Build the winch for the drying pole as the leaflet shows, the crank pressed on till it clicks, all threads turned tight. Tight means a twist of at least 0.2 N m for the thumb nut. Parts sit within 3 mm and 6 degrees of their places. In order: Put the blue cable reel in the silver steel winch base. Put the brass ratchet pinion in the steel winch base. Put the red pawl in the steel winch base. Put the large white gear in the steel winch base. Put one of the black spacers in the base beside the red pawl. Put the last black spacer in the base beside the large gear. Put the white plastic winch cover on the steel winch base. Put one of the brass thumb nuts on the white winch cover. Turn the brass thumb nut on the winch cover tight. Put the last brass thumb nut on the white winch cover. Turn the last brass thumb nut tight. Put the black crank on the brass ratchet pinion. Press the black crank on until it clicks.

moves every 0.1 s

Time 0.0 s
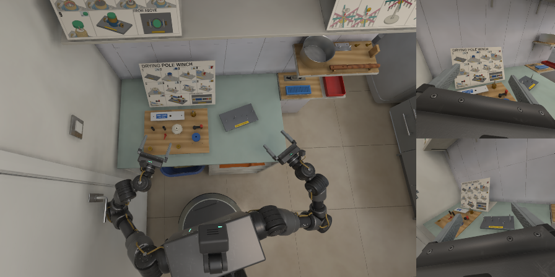C575 R583779321438507578579502562110e643811220 L442767317527507596594518472110e382809234

hold
B499500495
B495500484
B490500468
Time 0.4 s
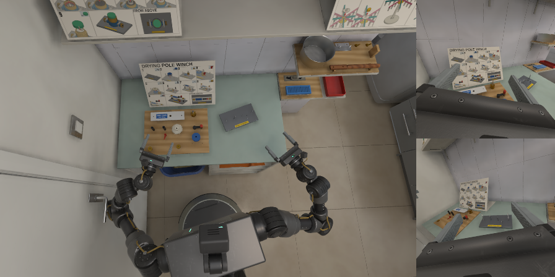C575 R587779318441507580581502559110e644811217 L446767318530507595593518469110e383809236

R502499498 L502499499 B486501453
R503499497 L503499499 B483501440
B481501433
R501500499 B479501431
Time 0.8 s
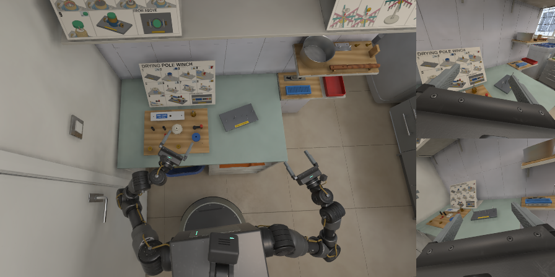C575 R612779294456507590590502544110e648811187 L473767320547507588586519452110e395810249

B479501431
L500499499 B481501434
L500499499 B483501442
B486501454
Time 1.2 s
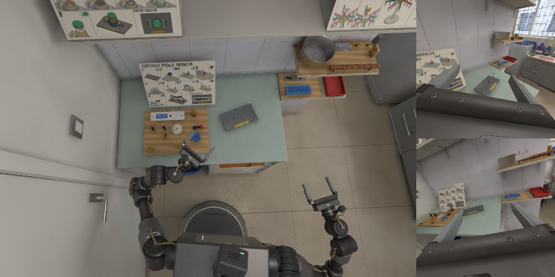C575 R632779265474507596597502526110e647811152 L500767316563507578576519437110e411809263

R498500502 B491500470
L498500501 B496500487
R498500503 L497501502
hold
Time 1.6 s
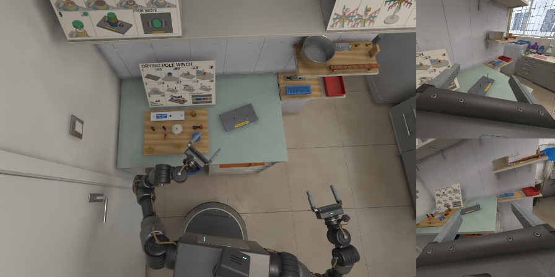C575 R634779259477507597597502522110e646811142 L505767315565507575573519435110e416809266

hold
hold
hold
hold
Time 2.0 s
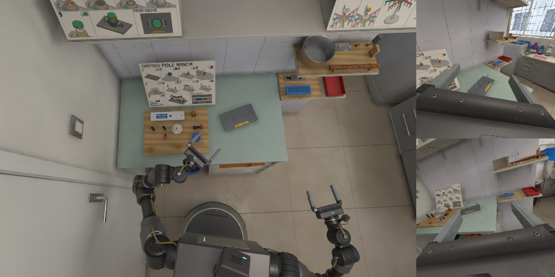C575 R634779259477507597597502523110e646811143 L504767315565507575573519435110e416809265

hold
R500498500 L500498500
R500494500e500494500 L500494500e500494500
R500489500e499488500 L500488500e500489499
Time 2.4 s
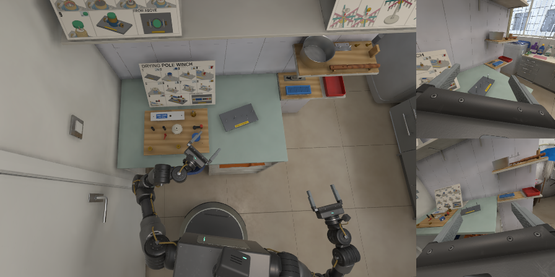C575 R634777260477507597597502523110e646810143 L504765315565507575573519435110e415808266

R500484500e499483500 L499483500e500484499
R500479499e500480500 L499480499e500480501
R500475499e502477501 L500476499e499474504
R499475500e503476501 L500475500e498472505
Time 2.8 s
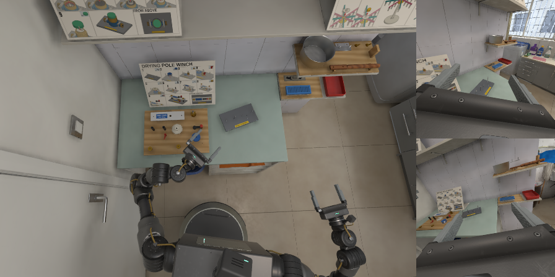C575 R634767259477507597597502522110e646802143 L504756315565507575573519435110e415799266

R499478500e502478501 L500477500e499475502
R500480500e500480500 L500480500e500479500
R500479500e500480500 L500479500e500479500
R500479500e500479500 L500479500e500479500
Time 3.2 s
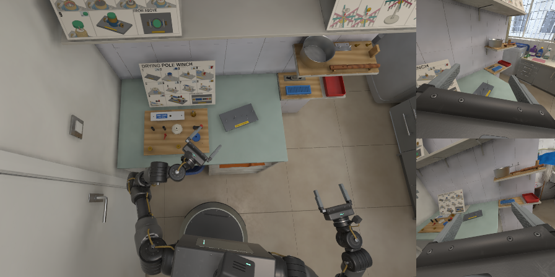C575 R634758260477507597597502523110e647792143 L504746315565507575573519435110e415789267

R500479500e500479500 L500479500e500478500
R500479500e500479500 L500479500e500480499
R500479500e500479500 L500479500e500479500
R500480500e499480500 L500480500e500481499
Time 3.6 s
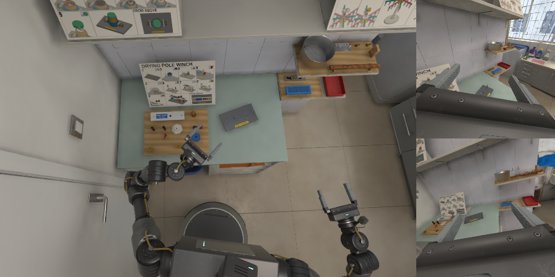C575 R634750260477507597597502523110e647783143 L504738315565507575573519435110e415780267

R500479500e499480500 L500479500e500480499
R499479500e500479500 L500478499e500479500
R499478500e500478500 L500478499e500478501
R500479500e500479500 L499479500e500479500
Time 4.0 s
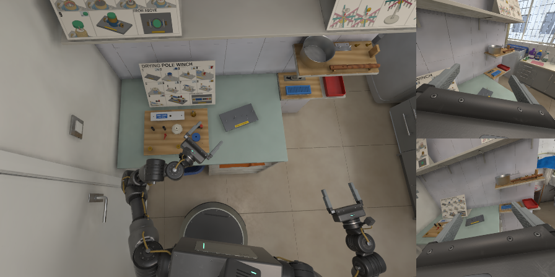C575 R634740260477507597597502522110e647774143 L504728315565507575573519435110e415770267

R500479500e500480500 L499480500e500480499
R500479500e500479500 L500479500e500479500
R500479500e500479500 L500479500e500479500
R500480500e499480500 L500480500e501480499
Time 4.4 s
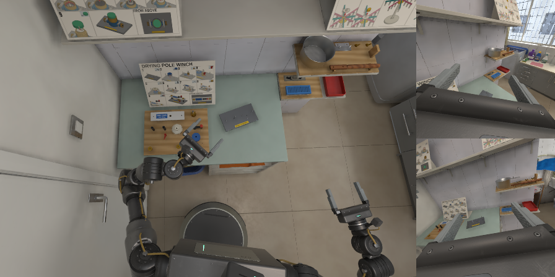C575 R634731260477507597597502523110e647765143 L504719315565507575573519435110e415761267

R500479500e499479500 L500479500e500480499
R500479500e499479499 L500479500e501480499
R500481499e498481499 L500482500e501484497
R500486499e496485499 L500486500e502490494
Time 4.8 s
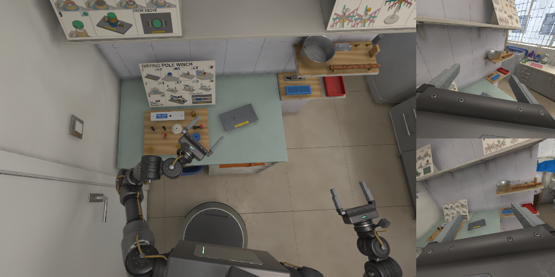C575 R634723260477507597597502523110e646756143 L504711315565507575573519435110e415753266

R500491500e497490499 L500491500e502494496
hold
hold
L500499500
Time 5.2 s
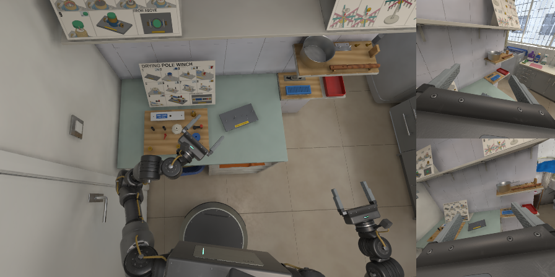C575 R634721260477507597597502522110e645753143 L504709315565507575573518435110e416752265

hold
hold
B500500499
B505500492
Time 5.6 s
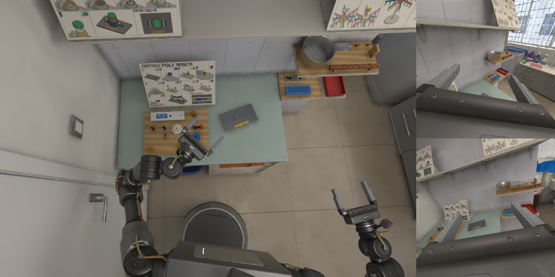C575 R634721260477507597597502522110e646753143 L504709315565507575573519435110e416751265

B513500479
B521499464
R503502503 L503502505 B529499451
B535498442
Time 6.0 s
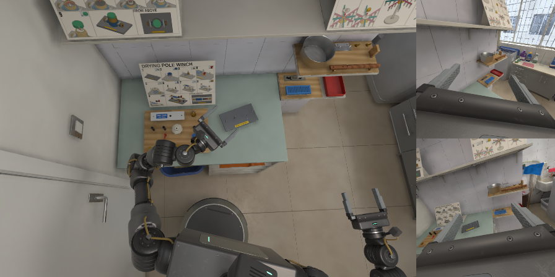C575 R646721254489507599599502511110e644753137 L524709325574507567565519426110e427751283

B540498434
L502500500 B543497429
B543497427
R501500499 B542497430
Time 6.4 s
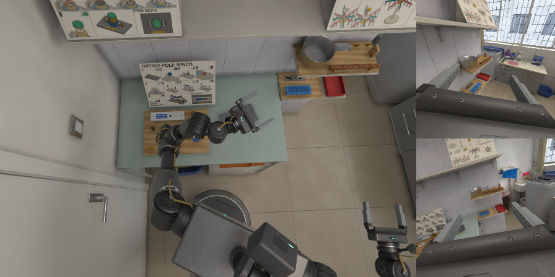C575 R665721241511507599599502489110e638753128 L562709337587507549547518414110e457752315

B539498437
B533498445
R498499499 B526499454
L497498497 B519499469
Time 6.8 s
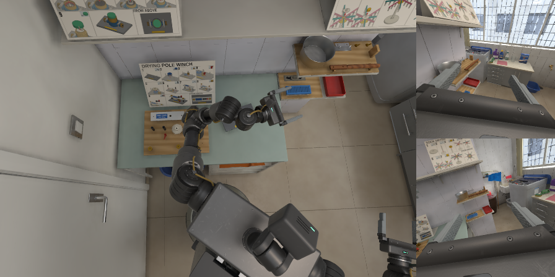C575 R677722230525507597597502475110e632753121 L588710340593507536535518408110e486752337

R497498499 L496498498 B510499485
R497498501 B507500500
L496499500 B512500516
B519500524
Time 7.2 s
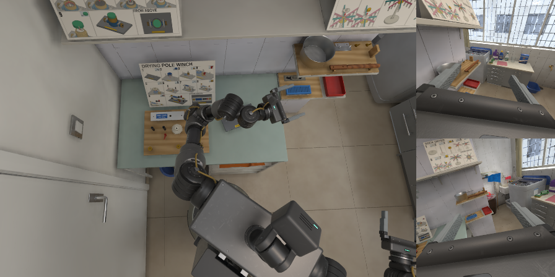C575 R679721232526507596597502474110e634753125 L590709342593507536534519408110e489752341

B516500520
hold
hold
R496497491
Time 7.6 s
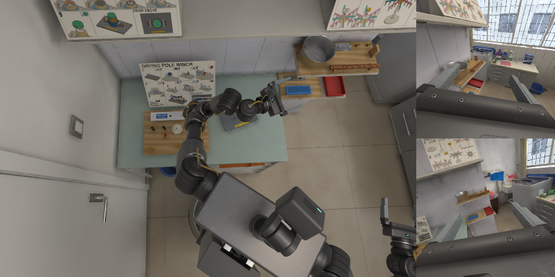C575 R681722244522508597598502478110e640753132 L589710351592507539537518409110e486752343

L496496492
hold
hold
hold
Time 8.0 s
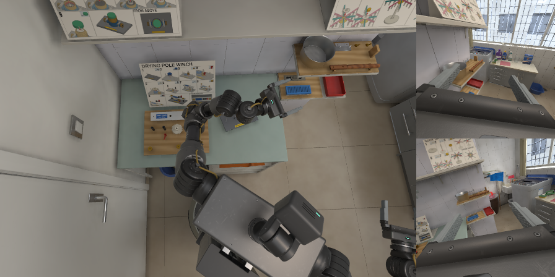C575 R681721242522507597597502478110e640753132 L588709349592507539537519409110e486751343

hold
hold
hold
L500502501
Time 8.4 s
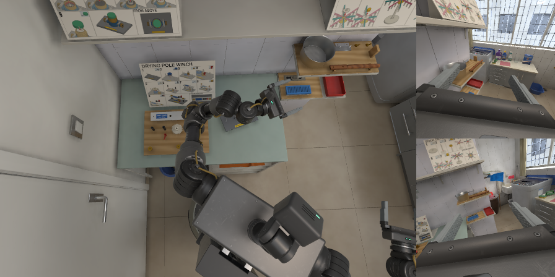C575 R680721241522507597597502478110e640753132 L588709348592507539537519409110e487751343

L500509505497499501500e494501500
L497521508493498502500e485500499
L493536512489495504500e474501498
L486554517485492506500e463501496
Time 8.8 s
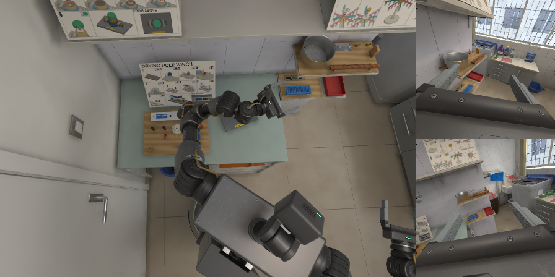C575 R681721242522507597597502478110e640753132 L587718352590514541540511409110e480752342

L478571522482489508500e453499494
L466586525479486509500e445496491
L451597527478482510500e440491487
L434603526478478512500e439485486
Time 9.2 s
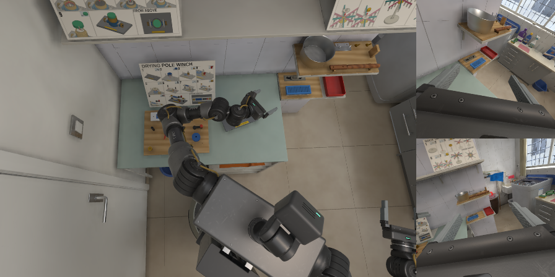C575 R681721242522507597597502478110e640753132 L573754362577539551558491419110e458750338

L418601523480475512500e442480484
L405595517483473513500e446476484
L396584512487473513500e451473484
L394569507491475513500e457471485
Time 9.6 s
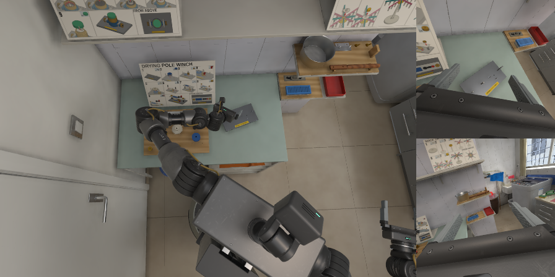C575 R680721242522507597597502478110e640753132 L528799371540567562588489455110e434740332

L400553503494478512500e465473486
L415536500496482510500e474477489
L438522498498487508500e483483493
L466511498499493505500
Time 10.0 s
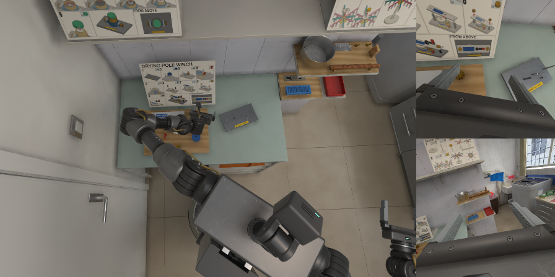C575 R680721242522507597597502478110e640753132 L495813371516574565597499477110e422730327

L487504499
hold
L501500500
hold
L500500499500500500460
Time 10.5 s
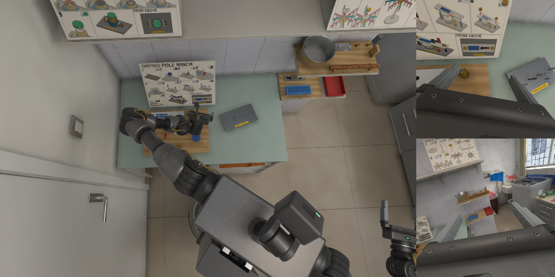C575 R681721242522507597597502478110e640753132 L493813371515575565598500478110e421729326

L497501490501502500460
L493502478501504500460
L489502466502507499466
L486503457503509499500
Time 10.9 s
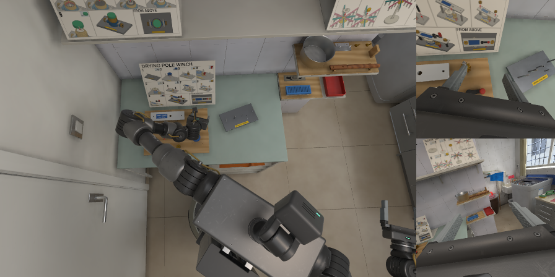C575 R681721242522507597597502478110e640753132 L491814362519574565596500472073e418729323

L483505451503511499500
L483506451503511498500
L485507458504509499500
L489509467503507499500
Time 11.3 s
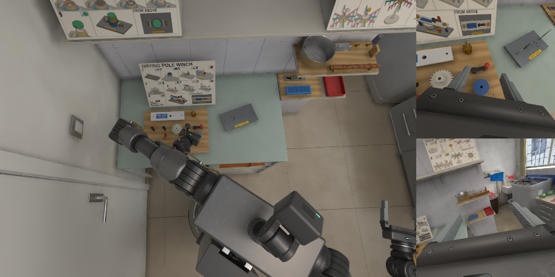C575 R680721242522507597597502478110e640753132 L484816342529571564591500458067e413732314

L494509478502505499500
L497508488
L499507495501501500500
L499505498500501500500
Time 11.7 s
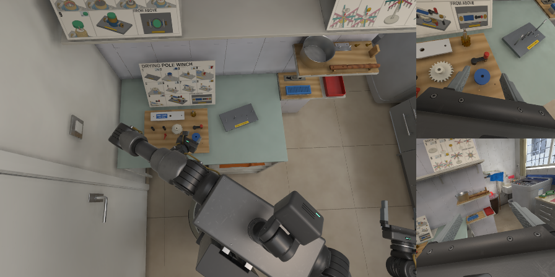C575 R681721242522507597597502478110e640753132 L482820336533569564589500454067e412735311

hold
hold
hold
L502507504500502500500
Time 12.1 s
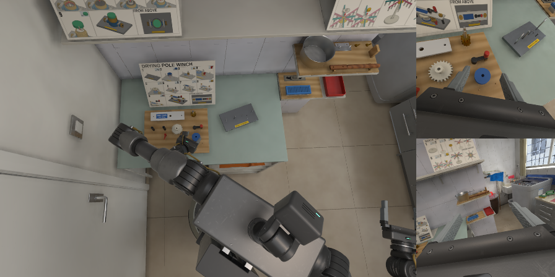C575 R681721242522507597597502478110e640753132 L482821336534569564588500453067e412735311

L505515509500505500500
L506524510500508500500
L505529509500510500500
L503529505500510500500
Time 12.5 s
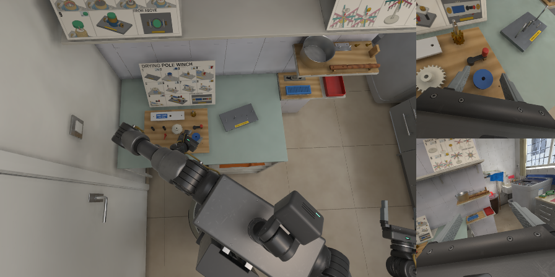C575 R681721242522507597597502478110e640753132 L484830340540569560583500444067e414737312

L502526501499507500500
L501520499499504500500
L501515500
L500508500
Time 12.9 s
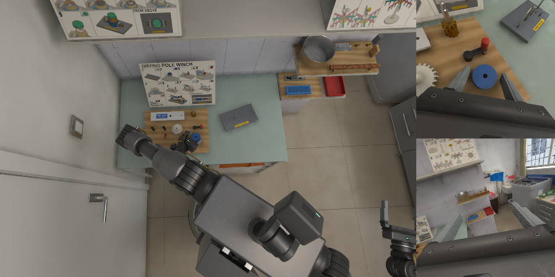C575 R681721242522507597597502478110e640753132 L484839340544569557579500439067e416741312

L500503500
hold
L500500500500500500460
L500500500500500500460
L500500500500500500460
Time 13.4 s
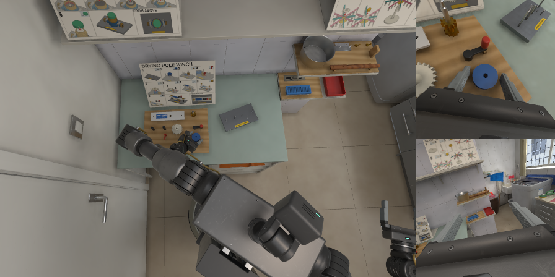C575 R681721242522507597597502478110e640753132 L484840340544569557579500439060e417742312

hold
L500500500500500500460
L500500500500500500490
L500500500500500500490
L500500500500500500490
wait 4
L500490500
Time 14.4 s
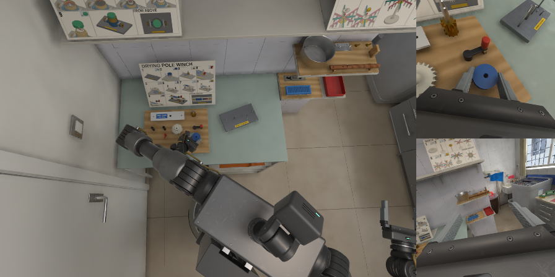C575 R681721242522507597597502478110e640753132 L484839340544569557579500439050e417742312

L500479500500499500500
L504469503500497500500
L511464506501495500500e497484509
L524466513501493500500
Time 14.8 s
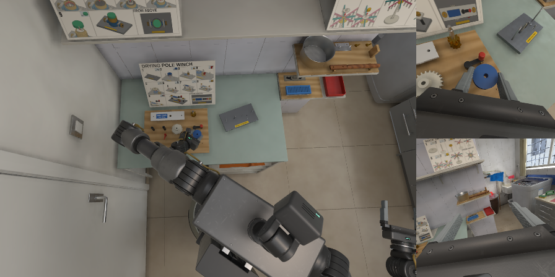C575 R680721242522507597597502478110e640753132 L487826342541569559582500443050e414735314

L536471519500491500500
L544480524500489500500
L546488525500488500500
L547493525500488500500
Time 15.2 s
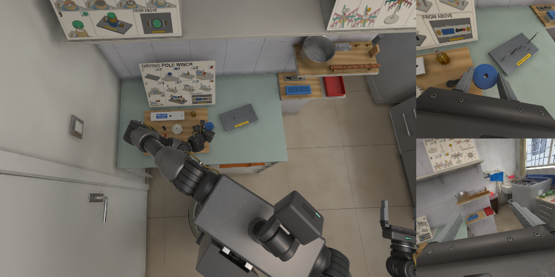C575 R681721242522507597597502477110e640753132 L506818352531569565590500457050e423744318

L547496525500488500500
L548499525500488500500
L549501525500488500500
L548503525500488500500
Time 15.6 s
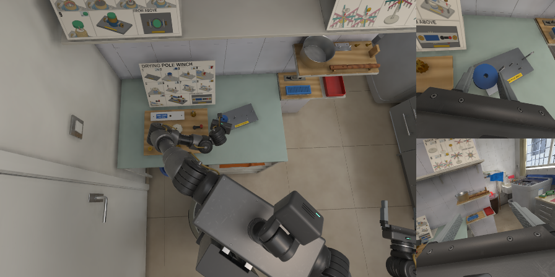C575 R680721242522507597597502477110e640753132 L527818363519570569597500474050e443761321

L547505524500489500500
L540507521500492500500
L531510516500494500500
L517511509501496500500
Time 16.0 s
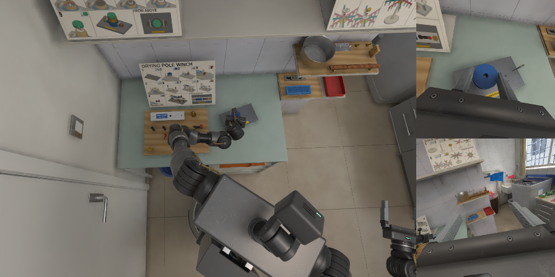C575 R681721242522507597597502477110e640753132 L543822371510570571599500486050e465770322

L506511503
L501508500500500499500
L500505500
hold
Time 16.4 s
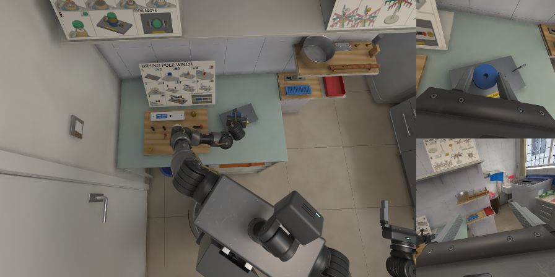C575 R680721242522507597597502478110e640753132 L544825371510570571599500487050e467772320

hold
hold
L498504500
L497507500
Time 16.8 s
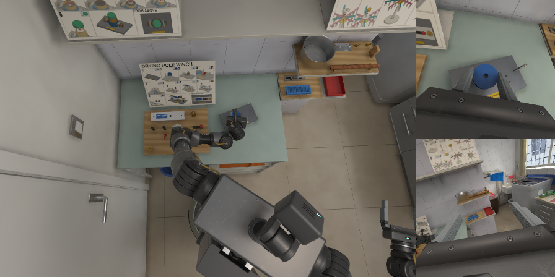C575 R681721242522507597597502478110e640753132 L543827371510570571599500486050e467772320

L498507500
L499505500
L500507499
L500511500
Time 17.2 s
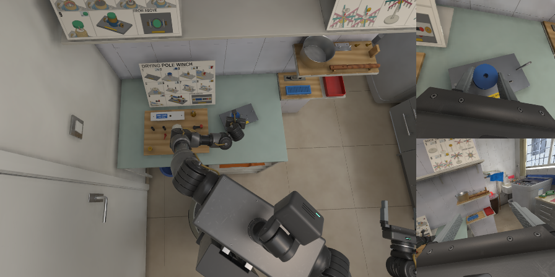C575 R681721242522507597597502478110e640753132 L543830371510569571599500486050e467773318

L500514500
L500515500
L500514500
L500513500
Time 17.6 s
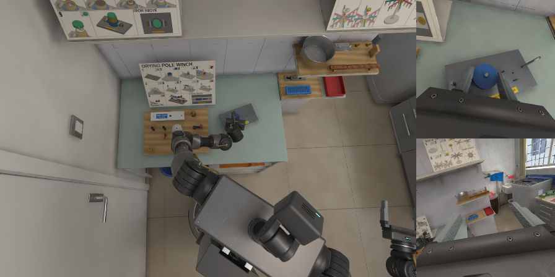C575 R680721242522507597597502478110e640753132 L543835371510569571599500487050e468775316

L500511500
L500507500
L500503500
hold
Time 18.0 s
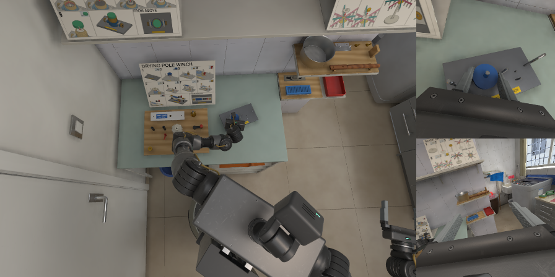C575 R680721242522507597597502478110e640753132 L543838371510569572599500487050e469776315

hold
hold
L500502500500500500510
hold
hold
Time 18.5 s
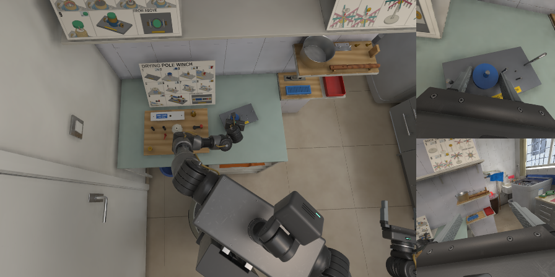C575 R681721242522507597597502478110e640753132 L543839371510569572599500487060e469776314

hold
L500495500
L499487500
L499480500
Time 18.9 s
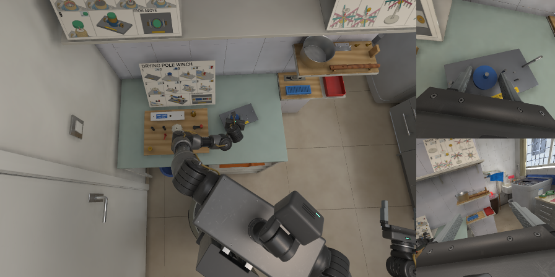C575 R681721242522507597597502478110e640753132 L543835371510569572599500487060e468776315

L499477500
L493475501500499501500
L483474501500498500500
L470477501500497500500e474487507
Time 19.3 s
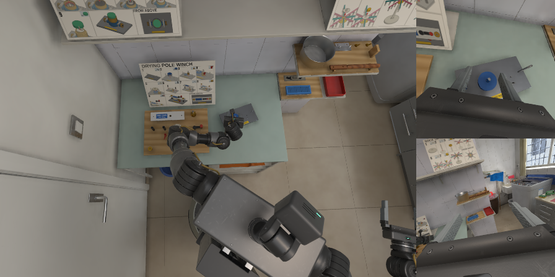C575 R681721242522507597597502478110e640753132 L538824371509569572599500488060e464771320

L456482501500497500500
L447489501500496500468
L443493501500495500500
L443495502500495501500
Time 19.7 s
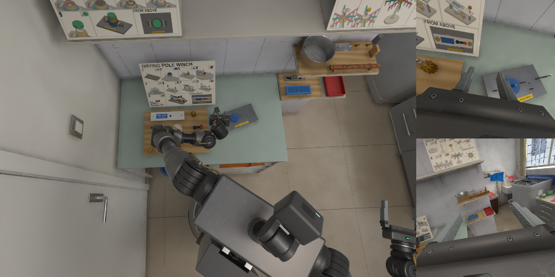C575 R680721242522507597597502478110e640753132 L518820372505569572600500494050e446764319

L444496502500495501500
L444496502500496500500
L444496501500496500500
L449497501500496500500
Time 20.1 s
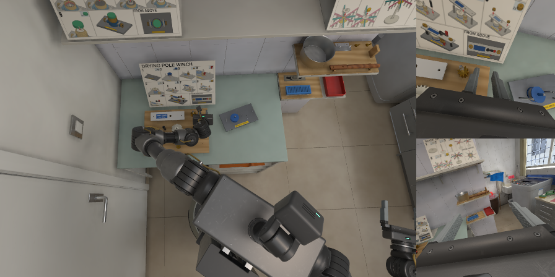C575 R680721242522507597597502478110e640753132 L491818372499569572600500501028e426753314

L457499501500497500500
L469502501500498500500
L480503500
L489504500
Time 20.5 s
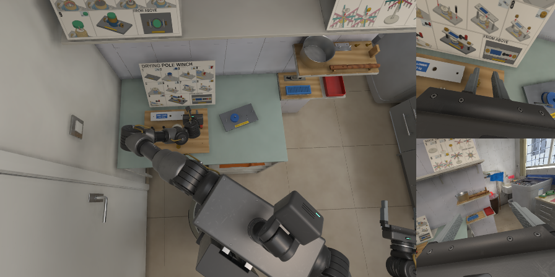C575 R680721242522507597597502478110e640753132 L480819373498569572600500503028e418743312

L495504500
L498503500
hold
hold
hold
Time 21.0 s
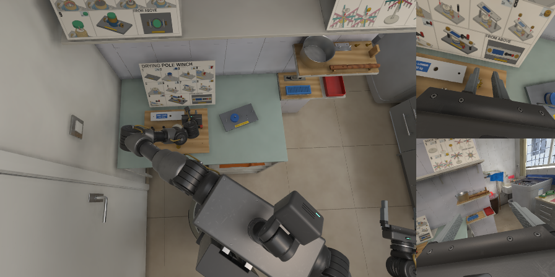C575 R680721242522507597597502478110e640753132 L478820373498569572600500503028e417743312

L496500492500499500500
L493499485
L493500485
L495500490
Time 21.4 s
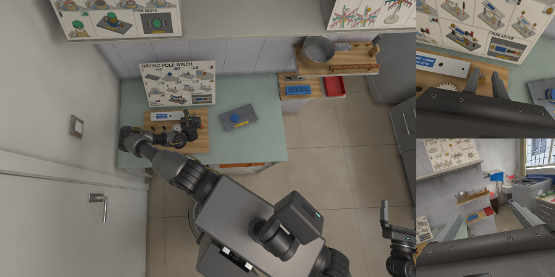C575 R681721242522507597597502478110e640753132 L476820369497570572600500504028e416742311

L497500493
L498500496
hold
hold
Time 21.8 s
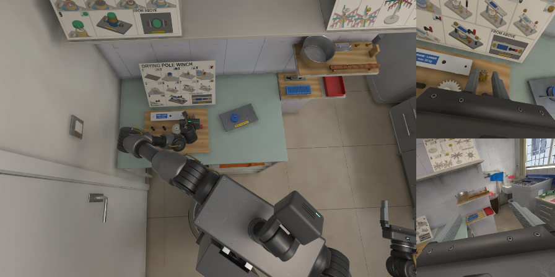C575 R681721242522507597597502478110e640753132 L475820366497569572600500504028e416742310

hold
L499506507
L499513513
L500520512
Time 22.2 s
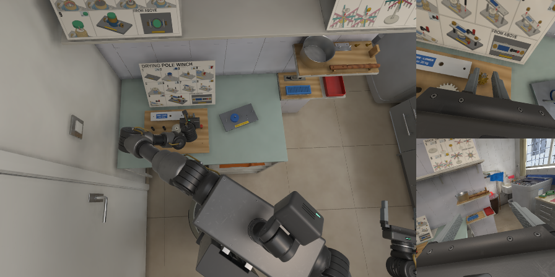C575 R681721242522507597597502478110e640753132 L475823370497569572600500504028e416743310

L500524507
L500521503
L500515501
L500509500
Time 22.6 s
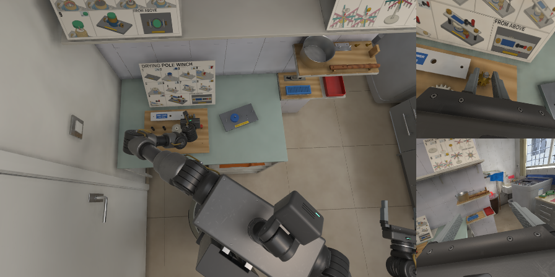C575 R680721242522507597597502478110e640753132 L475831371497569572600500504028e419749309

hold
L500501500
L499500500500500500472
hold
hold
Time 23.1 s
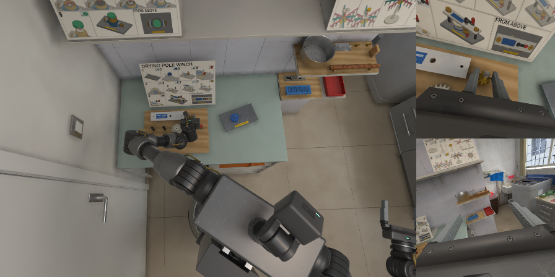C575 R681721242522507597597502478110e640753132 L475832371497569572600500504024e420749309

hold
L500500500
hold
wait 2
L500490500
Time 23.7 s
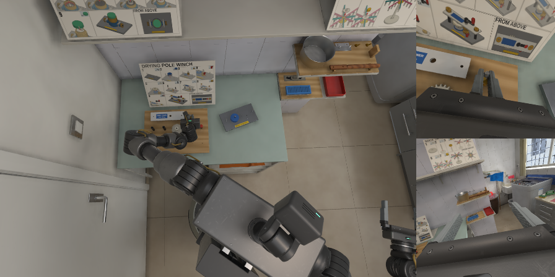C575 R681721242522507597597502478110e640753132 L475832371497569572600500504011e420749309

L502479500
L514474501500502500500
L528474501500504500500
L542481503500506500500
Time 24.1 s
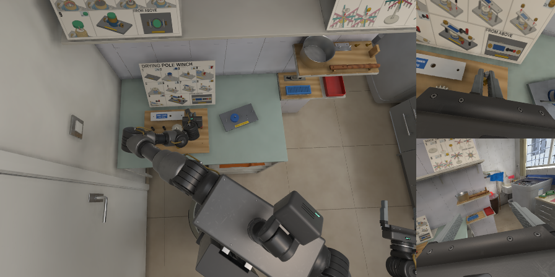C575 R680721242522507597597502478110e640753132 L481822371499570572600500501011e419746311

L553489504500508500500
L558494504500509500500
L558496503500509500500
L559497503500509499500
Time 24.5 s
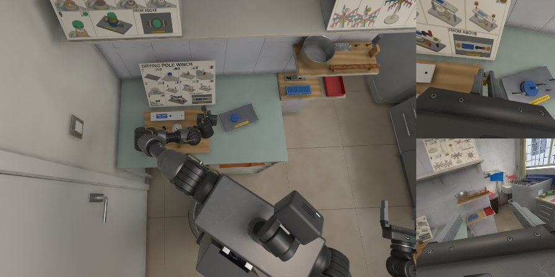C575 R681721242522507597597502478110e640753132 L505819373508570571599501489011e431756314

L559497503500509499500
L559497503500510500500e538522506
L559498503500510500500e539521506
L559498503500509499500e541518506
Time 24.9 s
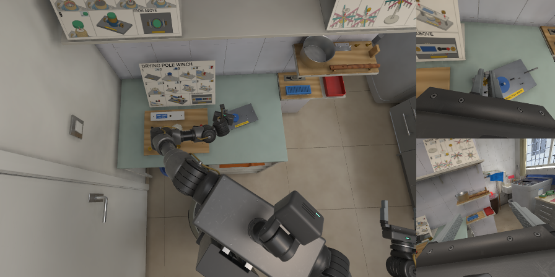C575 R681721242522507597597502477110e640753132 L530818374517570570597500475011e447766318

L557498503500508499500e541515506
L550500502500507500500e539512505
L541504501500505500500e533510504
L525506501500503499500e521506502
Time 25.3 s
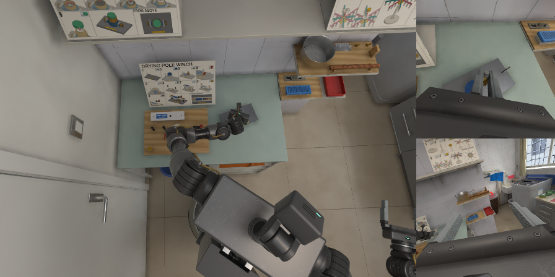C575 R681721242522507597597502477110e640753132 L550818375524570568594500466011e464771320

L512507500e511503500
L503506500500501500500e504502499
L500505500
hold
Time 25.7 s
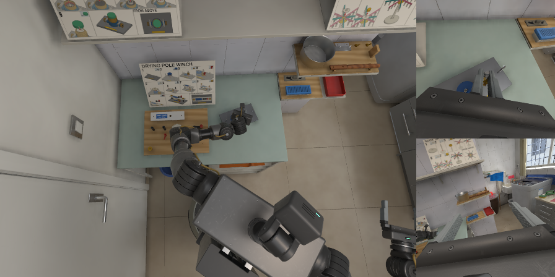C575 R680721242522507597597502478110e640753132 L555821375526570567593500464011e467773320

hold
hold
L499504499
L499507499
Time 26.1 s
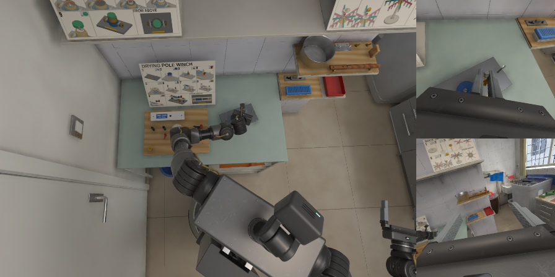C575 R681721242522507597597502478110e640753132 L555822375526570567593500464011e467773320

L499508499
L500508499
L500512499
L500516500
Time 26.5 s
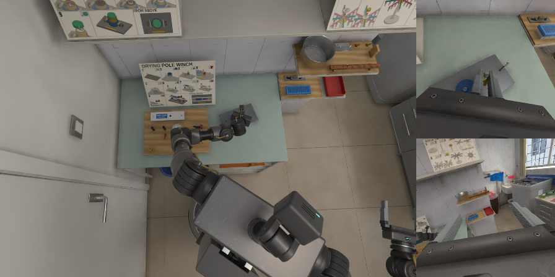C575 R680721242522507597597502478110e640753132 L555826375525569567593500465011e468773319

L501514500
L500509500
L500504500
hold
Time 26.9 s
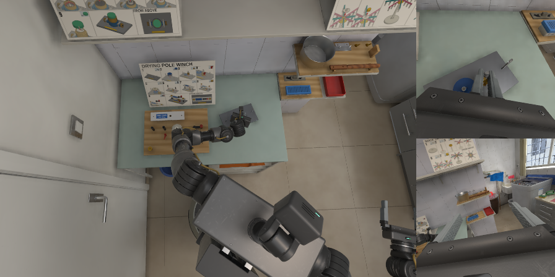C575 R680721242522507597597502478110e640753132 L555831375526569567593500464011e469774318

hold
hold
L500501500500500500510
L500501500500500500509
hold
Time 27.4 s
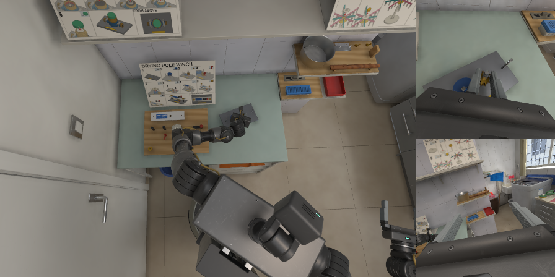C575 R681721242522507597597502478110e640753132 L555831375526569567593500464020e469774318

hold
L500499500
L500491500
L500483500
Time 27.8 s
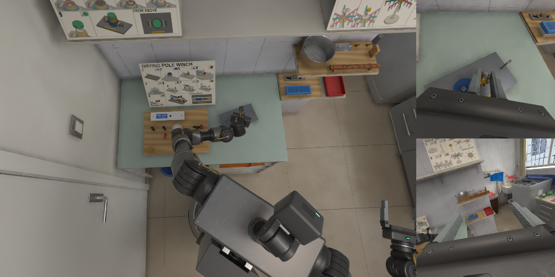C575 R681721242522507597597502478110e640753132 L555828375526569567593500464020e468774319

L499478500
L498478499
L490478496499498500500
L478480491498496501500
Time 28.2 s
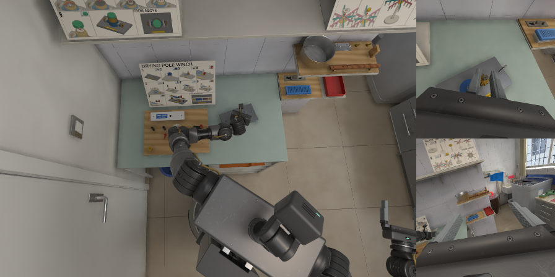C575 R681721242522507597597502478110e640753132 L552819374524570567594500466020e465772320

L466485483498495501500e472492497
L457489478498493501510
L456493475497492501500
L458495475497492501500
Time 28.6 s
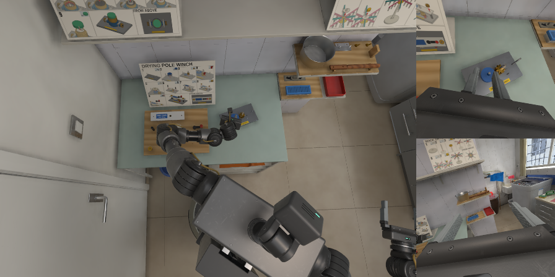C575 R680721242522507597597502478110e640753132 L534814364517573566597500476030e452765321

L461497476497493501500
L463499479497493501500
L463500479497492501500
L457499478496491501500
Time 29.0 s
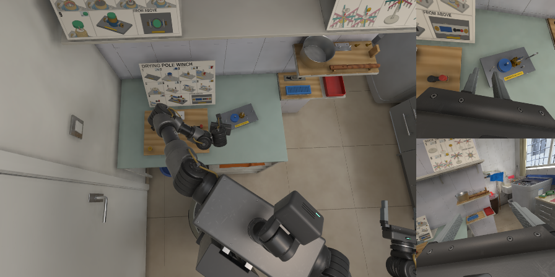C575 R681721242522507597597502477110e640753132 L519814355510576565599500486030e448745338

L450499477496489501500
L444500475495488501500
L442500478495488501500e466474493
L441503480495489500500e456479480
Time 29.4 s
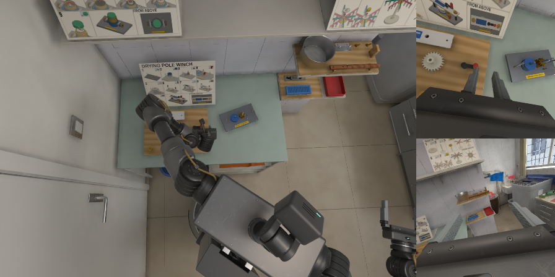C575 R681721242522507597597502478110e640753132 L498813347500579561600500501030e439730341

L441503485495489500500e456479478
L450503489495491500500e464484479
L465504492497494500500e473489480
L474503496498495500500e474491480
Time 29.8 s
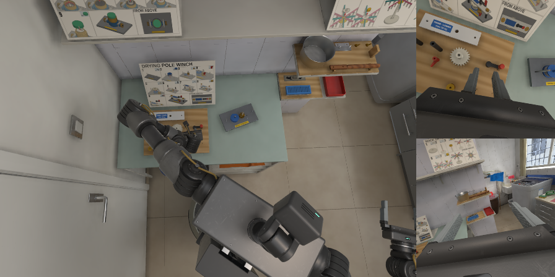C575 R680721242522507597597502478110e640753132 L478815342493583556599500514030e424722332

L475502498498495500500e479490482
L472502498498495500500e483487487
L462506497497494500500e483482487
L449509497496492499500
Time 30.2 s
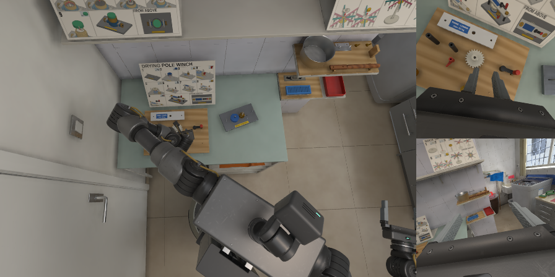C575 R681721242522507597597502478110e640753132 L462817342488585551597500523030e416717326

L444514496496491499500
L446518496497491499500
L456523495497493499500
L467526495498494499500
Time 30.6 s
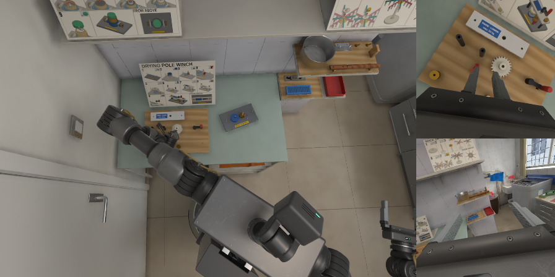C575 R680721242522507597597502478110e640753132 L441825340484588545594500534030e410710321

L480523496498496500500
L491517498499497500500
L497511499
L499507499
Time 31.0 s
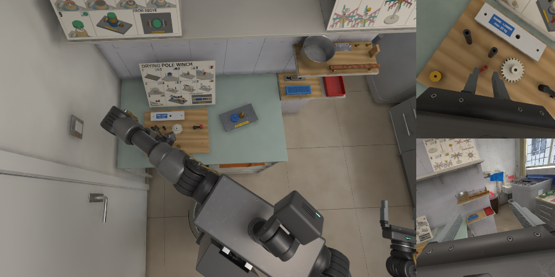C575 R680721242522507597597502478110e640753132 L437832339482588544593500538030e412714321

hold
hold
hold
L497505509
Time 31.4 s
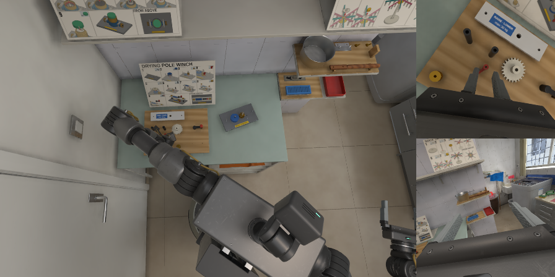C575 R681721242522507597597502478110e640753132 L437833339482588544593500538030e412715321

L494510516499500500500
L495515513
L498516506500500500500
L500511501
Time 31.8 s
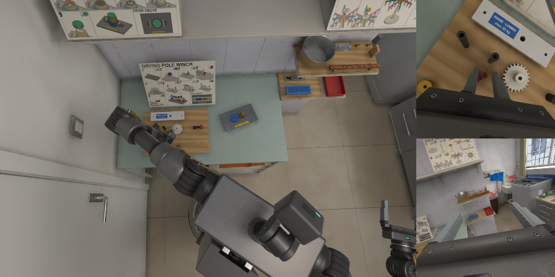C575 R681721242522507597597502478110e640753132 L435838344482588543593500538030e414719323

L500504499
hold
hold
L500500500500500500470
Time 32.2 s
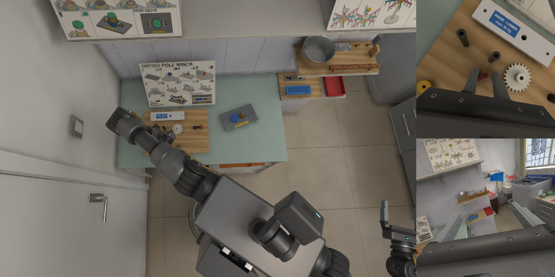C575 R681721242522507597597502478110e640753132 L435839344482588543593500538030e414720323

hold
hold
hold
hold
hold
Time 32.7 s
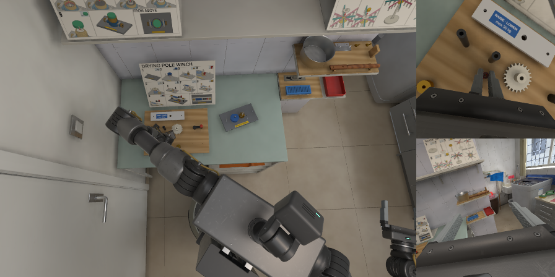C575 R681721242522507597597502478110e640753132 L435839344482588543593500538013e414720323

hold
hold
L500489500
L500477500500501500500
L503466501500506500500
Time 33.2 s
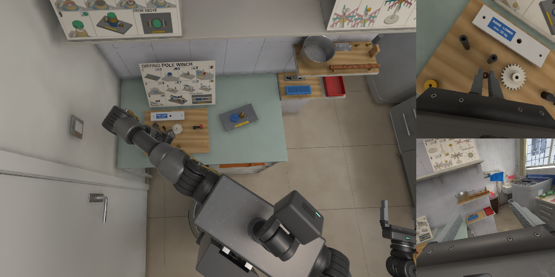C575 R680721242522507597597502478110e640753132 L435833344483588544593500536013e412716322

L509460503500512500500
L520456506500516500500
L531458508500519500500
L541466510500521499500
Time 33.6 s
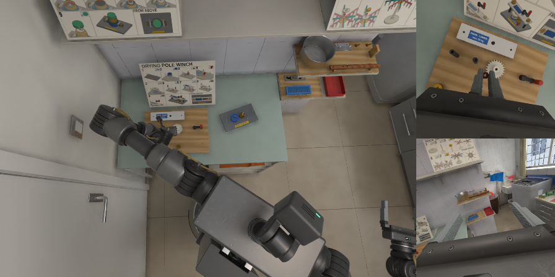C575 R680721242522507597597502477110e639753132 L443817346492588546599501516013e407702318

L546476511500522499500
L548484512500522500500
L547491511500521500500
L546496511500521500500
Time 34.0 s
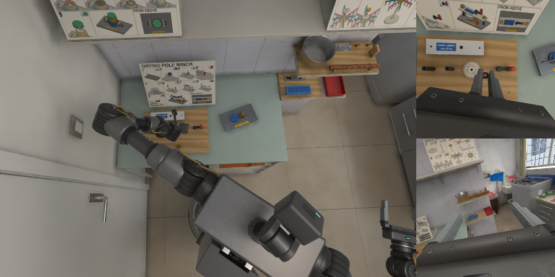C575 R681721242522507597597502478110e640753132 L466809351509588546598500480013e408702319

L546498511500522499500
L546499510500522499500
L545499509500521500500
L543500509500521500500
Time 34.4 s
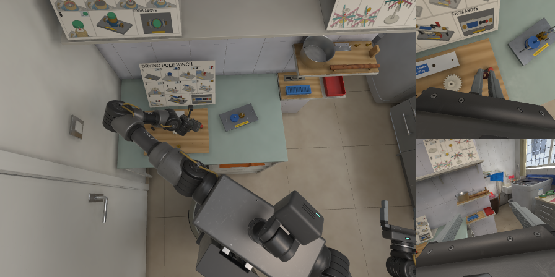C575 R680721242522507597597502478110e640753132 L483809354522588542588500453013e414709325

L543500509500521500500e517513518
L542500508500521500500
L543499508500521500500
L542500508499521500500
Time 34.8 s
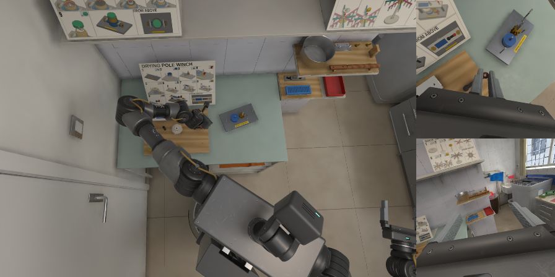C575 R681721242522507597597502478110e640753132 L504809358535588531566500425013e422715333

L542500508500522500500
L543500508500522500500
L543499508500521500500
L543499508500520500500
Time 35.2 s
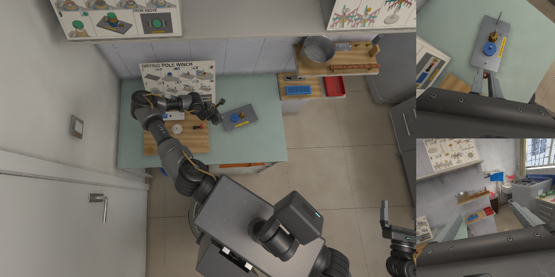C575 R680721242522507597597502478110e640753132 L523809362543588518539500408013e434721341

L544500508500521500500
L544501508500521500500
L545503508500522500500
L546506509500521500500e548505518
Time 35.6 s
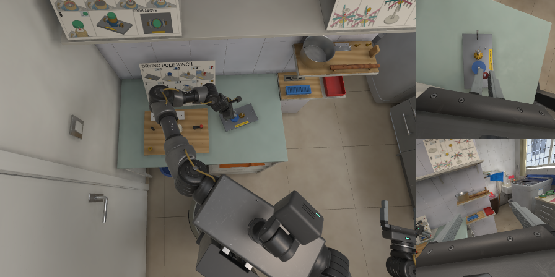C575 R680721242522507597597502477110e640753132 L542810365547588503507500400013e451725349

L547511509500521500500
L546519509500521500500
L542527508500520500500
L530533506501517500500
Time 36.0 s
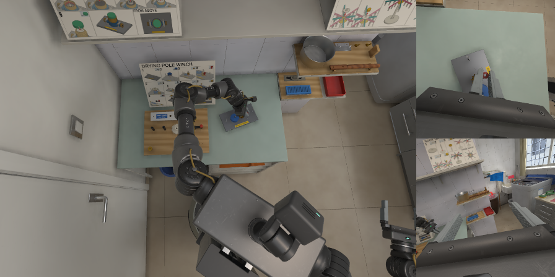C575 R681721242522507597597502477110e640753132 L561819369546588488476499403013e476729354

L518535503501513500500
L507528501501508500500
L501517500501504500500
L499510500
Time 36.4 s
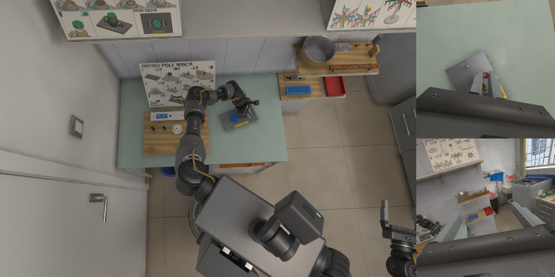C575 R681721242522507597597502478110e640753132 L564829369544588484466500406013e488734352

L499506500
L500503500500500500500
L500501500
hold
hold
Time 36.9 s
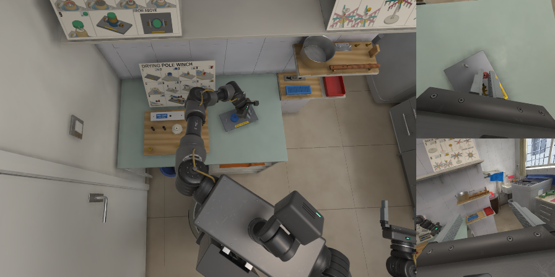C575 R681721242522507597597502478110e640753132 L564831369544588484465500406013e489735352

L499502500
L499506500
L500507499
L500507500
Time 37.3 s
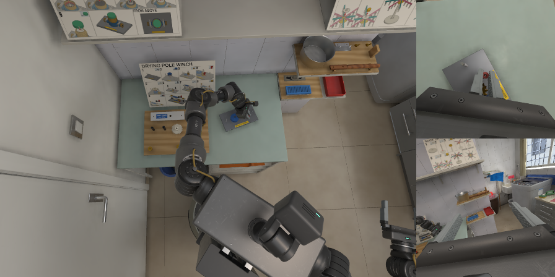C575 R681721242522507597597502478110e640753132 L564833369544588484465500406013e490736351

L500509500
L500512500
L500512500
L500508500
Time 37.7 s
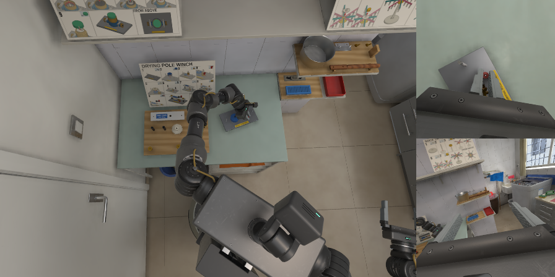C575 R681721242522507597597502478110e640753132 L564837369544588484465500406013e492739350

hold
L500501500
hold
hold
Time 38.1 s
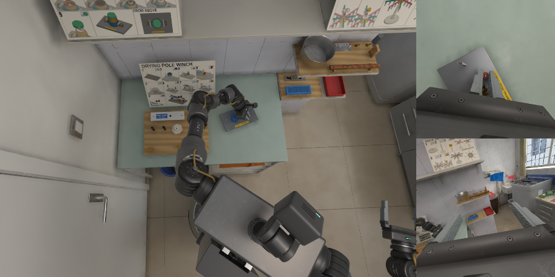C575 R680721242522507597597502478110e640753132 L564838369544588484465500406013e493739350

L500501500500500500510
hold
hold
hold
hold
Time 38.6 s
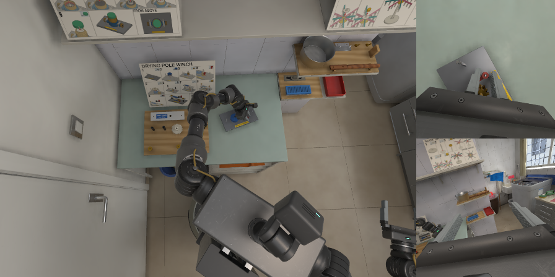C575 R681721242522507597597502478110e640753132 L564838369544588484465500406023e493740350

hold
hold
L500497500
L500487500
L498476500500499500500
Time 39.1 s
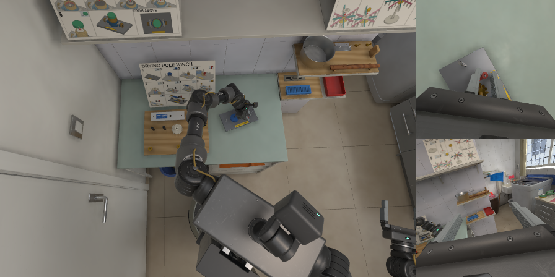C575 R681721242522507597597502478110e640753132 L564835369544588484466500406023e491738350

L489467495499493499500
L479464488499486498500
L468471480499482497500
L462480474499479496515
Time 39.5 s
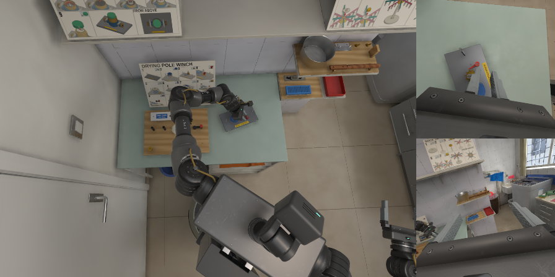C575 R681721242522507597597502478110e640753132 L554822363549587493486500401023e471733352

L460487473499478496500
L461491475500478496500
L461494479500478496500
L461496484500478496500
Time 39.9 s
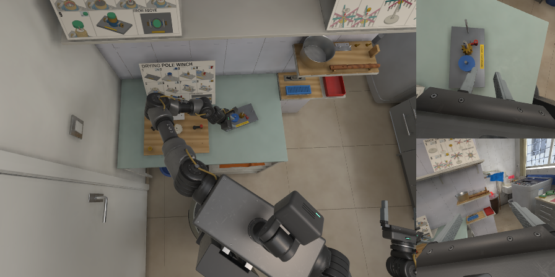C575 R681721242522507597597502478110e640753132 L539818354553584508515500401038e445732344

L459497489501478496500
L457498493501478496500
L456499497501478497500
L457499500502478497500
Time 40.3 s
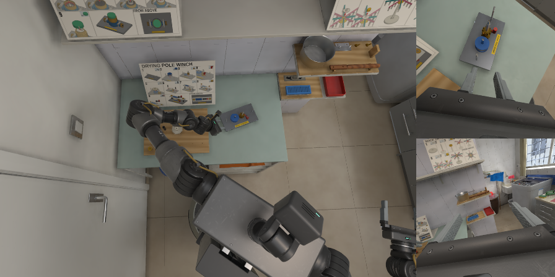C575 R680721242522507597597502478110e640753132 L521817351551581527547500412038e429728334

L458500502502478497500
L457500503502478497500
L456501504503477497500
L456501503503478497500
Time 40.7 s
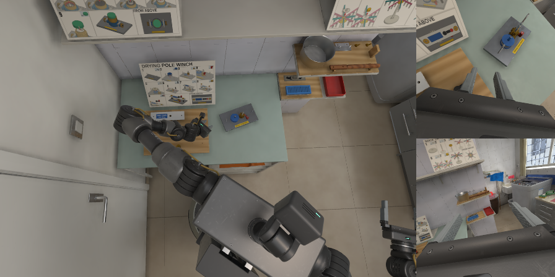C575 R681721242522507597597502478110e640753132 L500817352541578548576499435038e419724326

L455502502503478498500
L454503502504478499500
L453504500504478499500
L451506498504478499500e496505493
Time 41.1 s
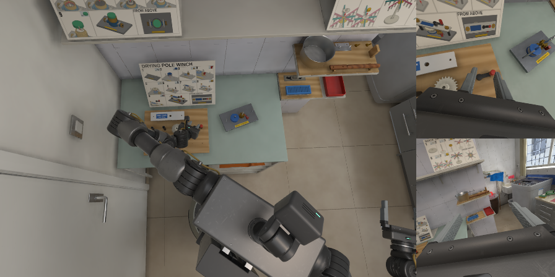C575 R681721242522507597597502478110e640753132 L479818353525575562593500463038e414723321

L450509496504478499500
L449513495504478499500
L453520493504480500500
L461524492503482500500
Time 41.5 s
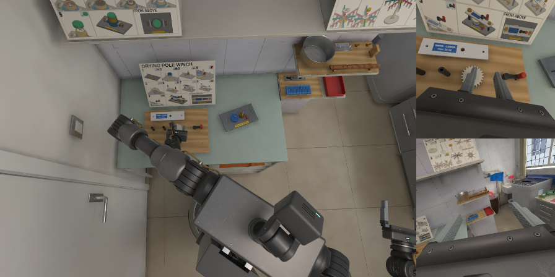C575 R680721242522507597597502478110e640753132 L458824350505571570600500493038e413728318

L475522495502487500500
L488517498502492500500
L497512500
L500508500500498501500
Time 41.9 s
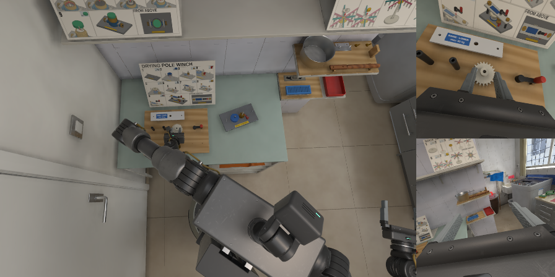C575 R681721242522507597597502478110e640753132 L453831349498570572600500503038e415735315

hold
hold
hold
L500506509
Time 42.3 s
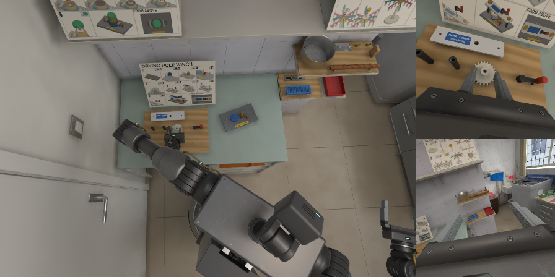C575 R680721242522507597597502478110e640753132 L453832349497570571600500504038e416736315

L500512517
L500516514
L500516505500500499500
L500510500
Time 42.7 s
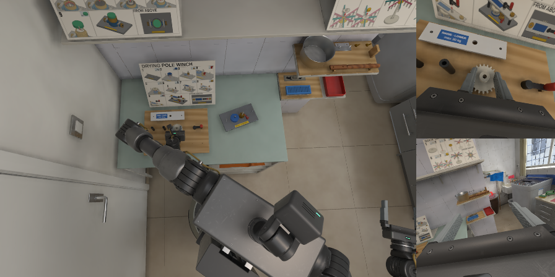C575 R681721242522507597597502478110e640753132 L453838354497570572600500504038e417738316

L500504499
L500501499
hold
L500500500500500500462
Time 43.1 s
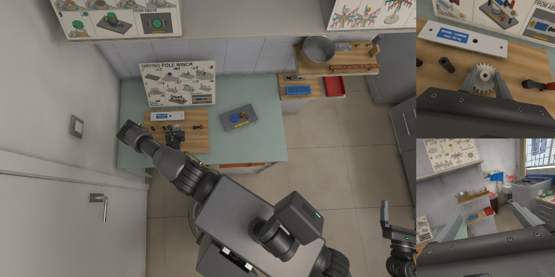C575 R681721242522507597597502478110e640753132 L453839354498570572600499504038e418739316

hold
hold
hold
hold
hold
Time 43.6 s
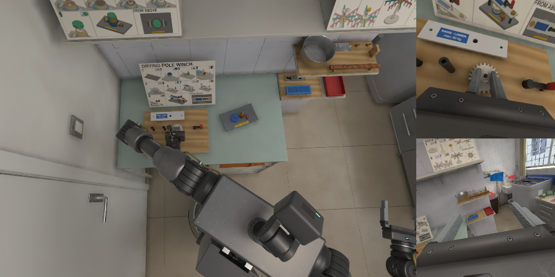C575 R681721242522507597597502478110e640753132 L453839354498570572600499504020e418739316

L500489500
L501477500
L508468502500503500500
L519464504500506500500
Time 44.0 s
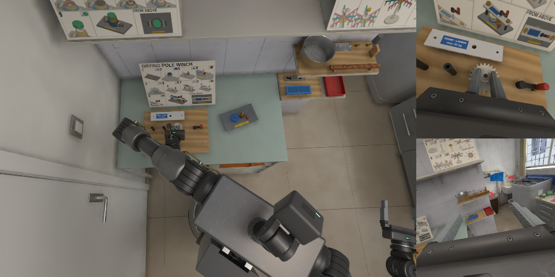C575 R680721242522507597597502478110e640753132 L455830354499570572600500502020e415733317

L535468507500509500500
L549474510501511500500
L556482512501512500500
L558489512500513500500
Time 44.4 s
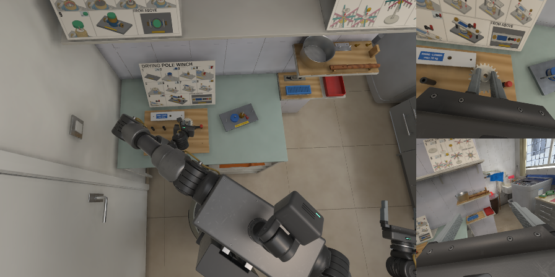C575 R681721242522507597597502477110e640753132 L474819358509569571599500487020e417731320

L558493512500513500500e517509515
L560496511500514499500
L560498511500514500500
L559499510499514500500
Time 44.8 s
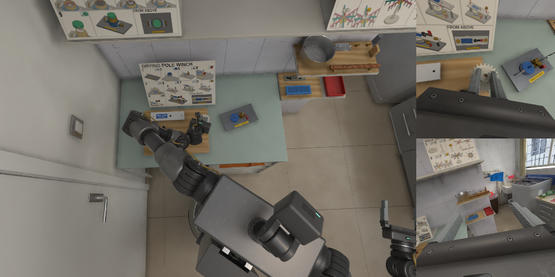C575 R680721242522507597597502478110e640753132 L499817363523569569595500468020e425737326

L559500510499514500500
L559502511500513499500
L559503511500512499500
L557504510499512500500
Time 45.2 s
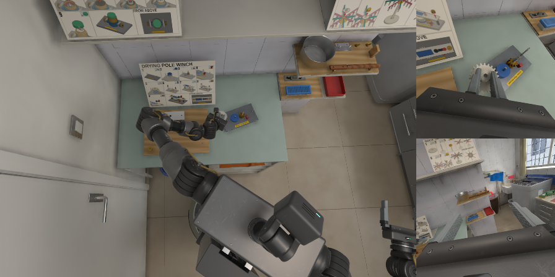C575 R680721242522507597597502477110e640753132 L525818367536569563587500450020e437743333

L552507509499510500500
L542510507500507500500
L526511504500505500500
L512510502
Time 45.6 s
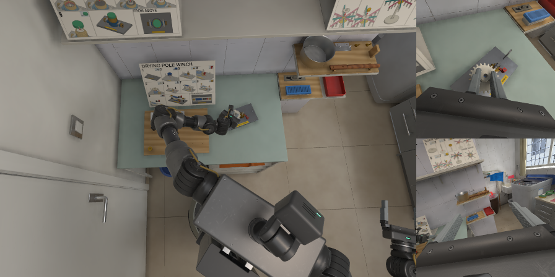C575 R681721242522507597597502477110e640753132 L543822370543570558580500440020e450748337

L503507500e506502502
L500505499
L500503500
hold
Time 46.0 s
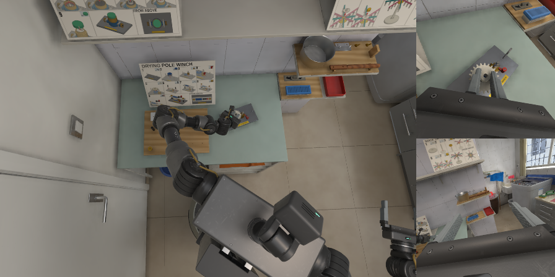C575 R680721242522507597597502478110e640753132 L544824371543569557580500440020e452749337

hold
hold
L499503499
L499506499500499500500
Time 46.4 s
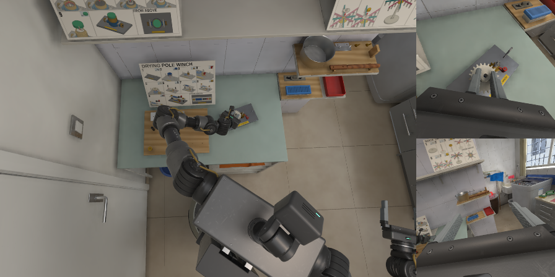C575 R680721242522507597597502478110e640753132 L544825370543570557580500440020e452749337

L500507500
L500507500
L500509500
L500513500
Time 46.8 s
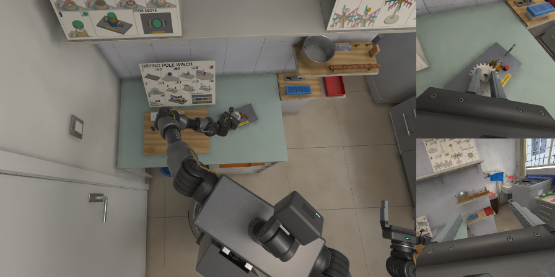C575 R681721242522507597597502478110e640753132 L544829370543569558580500441020e453751336

L500511500
L500507500
L500503500
L500501500
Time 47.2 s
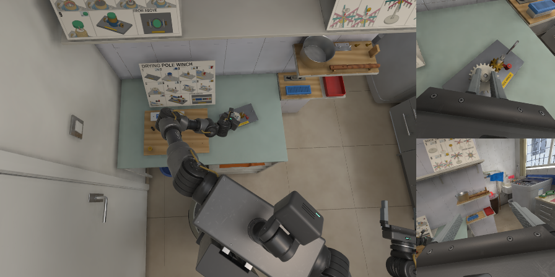C575 R680721242522507597597502478110e640753132 L544832370543569558580500441020e454753335

hold
hold
L500501500500500500510
hold
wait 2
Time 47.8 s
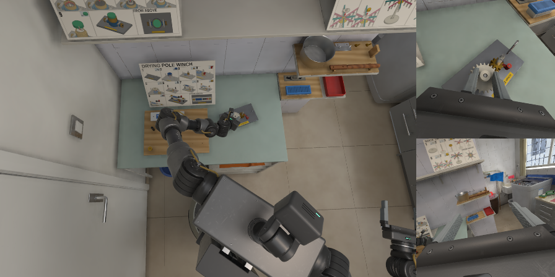C575 R681721242522507597597502478110e640753132 L544832370543569558580500441030e454753335

L499494501
L499482500
L489476498500497500500
L470480494500493500500
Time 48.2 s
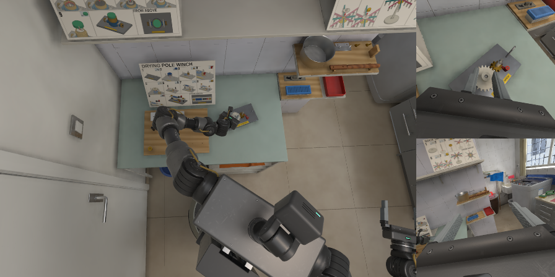C575 R681721242522507597597502478110e640753132 L542826370542569559581500442030e451750336

L453488492500488500500
L443494490500484500500
L440498489500482500500
L441500490500481500500
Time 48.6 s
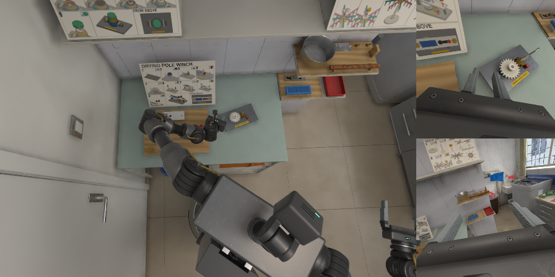C575 R680721242522507597597502478110e640753132 L517822366526570567593499464030e438746331

L444501490500480500500
L445501490500480500500
L446501490501481501500
L447501491501481501500
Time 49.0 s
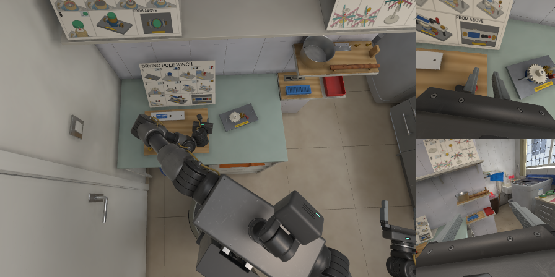C575 R681721242522507597597502478110e640753132 L494822361507570571600500491030e430745325

L447501490500480500500e493502491
L446501491500480500500
L445501490501480501500
L445501489501480501500e486505480
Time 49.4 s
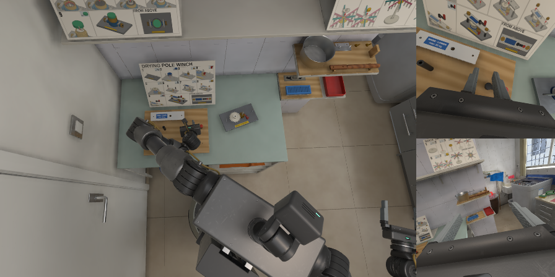C575 R681721242522507597597502478110e640753132 L471822357487570570598499520030e426745321

L442502488500480501500e478499474
L439502488500481501500e475487479
L442502488501483501500
L449503490501485500500
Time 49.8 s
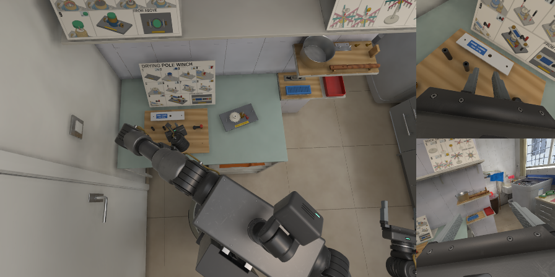C575 R680721242522507597597502478110e640753132 L446823351468569565589500545030e416740313

L460505492500489500500
L474505494499493500500
L486504496499496500500
L494503497
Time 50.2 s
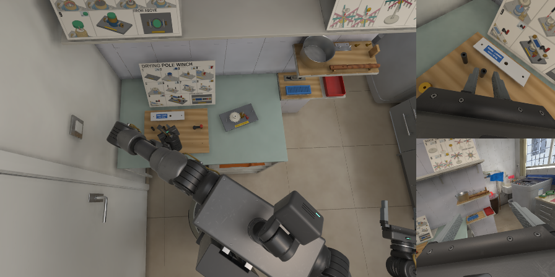C575 R680721242522507597597502478110e640753132 L436825350462569561585500553030e411732312

L498502498
hold
L500500500
L500500500
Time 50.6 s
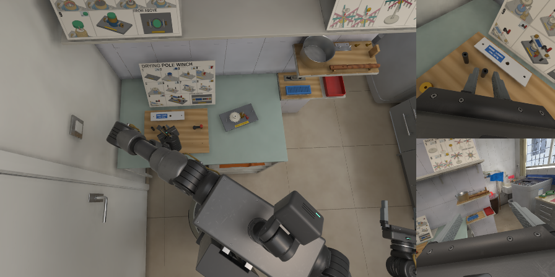C575 R681721242522507597597502478110e640753132 L436825349462570561585500553030e411732312

hold
L499502503
L496506509
L494511512
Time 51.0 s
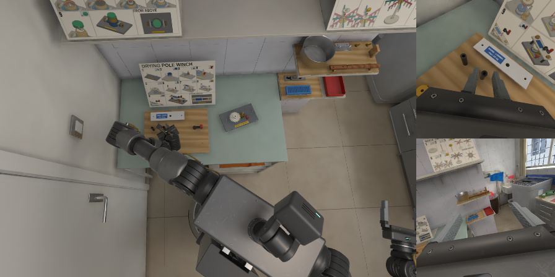C575 R681721242522507597597502478110e640753132 L435827351462569561585500553030e411731312

L494516509500499500500
L496518505
L499515502
L501511500
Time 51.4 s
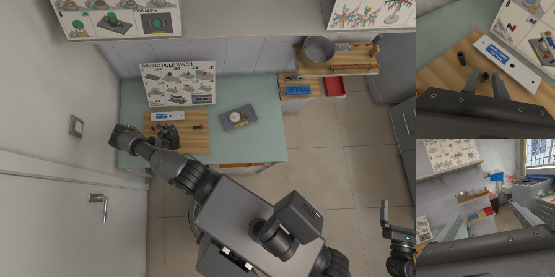C575 R680721242522507597597502478110e640753132 L433834354461569561584500554030e411734311

L501505500
hold
hold
L500500499500500500470
hold
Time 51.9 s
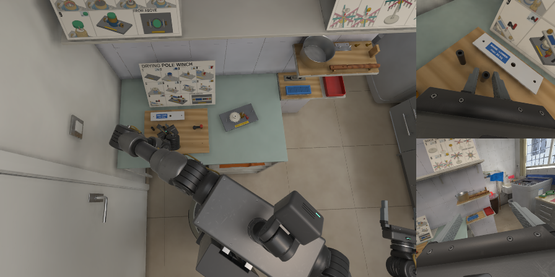C575 R681721242522507597597502478110e640753132 L433835354461569561584500554030e412735310

hold
hold
hold
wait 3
L500489500
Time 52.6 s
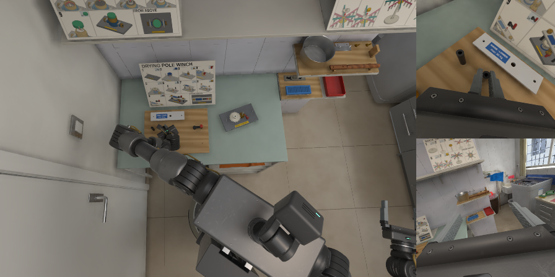C575 R681721242522507597597502478110e640753132 L433835354461569561584500554015e412735310

L501479501
L504472502500501500500
L510471503500502500500
L527475509500505500500
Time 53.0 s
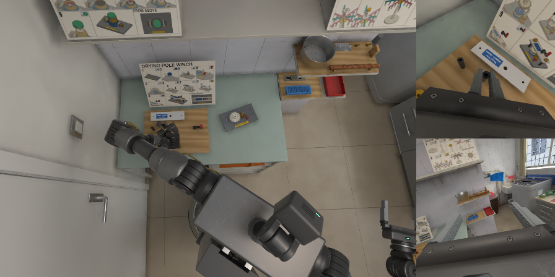C575 R680721242522507597597502478110e640753132 L435824355462570561585500553015e410727313

L543481517500507500500
L551486522500508500500
L554490525500509500500
L554493525500510500500
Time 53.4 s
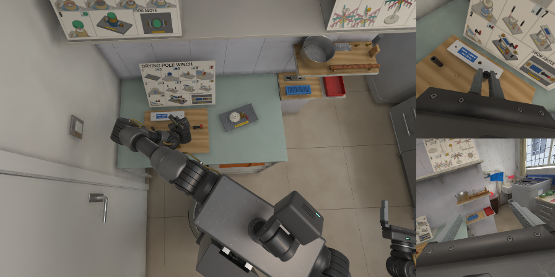C575 R681721242522507597597502477110e640753132 L453818361468570564590500544015e415733317

L555494526500511500500
L555495525500512500500
L556496523500512499500
L557496520500512499500
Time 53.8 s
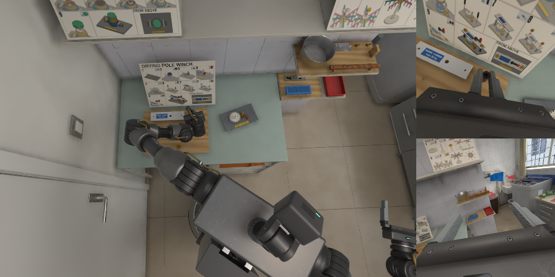C575 R680721242522507597597502478110e640753132 L480815373481570569596500527015e423744319

L558496518501512500500e529525508
L559497515501513500500e531523510
L559498512500513500500e532521509
L559497509500512499500
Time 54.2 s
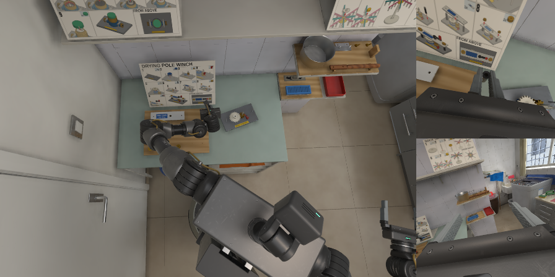C575 R681721242522507597597502478110e640753132 L505814380494569572600501508015e437755323

L560498506500512499500
L560499502500512500500
L561498501500512500500
L561498499500511500500
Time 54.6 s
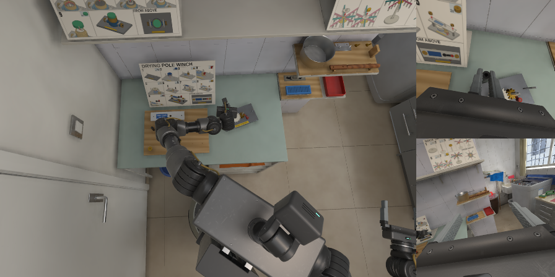C575 R680721242522507597597502477110e640753132 L528814382505569572600501493015e453761327

L560499498500510499500
L560500497500510499500
L558500498500510500500e543512500
L553501499500508500500e541511498
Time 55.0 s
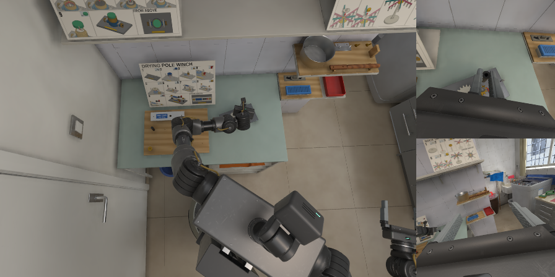C575 R681721242522507597597502477110e640753132 L554813381516569570598500478015e472766329

L544502501500506499500e536506499
L529503502500504500500e524502501
L514506501e513501500
L505506501e505501500
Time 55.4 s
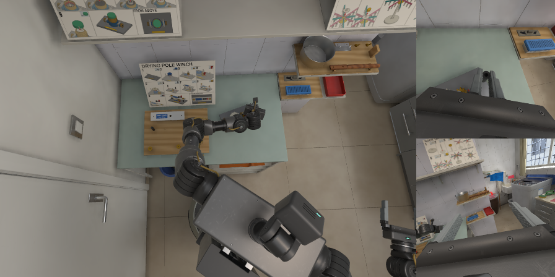C575 R681721242522507597597502478110e640753132 L571815381521569569595501470015e483767329

L501504500e501500499
L500503499e499500499
hold
hold
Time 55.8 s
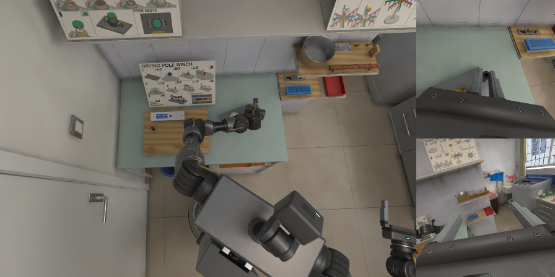C575 R680721242522507597597502478110e640753132 L571816381521569569595500470015e484767329

hold
L499503501
L499507501
L499509500
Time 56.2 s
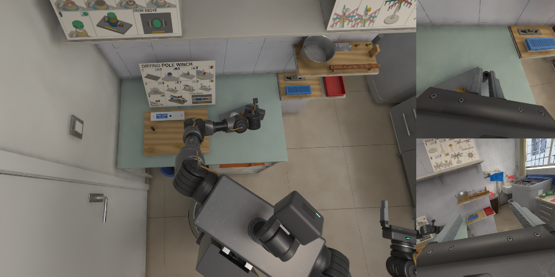C575 R681721242522507597597502478110e640753132 L571818382521569569595500470015e484768329

L499509500
L500513500
L500520500
L500520501
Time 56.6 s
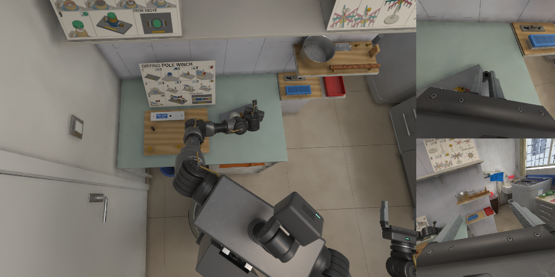C575 R680721241522507597597502478110e640753132 L571822381521569569595500470015e485768328

L500519501500501499500
L500518501
L500517500
L500514500
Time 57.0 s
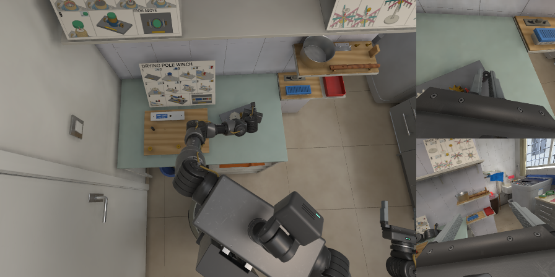C575 R680721242522507597597502478110e640753132 L571831381522569569595500470015e487769327

L500510501
hold
L500501500
hold
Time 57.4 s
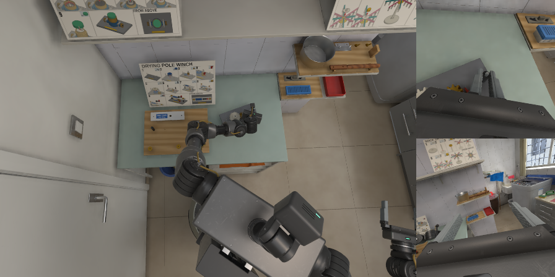C575 R680721242522507597597502478110e640753132 L571833381522569569595500470015e488770326

hold
L500501500499500500510
L500501500499500500509
L500501500500500500500
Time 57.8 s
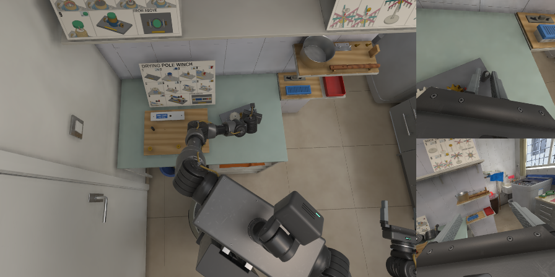C575 R681721242522507597597502478110e640753132 L571834381522570568595500470024e488770326

hold
L500495500
L500487500
L500480501
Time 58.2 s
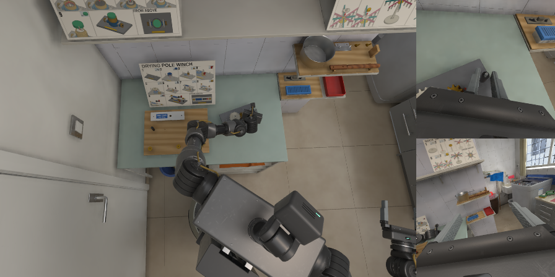C575 R681721242522507597597502478110e640753132 L571831381522569569595500470024e487769327

L499477501
L492477499500499500500
L481480496500497500500
L467486493500496500500
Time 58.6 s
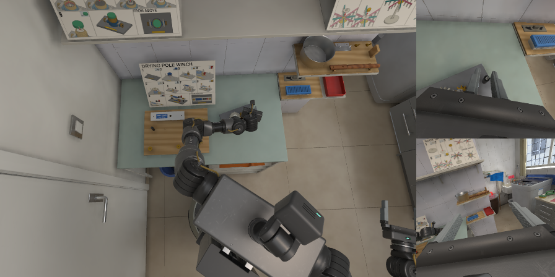C575 R681721242522507597597502478110e640753132 L567822381521569569596500471024e481767329

L454491490500495500500
L446496489500494500508e455492498
L443499489500493500500
L442502488500493500500
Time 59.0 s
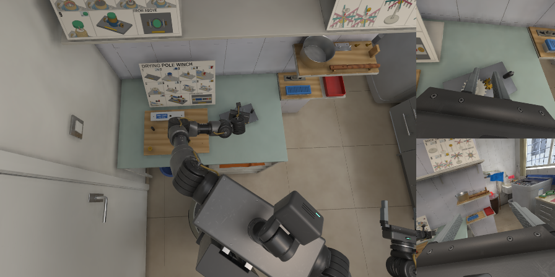C575 R680721242522507597597502478110e640753132 L545819376515569570598500479032e463764329

L443501488500493500500
L442501488500492501500
L441501488500491501500
L442501488500491500500
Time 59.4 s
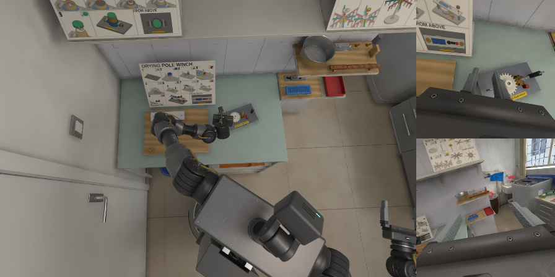C575 R681721242522507597597502478110e640753132 L521819371507569572600500491032e447753331

L442500488500492500500e475477502
L441500488500491500500
L441501488500491501500
L442501489500491501500
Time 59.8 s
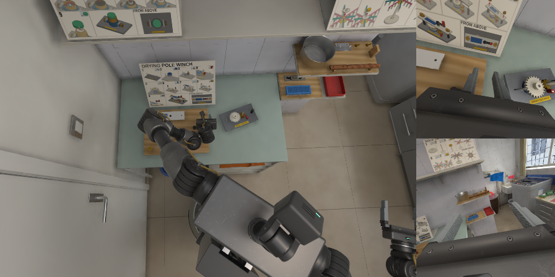C575 R681721242522507597597502478110e640753132 L496819365498570572600499503032e436744331

L442501489500491501500
L442500488500491500500
L442500488500492500500
L442500488501492500500
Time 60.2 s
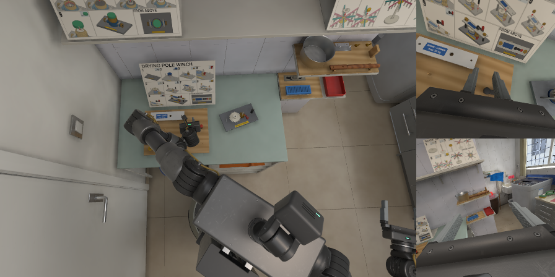C575 R681721242522507597597502478110e640753132 L471819360489570571599500516032e424736326

L442500487500492500500
L443501488500492500500
L443500488500492501500
L442501487500493501500
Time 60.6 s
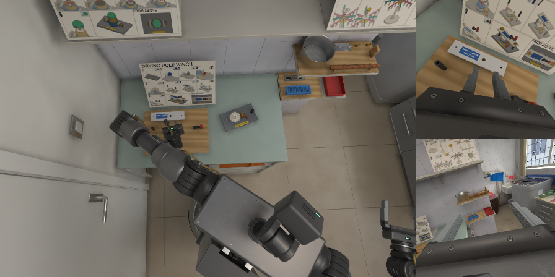C575 R681721242522507597597502478110e640753132 L446820355480569569596500527032e415725321

L442501486500493500500
L448504488500494500500
L455508489499495500500
L467510492499496500500
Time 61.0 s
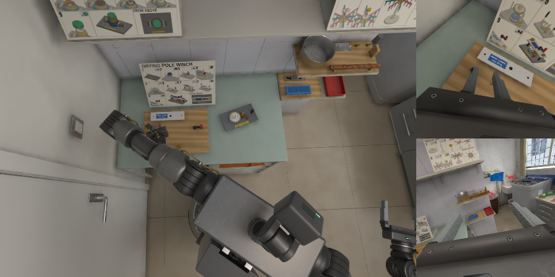C575 R680721242522507597597502478110e640753132 L423822350475570567593499536032e410717318

L481510496
L492509498
L498507499
L500504500500499501500
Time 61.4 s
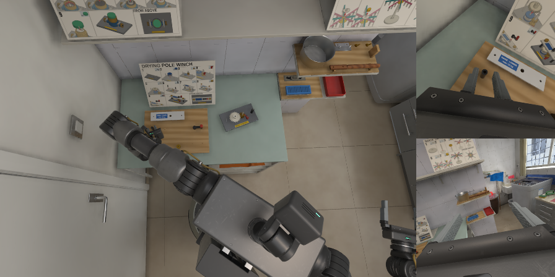C575 R681721242522507597597502478110e640753132 L418825349474570567593500537032e410718317

L500501500
hold
hold
hold
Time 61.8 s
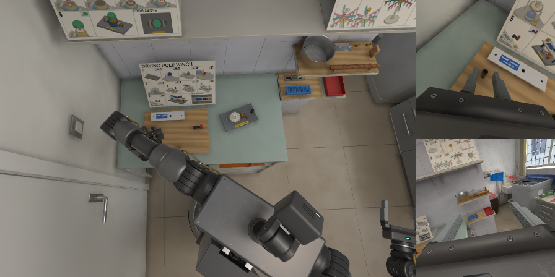C575 R681721242522507597597502478110e640753132 L418826349472570566592500538032e410719318

L498504506
L496509512
L496514511
L497517507
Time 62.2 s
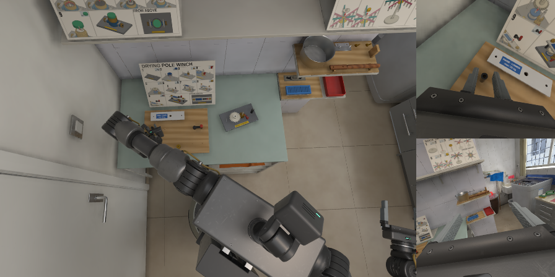C575 R681721242522507597597502478110e640753132 L416829353472569567592500538032e411720318

L499516503
L500513500e506511503
L500508499
hold
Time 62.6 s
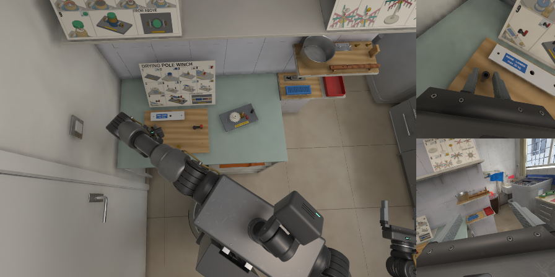C575 R680721242522507597597502478110e640753132 L416835353473569566592500538032e413725319

hold
L500500500500500499468
hold
hold
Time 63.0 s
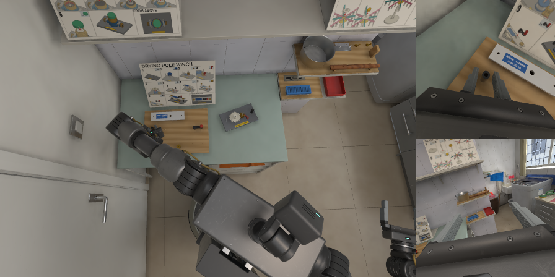C575 R680721242522507597597502478110e640753132 L416835353473570566592499538032e413725319

hold
hold
hold
hold
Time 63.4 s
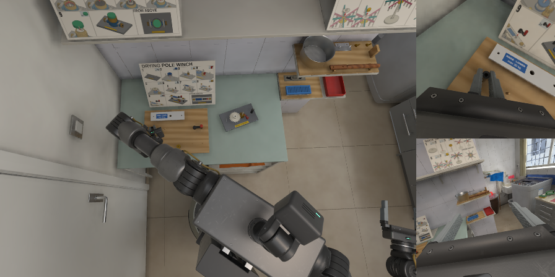C575 R680721242522507597597502478110e640753132 L416835353473570566592499538014e413725319

hold
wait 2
L500489500
L501479500
L503472501500501500500
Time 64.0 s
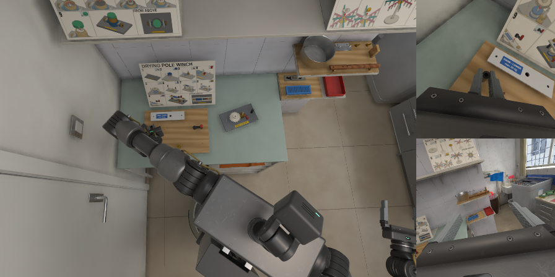C575 R680721242522507597597502478110e640753132 L416829353473570566593500538014e412721319

L510471501500503500500
L526474504500507500500
L543480506500511500500
L553485508501513500500
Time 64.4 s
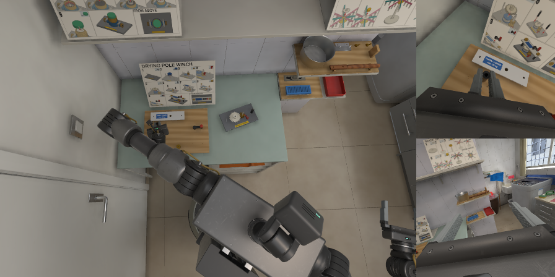C575 R680721242522507597597502477110e640753132 L430819355481570569596500527014e410714319

L558489508501514500500
L559492508500516500500
L560494508500517500500
L561495508501517499500
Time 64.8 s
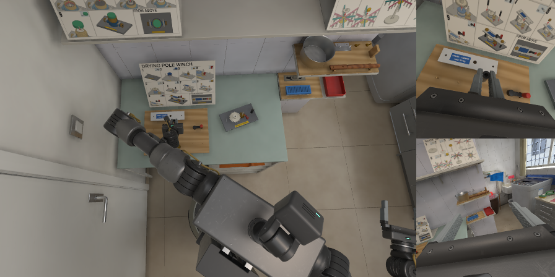C575 R681721242522507597597502478110e640753132 L452816358495570571600500507014e413720321

L560496507500518499500
L561497507500518500500e514512512
L560497506500518500500
L562497506500518499500
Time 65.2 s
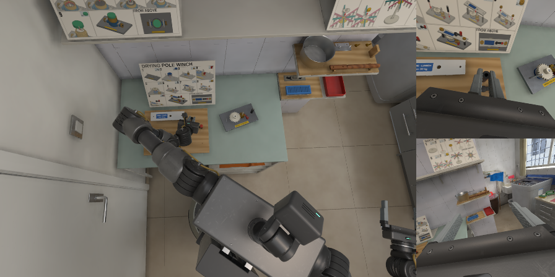C575 R681721242522507597597502478110e640753132 L482814361516569570597500477014e418726325

L561498505500518499500
L560498505500517500500
L558498506500516500500
L558499506499516500500
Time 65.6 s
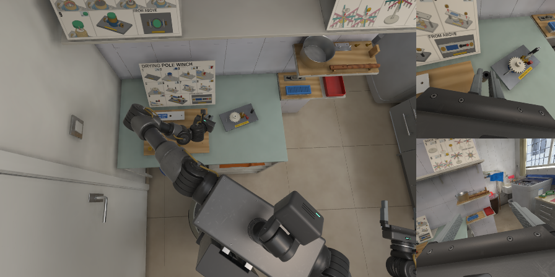C575 R680721242522507597597502478110e640753132 L508813364533569564589500454014e426731331

L558500505499515500500e528508519
L551501504499512500500e529508518
L542502504500509500500e525508514
L528504502500505500500
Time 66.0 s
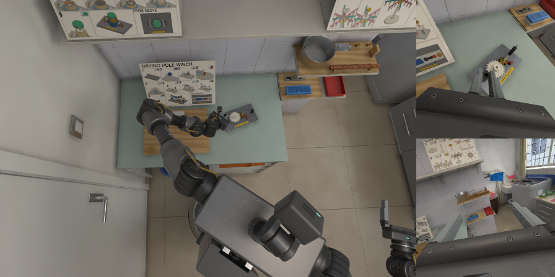C575 R681721242522507597597502477110e640753132 L527814365543569558581500441014e438734338

L514506501500503500500
L505505500
L500504500
hold
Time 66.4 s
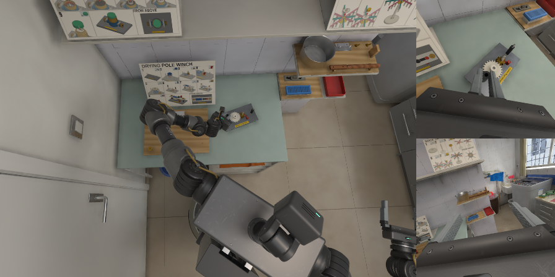C575 R680721242522507597597502478110e640753132 L531816366544569557579500439014e441736339

L500501500
hold
hold
L500503500
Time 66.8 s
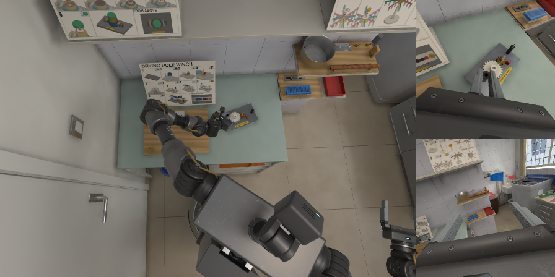C575 R681721242522507597597502478110e640753132 L531816366544569557579500439014e441737339

L500506500
L500507500
L500507500
L500509500
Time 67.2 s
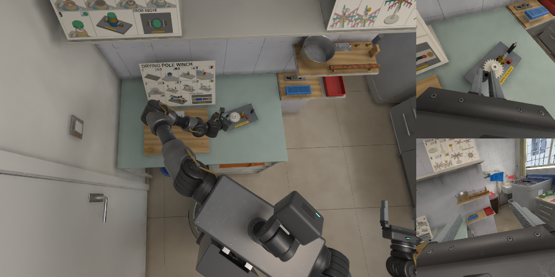C575 R681721242522507597597502478110e640753132 L531819366544569557579500439014e442738338

L500514500
L500520500499500500500
L502521501
L501516500
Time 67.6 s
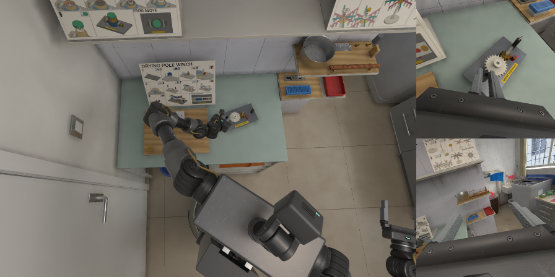C575 R680721242522507597597502478110e640753132 L530826366544570557579500439014e444742338

L501515500
L501514500
L501514500
L501512500
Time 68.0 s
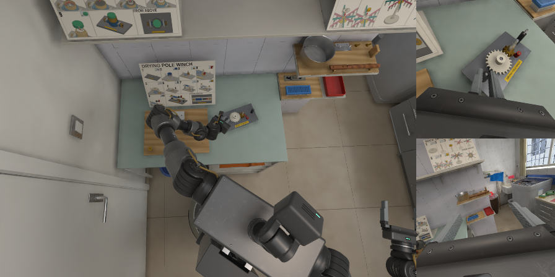C575 R680721242522507597597502478110e640753132 L530832365544569557579500439014e446745336

L501508500
L501503500
hold
hold
hold
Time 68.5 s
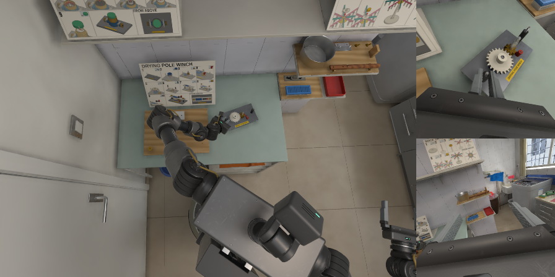C575 R680721242522507597597502478110e640753132 L530834365544569557579500439014e447747336

L501501500500500500510
hold
hold
hold
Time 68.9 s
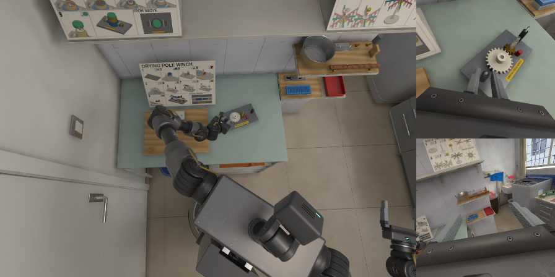C575 R681721242522507597597502478110e640753132 L531834365544569557579500439024e447747336

L500498501
L499491500
L499482500
L499477500500501500500
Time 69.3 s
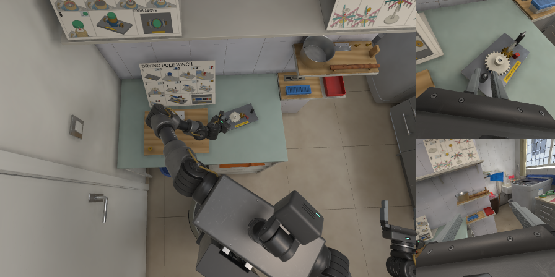C575 R680721242522507597597502478110e640753132 L531829365544569557579500439024e446745337

L497476500499502500500
L486479501497504502500
L474481503495506504500
L460485503493509506500e470459500
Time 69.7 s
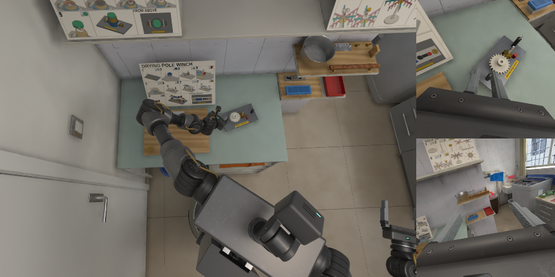C575 R681721242522507597597502478110e640753132 L523820366545574550575500433024e438735338

L451490503492512507540e468456496
L447495503491513509540
L448498503491514510540
L449499503492514510540
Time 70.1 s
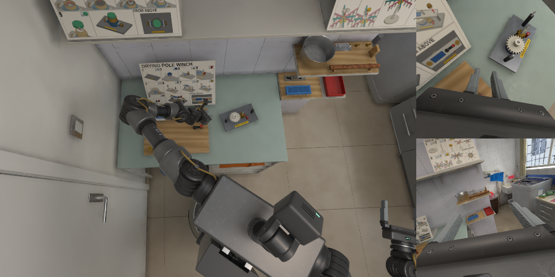C575 R680721242522507597597502478110e640753132 L501818368543585532560500420029e425718335

L450500503492514510540
L451501504493514511536
L451502504493514512500
L451503504494513512500
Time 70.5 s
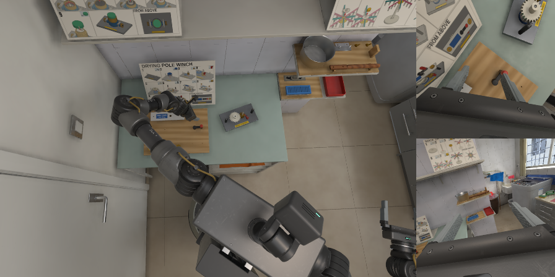C575 R680721242522507597597502478110e640753132 L480818369533593515542500409072e420711331

L451504504495513512500
L450505504495514512500
L449507504496514512500
L447511505497513513500
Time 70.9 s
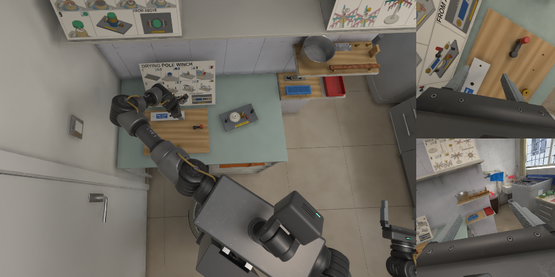C575 R681721242522507597597502478110e640753132 L461820371520598505526500403072e419709331

L447515505497513513500
L455521505498512511500
L463525504499510509500
L477522502500506507500
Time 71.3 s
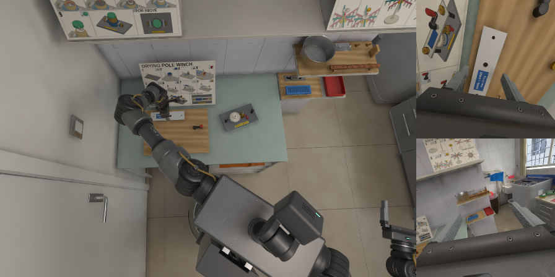C575 R680721242522507597597502478110e640753132 L440830373504600500507499400072e422713333

L489517501500504505500
L497511500
L499506500500501501500
L500503500
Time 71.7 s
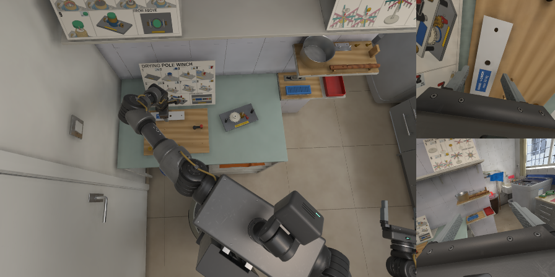C575 R681721242522507597597502478110e640753132 L438834373501600500504499400072e425717335

hold
hold
hold
L500506500
L499513499e507506504
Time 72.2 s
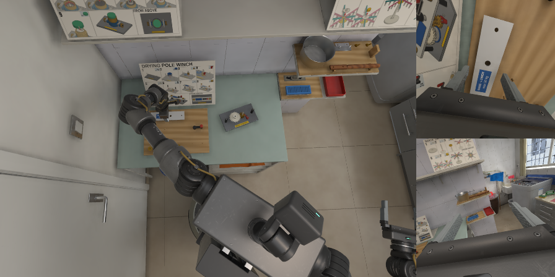C575 R681721242522507597597502478110e640753132 L438835373501600500504500400072e425718335

L499516499
L500513500
L500508500
hold
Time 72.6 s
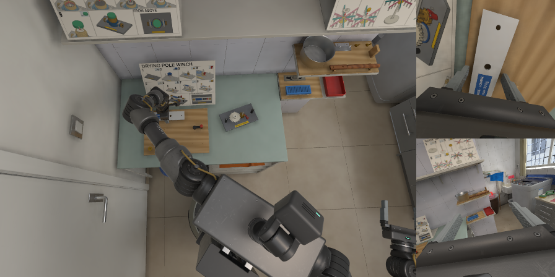C575 R681721242522507597597502478110e640753132 L438841373501600499504499400072e428721337

L500500500
L500500500501500501460
L500500500501500501460
L500500500500500500460
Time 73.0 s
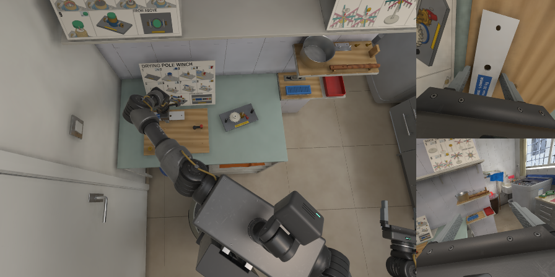C575 R681721242522507597597502478110e640753132 L438841373500600500504500400059e428721336

L500500500500500500460
L500500500500500500490
L500500500500500500490
L500500500500500500490
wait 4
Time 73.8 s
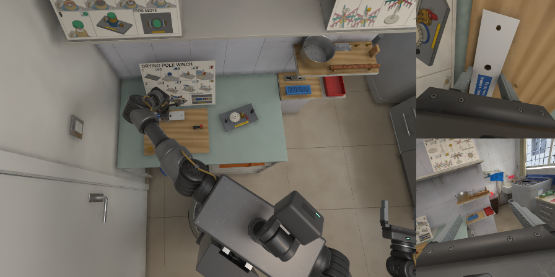C575 R681721242522507597597502478110e640753132 L438841373500600500504500400055e428721336

L500489500
L502478500
L513471501500499499500
L527471502499498499500
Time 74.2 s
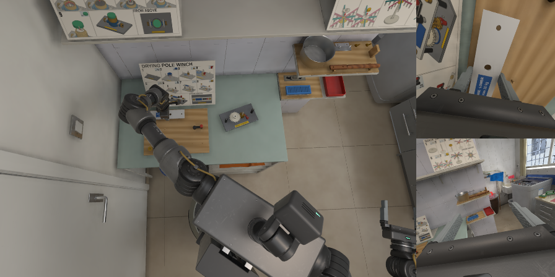C575 R680721242522507597597502478110e640753132 L440833373500600501505501400055e425716335

L541476504499496500500
L553482506500496501500
L559487507500496501500
L558490507499495500500
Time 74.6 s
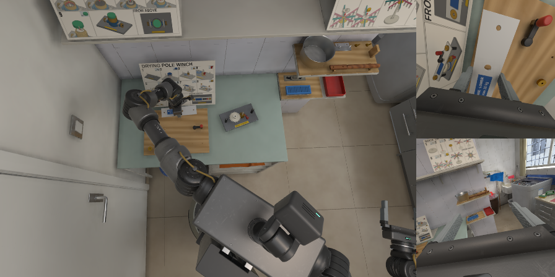C575 R680721242522507597597502477110e640753132 L458825375500600501510501400055e430715340

L558492506500495500500
L559493506500495500500e536505521
L559495506500495500500
L559495506500494500500
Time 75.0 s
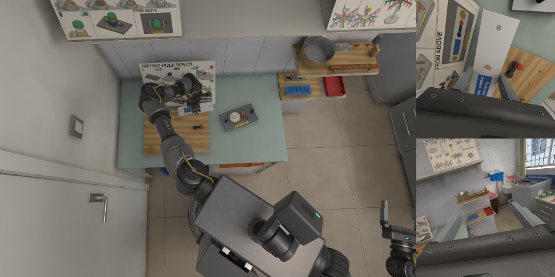C575 R680721242522507597597502478110e640753132 L483822377500600500517500402055e445717348

L559496506500494500500
L558497507500495500500
L558497506500495500500
L558497506500495500500
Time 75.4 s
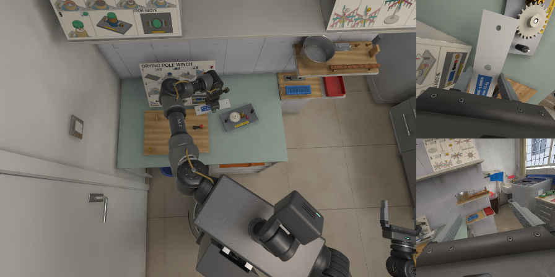C575 R681721242522507597597502477110e640753132 L508820380500600500526500403055e465721355

L559497506500495500500
L558498506501496500500
L552499505501497500500
L545501504500497499500
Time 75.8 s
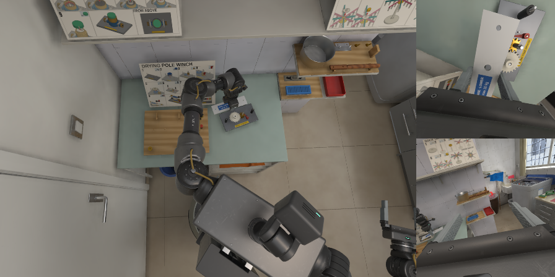C575 R681721242522507597597502477110e640753132 L536819383500600500533500406055e489723356

L530502503
L518502502501499500500
L509502501
L504502501
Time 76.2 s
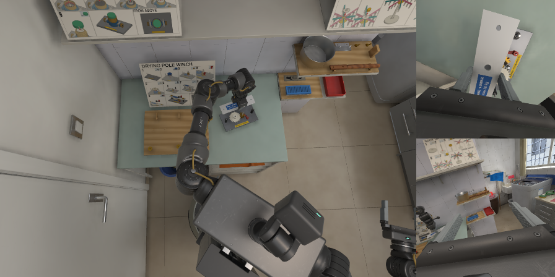C575 R681721242522507597597502478110e640753132 L545820384500600500535500406055e499724355

hold
hold
hold
L503502490
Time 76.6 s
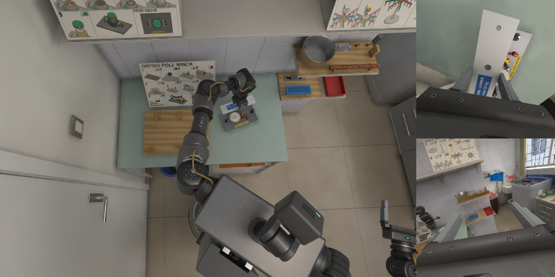C575 R681721242522507597597502478110e640753132 L546821384500600500535500406055e500725355

L507503479
L509504473
L509505475499499500500
L507509482
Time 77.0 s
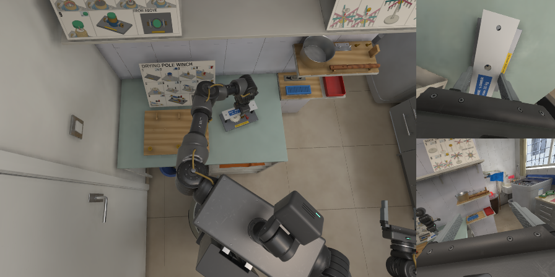C575 R681721242522507597597502478110e640753132 L549823374500600500535500406055e499727354

L504512491
L501510498
L500508500
L500508500
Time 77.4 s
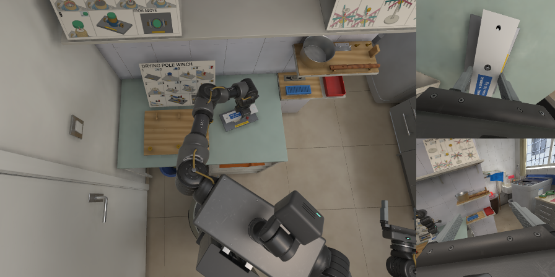C575 R681721242522507597597502478110e640753132 L550827372500600500536500407055e500730353

L500509499
L499512500
L499515499
hold
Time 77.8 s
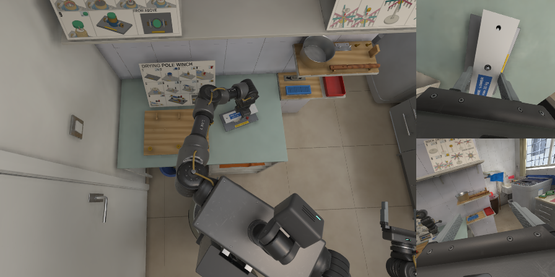C575 R680721241522507597597502478110e639753132 L550827372500600500536501407055e501730353

hold
L499507499
L499500499
L499491499
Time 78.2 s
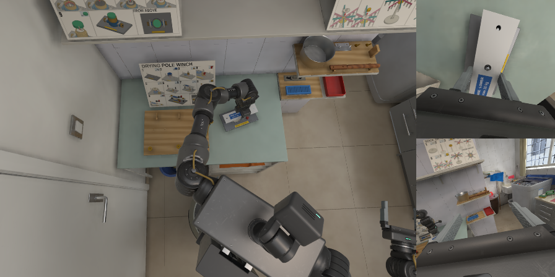C575 R681721242522507597597502478110e640754132 L550827372500600500536500407055e500730353

L500483500
L500479499
L499479499
L500483500
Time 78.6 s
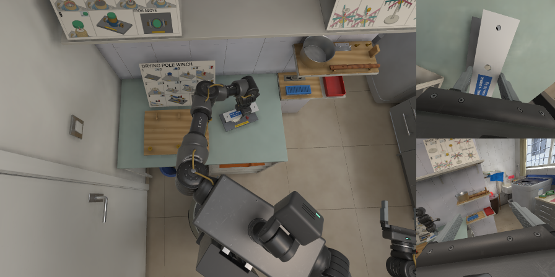C575 R681721242522507597597502478110e640753132 L550819372500600500536500407055e498726355

L500487501500500500500
L500492501
L500495500
hold
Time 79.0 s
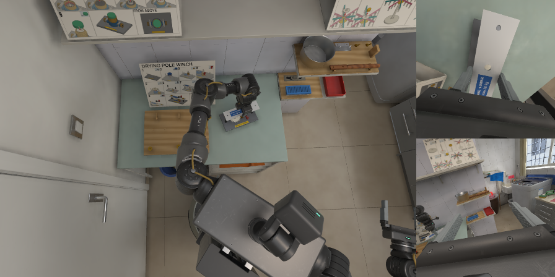C575 R681721242522507597597502478110e640753132 L550815372500600500536500407055e497723356

hold
hold
hold
L499507500
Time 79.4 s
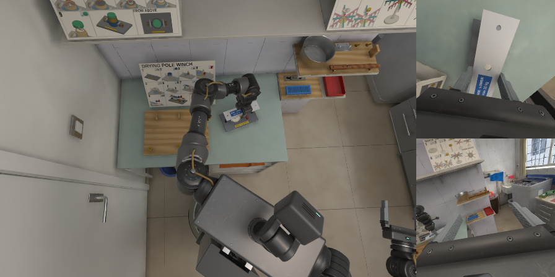C575 R681721242522507597597502478110e640753132 L550815372500600500536500407055e497723356

L499513500500501500500
L499516500
L500515501
L500515500
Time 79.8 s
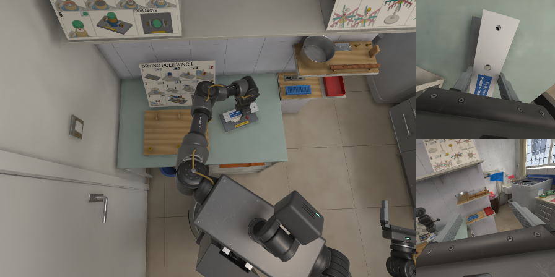C575 R681721242522507597597502478110e640753132 L550822372500600500535500406055e498727354

L500515499
L500512500
L500509500
L500509500
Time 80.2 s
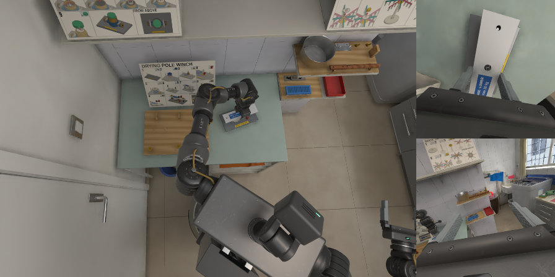C575 R681721242522507597597502478110e640753132 L550827372500600500535500406055e500730353

L500509500
L500508500
L500507500
hold
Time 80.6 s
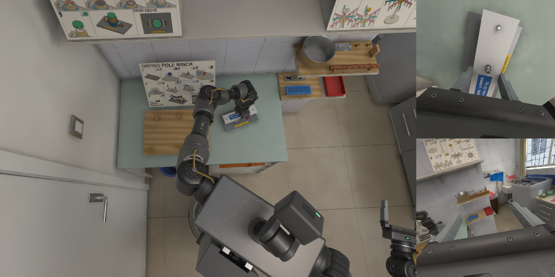C575 R681721242522507597597502478110e640753132 L550831372500600500535500406055e501732352

hold
hold
hold
L500502500500500500510
L500502500500500500509
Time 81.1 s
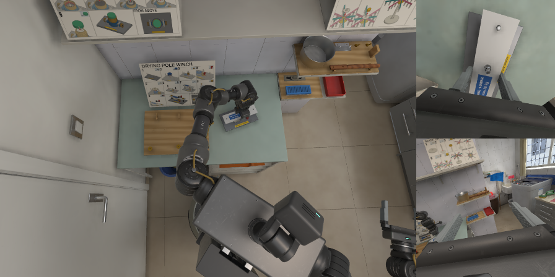C575 R681721242522507597597502478110e640753132 L550831372500600500535500406056e501732352

hold
hold
L499493500
L499481500
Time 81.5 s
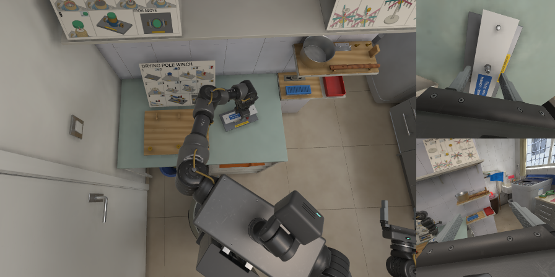C575 R681721242522507597597502478110e640753132 L550829372500600500535500406064e501732352

L490477495500494500500
L474483486499483501500
L460492479498474502500
L455496477498468502500e454500500
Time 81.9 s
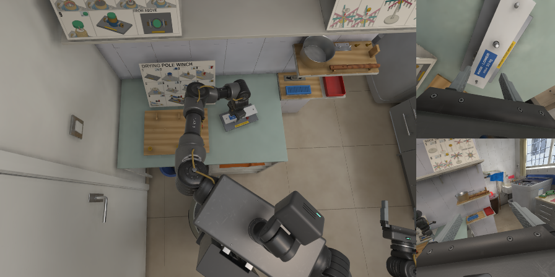C575 R681721242522507597597502478110e640753132 L538823366498600499560500420064e488729354

L455499477498466502478e456497499
L457501477498466502500e458499496
L459502478497465502500
L461501479497465501500
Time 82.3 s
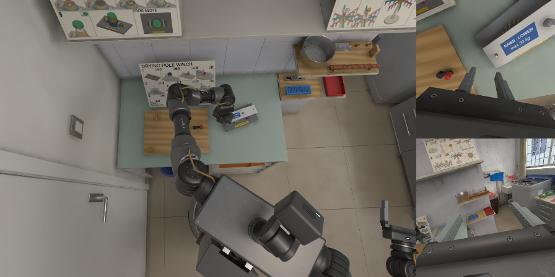C575 R681721242522507597597502478110e640753132 L522823357498600495589500454043e469729353

L463501480497465501500
L464502481497465501500
L464502480497465500500
L465502480497465499500
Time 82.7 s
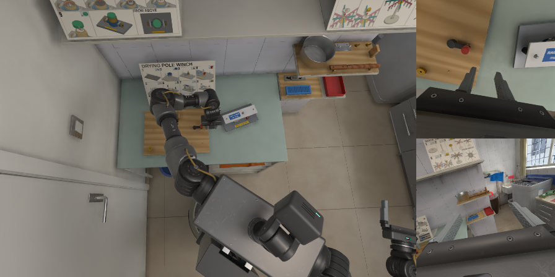C575 R681721242522507597597502478110e640753132 L504823348501600491599500512042e451729347

L465502481497465499500
L465502481497465499500
L465502481497465499500
L465503482498466499500
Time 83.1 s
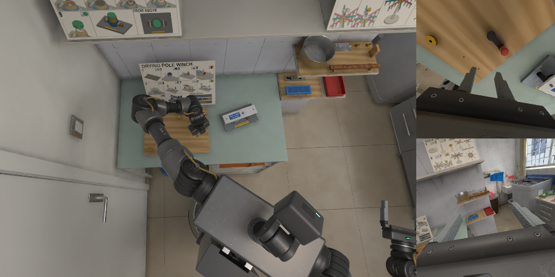C575 R680721242522507597597502478110e640753132 L489824340508599489580500561042e433725339

L464504481498466498500
L464504481498466497500
L462505480498466497500
L459507479499465498500
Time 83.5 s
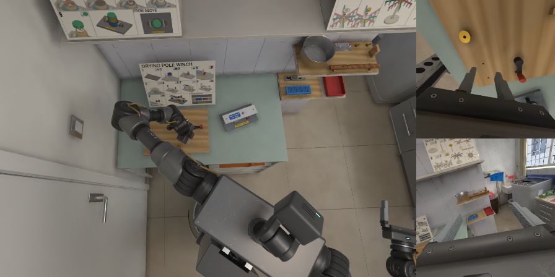C575 R680721242522507597597502478110e640753132 L473827331516598493540500592042e418717328

L459510480499467498500
L462513481499471497500
L470513485500478498500
L482512492500486499500
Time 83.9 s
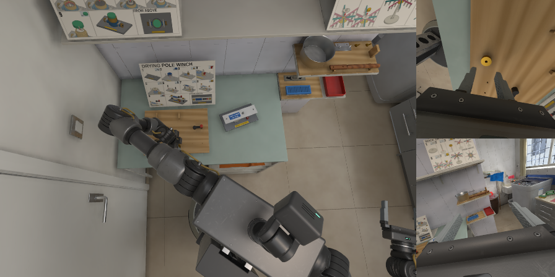C575 R680721242522507597597502478110e640753132 L459831325520598499504500600042e411710321

L492510496500492499500
L497507498500496499500
L499504500
L500501500
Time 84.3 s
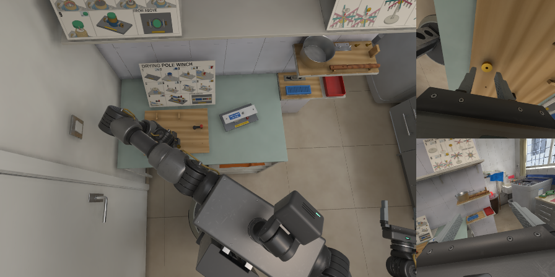C575 R681721242522507597597502478110e640753132 L457835324521598500496501600042e411711321

hold
hold
hold
L500507501
L501514502501500501500
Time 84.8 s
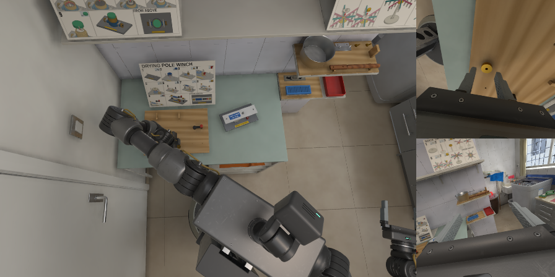C575 R681721242522507597597502478110e640753132 L457837324521598501496500600042e411712321

L501516501
L500514500
L500509500
hold
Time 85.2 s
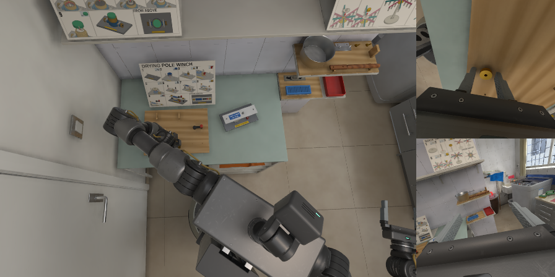C575 R680721242522507597597502478110e640753132 L457842324521598501496500600042e413717321

hold
L500500500500499500460
L500500501500499500460
L500500501500500500460
L500500500500501500468
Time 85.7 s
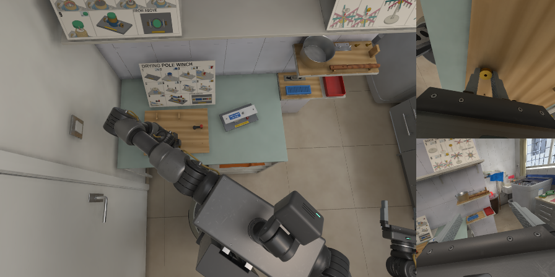C575 R681721242522507597597502478110e640753132 L457842324520598501495500600025e413718322

hold
hold
hold
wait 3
L500489500
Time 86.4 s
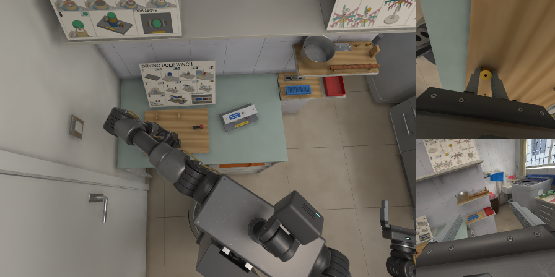C575 R681721242522507597597502478110e640753132 L457841324520598501496500600024e413718322

L502479501
L508473504
L518471508
L532475516
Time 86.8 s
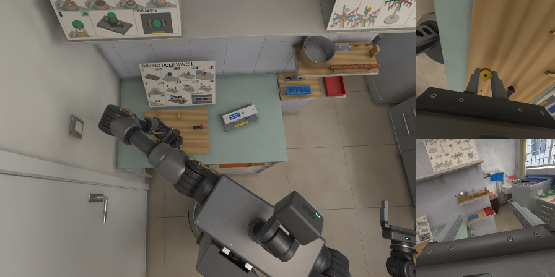C575 R680721242522507597597502478110e640753132 L462829327520598501496499600024e411710321

L544482522
L550488524e519518519
L552490526
L552492526
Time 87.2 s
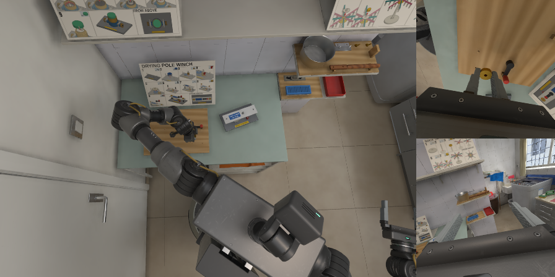C575 R680721242522507597597502477110e640753132 L481825336521598501496500600024e418717328

L551494525
L551495525
L552495526
L552496526
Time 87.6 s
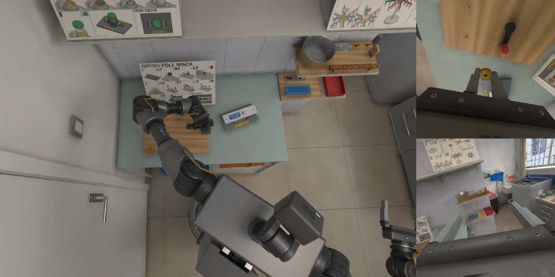C575 R680721242522507597597502477110e640753132 L506822348521598501496500600024e434727338

L553496526e547513524
L553497525e549510522
L551497525e549509519
L552497525e551508516
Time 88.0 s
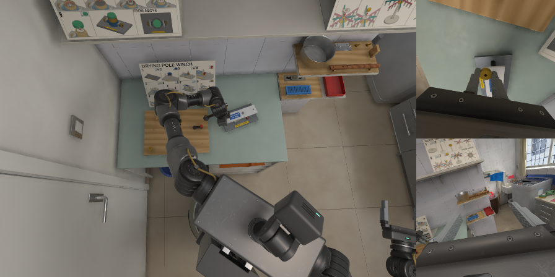C575 R681721242522507597597502477110e640753132 L526821358521598501496500600024e455732348

L552498525e552506513
L552498526e554503511
L552498526e556501508
L552498526e557499505
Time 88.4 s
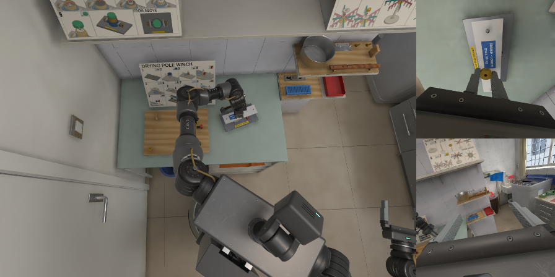C575 R681721242522507597597502477110e640753132 L551820370520598500496500600024e479734352

L550499525e558497502
L544501522e554497498
L537502518e549496495
L524504512
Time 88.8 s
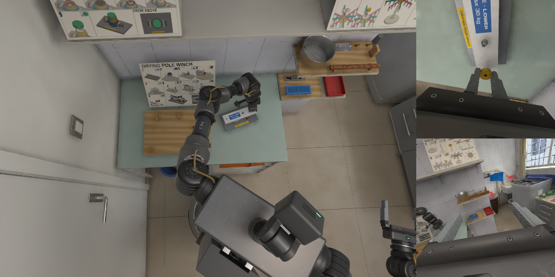C575 R681721242522507597597502477110e640753132 L569821379520598500496500600024e502732352

L512506507
L504506503
L500505501
hold
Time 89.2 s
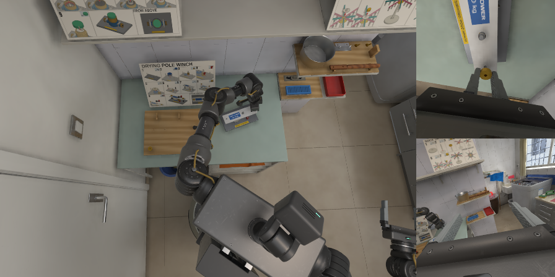C575 R680721242522507597597502478110e640753132 L571823380520598501496500600024e508733350

hold
hold
L501503499
L500505499
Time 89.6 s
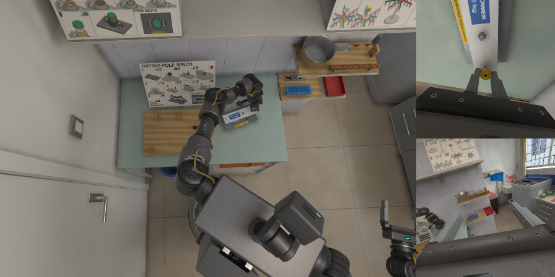C575 R681721242522507597597502478110e640753132 L571824380520598501496500600024e508733350

L500506499
L500505500
L500505500
L500505500
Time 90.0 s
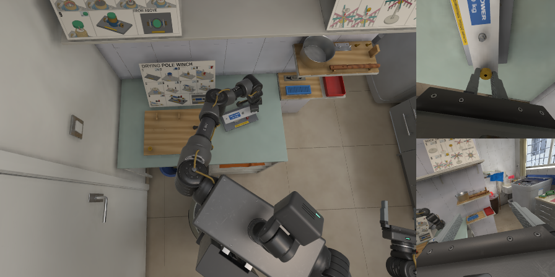C575 R680721242522507597597502478110e640753132 L571825380520598501496500600024e509734349

L500505500
hold
hold
hold
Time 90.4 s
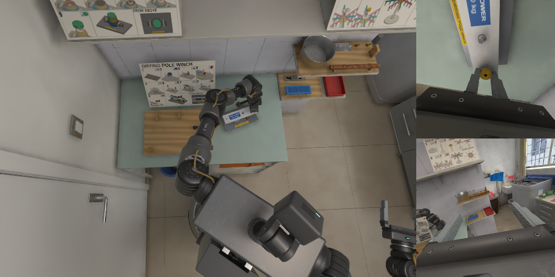C575 R680721242522507597597502478110e640753132 L571826379520598501496500600024e509735349

L501501500500521500500
L501501500500543500500
L500502499500550500500
L500503499500549500500e550493483
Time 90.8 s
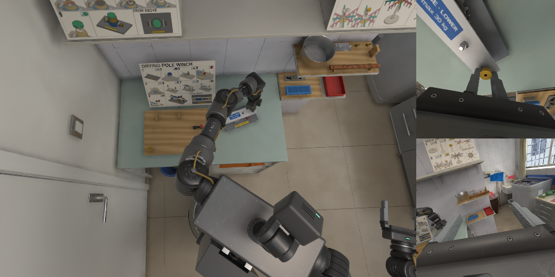C575 R680721242522507597597502477110e640753132 L571826379518598489552500585024e519731347

L500502499500543500500
L501501500501536500500
L501501501501534500500
L500501501501527500510
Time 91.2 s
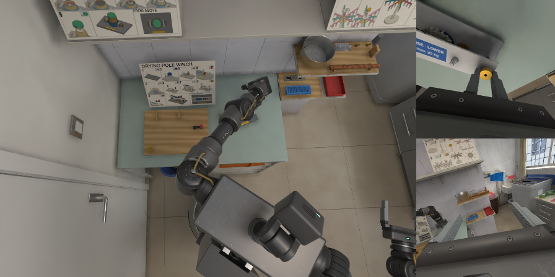C575 R681721242522507597597502478110e640753132 L571826379510598481589500546024e534731340

L500501501501514500509
L501501501501496500500
L501501501500476500500e489496509
L500501501500464500500
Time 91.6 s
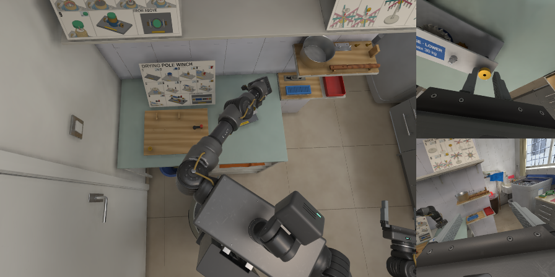C575 R681721242522507597597502478110e640753132 L571827379513598483580500560033e534730340

L499501500500457501500
L499500500500454501500
L501498502500451500500
L501498503500447499500e459510511
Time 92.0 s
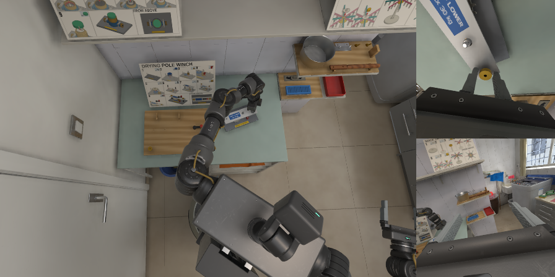C575 R680721242522507597597502478110e640753132 L571827379519598493532500595033e517732348

L501499502500444499500
L501499501500444500500
L500500500500443500500
L500500501500444500500
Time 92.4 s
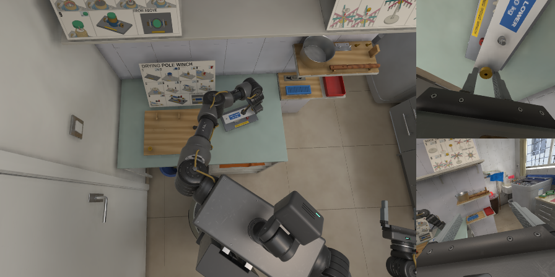C575 R681721242522507597597502478110e640753132 L571826380517598512442500581033e507738348

L499501501500444500500
L500501500500444500500
L499500500500443500500e522506490
L499500500500444500500
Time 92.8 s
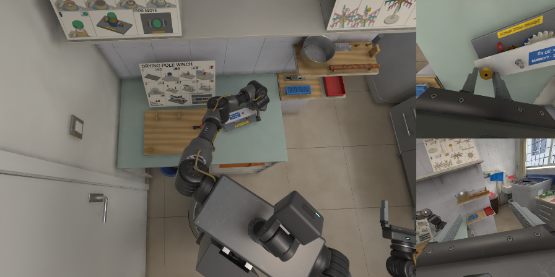C575 R681721242522507597597502478110e640753132 L571826380503598520401500511033e513742344

L499500500501444500500
L499500500500443500500
L500499500500453500467e528500486
L500500499500474501500
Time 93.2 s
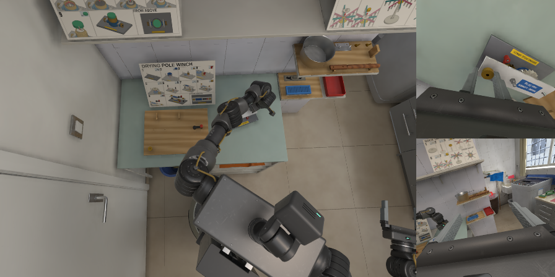C575 R681721242522507597597502478110e640753132 L571826380488598516419500442033e526742339

L499501498500502501500
L501499502501531499500
L502499503501550499500
L502499502500556499500
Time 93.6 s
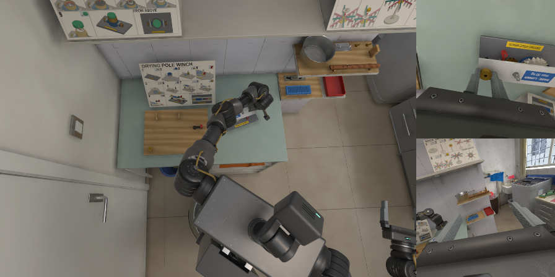C575 R680721242522507597597502478110e640753132 L570827380497598520401500486024e519745340

L502499502500558500500
L502499502501558500500
L503499501501557499500
L503499501500558499500
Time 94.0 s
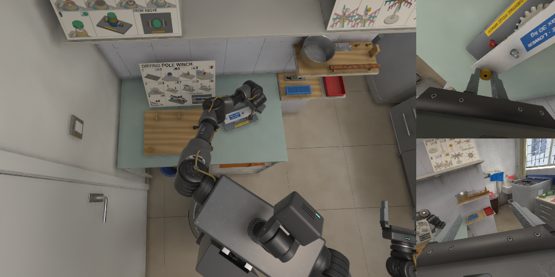C575 R680721242522507597597502478110e640753132 L571827380511598517417500556024e508744344

L502500501500558499500
L502500500500557499500
L502500500501558500500
L502500500501558500500
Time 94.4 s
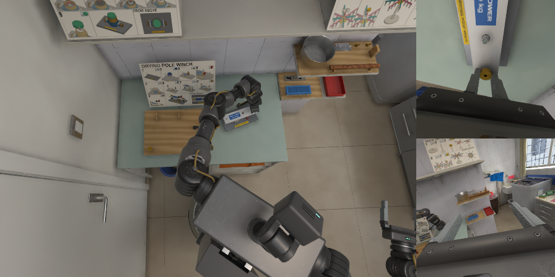C575 R680721242522507597597502478110e639753132 L571827379520598500498501600024e509738347

L502500500500552499500
L501500500500542499500
L501500500501533500500e532489492
L501501500501530500500e538492486
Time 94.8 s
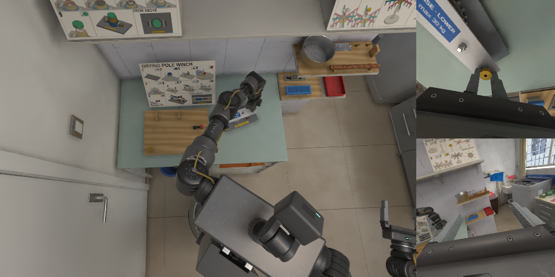C575 R681721242522507597597502477110e640753132 L571827379517598488553501585024e522732345

L501500500500529499500
L502500501501528499500
L502500501501527500500
L501500501501527500500
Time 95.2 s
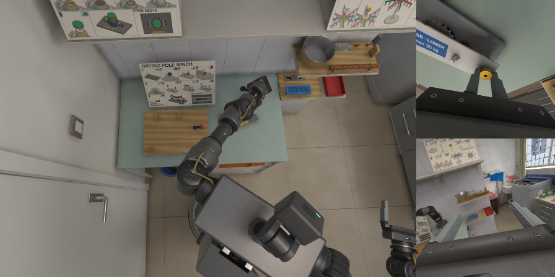C575 R681721242522507597597502478110e640753132 L571827379512598483579501561024e534731340

L501499501501525500510
L501499501500516500509
L501499501500504499500
L500501500501485500500e491496507
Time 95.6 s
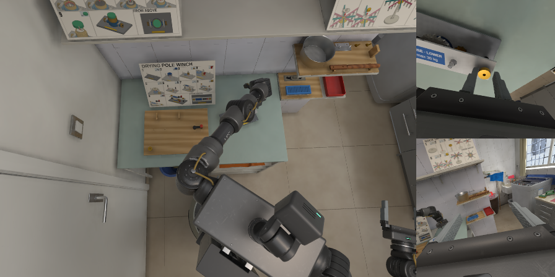C575 R681721242522507597597502477110e640753132 L571826379509598481590500544033e536731339

L499502500501469500500
L498501500500461500500
L499500500499457500500
L501499501500453500500
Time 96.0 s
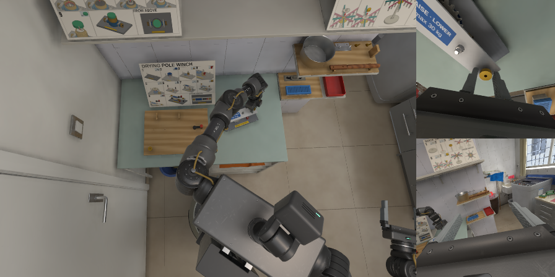C575 R680721242522507597597502478110e640753132 L571827379518598490549500587033e523730346

L501498502500449500500
L501498502500445500500e464511506
L500499502500443500500
L500500501500444500500
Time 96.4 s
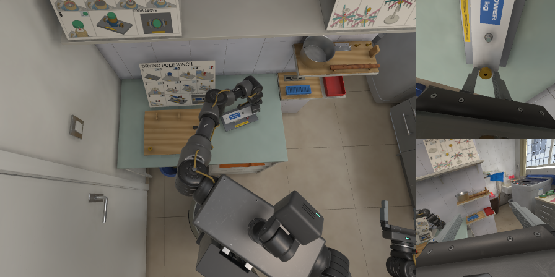C575 R681721242522507597597502478110e640753132 L571826380519598506470500595033e509735349

L500501501500444499500
L500501501500443499500
L499500500500444500500
L500500500500444501500e520506490
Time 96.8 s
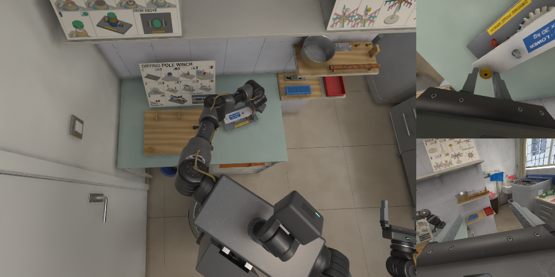C575 R680721242522507597597502478110e640753132 L571826380509598519409500541033e509741346

L500500500500444500500
L500500500500444500500
L499500500500444500500
L499500500501446500467e532499486
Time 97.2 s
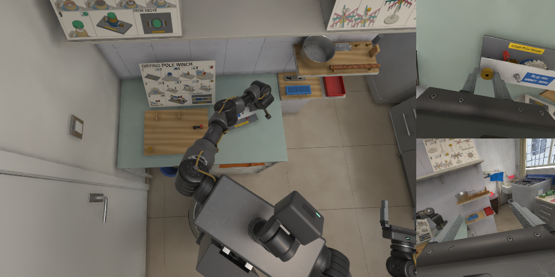C575 R681721242522507597597502478110e640753132 L571826381492598519409501460033e521742341

L499500499500464501500e522502488
hold
L502500502501517499500
L502500502500542499500
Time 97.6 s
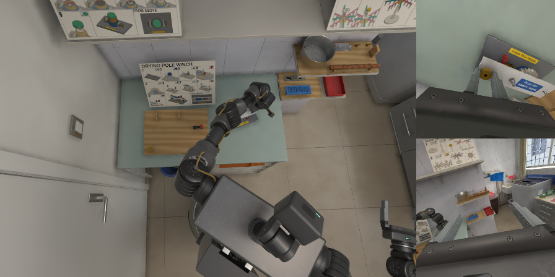C575 R681721242522507597597502478110e640753132 L570827380491598518410500457025e524744338

L502500502500555500500
L502500501500558500500
L503500501500558499500
L503500500500557499500
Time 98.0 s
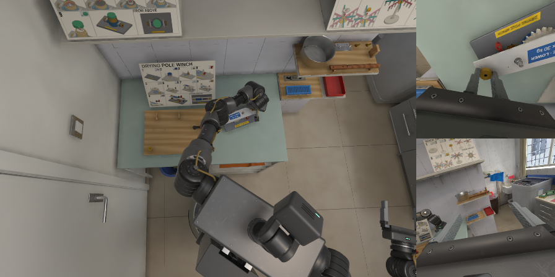C575 R680721242522507597597502478110e640753132 L571827380507598519407500537025e512745343

L502500500500558500500
L502500500500559500500
L502500500500558499500e497483510
L502500500500558499500
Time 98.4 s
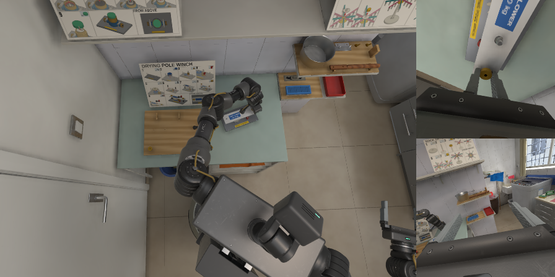C575 R680721242522507597597502478110e640753132 L571827380519598507466500594025e507740347

L501500499500558500500
L501500499500557500500
L501500500500548499500
L501500500500538499500
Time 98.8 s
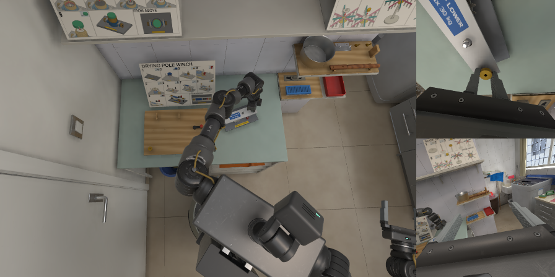C575 R680721242522507597597502477110e640753132 L571827379519598491539501592025e517734347

L500501500500533500500e539491487
L500501500501531500500
L501500501501529500500
L501500501501529500500
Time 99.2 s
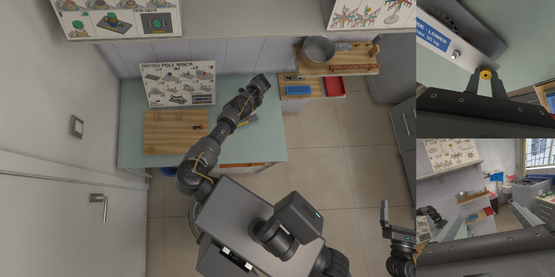C575 R681721242522507597597502478110e640753132 L571827379514598484574501567025e532731341

L501500501501528500500
L500500501500526500510
L500500501500519499508
L500500502501509499500
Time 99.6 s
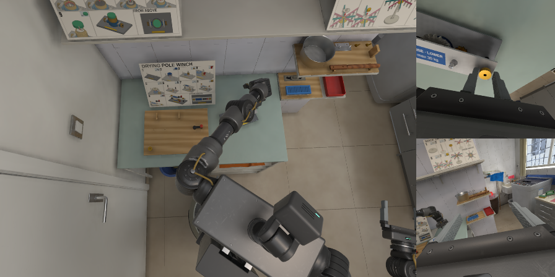C575 R680721242522507597597502478110e640753132 L571826379509598480592500540033e536731339

L500501501501503500500
hold
L499500499
hold
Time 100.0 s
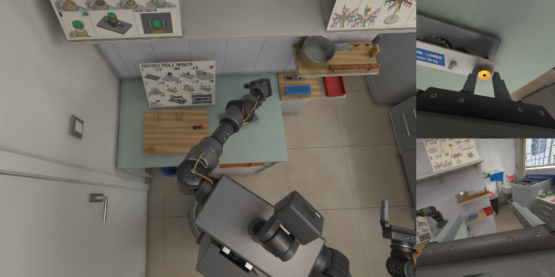C575 R681721242522507597597502478110e640753132 L571827379508598481592500539033e536731339

hold
hold
L500500501500484500500
L500500501500468500500e484496512
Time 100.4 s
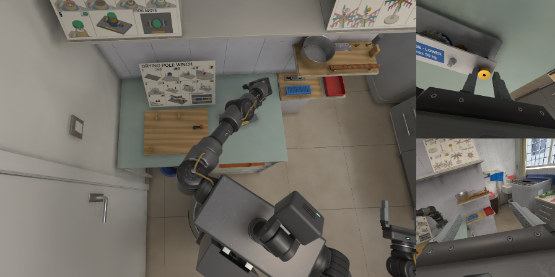C575 R681721242522507597597502478110e640753132 L571827379511598483585500553033e535731340

L499501500499461500500
L499500499499457500500
L500499500500453500500e452503520
L501497503501449500500
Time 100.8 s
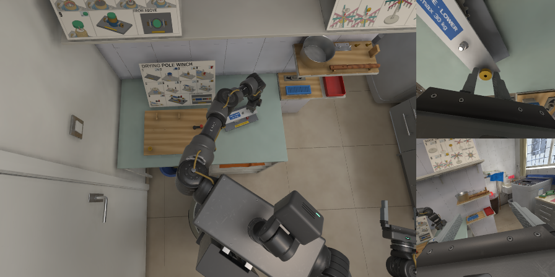C575 R681721242522507597597502478110e640753132 L571827379518598491543500590033e519730348

L502499501500445500500
L501500501500444500500
L500500501500443499500
L500500501500444499500
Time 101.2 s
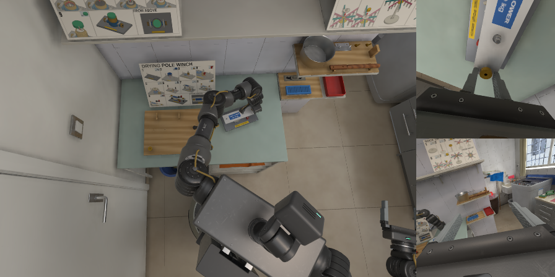C575 R681721242522507597597502478110e639753132 L571827380518598510453500588033e507737349

L499500501500444500500e504511494
L499500501500443500500
L500500500500444500500
L500500500500444500500
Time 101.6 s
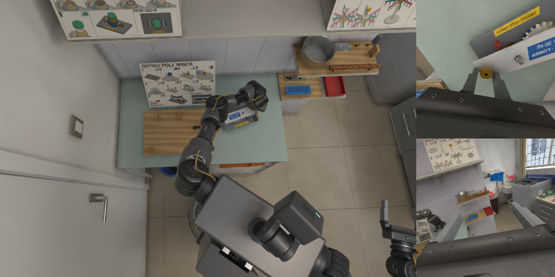C575 R680721242522507597597502478110e640753132 L571827380507598519406500533033e511742345

L499501500500444500500
L499500500500444500500
L500500500500445500467e533498486
L500500499500461500500
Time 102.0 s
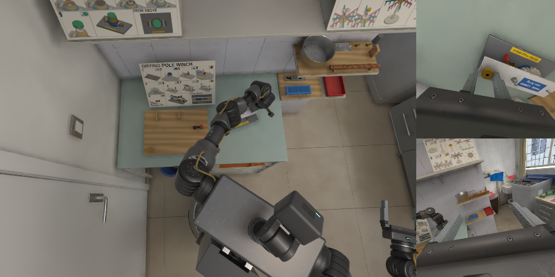C575 R681721242522507597597502478110e640753132 L570827380489598517416500446028e524742339

L499501498500485501500e507503494
L502500501501514500500
L503500501500541499500
L503500501500555499500
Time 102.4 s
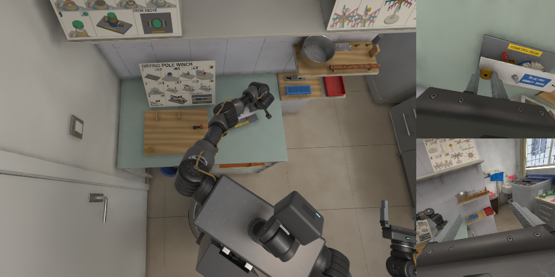C575 R680721242522507597597502478110e640753132 L570827380494598520404500474025e521745339

L503500501500557499500
L503500500500558500500
L503500500500558500500
L502500499500558499500
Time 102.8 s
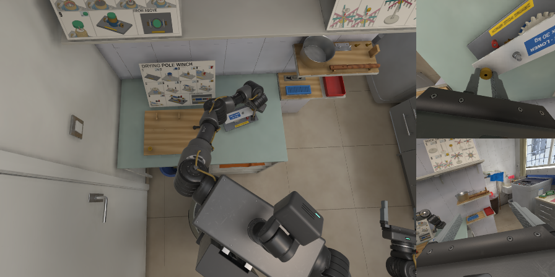C575 R680721242522507597597502478110e640753132 L571827380511598517416500555025e510745344

L502500499500557499500e487486512
L502500499500557500500
L501500499500557500500
L501500499500557500500
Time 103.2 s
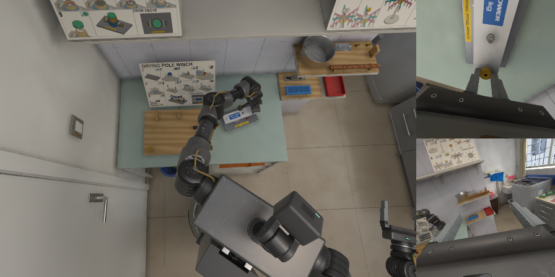C575 R680721242522507597597502478110e640753132 L571827380521598503486500599025e508739348

L500500499500555500500
L500500500500548500500
L500500500500538500500
L500501500500532500500
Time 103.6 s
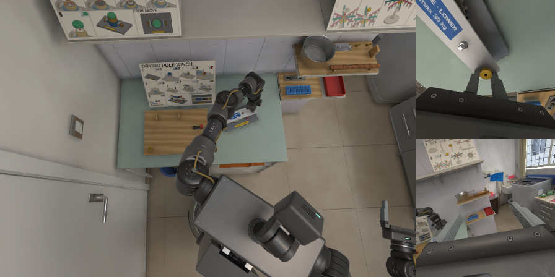C575 R680721242522507597597502477110e640753132 L571827379519598489550500587025e520733346

L500501500500530500500e544495481
L500500501501529500500
L501500501501527501500
L500500502501526500500
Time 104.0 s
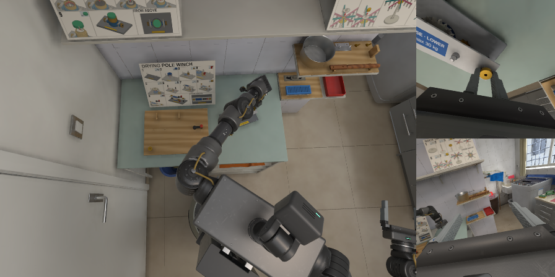C575 R681721242522507597597502478110e640753132 L571827379512598482581500559025e534731340

L500500502501526500510
L500500502501518500508
L500500501501508500500
L500502500501490500500
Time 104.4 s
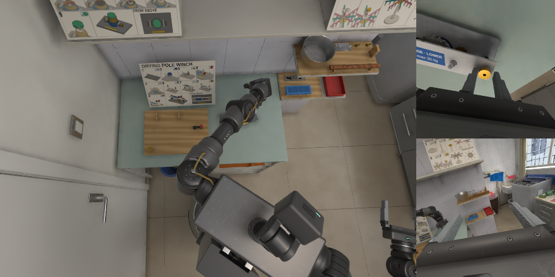C575 R681721242522507597597502478110e640753132 L571827379509598481592500540034e536731339

L500501500500472500500e486495511
L499501500500462500500
L499500500500458500500
L499500501500454500500
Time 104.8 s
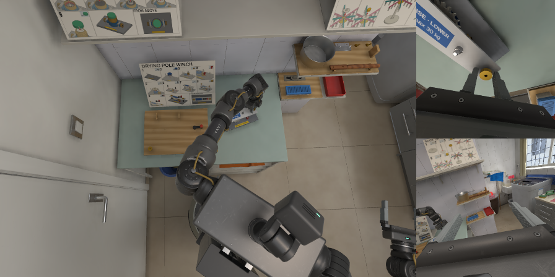C575 R681721242522507597597502478110e640753132 L571827379517598489553500585033e525730345

L501498502500450500500
L501498501500447500500
L501499501500444500500e473512503
L500500502500443500500
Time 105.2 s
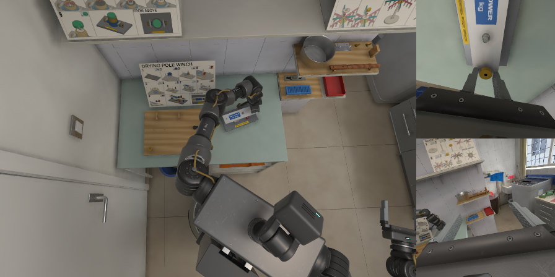C575 R681721242522507597597502478110e640753132 L571827380520598505477500597033e509735349

L500500501500444499500
L500501501500443499500
L499501501500444500500
L499500500500443500500
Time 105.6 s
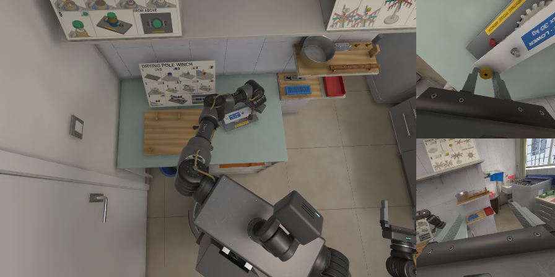C575 R680721242522507597597502478110e640753132 L571827380510598518412500547033e509741346

L500500500500443500500
L500501500500444500500e530501489
L499500500500444500500
L499498501500444500467e535499485
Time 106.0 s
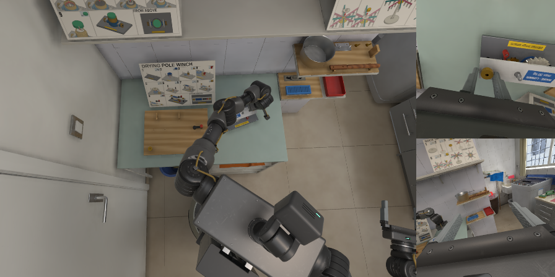C575 R681721242522507597597502478110e640753132 L571827381495598520403500476033e520742342

L499500499500457500500
L499501497500479501500e511503492
L502500500501508500500
L503500501500536500500
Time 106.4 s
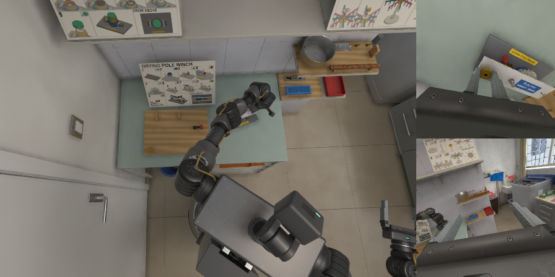C575 R681721242522507597597502478110e640753132 L570827380488598518416500445025e525744338

L503500501500552499500
L503500500500557499500
L503500500500558500500
L503500499500557500500
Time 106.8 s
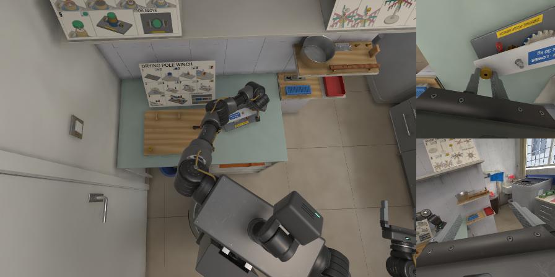C575 R680721242522507597597502478110e640753132 L571827380506598520405500532024e512746342

L502500499500557500500
L502500499499557500500
L501500499499557500500e496484510
L501500499500556500500
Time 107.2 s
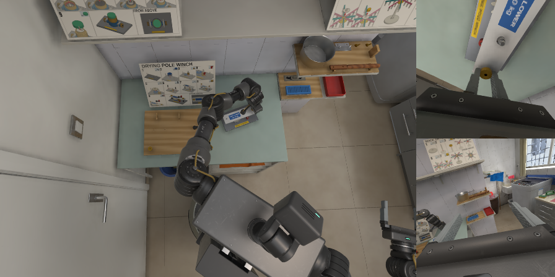C575 R680721242522507597597502478110e640753132 L571827380519598508462500593024e507741347

L501500499500556500500
L500501499500556500500
L500500500500551500500
L500501500500539500500
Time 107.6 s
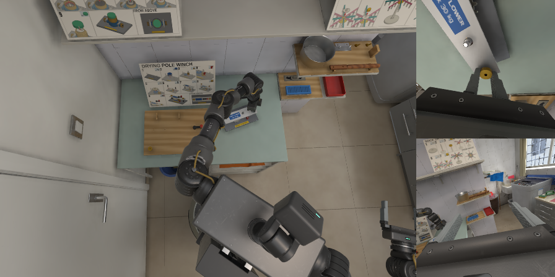C575 R680721242522507597597502477110e640753132 L571827379520598492537500593024e516734347

L500501500500532500500
L499502500500530500500e543494482
L500501501501529501500
L500501501502527501500
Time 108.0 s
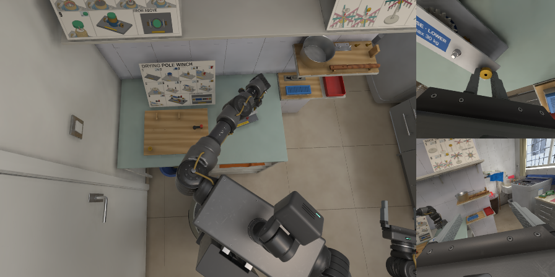C575 R681721242522507597597502477110e640753132 L571827379514598484574500568024e532731341

L500500502502526500500
L500500502501526500510
L500500502501520500508
L500500502501511500500
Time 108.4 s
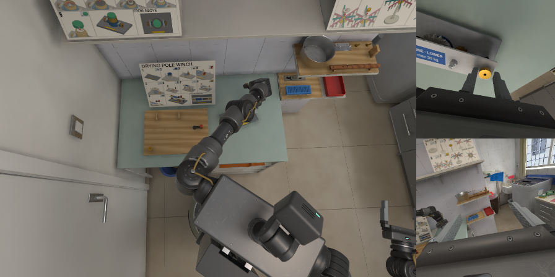C575 R680721242522507597597502478110e640753132 L571826379509598481591500542034e536731339

hold
hold
hold
hold
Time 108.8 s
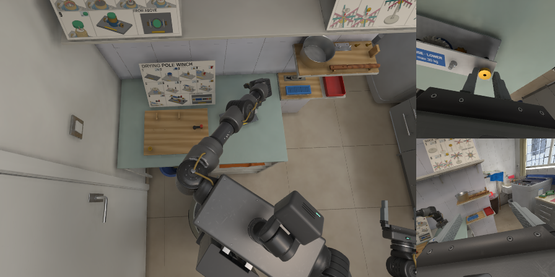C575 R681721242522507597597502478110e640753132 L571827379508598481592500539032e536731339

hold
hold
L500501500500484500500e493497506
L501501500500467500500
L500501500500459500500e469495520
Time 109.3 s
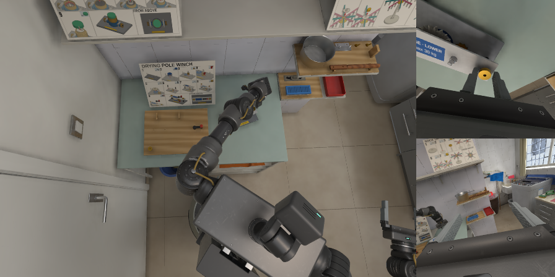C575 R681721242522507597597502478110e640753132 L571827379513598483580500560032e533730341

L499500500500455500500
L500498502500452500500
L501497503500448500500
L501499501500446500500
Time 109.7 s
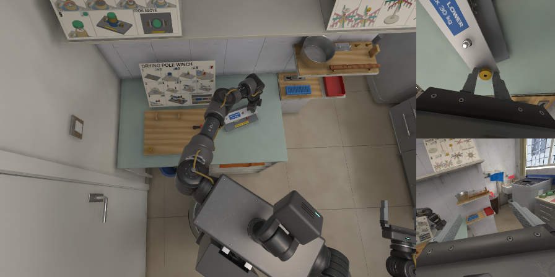C575 R680721242522507597597502478110e640753132 L571827380520598495522500598032e514732349

L501499501500444500500
L500500501500444499500
L499500501500444499500e495512497
L499501501500444500500
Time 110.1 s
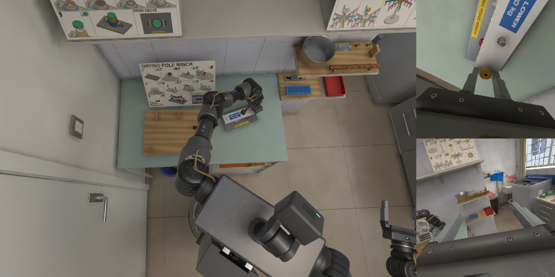C575 R681721242522507597597502478110e640753132 L571827380517598512442500581032e507738348

L500500501500444500500
L500501500500444500500
L500500500500443500500
L499500500500443500500
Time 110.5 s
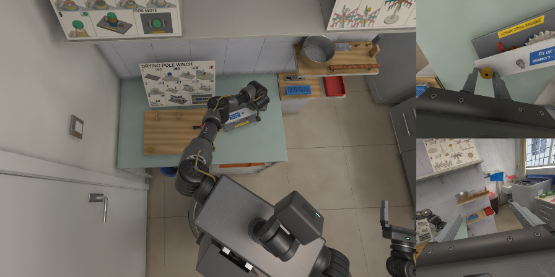C575 R681721242522507597597502478110e640753132 L571827380503598520401500511032e514742344

L499500500500444500500
L500500500500446500467e533499485
L499500499500464501500
Le506503495
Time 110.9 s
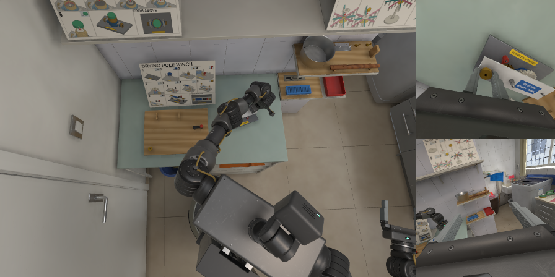C575 R681721242522507597597502478110e640753132 L570827380488598516419499442025e526742338

L502499501501517500500
L503499501501543499500
L503499501500555499500
L503499500500558499500
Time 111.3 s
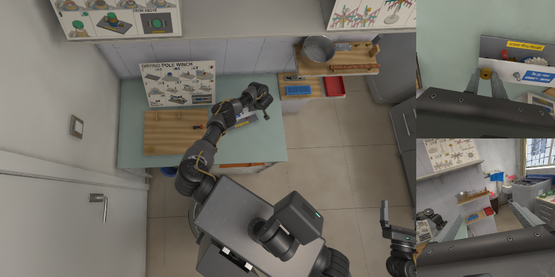C575 R680721242522507597597502478110e640753132 L570827380497598520401500485024e518746340

L503500500500558500500
L503500500500558500500
L502500499500557500500e482488512
L502500499500558500500
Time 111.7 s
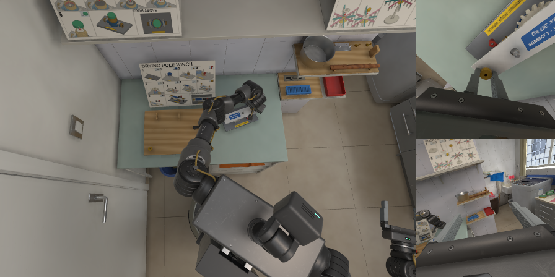C575 R680721242522507597597502478110e640753132 L571827380513598516424500565024e508743345

L502500499500557500500
L501500499500557500500
L501500499500556500500
L501500499500555500500
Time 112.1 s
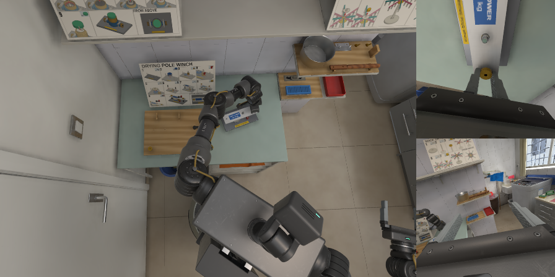C575 R680721242522507597597502477110e640753132 L571827379521598500499500600024e510737348

L500500500500547500500
L500500500500537500500
L500501500500532501500e541490485
L500501500500530501500
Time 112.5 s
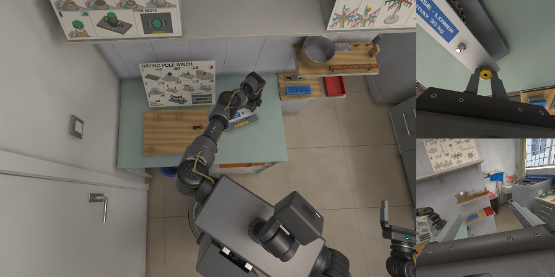C575 R680721242522507597597502477110e640753132 L571827379518598488556500583024e525732345

L500500501501528500500
L501500501501526500500
L500500501501526500500
L500500501501525500510
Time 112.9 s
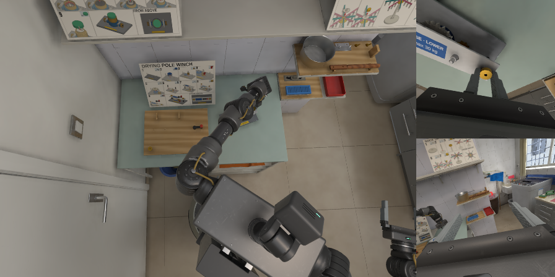C575 R681721242522507597597502478110e640753132 L571827379512598482584500554024e534731339

L500500502501518500509
hold
L500501500501488501500e494497505
L500502500500469501500
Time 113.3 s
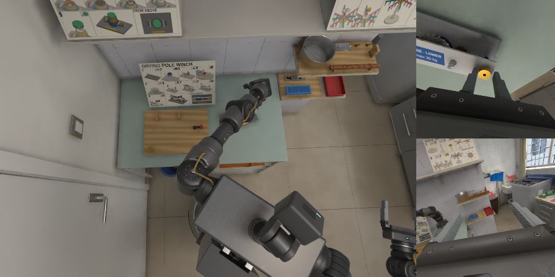C575 R681721242522507597597502478110e640753132 L571827379510598482589500547033e535731340

L499501501500460500500e471495518
L499501500500456500500
L500498501500453500500
L501498501500450500500
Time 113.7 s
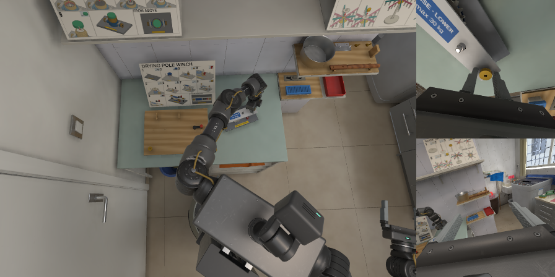C575 R680721242522507597597502478110e639753132 L571828379518598491542500591033e519731347

L501498502500446500500
L500499501500443500500
L500500501500443500500
L500501501500443499500e493513496
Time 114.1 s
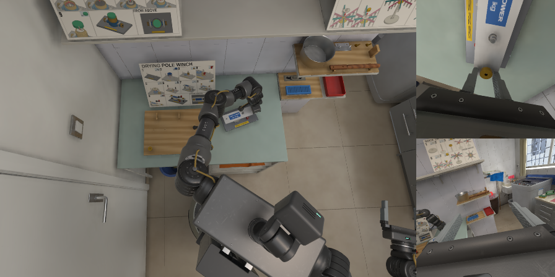C575 R681721242522507597597502478110e639753132 L571827380519598508462500593033e508737348

L499501501500444499500
L499500501500444500500
L500500500500443500500
L500500500500444500500
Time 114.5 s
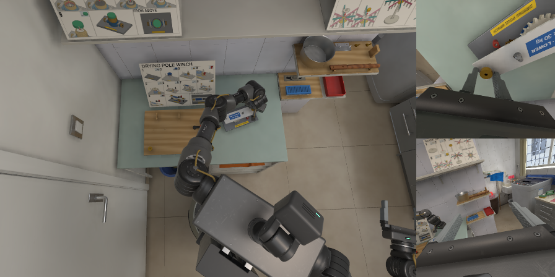C575 R680721242522507597597502478110e640753132 L571827380507598519406501533033e511742345

L499501500500444501500
L499500500500443501500
L500499500501445500467e532499486
L499499499501461500500
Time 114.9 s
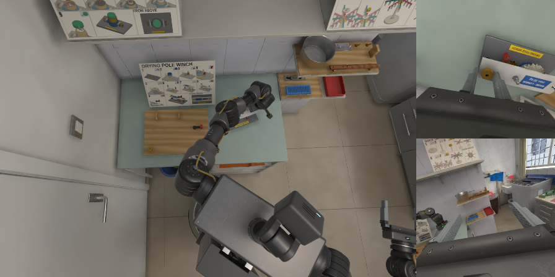C575 R681721242522507597597502478110e640753132 L571827380490598518412500452033e524742339

L498501498500484500500e507503495
L502500502500514499500
L502500502500541500500
L502500502500554500500
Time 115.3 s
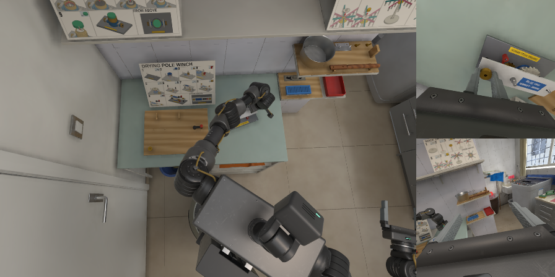C575 R680721242522507597597502478110e640753132 L570827380492598519407500463025e522745339

L502500501500558499500
L503500501500558499500
L503500501500558500500
L503500500500558500500
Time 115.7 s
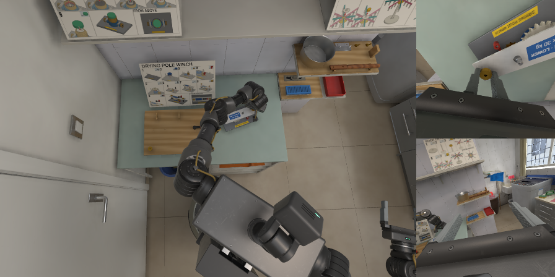C575 R680721242522507597597502478110e640753132 L571827380509598518411500546025e509745344

L502500500500557500500
L502500500500558500500
L502500500500558499500
L502500499500558499500
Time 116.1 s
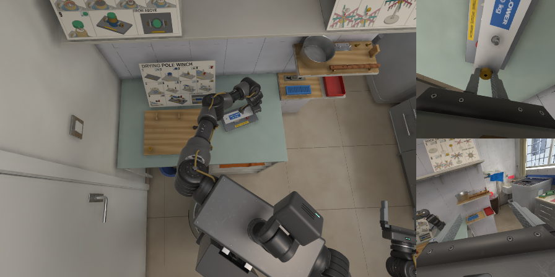C575 R680721242522507597597502478110e640753132 L571827380520598505474500597025e508740347

L502500499500557500500
L501500499500549500500
L501500499500540500500
L501501499500534500500e541489488
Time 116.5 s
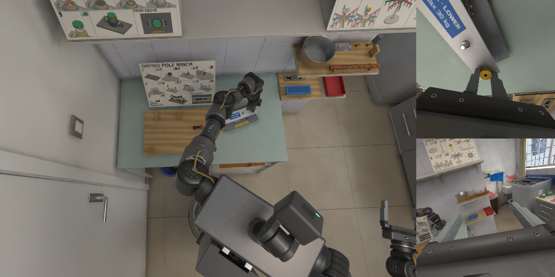C575 R680721242522507597597502477110e640753132 L571827379519598491543500590025e520733346

L501501499500532500500
L501501500500530500500
L502500500501529500500
L501500500501528500500
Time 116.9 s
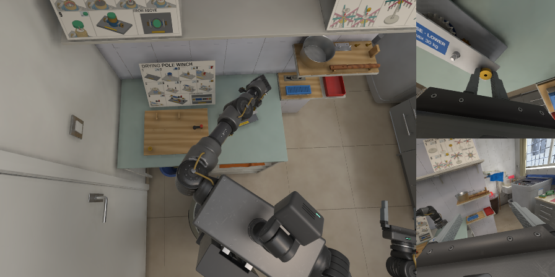C575 R681721242522507597597502478110e640753132 L571827379513598484577500564025e534731340

L501500500500527500510
L501500500500520500508
L501500501500511500500
hold
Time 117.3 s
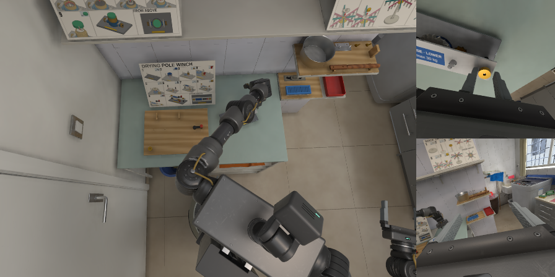C575 R681721242522507597597502477110e640753132 L571827379508598481592500540033e536731338

hold
hold
hold
hold
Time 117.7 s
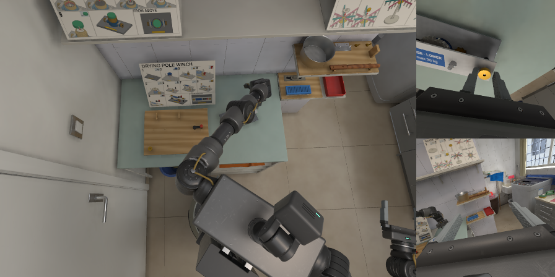C575 R680721242522507597597502478110e640753132 L571827379508598481592500539033e536732338

hold
L500500499500484500500e491495508
L500501500500467500500
L499500500500459500500
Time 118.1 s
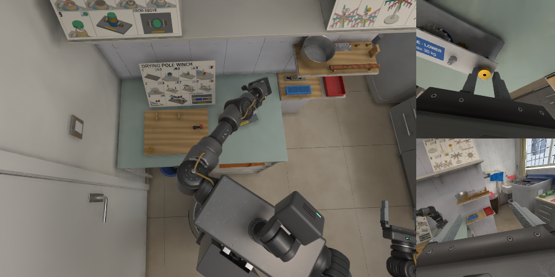C575 R681721242522507597597502478110e640753132 L571827379512598483580500560033e533730341

L499500499500456500500
L500498501500453500500e451503520
L501498503500448500500
L502498502500445499500
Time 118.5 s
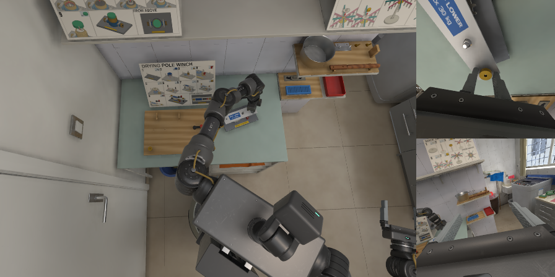C575 R680721242522507597597502478110e640753132 L571827379520598495522500598033e514732349

L501499501500444500500
L500500501500444500500
L500501501500443500500e496512495
L499501501500444500500
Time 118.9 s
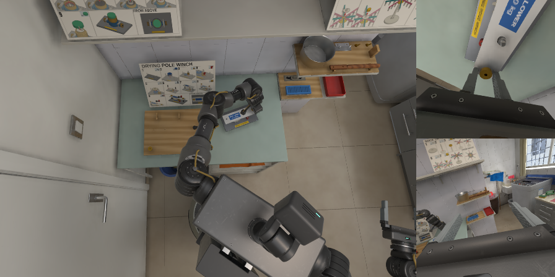C575 R681721242522507597597502478110e640753132 L571827380517598512442500581033e507738348

L500500501500444500500
L499500500500443500500
L500500500501443500500
L499501500500443500500
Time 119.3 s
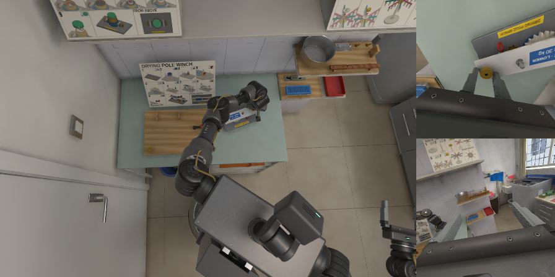C575 R681721242522507597597502478110e640753132 L571827380502598521401500510033e514743344

L499500500500444500500
L500499500500446500467e532499486
L500500499500463500500
L499501498500487501500e505503495
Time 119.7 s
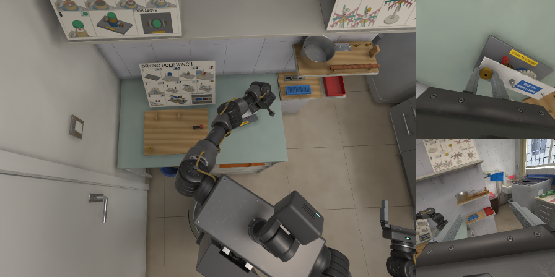C575 R681721242522507597597502478110e640753132 L570827380488598516419500442025e526742338

L502500500501517500500
L503499501501543499500
L503500501500556499500
L503500500500558500500
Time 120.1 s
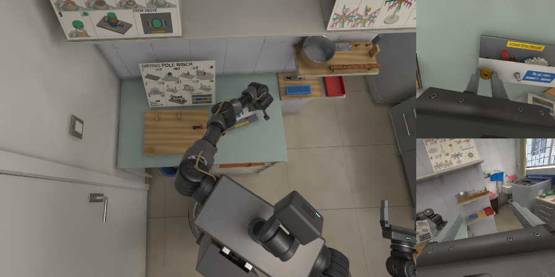C575 R680721242522507597597502478110e640753132 L570827380495598520403500475025e518746340

L503500500500558500500
L503500499500558500500
L502500499500558500500
L502500499499557500500
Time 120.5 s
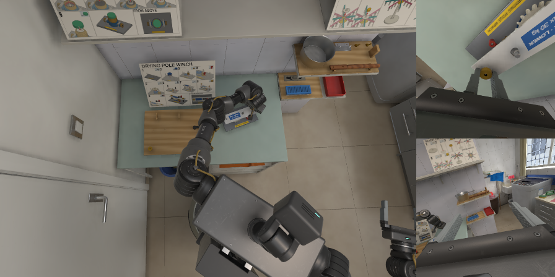C575 R680721242522507597597502478110e640753132 L571827380512598517418500557025e507744345

L502500499499557500500
L501500499500556500500
L501500499500556500500
L501500499500553500500e526479502
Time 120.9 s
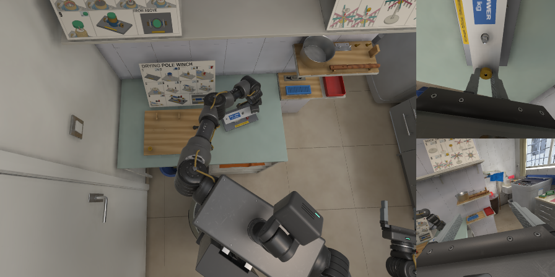C575 R680721242522507597597502477110e640753132 L571827379521598500498500600025e510738347

L500500499500546500500
L500500500500537500500
L500501500500532501500
L500501500500530501500e544495479
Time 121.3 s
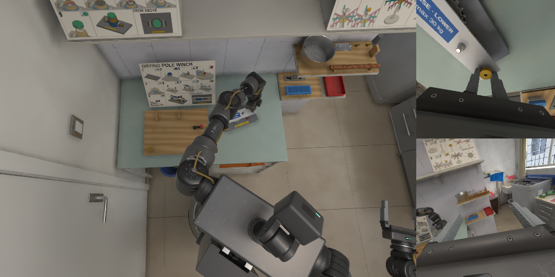C575 R680721242522507597597502477110e640753132 L571827379518598488555501584025e525732344

L501500501501528500500e531499483
L501500501501527500500
L501500501502527500500
L500500501501526500510
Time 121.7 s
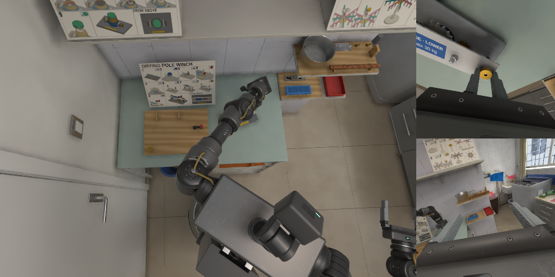C575 R681721242522507597597502478110e640753132 L571827379512598482584500554025e534731339

L500500501501518500508
hold
L500501501501487500500e494497505
L500502500500469500500e484495512
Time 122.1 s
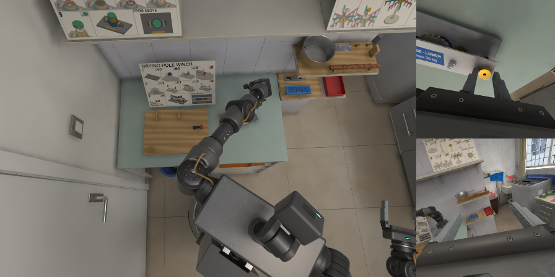C575 R681721242522507597597502478110e640753132 L571827379509598481591500542033e535731339

L499501500500460500500
L499501500500456501500
L500498502500453500500
L501498502500450499500
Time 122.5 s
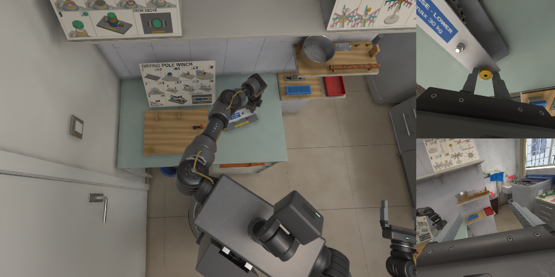C575 R680721242522507597597502478110e639753132 L571828379518598491542500591033e519731347

L501498502500446500500e464511507
L500500501500444500500
L500500501500443500500
L500500501500443500500
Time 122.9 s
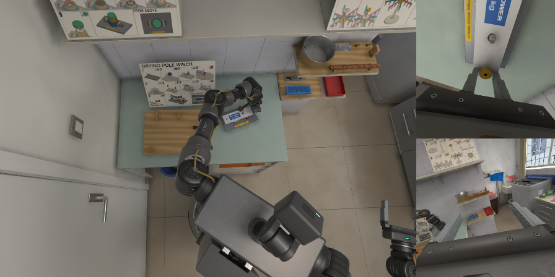C575 R681721242522507597597502478110e640753132 L571827380519598508462500592033e507737349

L500500501500444499500
L499501500500444499500e510510492
L499501500500443500500
L500500500500443500500
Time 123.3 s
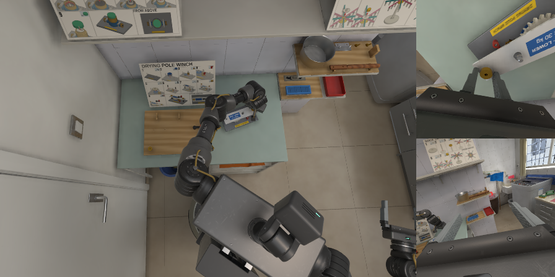C575 R680721242522507597597502478110e640753132 L571827380509598519410500543033e511741345

L499500500500443500500
L499500501500444500500
L500500500500445500467e533500485
L499500499500461501500
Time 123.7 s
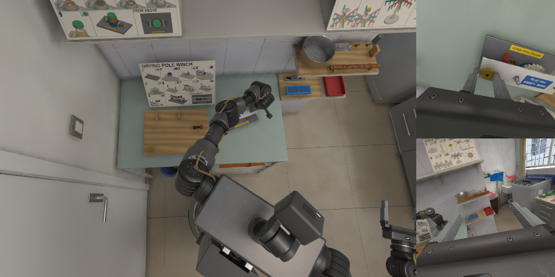C575 R681721242522507597597502477110e640753132 L571827381493598519408501461033e524742339

L499500498500484501500e507504494
L502499501501513500500
L502499501500537499500
L502499501500550499500
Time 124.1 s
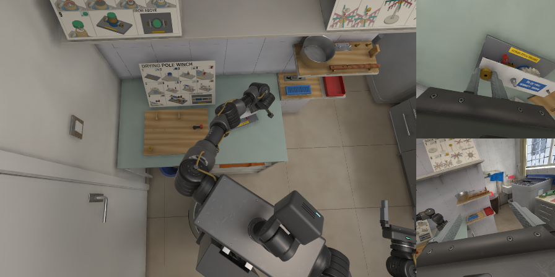C575 R681721242522507597597502478110e640753132 L570827380490598518412499453024e522745339

L502499501500554499500
L503499501500554499500
L503499500500552500500
L502499500500553499500
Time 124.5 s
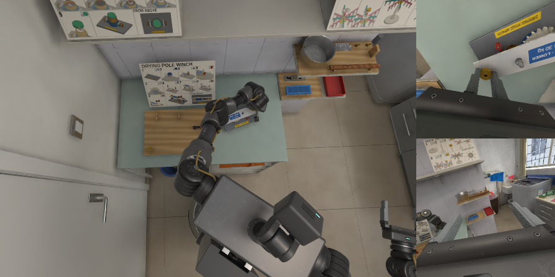C575 R680721242522507597597502478110e640753132 L571827380505598520404500528024e510746343

L502499500500553499500
L502499500500552500500
L502499500500552500500
L502499499500553500500
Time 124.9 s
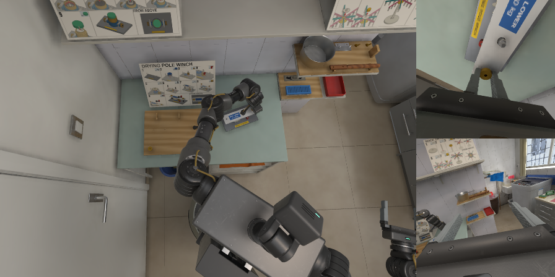C575 R680721242522507597597502478110e640753132 L571827380519598508459500591024e507742346

L501499499500553500500
L501500499500553500500
L501500499500553500500e538478497
L500500499500546500500
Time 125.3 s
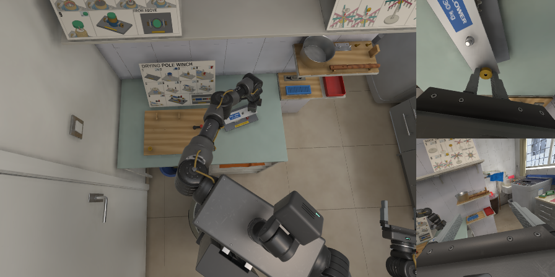C575 R680721242522507597597502477110e640753132 L571828379520598492534501594025e518734347

L499500500501536500500
L499500501501529500500e537497482
L499499502501527500500
L499499502501519500500
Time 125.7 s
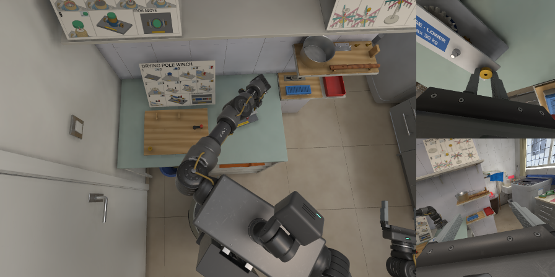C575 R681721242522507597597502477110e640753132 L571827379514598484572501569025e533732340

L500500502501509500500
hold
hold
hold
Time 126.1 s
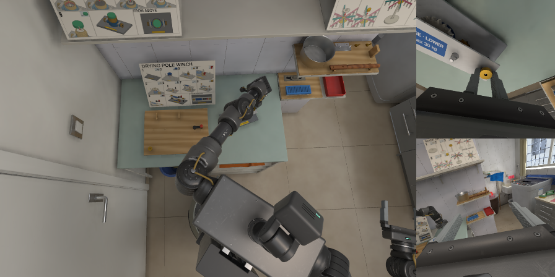C575 R680721242522507597597502478110e640753132 L571827379513598483578501563025e534732339

L500500502501508500500
L500500502501514500500
L500500502500510500500
hold
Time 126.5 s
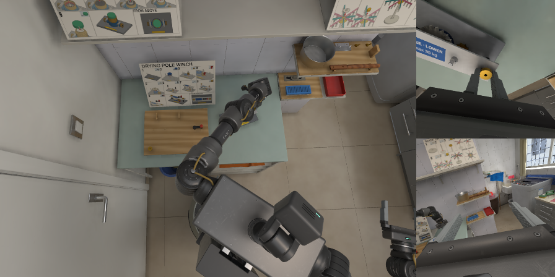C575 R680721242522507597597502478110e640753132 L571827379511598482585501553024e535732339

hold
L501500501
hold
hold
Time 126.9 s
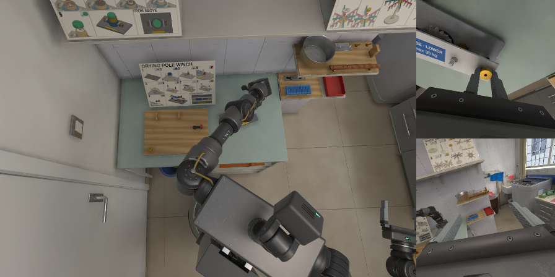C575 R680721242522507597597502478110e640753132 L571827379510598482585501552024e535732339

L501500501501500499510
L501500501501500499509
hold
L500500501500500500500
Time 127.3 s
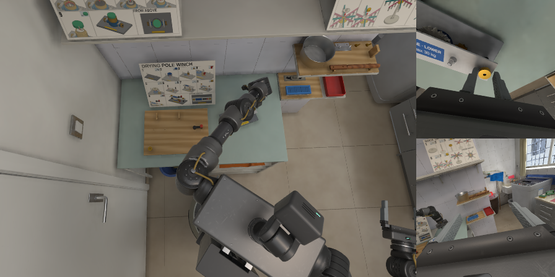C575 R681721242522507597597502478110e640753132 L571827379511598482585500552033e535731339

L499500500
L500493500
L500485500
L500479500
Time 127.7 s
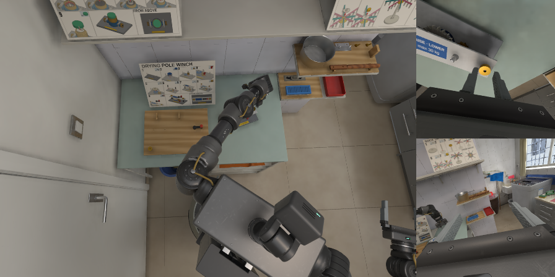C575 R681721242522507597597502478110e640753132 L571824379511598482585500552033e534728341

L499476500
L499478499
L500482500
L500491500
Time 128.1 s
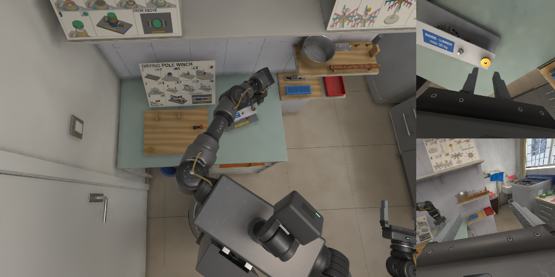C575 R680721242522507597597502478110e640753132 L571815379511598483585500552033e528721347

hold
L500500499
hold
L499500500
L495501501
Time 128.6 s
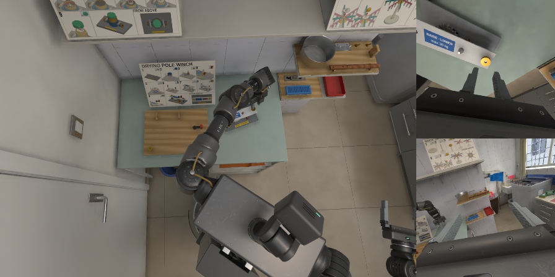C575 R681721242522507597597502478110e640753132 L571814379511598482585500552033e528720347

L487503502499500500500
L475505505
L461506509499499501500
L449506510498499501500
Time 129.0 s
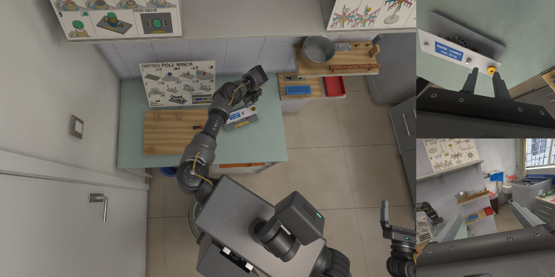C575 R681721242522507597597502478110e640753132 L564816381510598482585501552033e518720351

L441505510498500500500e450503514
L437503509e442503512
L435500507e439500510
L438497505e441497505
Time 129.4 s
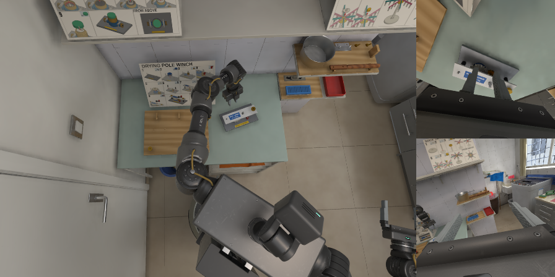C575 R681721242522507597597502478110e640753132 L538818385510597480585502552033e495721357

L442495504501500500500e444496502
L449494503e452495498
L459494502501501499500e461495497
L470495501e471495496
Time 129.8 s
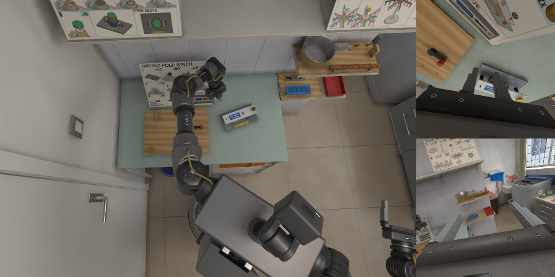C575 R680721242522507597597502478110e640753132 L513815387511598481585500552033e473719357

L483497500501500500500e483497498
L494498500e493500499
hold
hold
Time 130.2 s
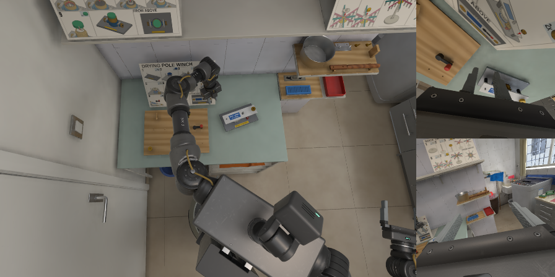C575 R681721242522507597597502478110e640753132 L508815387511598482585500552033e468718356

hold
L490501493500501500509
L479502485501501500500
L467503477502501501500
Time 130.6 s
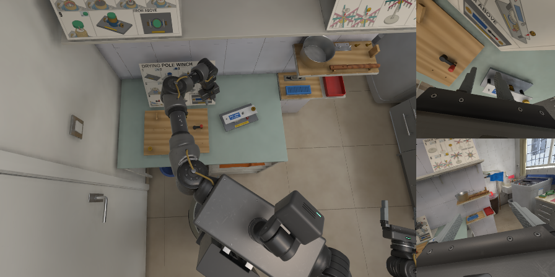C575 R681721242522507597597502478110e640753132 L505815385510598482586500551040e462718355

L458504470502503501500
L454504467502503501500
L453505466502503501500
L453505466502503501500
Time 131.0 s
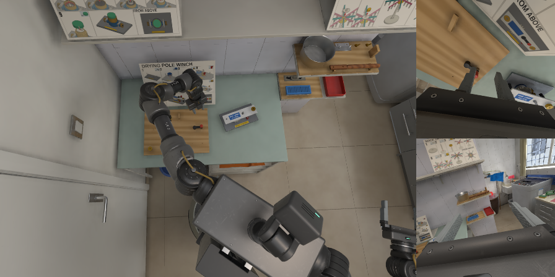C575 R680721242522507597597502478110e640753132 L485817371508599486588500548042e441716346

L453504466502504501500
L452504466502504501500
L452505466503504502500
L453505467503504502500
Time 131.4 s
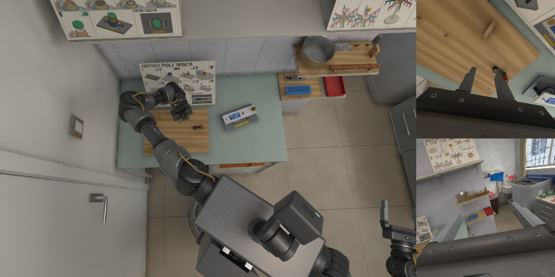C575 R680721242522507597597502478110e640753132 L464819356505599490591500542042e423712334

L453505467503504501500
L453505466503504501500
L453506466503504501500
L453508467503503501500
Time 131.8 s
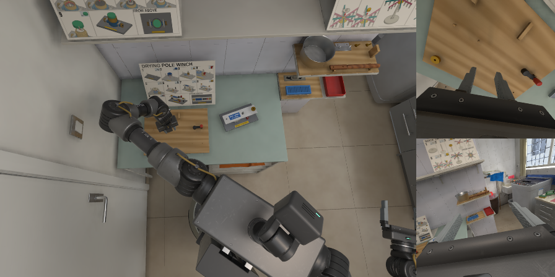C575 R681721242522507597597502478110e640753132 L444821342502600494593500537042e411704322

L453509467503503501500
L453511467502503501500
L454513468502503501500
L461516472502503501500
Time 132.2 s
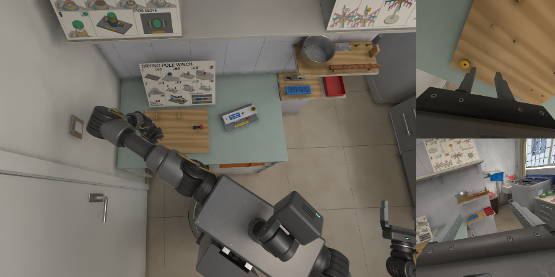C575 R680721242522507597597502478110e640753132 L424826328501600497595500532042e405698315

L467518477502503500500
L480517486502502500500
L490513493
L496509497
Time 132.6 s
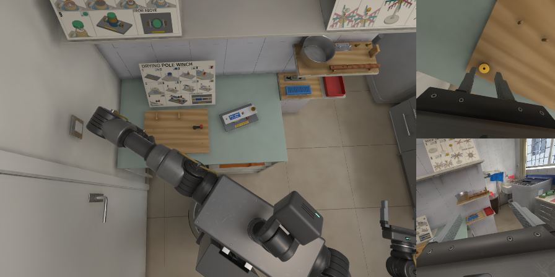C575 R680721242522507597597502478110e640753132 L414833321500600500595500530042e406701316

L499506499
hold
hold
hold
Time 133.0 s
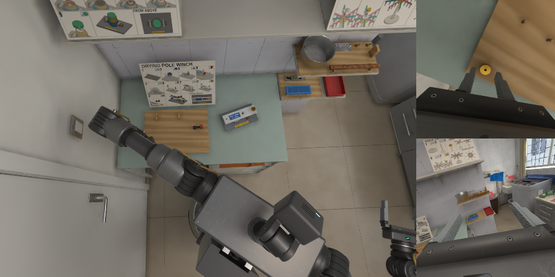C575 R681721242522507597597502478110e640753132 L414835321500600500595500530042e406703316

L500507500
L500514500
L501516500
L500514500
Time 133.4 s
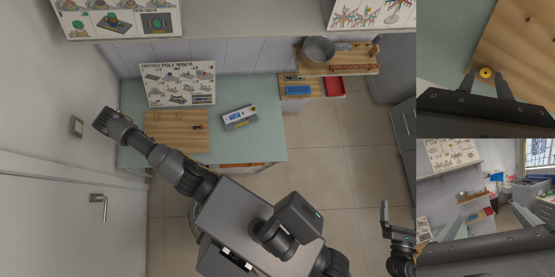C575 R681721242522507597597502478110e640753132 L414840321500600500595500530042e408707318

L500508500
L500503499
hold
L500500500
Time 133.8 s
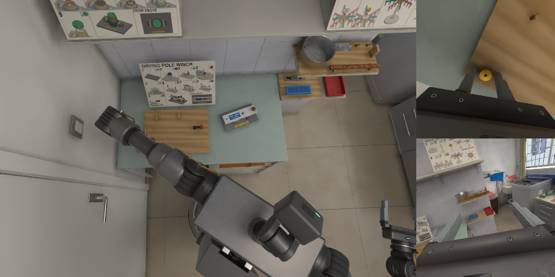C575 R681721242522507597597502478110e640753132 L414842321500600500595500530042e409709319

L500500501500500500460
L500500501500500500460
L500500500500500500460
L500500500500500500472
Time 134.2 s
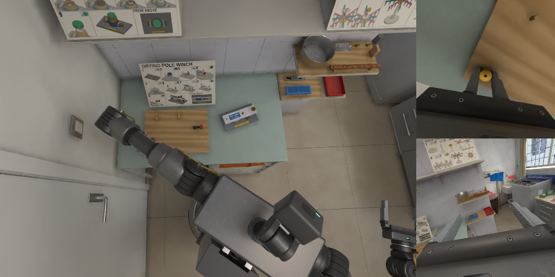C575 R680721242522507597597502478110e640753132 L414842321500600500595500530025e409709319

hold
hold
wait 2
L500489500
L502478500500501500500
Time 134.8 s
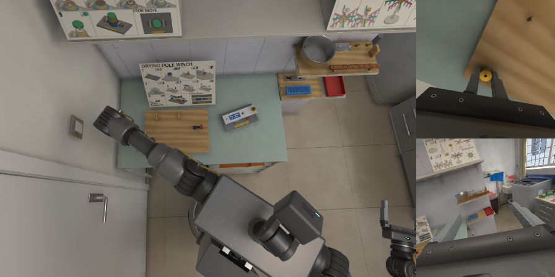C575 R680721242522507597597502478110e640753132 L413839321500600500596500530025e408708319

L509472503500506500500
L519471506500513500500
L533475512500520500500
L544482517500525500500
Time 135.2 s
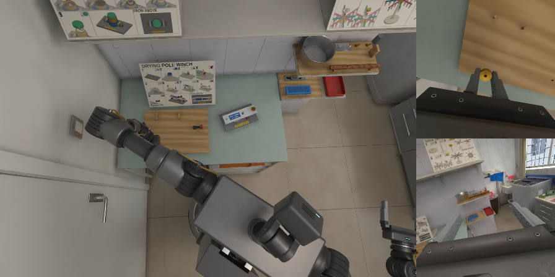C575 R680721242522507597597502477110e640753132 L424828324500600500600500508025e405699315

L547488519499527500500
L547491519499528500500
L544494517500528500500
L542495515500528500500
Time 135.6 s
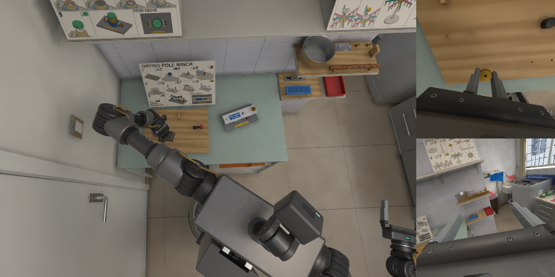C575 R681721242522507597597502478110e640753132 L444824332500600500594500466025e408703319

L540496515500528500500
L540496516500528500500
L539497515500528500500
L539497514500528500500
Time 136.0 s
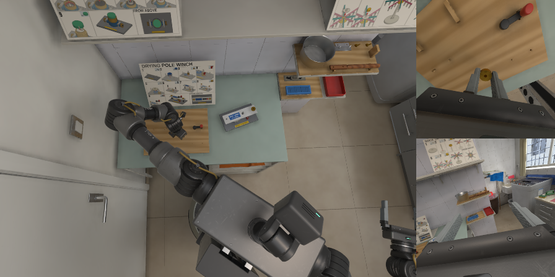C575 R681721242522507597597502478110e640753132 L461822339500600500571500430025e415710327

L539497515500528500500e524515522
L538498514499528500500e526513523
L538498515500528500500
L539498515500528500500
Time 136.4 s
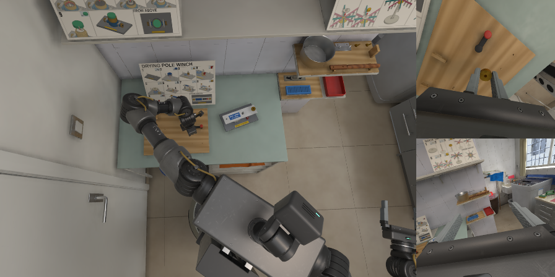C575 R681721242522507597597502478110e640753132 L477821345500600500536500407025e426716336

L540498515500528500500
L539499515500528500500
L539498515500528500500
L540498515500528500500
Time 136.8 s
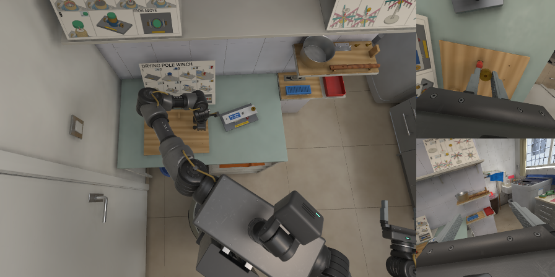C575 R681721242522507597597502477110e640753132 L494821351500600500494500400025e440721344

L542499515500528500500
L545499517500528500500e544503519
L547499518501528500500
L548499518501527500500
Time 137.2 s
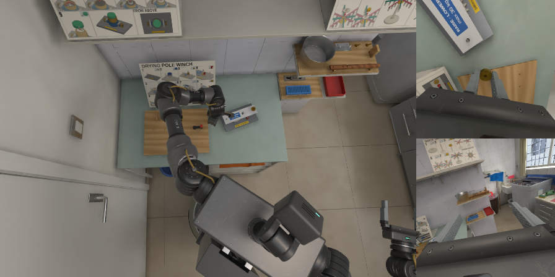C575 R681721242522507597597502477110e640753132 L514821359500600500454500411025e458723352

L546500517500524500500
L538502515500519500500
L527504510500513500500
L514506505501507500500
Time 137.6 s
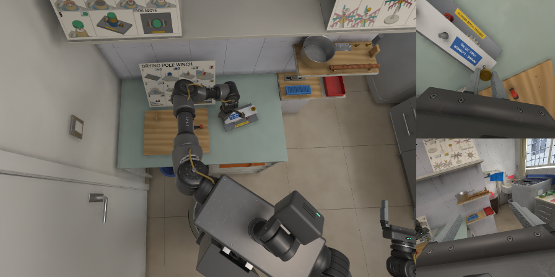C575 R681721242522507597597502478110e640753132 L529822364499600500433499426025e475725355

L505506502
L500504500
L499502500
hold
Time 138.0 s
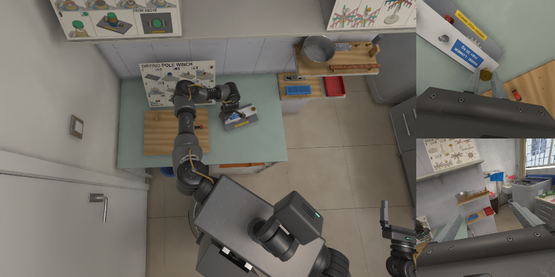C575 R680721242522507597597502478110e640753132 L529823364500600501432500426025e477726355

hold
hold
L501503499
L501505499
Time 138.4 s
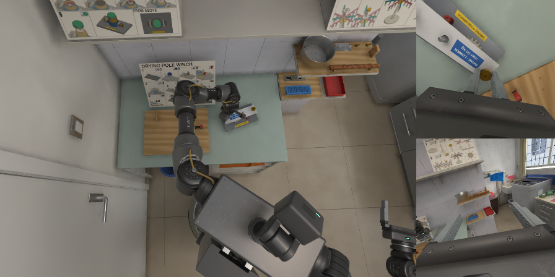C575 R681721242522507597597502478110e640753132 L529824364500600500432500426025e477726355

L500506500
L500505500
L500505500
L501504500
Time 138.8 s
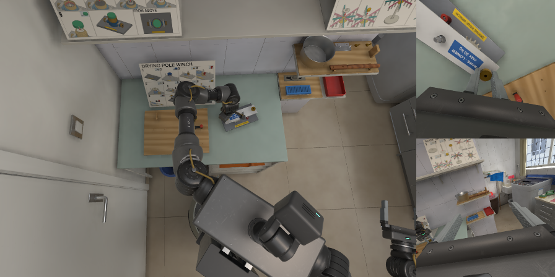C575 R681721242522507597597502478110e640753132 L529827364500600500432500426025e477727355

hold
L501501501
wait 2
L501501501500500500510
L501501501500500500508
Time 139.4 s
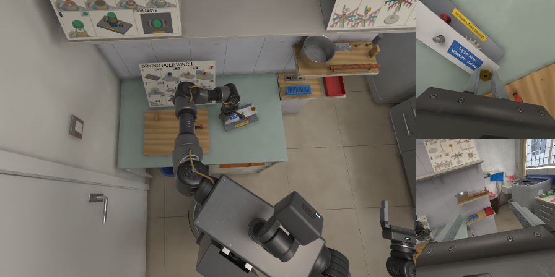C575 R680721242522507597597502478110e640753132 L529827364500600500432500426027e478728355

hold
hold
L499500499500490500500
L499499499500472499500
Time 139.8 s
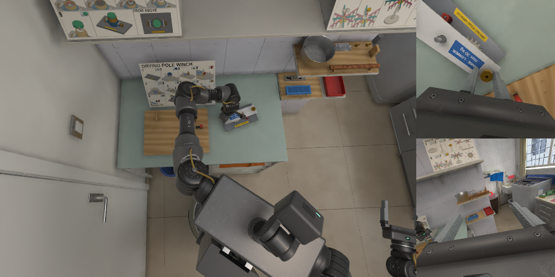C575 R681721242522507597597502478110e640753132 L530827364500600500437500423033e478728354

L499499500500457499500
L499500500499448500500
L500501500499445500500
L501501500500443500500
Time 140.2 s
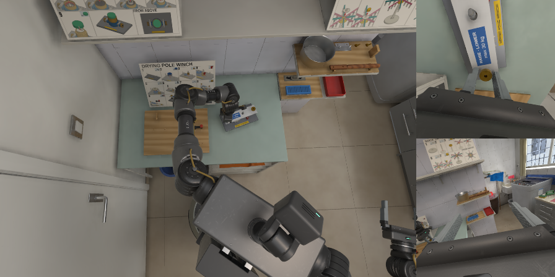C575 R680721242522507597597502478110e640753132 L529827364500600499493499400033e476732353

L500500500500442501500
L500499500500443500500
L500500500500443500500e499503499
L500500500500442500500
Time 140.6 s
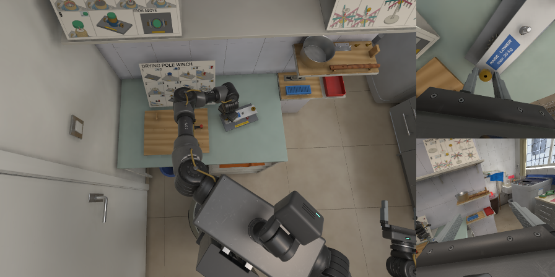C575 R681721242522507597597502478110e640753132 L529827364500600500579499438033e475735352

L500500500500444501500e501500500
L500500499500443501500e501497501
L501500500500443500500
L500500500500443500500e500500500
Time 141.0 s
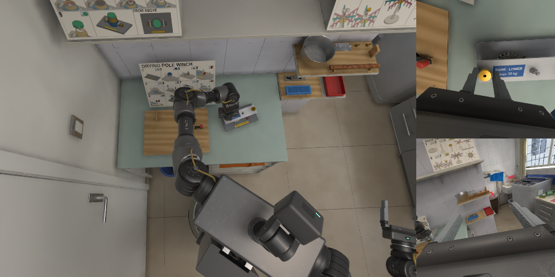C575 R681721242522507597597502478110e640753132 L530827364500600500600500508033e475735351

L499500500500443500500
L500499500500443500500e501498501
L499500499500442500500
L500500500500442500500e501498501
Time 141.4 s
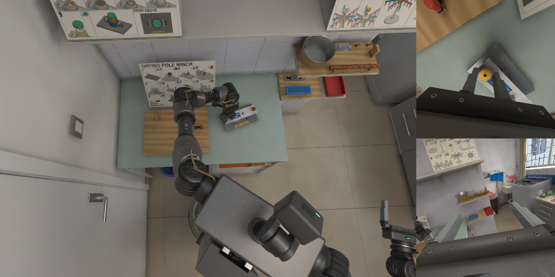C575 R681721242522507597597502478110e640753132 L530827364501600500550500586033e475735351

L499501500499444501500
L500499501500444500500e502499501
L500500500500443500500e500498501
L500500500500442500500
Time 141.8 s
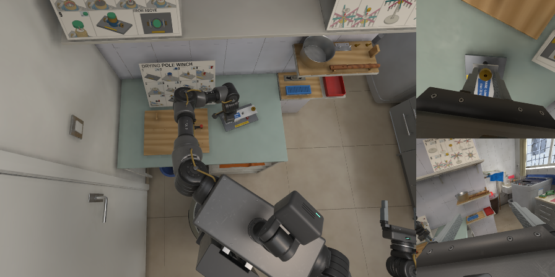C575 R681721242522507597597502478110e640753132 L529827364500600500468500595033e475735352

L500500499500443500500e501500500
L500500500500443500500
L500499501500443500500
L500501499500442500500e499507497
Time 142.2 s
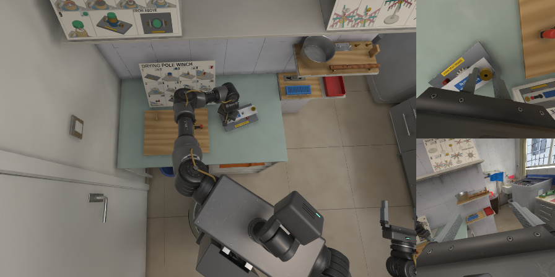C575 R681721242522507597597502478110e640753132 L529827364500600500412500548033e475737351

L500500500500454500467
L500500500500476500500
L500500500500505500500
L500500500500534500500
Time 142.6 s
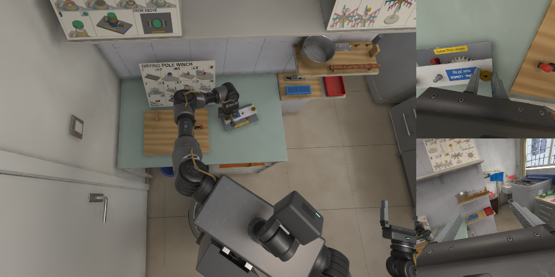C575 R680721242522507597597502478110e640753132 L529827364500600500400500503024e475737350

L501500500500552500500
L501500500500557499500
L501500500500557499500
L501500500500557500500e503489505
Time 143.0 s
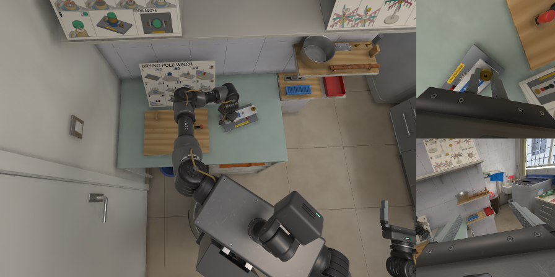C575 R681721242522507597597502478110e640753132 L529827364500600500433500574024e475735352

L501500500500557500500
L501500500500557500500
L500500500500557500500
L500500500500558500500
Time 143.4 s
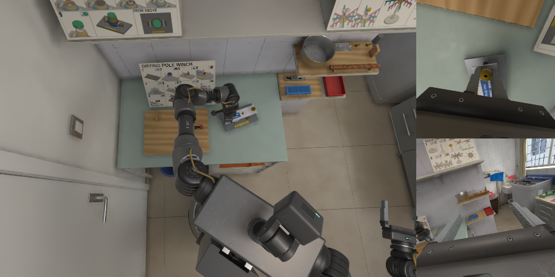C575 R680721242522507597597502478110e640753132 L529827364500600500512500599024e476730353

L500500500500558500500e505488505
L501500500500557500500
L501500500500557500500
L501500501500558500500
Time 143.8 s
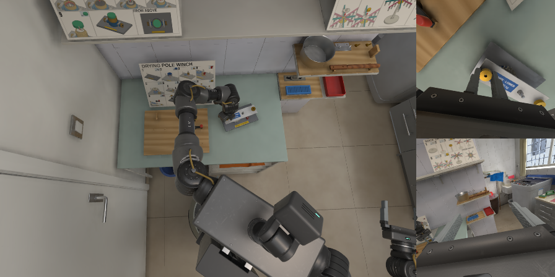C575 R680721242522507597597502478110e640753132 L529827364500600500583500556024e478726355

L501500501500557500500
L501500501500557500500e507488504
L501500501500556500500
L501500501500557500500
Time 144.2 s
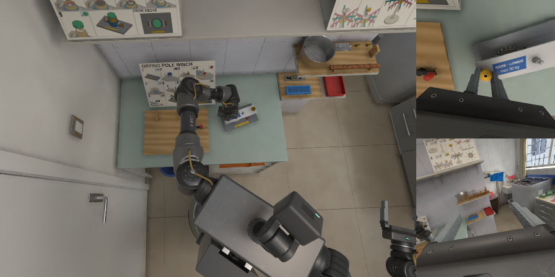C575 R680721242522507597597502478110e640753132 L529827364500600500599500484024e481721357

L501500501500557500500
L501500501500557500500
L501500501500557500500e510487503
L501500500500557500500
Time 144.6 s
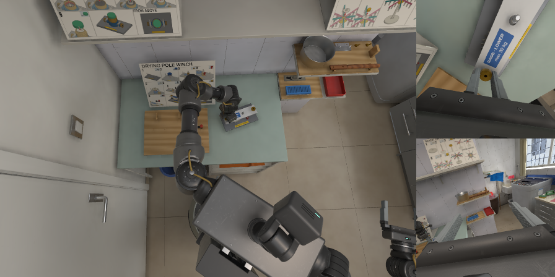C575 R680721242522507597597502478110e640753132 L529827364500600500553500415024e484717358

L501500500500558500500e504495501
L501500500500557500500
L501500500500557500500e500500500
L501500500500558500500
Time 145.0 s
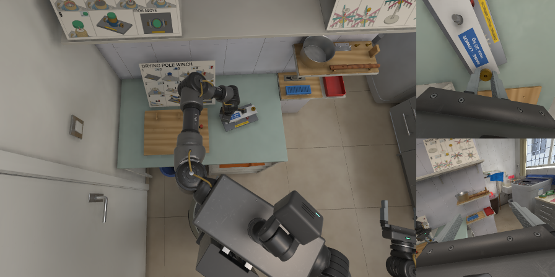C575 R680721242522507597597502478110e640753132 L529827364500600500460500408024e485715358

L501500500500545500510
L501500500500524500509
hold
L501500500500501500500
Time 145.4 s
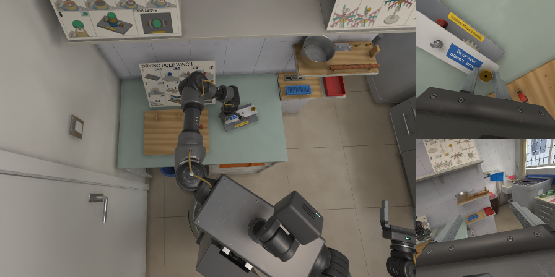C575 R681721242522507597597502478110e640753132 L529827364500600500426500433033e487714359

hold
hold
hold
hold
L500500500500476500500
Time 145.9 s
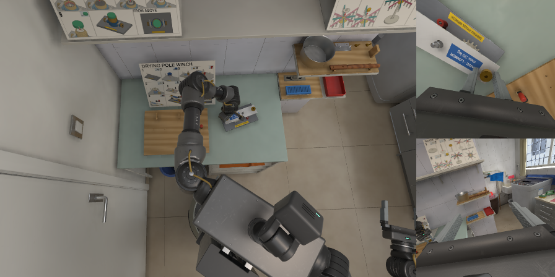C575 R681721242522507597597502478110e640753132 L530827364500600500429500430033e487714359

L499500500500453500500
L498500500500444500500
L499500501500443500500
L500500500500442500500
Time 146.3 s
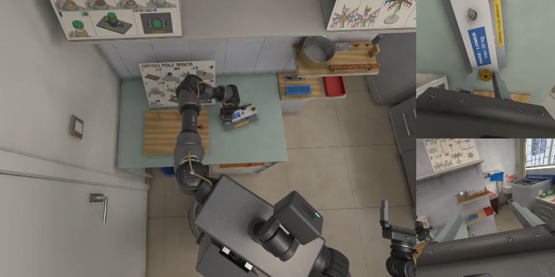C575 R680721242522507597597502478110e640753132 L529827364500600500493500400033e483718358

L500500500500442500500
L500500500500444500500e496508498
L500500500500443500500
L500500500500442500500
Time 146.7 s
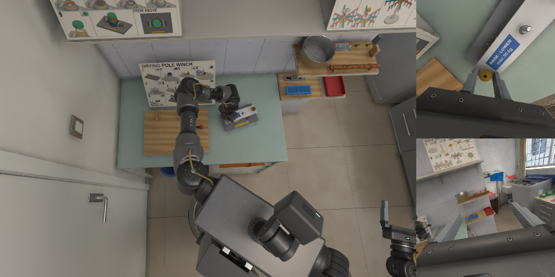C575 R681721242522507597597502478110e640753132 L529827364500600499578499437033e480722356

L500500500500442500500
L500500500500442501500
L500500500500443501500
L500500500500442500500
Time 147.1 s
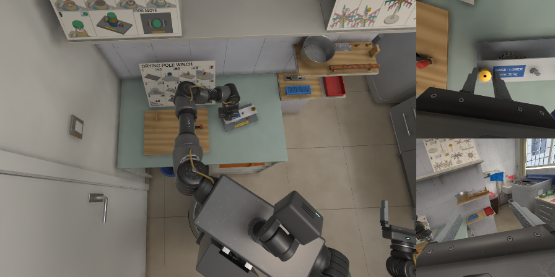C575 R681721242522507597597502478110e640753132 L529827364500600500598500518033e478728355

L500501500500443500500e497507497
L500501500500443500500
L501500500500443500500
L499500499500443501500
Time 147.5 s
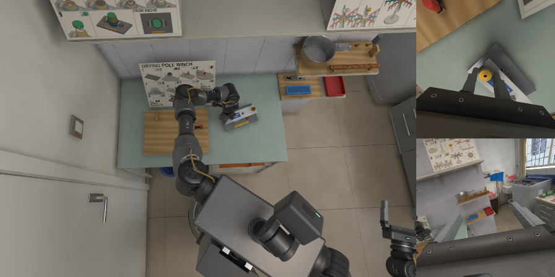C575 R681721242522507597597502478110e640753132 L529827364500600500560500580033e476731353

L500499500500442501500
L500500500500443500500
L500500500500443500500
L500500500500442500500e499501499
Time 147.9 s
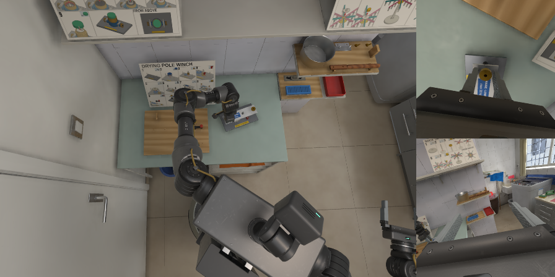C575 R681721242522507597597502478110e640753132 L529827364500600500468500595033e475736351

L500500500500443500500
L500500500500443500500e500499501
L500501499500443500500e500498501
L500499501500443500500
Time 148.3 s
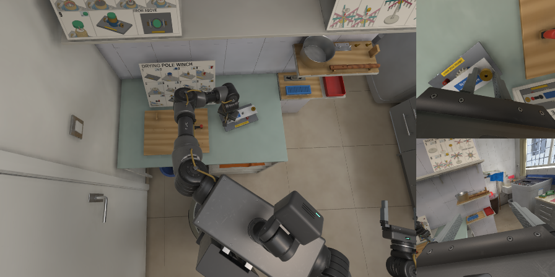C575 R681721242522507597597502478110e640753132 L530827364500600500408500538033e475735351

L500500500500446500467
L500500499500465500500
L500500499500489500500
L501500500500520500500
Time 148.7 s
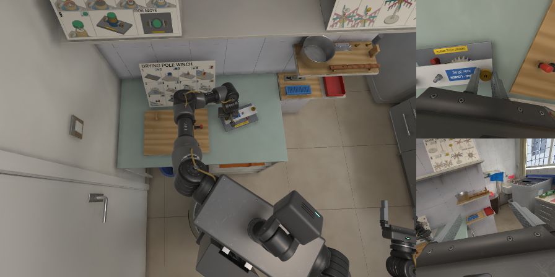C575 R680721242522507597597502478110e640753132 L529827364500600500400500503025e475738350

L501500500500545500500e502491505
L501500500500555500500
L501500500500557500500
L500500500500558500500
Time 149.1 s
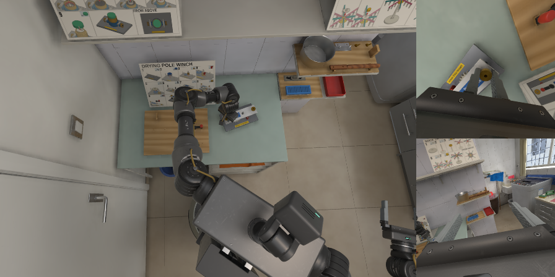C575 R681721242522507597597502478110e640753132 L529827364500600500433500574025e475734352

L500500500500557500500
L500500500500557500500e505488505
L500500500500558500500
L500500500500558500500
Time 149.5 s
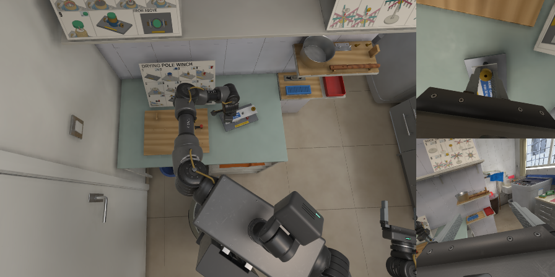C575 R681721242522507597597502478110e640753132 L529827364500600500502500600025e477730354

L500500500500556500500
L500500500500558500500
L500500501500557500500
L501500501500557500500e506489504
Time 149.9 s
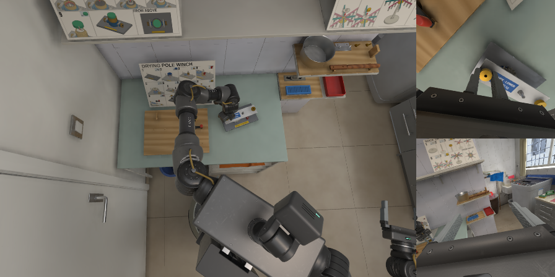C575 R680721242522507597597502478110e640753132 L529827364500600500583500556025e478726355

L501500501500557500500
L501500501500557500500
L501500501500557500500e508488504
L501500501500557500500
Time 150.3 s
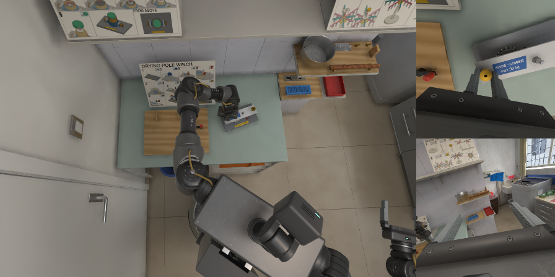C575 R680721242522507597597502478110e640753132 L529827364500600500597500474025e481721357

L501500501500557500500
L501500501500558500500
L501500501500557500500e510488503
L501500501500557500500
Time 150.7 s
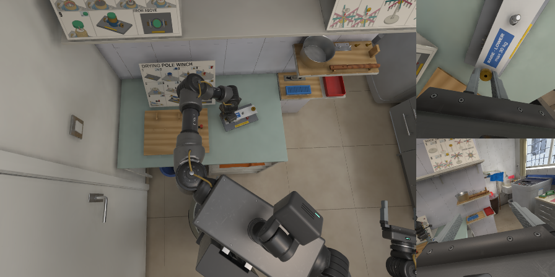C575 R680721242522507597597502478110e640753132 L529827364500600500553500415025e484717358

L501500501500558500500e504495501
L501500500500557500500e498503499
L501500500500557500500
L501500500500557500500e501500500
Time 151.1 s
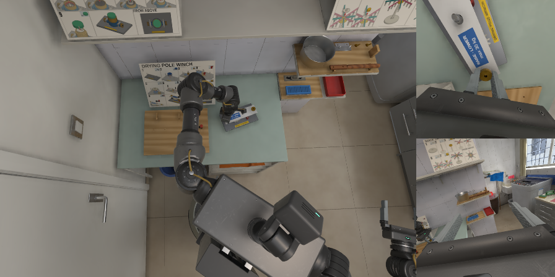C575 R680721242522507597597502478110e640753132 L529828364500600500461500408025e485715358

L501500500500554500510
L501500500500536500508
L501500500500515500500
hold
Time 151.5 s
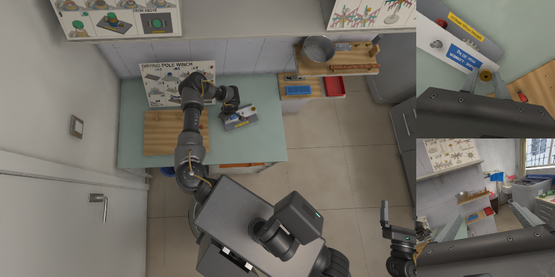C575 R681721242522507597597502478110e640753132 L529828364500600500426500433033e486714358

hold
hold
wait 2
L500500500500476500500
L500500500500452500500
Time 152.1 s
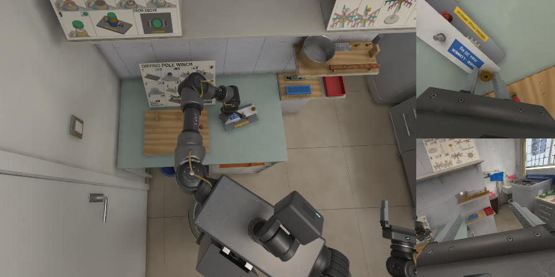C575 R681721242522507597597502478110e640753132 L530828364500600500436500423033e486715358

L500500500500444500500
L499500500500443500500
L500500500500443500500
L500500500500443500500
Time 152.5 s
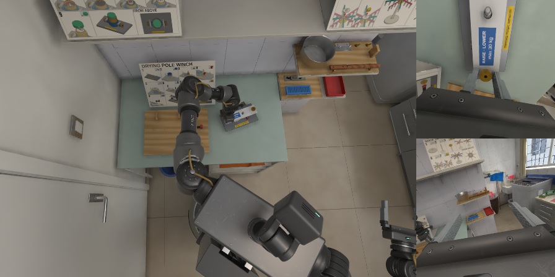C575 R680721242522507597597502478110e640753132 L529827364500600500515500401033e482720357

L500500500500443500500
L500501500500443500500
L500500500500444500500e495509497
L499500500500443500500
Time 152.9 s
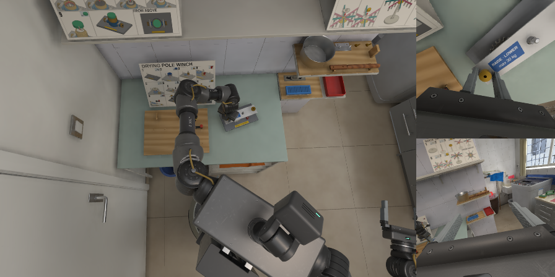C575 R681721242522507597597502478110e640753132 L529828364500600500584499446033e479725356

L500500500500443501500
L500500500500443501500
L500500500500443500500
L500500500500443500500e497507497
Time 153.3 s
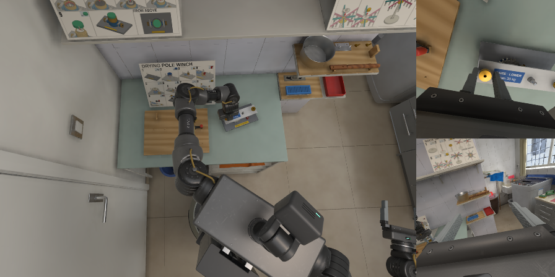C575 R681721242522507597597502478110e640753132 L529828364500600500592500539033e477730354

L500500500500443500500
L500500499500443500500
L500500500500442501500
L500500500500443501500
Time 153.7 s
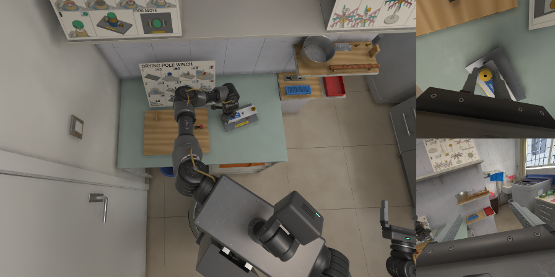C575 R681721242522507597597502478110e640753132 L529827364500600500531500595033e476734352

L500501500500443500500
L500500500500442500500e499502499
L499500500500443500500e500498501
L501499500500444500500
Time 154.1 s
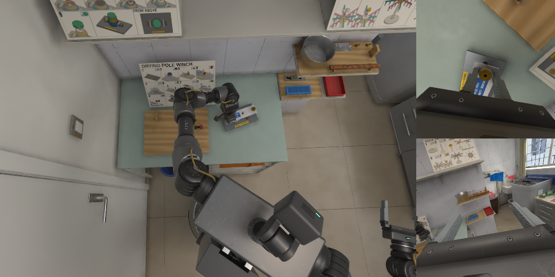C575 R681721242522507597597502478110e640753132 L529828364500600500449500586033e475735351

L500500499500443500500e500500500
L500500500500443500500
L500500501500443500500
L500501499500446500467
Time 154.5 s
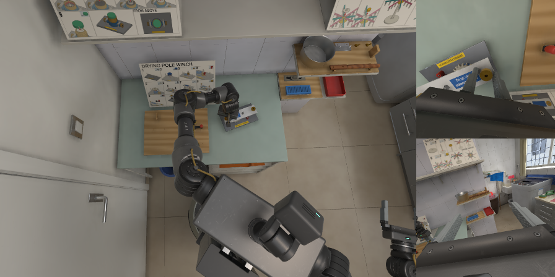C575 R681721242522507597597502478110e640753132 L530828364500600500402500518033e475737350

L500500500500465500500
L500500500500489500500
L499500500500520500500e501494503
L500500500500545500500
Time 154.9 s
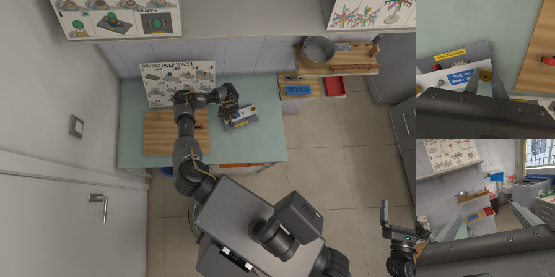C575 R681721242522507597597502478110e640753132 L529828364500600500402500520025e475738350

L500499500500555500500
L501499500500557500500
L501499500500558500500
L501499500500557500500e503489505
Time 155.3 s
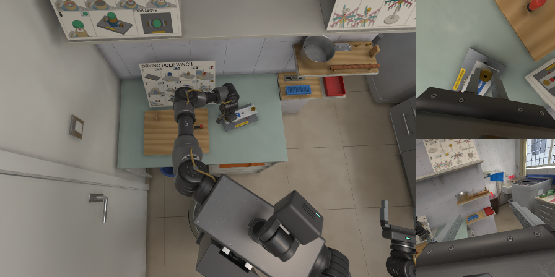C575 R680721242522507597597502478110e640753132 L529828364500600500441500581024e475735352

L501499500500557500500
L501499500500557500500
L501499500500557500500
L501500500500557500500e505488505
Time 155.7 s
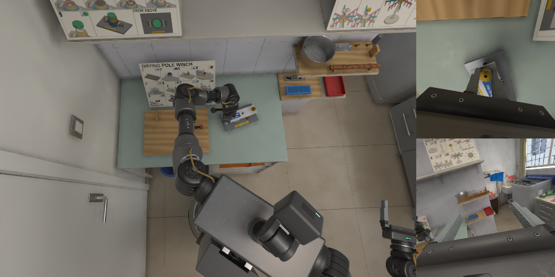C575 R680721242522507597597502478110e640753132 L529828364500600500532500595024e477730353

L501500500499558500500
L501500500500558500500
L501500500500557500500
L501500500500557500500
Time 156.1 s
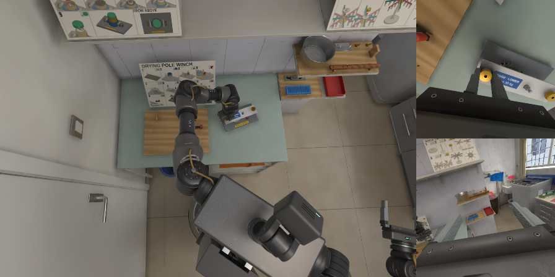C575 R680721242522507597597502478110e640753132 L529828364500600500593500537024e478726355

L501500500500558500500e507488504
L501500500500557500500
L501500500500558500500
L501500500500557500500
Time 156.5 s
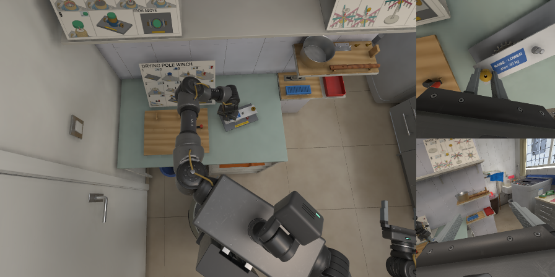C575 R680721242522507597597502478110e640753132 L529828364500600500589500454024e481721357

L501500500500558500500
L501500500500557500500e508488503
L501500500500557500500
L501500500500557500500e506492502
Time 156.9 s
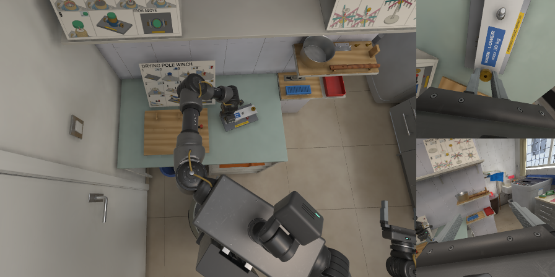C575 R680721242522507597597502478110e640753132 L529828364500600500534500406024e484717358

L501500500500557500500e503497501
L501500500500557500500e500500500
L501500500500557500500
L501500500500553500510e501499500
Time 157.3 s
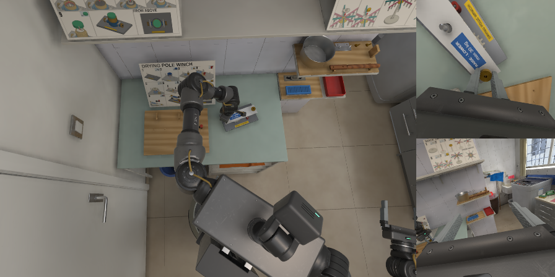C575 R680721242522507597597502478110e640753132 L529828364500600500442500418024e486715358

L501500500500535500509
L501500500500514500500
hold
L499500501500501500500
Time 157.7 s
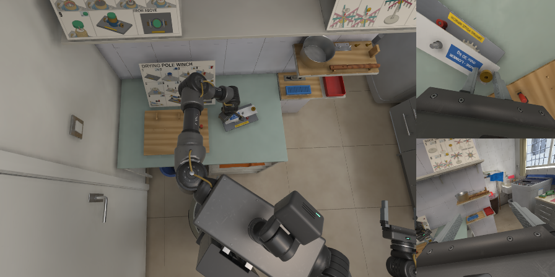C575 R681721242522507597597502478110e640753132 L530828364500600500426500433033e486715358

hold
hold
hold
hold
L500500499500476500500
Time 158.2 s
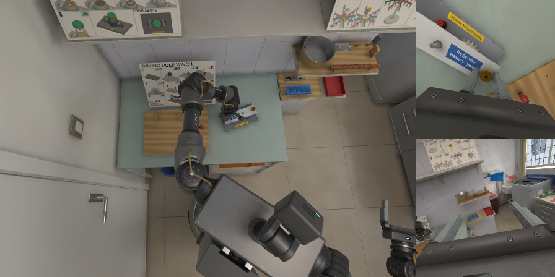C575 R681721242522507597597502478110e640753132 L530828364500600500429500430033e486715358

L499500499500452500500
L499500500500444500500
L500500501500443500500
L500500500500442500500
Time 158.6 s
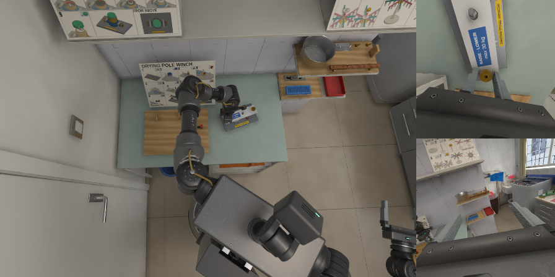C575 R680721242522507597597502478110e640753132 L529828364500600500494500400033e482720357

L500500499500443500500
L500500500500442500500
L500500500500444500500
L500500500500444500500
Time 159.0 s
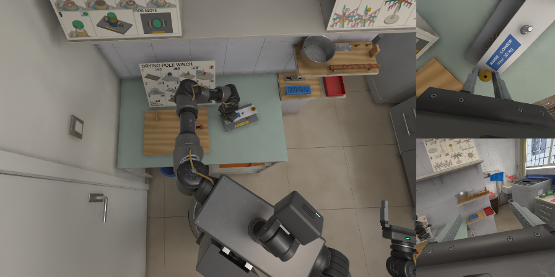C575 R681721242522507597597502478110e640753132 L529828364500600500578500438033e479725356

L500500500500442500500
L500500500500443500500
L500500500500442500500e497508497
L500500500500442500500
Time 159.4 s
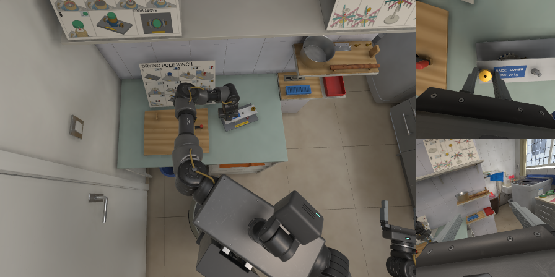C575 R681721242522507597597502478110e640753132 L529828364500600500598500519033e477729354

L500500500500443500500
L500501499500444500500
L500500500500443500500
L500500500499442500500
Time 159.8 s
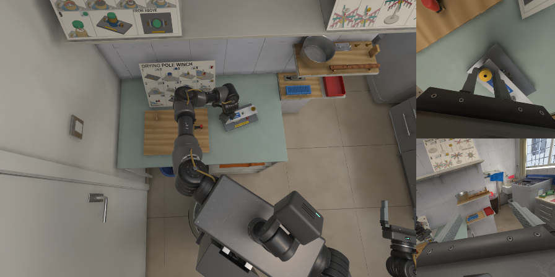C575 R681721242522507597597502478110e640753132 L529828364500600500560500580033e475734352

L500500500500443500500e500507497
L500500500500442501500
L500500500500442500500e501501500
L500500500500443500500
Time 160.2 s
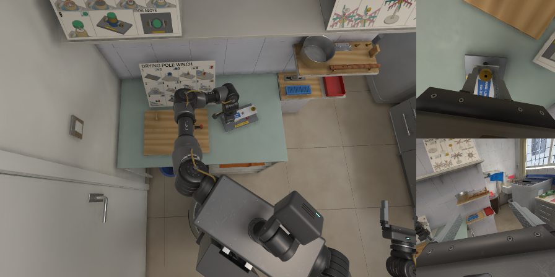C575 R681721242522507597597502478110e640753132 L529828364500600500468500595033e475736351

L500499500500443500500e500498501
L500500499500443500500
L500500500500443500500e499504498
L500501500499442500500
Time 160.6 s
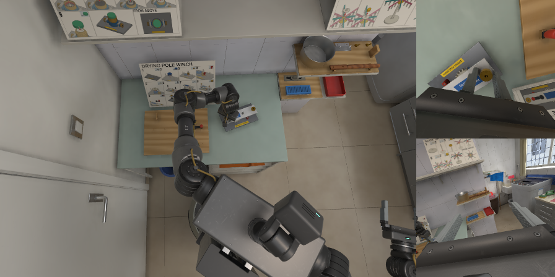C575 R681721242522507597597502478110e640753132 L529828364500600500413500549033e475737351

L500500500500446500467
L499500500500465500500
L499500500500489500500
L500500500500520500500
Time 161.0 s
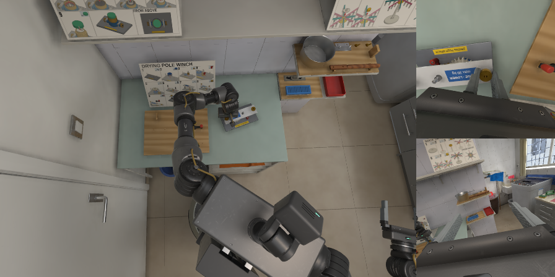C575 R680721242522507597597502478110e640753132 L529828364500600500400500502025e474740349

L501500500500545500500
L501500500500556500500e502489505
L501500500500557500500
L501500500500557500500
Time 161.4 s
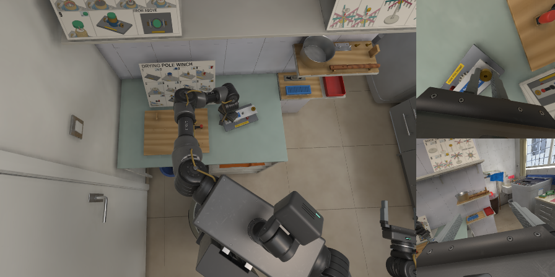C575 R680721242522507597597502478110e640753132 L529828364500600500433500574024e475736351

L500500500500558500500
L500500500500558500500
L500500500500557500500e503489505
L500500500500557500500
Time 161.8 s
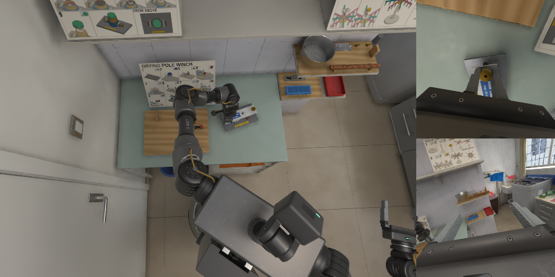C575 R681721242522507597597502478110e640753132 L529828364500600500513500599024e476732353

L500500500500557500500
L501500500500556500500
L501500500500557500500e505489504
L501500501499558500500
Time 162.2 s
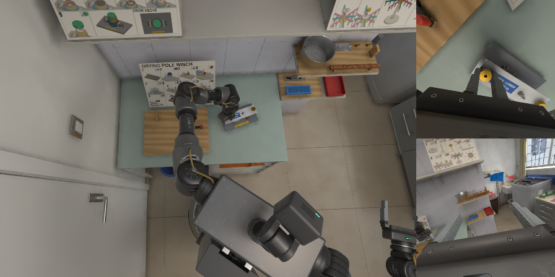C575 R680721242522507597597502478110e640753132 L529828364500600500583500556024e478728354

L501500501499558500500
L501500501500556500500
L501500501500558500500
L501500501500557500500e507487504
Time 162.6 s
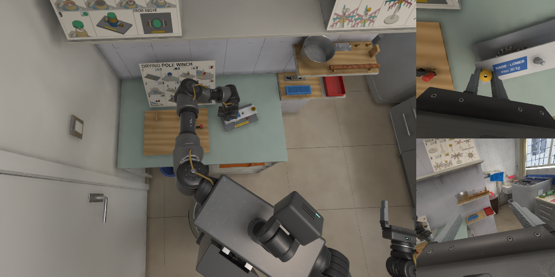C575 R680721242522507597597502478110e640753132 L529828364500600500596500474024e480724356

L501500501500557500500
L501500501500557500500
L501500501500557500500
L501500501500557499500
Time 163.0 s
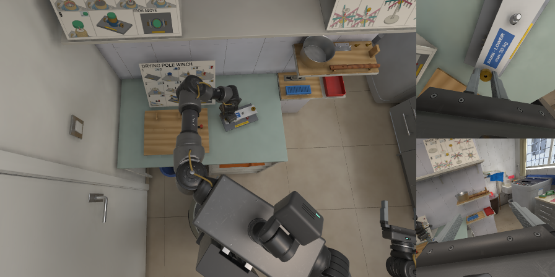C575 R680721242522507597597502478110e640753132 L529828364500600500544500410024e483719357

L501500500500557499500e508489503
L501500500500557500500e507492502
L501500500500557500500e504496501
L501500500500557500500e500500500
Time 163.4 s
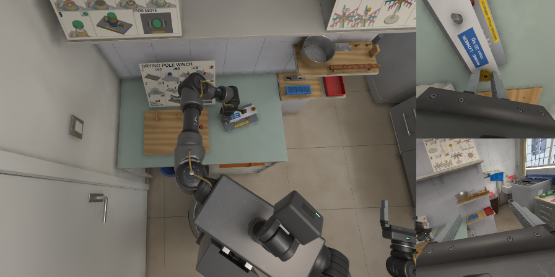C575 R680721242522507597597502478110e640753132 L529828364500600500471500404024e485716358

L501500500500554500510
L501500500499535500509
L501500500499515500500
hold
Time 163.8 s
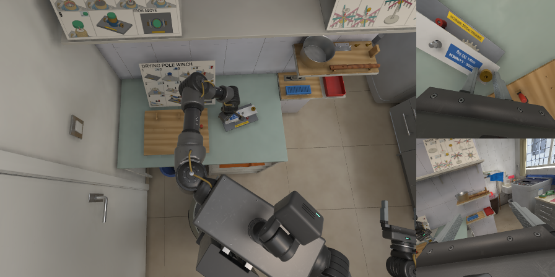C575 R681721242522507597597502478110e640753132 L530828364500600500426499433033e487715358

hold
hold
hold
hold
hold
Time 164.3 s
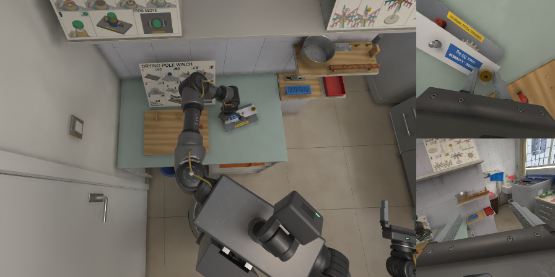C575 R680721242522507597597502478110e640753132 L529828364500600499426499433033e487715358

L500500500500476500500
L500500500501453500500
L499500500501443500500
L499500500500443500500
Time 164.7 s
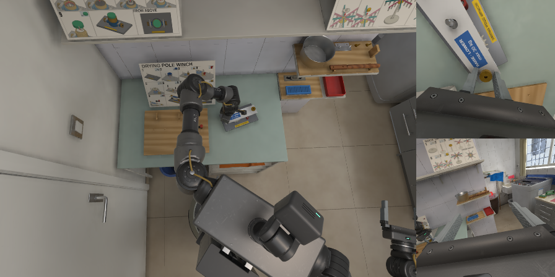C575 R681721242522507597597502478110e640753132 L529828364500600500462500408033e484718358

L500500500500442500500
L501500500500443500500
L500500500500443500500
L499500500500443500500
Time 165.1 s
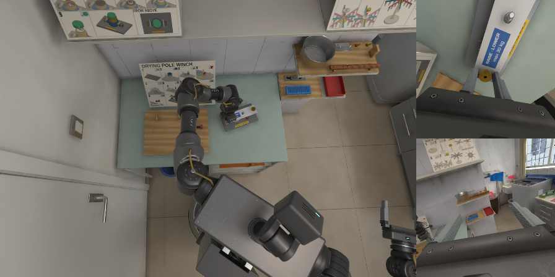C575 R681721242522507597597502478110e640753132 L529828364500600500554500416033e480723356

L500500500500442500500e496508497
L500500500500443500500
L500500500500443500500
L500501500500443501500
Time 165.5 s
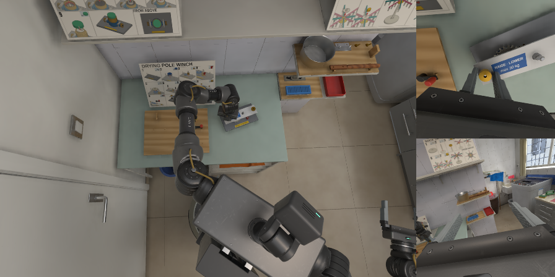C575 R681721242522507597597502478110e640753132 L529828364500600500597500476033e478727355

L500500500500443501500
L500500500500442500500
L500500500500443500500e496507497
L500500500500443500500
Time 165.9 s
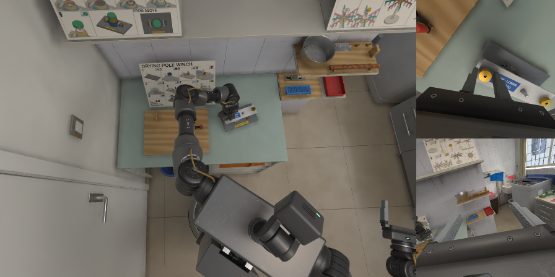C575 R681721242522507597597502478110e640753132 L529828364500600500575500566033e476732353

L500500500500443500500
L500500500500442500500
L500500500500443500500
L500500500500443500500
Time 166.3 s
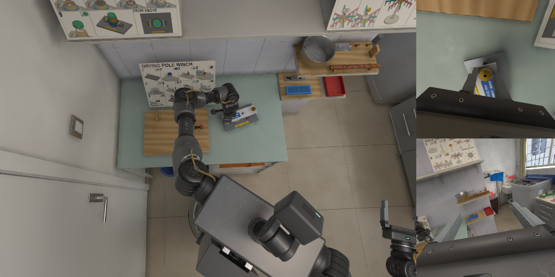C575 R681721242522507597597502478110e640753132 L529828364500600500500500600033e475736351

L500500500500443500500e501500500
L500500499500444500500
L500500500500443500500e501497502
L500501499499443500500
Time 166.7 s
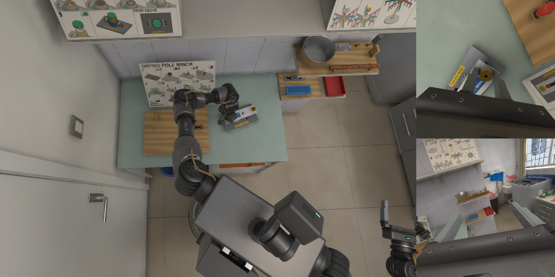C575 R681721242522507597597502478110e640753132 L529828364500600500424500565033e475736351

L500500500499443500500
L500500500500446500467
L499500500500464500500e500504498
L500500500500489500500
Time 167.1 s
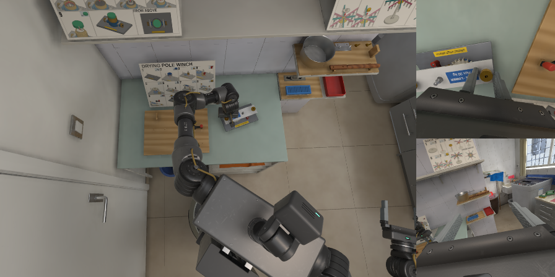C575 R681721242522507597597502478110e640753132 L530828364500600500400500503033e475739350

L500500500500521500500
L501500500500546500500
L501500500500558500500
L501500500500559500500e502487506
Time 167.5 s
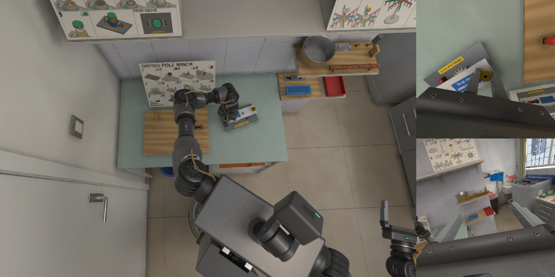C575 R680721242522507597597502478110e640753132 L529828364500600500409500540024e475737351

L501500500500559500500
L501500500500558500500
L501500500500559500500
L501500500500560500500
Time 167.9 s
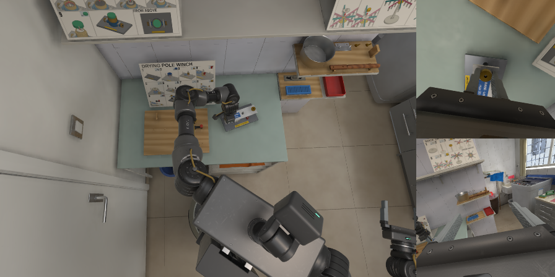C575 R680721242522507597597502478110e640753132 L529828364500600500484500599024e476732353

L501500500500559500500
L501500500500559500500e504487505
L501500500500560500500
L501500500500560500500
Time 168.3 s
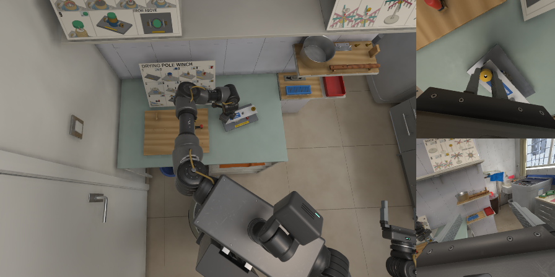C575 R680721242522507597597502478110e640753132 L529828364500600500566500575024e478728355

L501500500500559500500
L501500501500559500500
L501500501500559500500
L501500501500560500500e508487504
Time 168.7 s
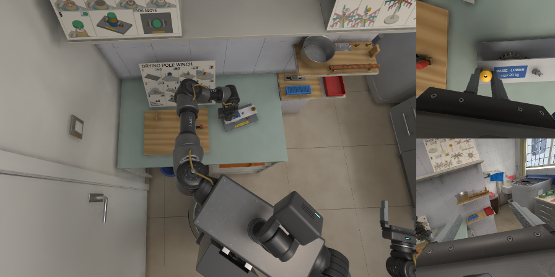C575 R680721242522507597597502478110e640753132 L529828364500600500600500497024e480724356

L501500501500559500500
L501500501500559500500
L501500501500560500500
L500500499500561500500e509487503
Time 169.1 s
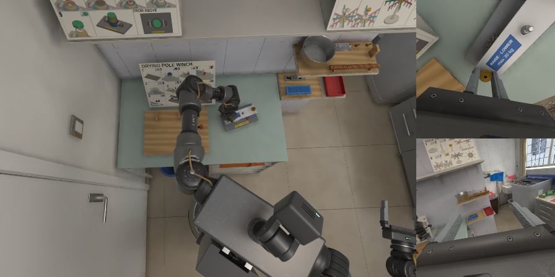C575 R680721242522507597597502478110e640753132 L529828364500600500571500429025e484719357

L500500500500561500500
L500500500500561500500e503495501
L500500500500560500500e498501500
L499500500500555500500
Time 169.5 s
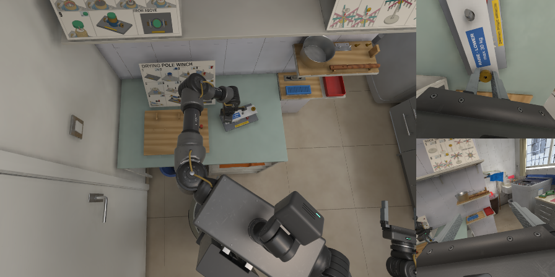C575 R681721242522507597597502478110e640753132 L530828364500600500480500402026e485716358

L499500501500538500500
L499500501500517500500
L500500501
hold
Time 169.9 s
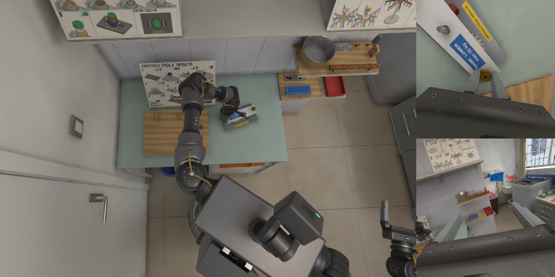C575 R681721242522507597597502478110e640753132 L529828364500600500448500415024e486715358

hold
L500500501500508500500e497504499
L500500501500514500500e496506499
L500500501500512500500
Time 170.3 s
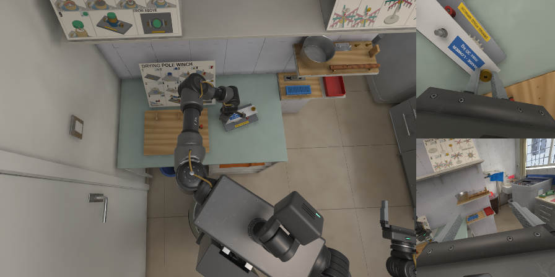C575 R681721242522507597597502478110e640753132 L529828364500600500441500420025e485716358

hold
hold
hold
L501500500500501500510
L501500500500501500508
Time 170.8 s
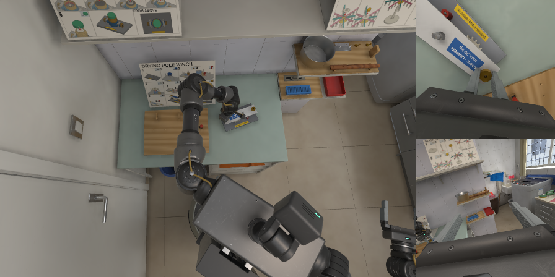C575 R681721242522507597597502478110e640753132 L529828364500600500437500422024e485716358

hold
hold
L499494500
L499484500
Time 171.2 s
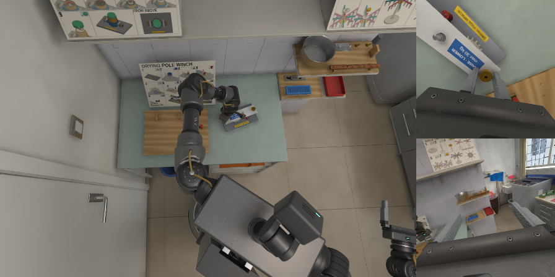C575 R681721242522507597597502478110e640753132 L530828364500600500437500423032e485716358

L491479499500497500500
L477482495500493500500
L465490492500488500500
L459496492500485500500
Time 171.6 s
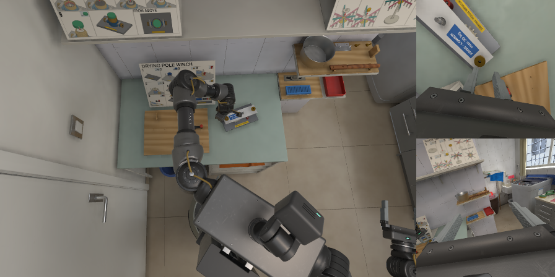C575 R681721242522507597597502478110e640754132 L521820362500600500445500417032e474711358

L458501491499483500505
L460503492499483500500
L463504492500483500500
L463504492500483500500
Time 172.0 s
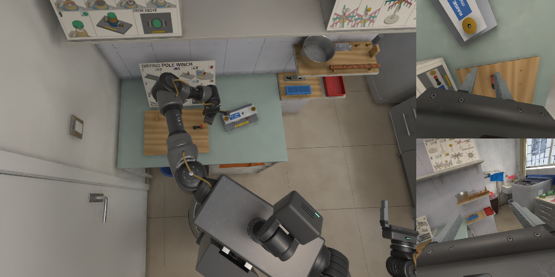C575 R680721242522507597597502478110e640753132 L506821360500600500465500407037e458711355

L461506491500483500500
L460509492500483500500
L462512492500484500500
L468516494500486500500
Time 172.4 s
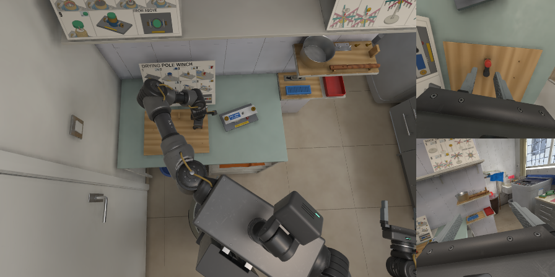C575 R680721242522507597597502478110e640753132 L487825356500600500492500400037e443712348

L477516495500490500500
L487513498500493500500
L495510499500496500500
L499507499
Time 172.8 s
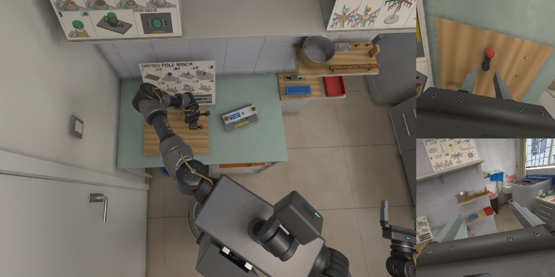C575 R680721242522507597597502478110e640753132 L480830354500600500503500400037e440715346

L500503500
L500501500
hold
hold
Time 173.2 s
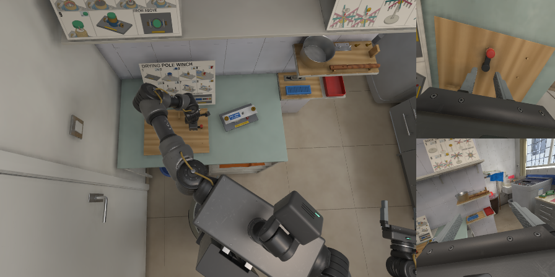C575 R681721242522507597597502478110e640753132 L480832354500600500504500400037e440715346

L500511500
L501522499
L501524499
L500519500
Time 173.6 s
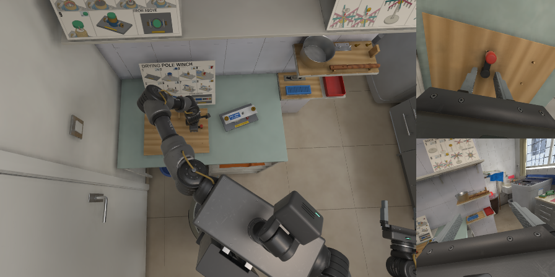C575 R681721242522507597597502478110e640753132 L481840354500600500504500400037e443720347

L500511500
L500504500
hold
hold
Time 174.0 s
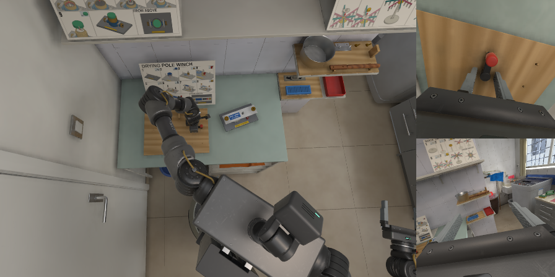C575 R681721242522507597597502478110e640753132 L481842354500600500504500400037e444722347

L500500500500500500462
hold
hold
hold
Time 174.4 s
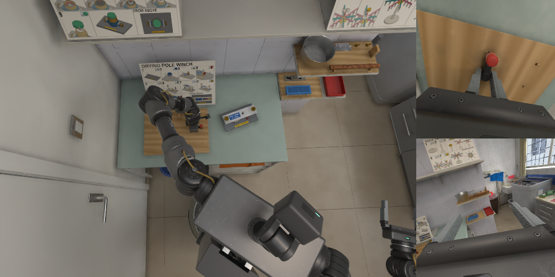C575 R681721242522507597597502478110e640753132 L481842354500600500504500400021e444722347

hold
hold
L500489500e498491501
L501478500
L505470501500499500500
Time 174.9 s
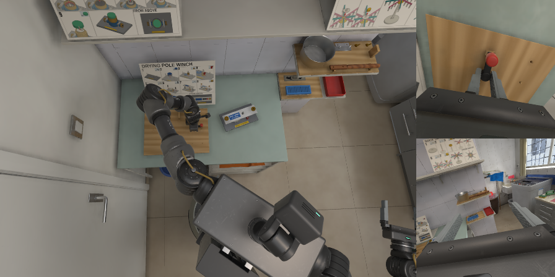C575 R681721242522507597597502478110e640753132 L481837354500600500504500400021e443718347

L512468503500498501500
L529469508500496501500
L544474512499494500500
L554481515499494500500
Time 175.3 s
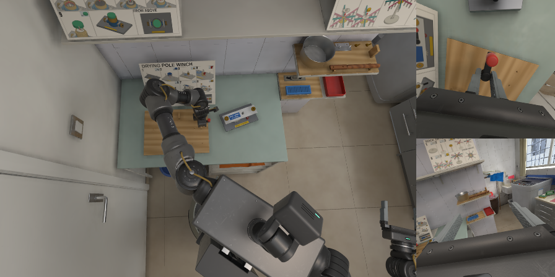C575 R680721242522507597597502477110e640753132 L492824357500600500510500400021e447713350

L556487515500493501500
L557490516500492500500e552499517
L556492515500492500500
L556494515501493500500
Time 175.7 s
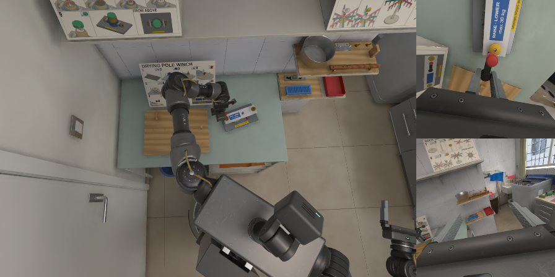C575 R681721242522507597597502477110e640753132 L519820365500600500522500402021e468713357

L556495515501493500500
L557496515500493500500
L556497515500493500500
L550499513501495500500
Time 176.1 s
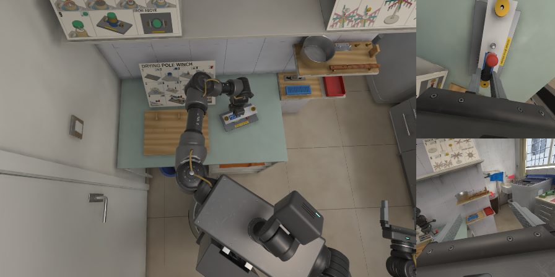C575 R681721242522507597597502477110e640753132 L544818371500600499532500405021e492715358

L543501511501496500500
L528504507
L514506504500499499500
L504506502
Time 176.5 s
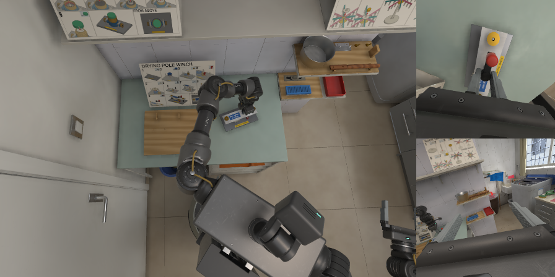C575 R681721242522507597597502478110e640753132 L554820373500600500535500406021e506717356

L501504501
hold
L500501500
hold
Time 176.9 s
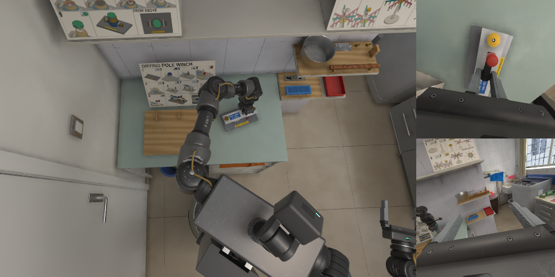C575 R681721242522507597597502478110e640753132 L554821374500600500535500406021e506718355

hold
L499503499
L499507499500499500500
L500508499
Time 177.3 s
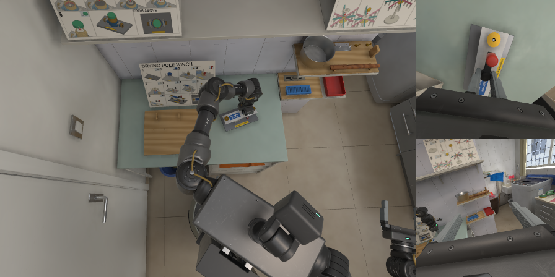C575 R681721242522507597597502478110e640753132 L554822373500600500535500406021e506719355

L500507499
L500506500
L500506500
L500504500
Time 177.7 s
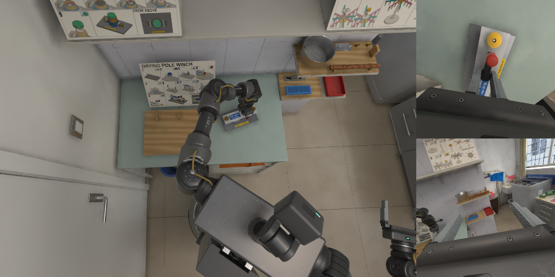C575 R681721242522507597597502478110e640753132 L554825373500600500536500407021e507721354

hold
hold
hold
L500502500500500501510
L500502500500500500509
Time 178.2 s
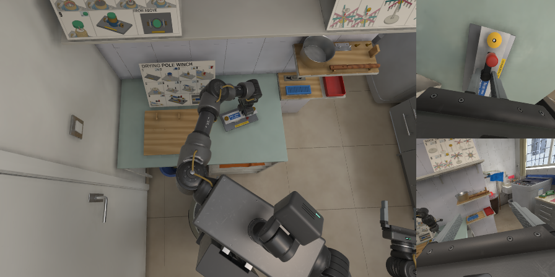C575 R681721242522507597597502478110e640753132 L554825373500600500536500407022e508721354

hold
hold
L499494499
L500485499
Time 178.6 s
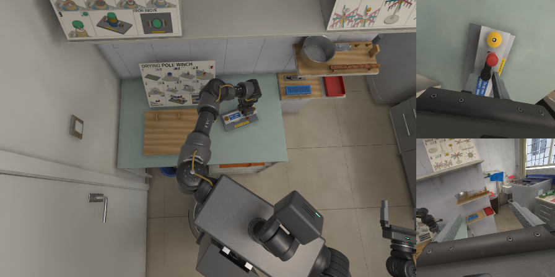C575 R681721242522507597597502478110e640753132 L554824373500600500536500407030e507721355

L500483500
hold
L499498500
hold
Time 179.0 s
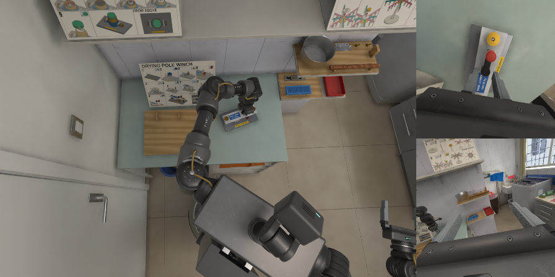C575 R681721242522507597597502478110e640753132 L554821373500600500536500407030e506718356

L500500500500500500470
L500500500
hold
hold
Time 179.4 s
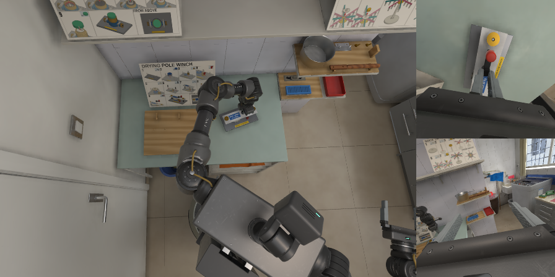C575 R681721242522507597597502478110e640753132 L554821373500600500536500407004e506718356

hold
hold
hold
L500503500
L500506500
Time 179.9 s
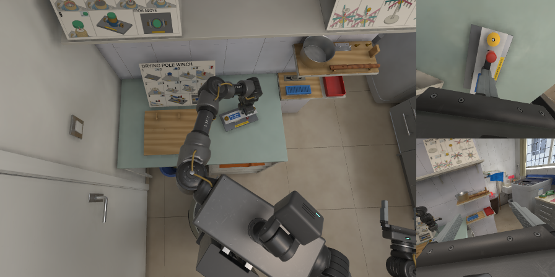C575 R681721242522507597597502478110e640753132 L554821373500600500536500407000e506718355

L500505500
hold
hold
hold
L500507500
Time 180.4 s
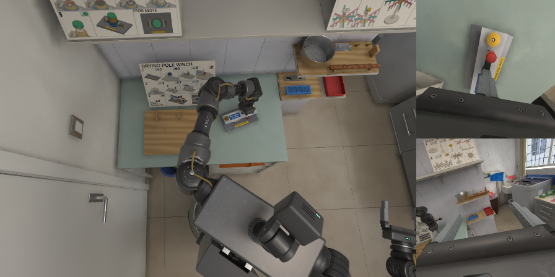C575 R680721242522507597597502478110e640753132 L554821373500600500536500407000e506719355

L500509500
L499512500
L499514500
L499514500
L500513500
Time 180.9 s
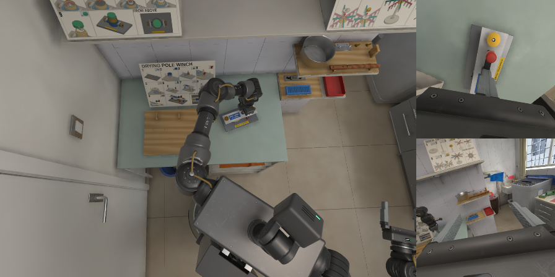C575 R680721241522507597597502478110e640753132 L554822373500600500536500407000e507719355

L500508500
L500504500
L500503500
L500503499500500500500
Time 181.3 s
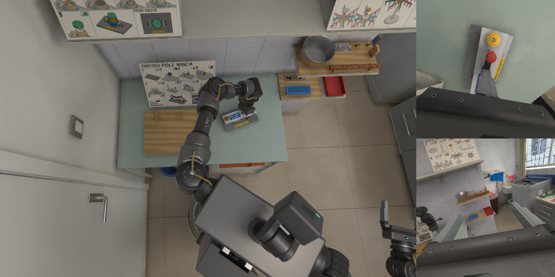C575 R681721242522507597597502478110e640753132 L554822373500600500536500407000e506719355

hold
hold
L500493500
L500482500
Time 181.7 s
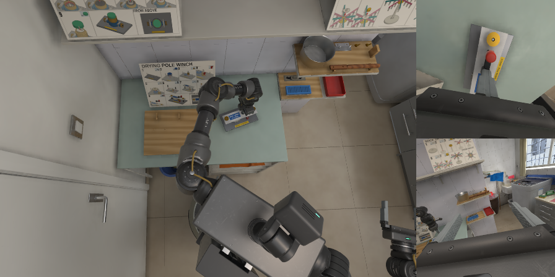C575 R681721242522507597597502478110e640753132 L554821373500600500536500407000e506718355

L500471500
L498466498500500500540
L495461492
L491460485e481472506
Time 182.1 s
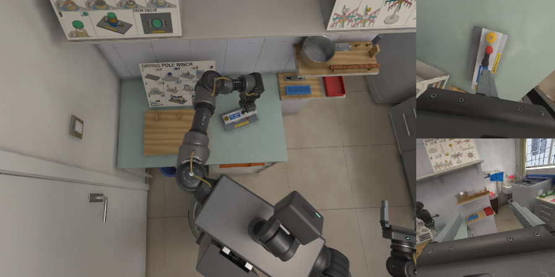C575 R681721242522507597597502478110e640753132 L553806372500600500536500407000e501709358

L484466475e475474505
L479475467e474484504
L480484468
L484491474
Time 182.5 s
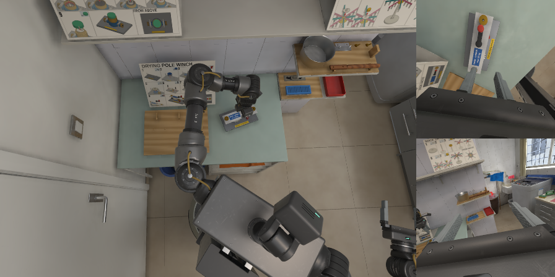C575 R681721242522507597597502478110e640754132 L547795361500600501536501407040e490702360

L489497482
L493501489
L497503494
L498503497
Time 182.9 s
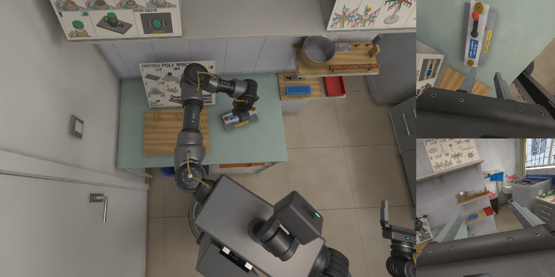C575 R681721242522507597597502478110e640753132 L543794355500600500536500407040e487702360

L499502499
hold
hold
hold
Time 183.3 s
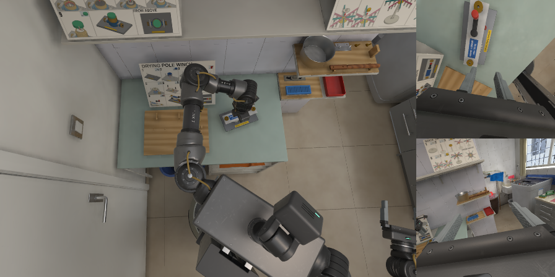C575 R681721242522507597597502478110e640754132 L542795354500600500536500407040e487702360

hold
hold
hold
hold
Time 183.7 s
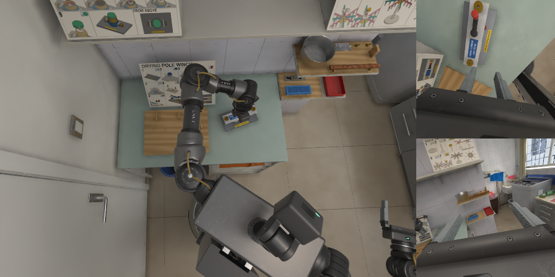C575 R681721242522507597597502478110e640754132 L542795354500600500536500407040e487702360

done
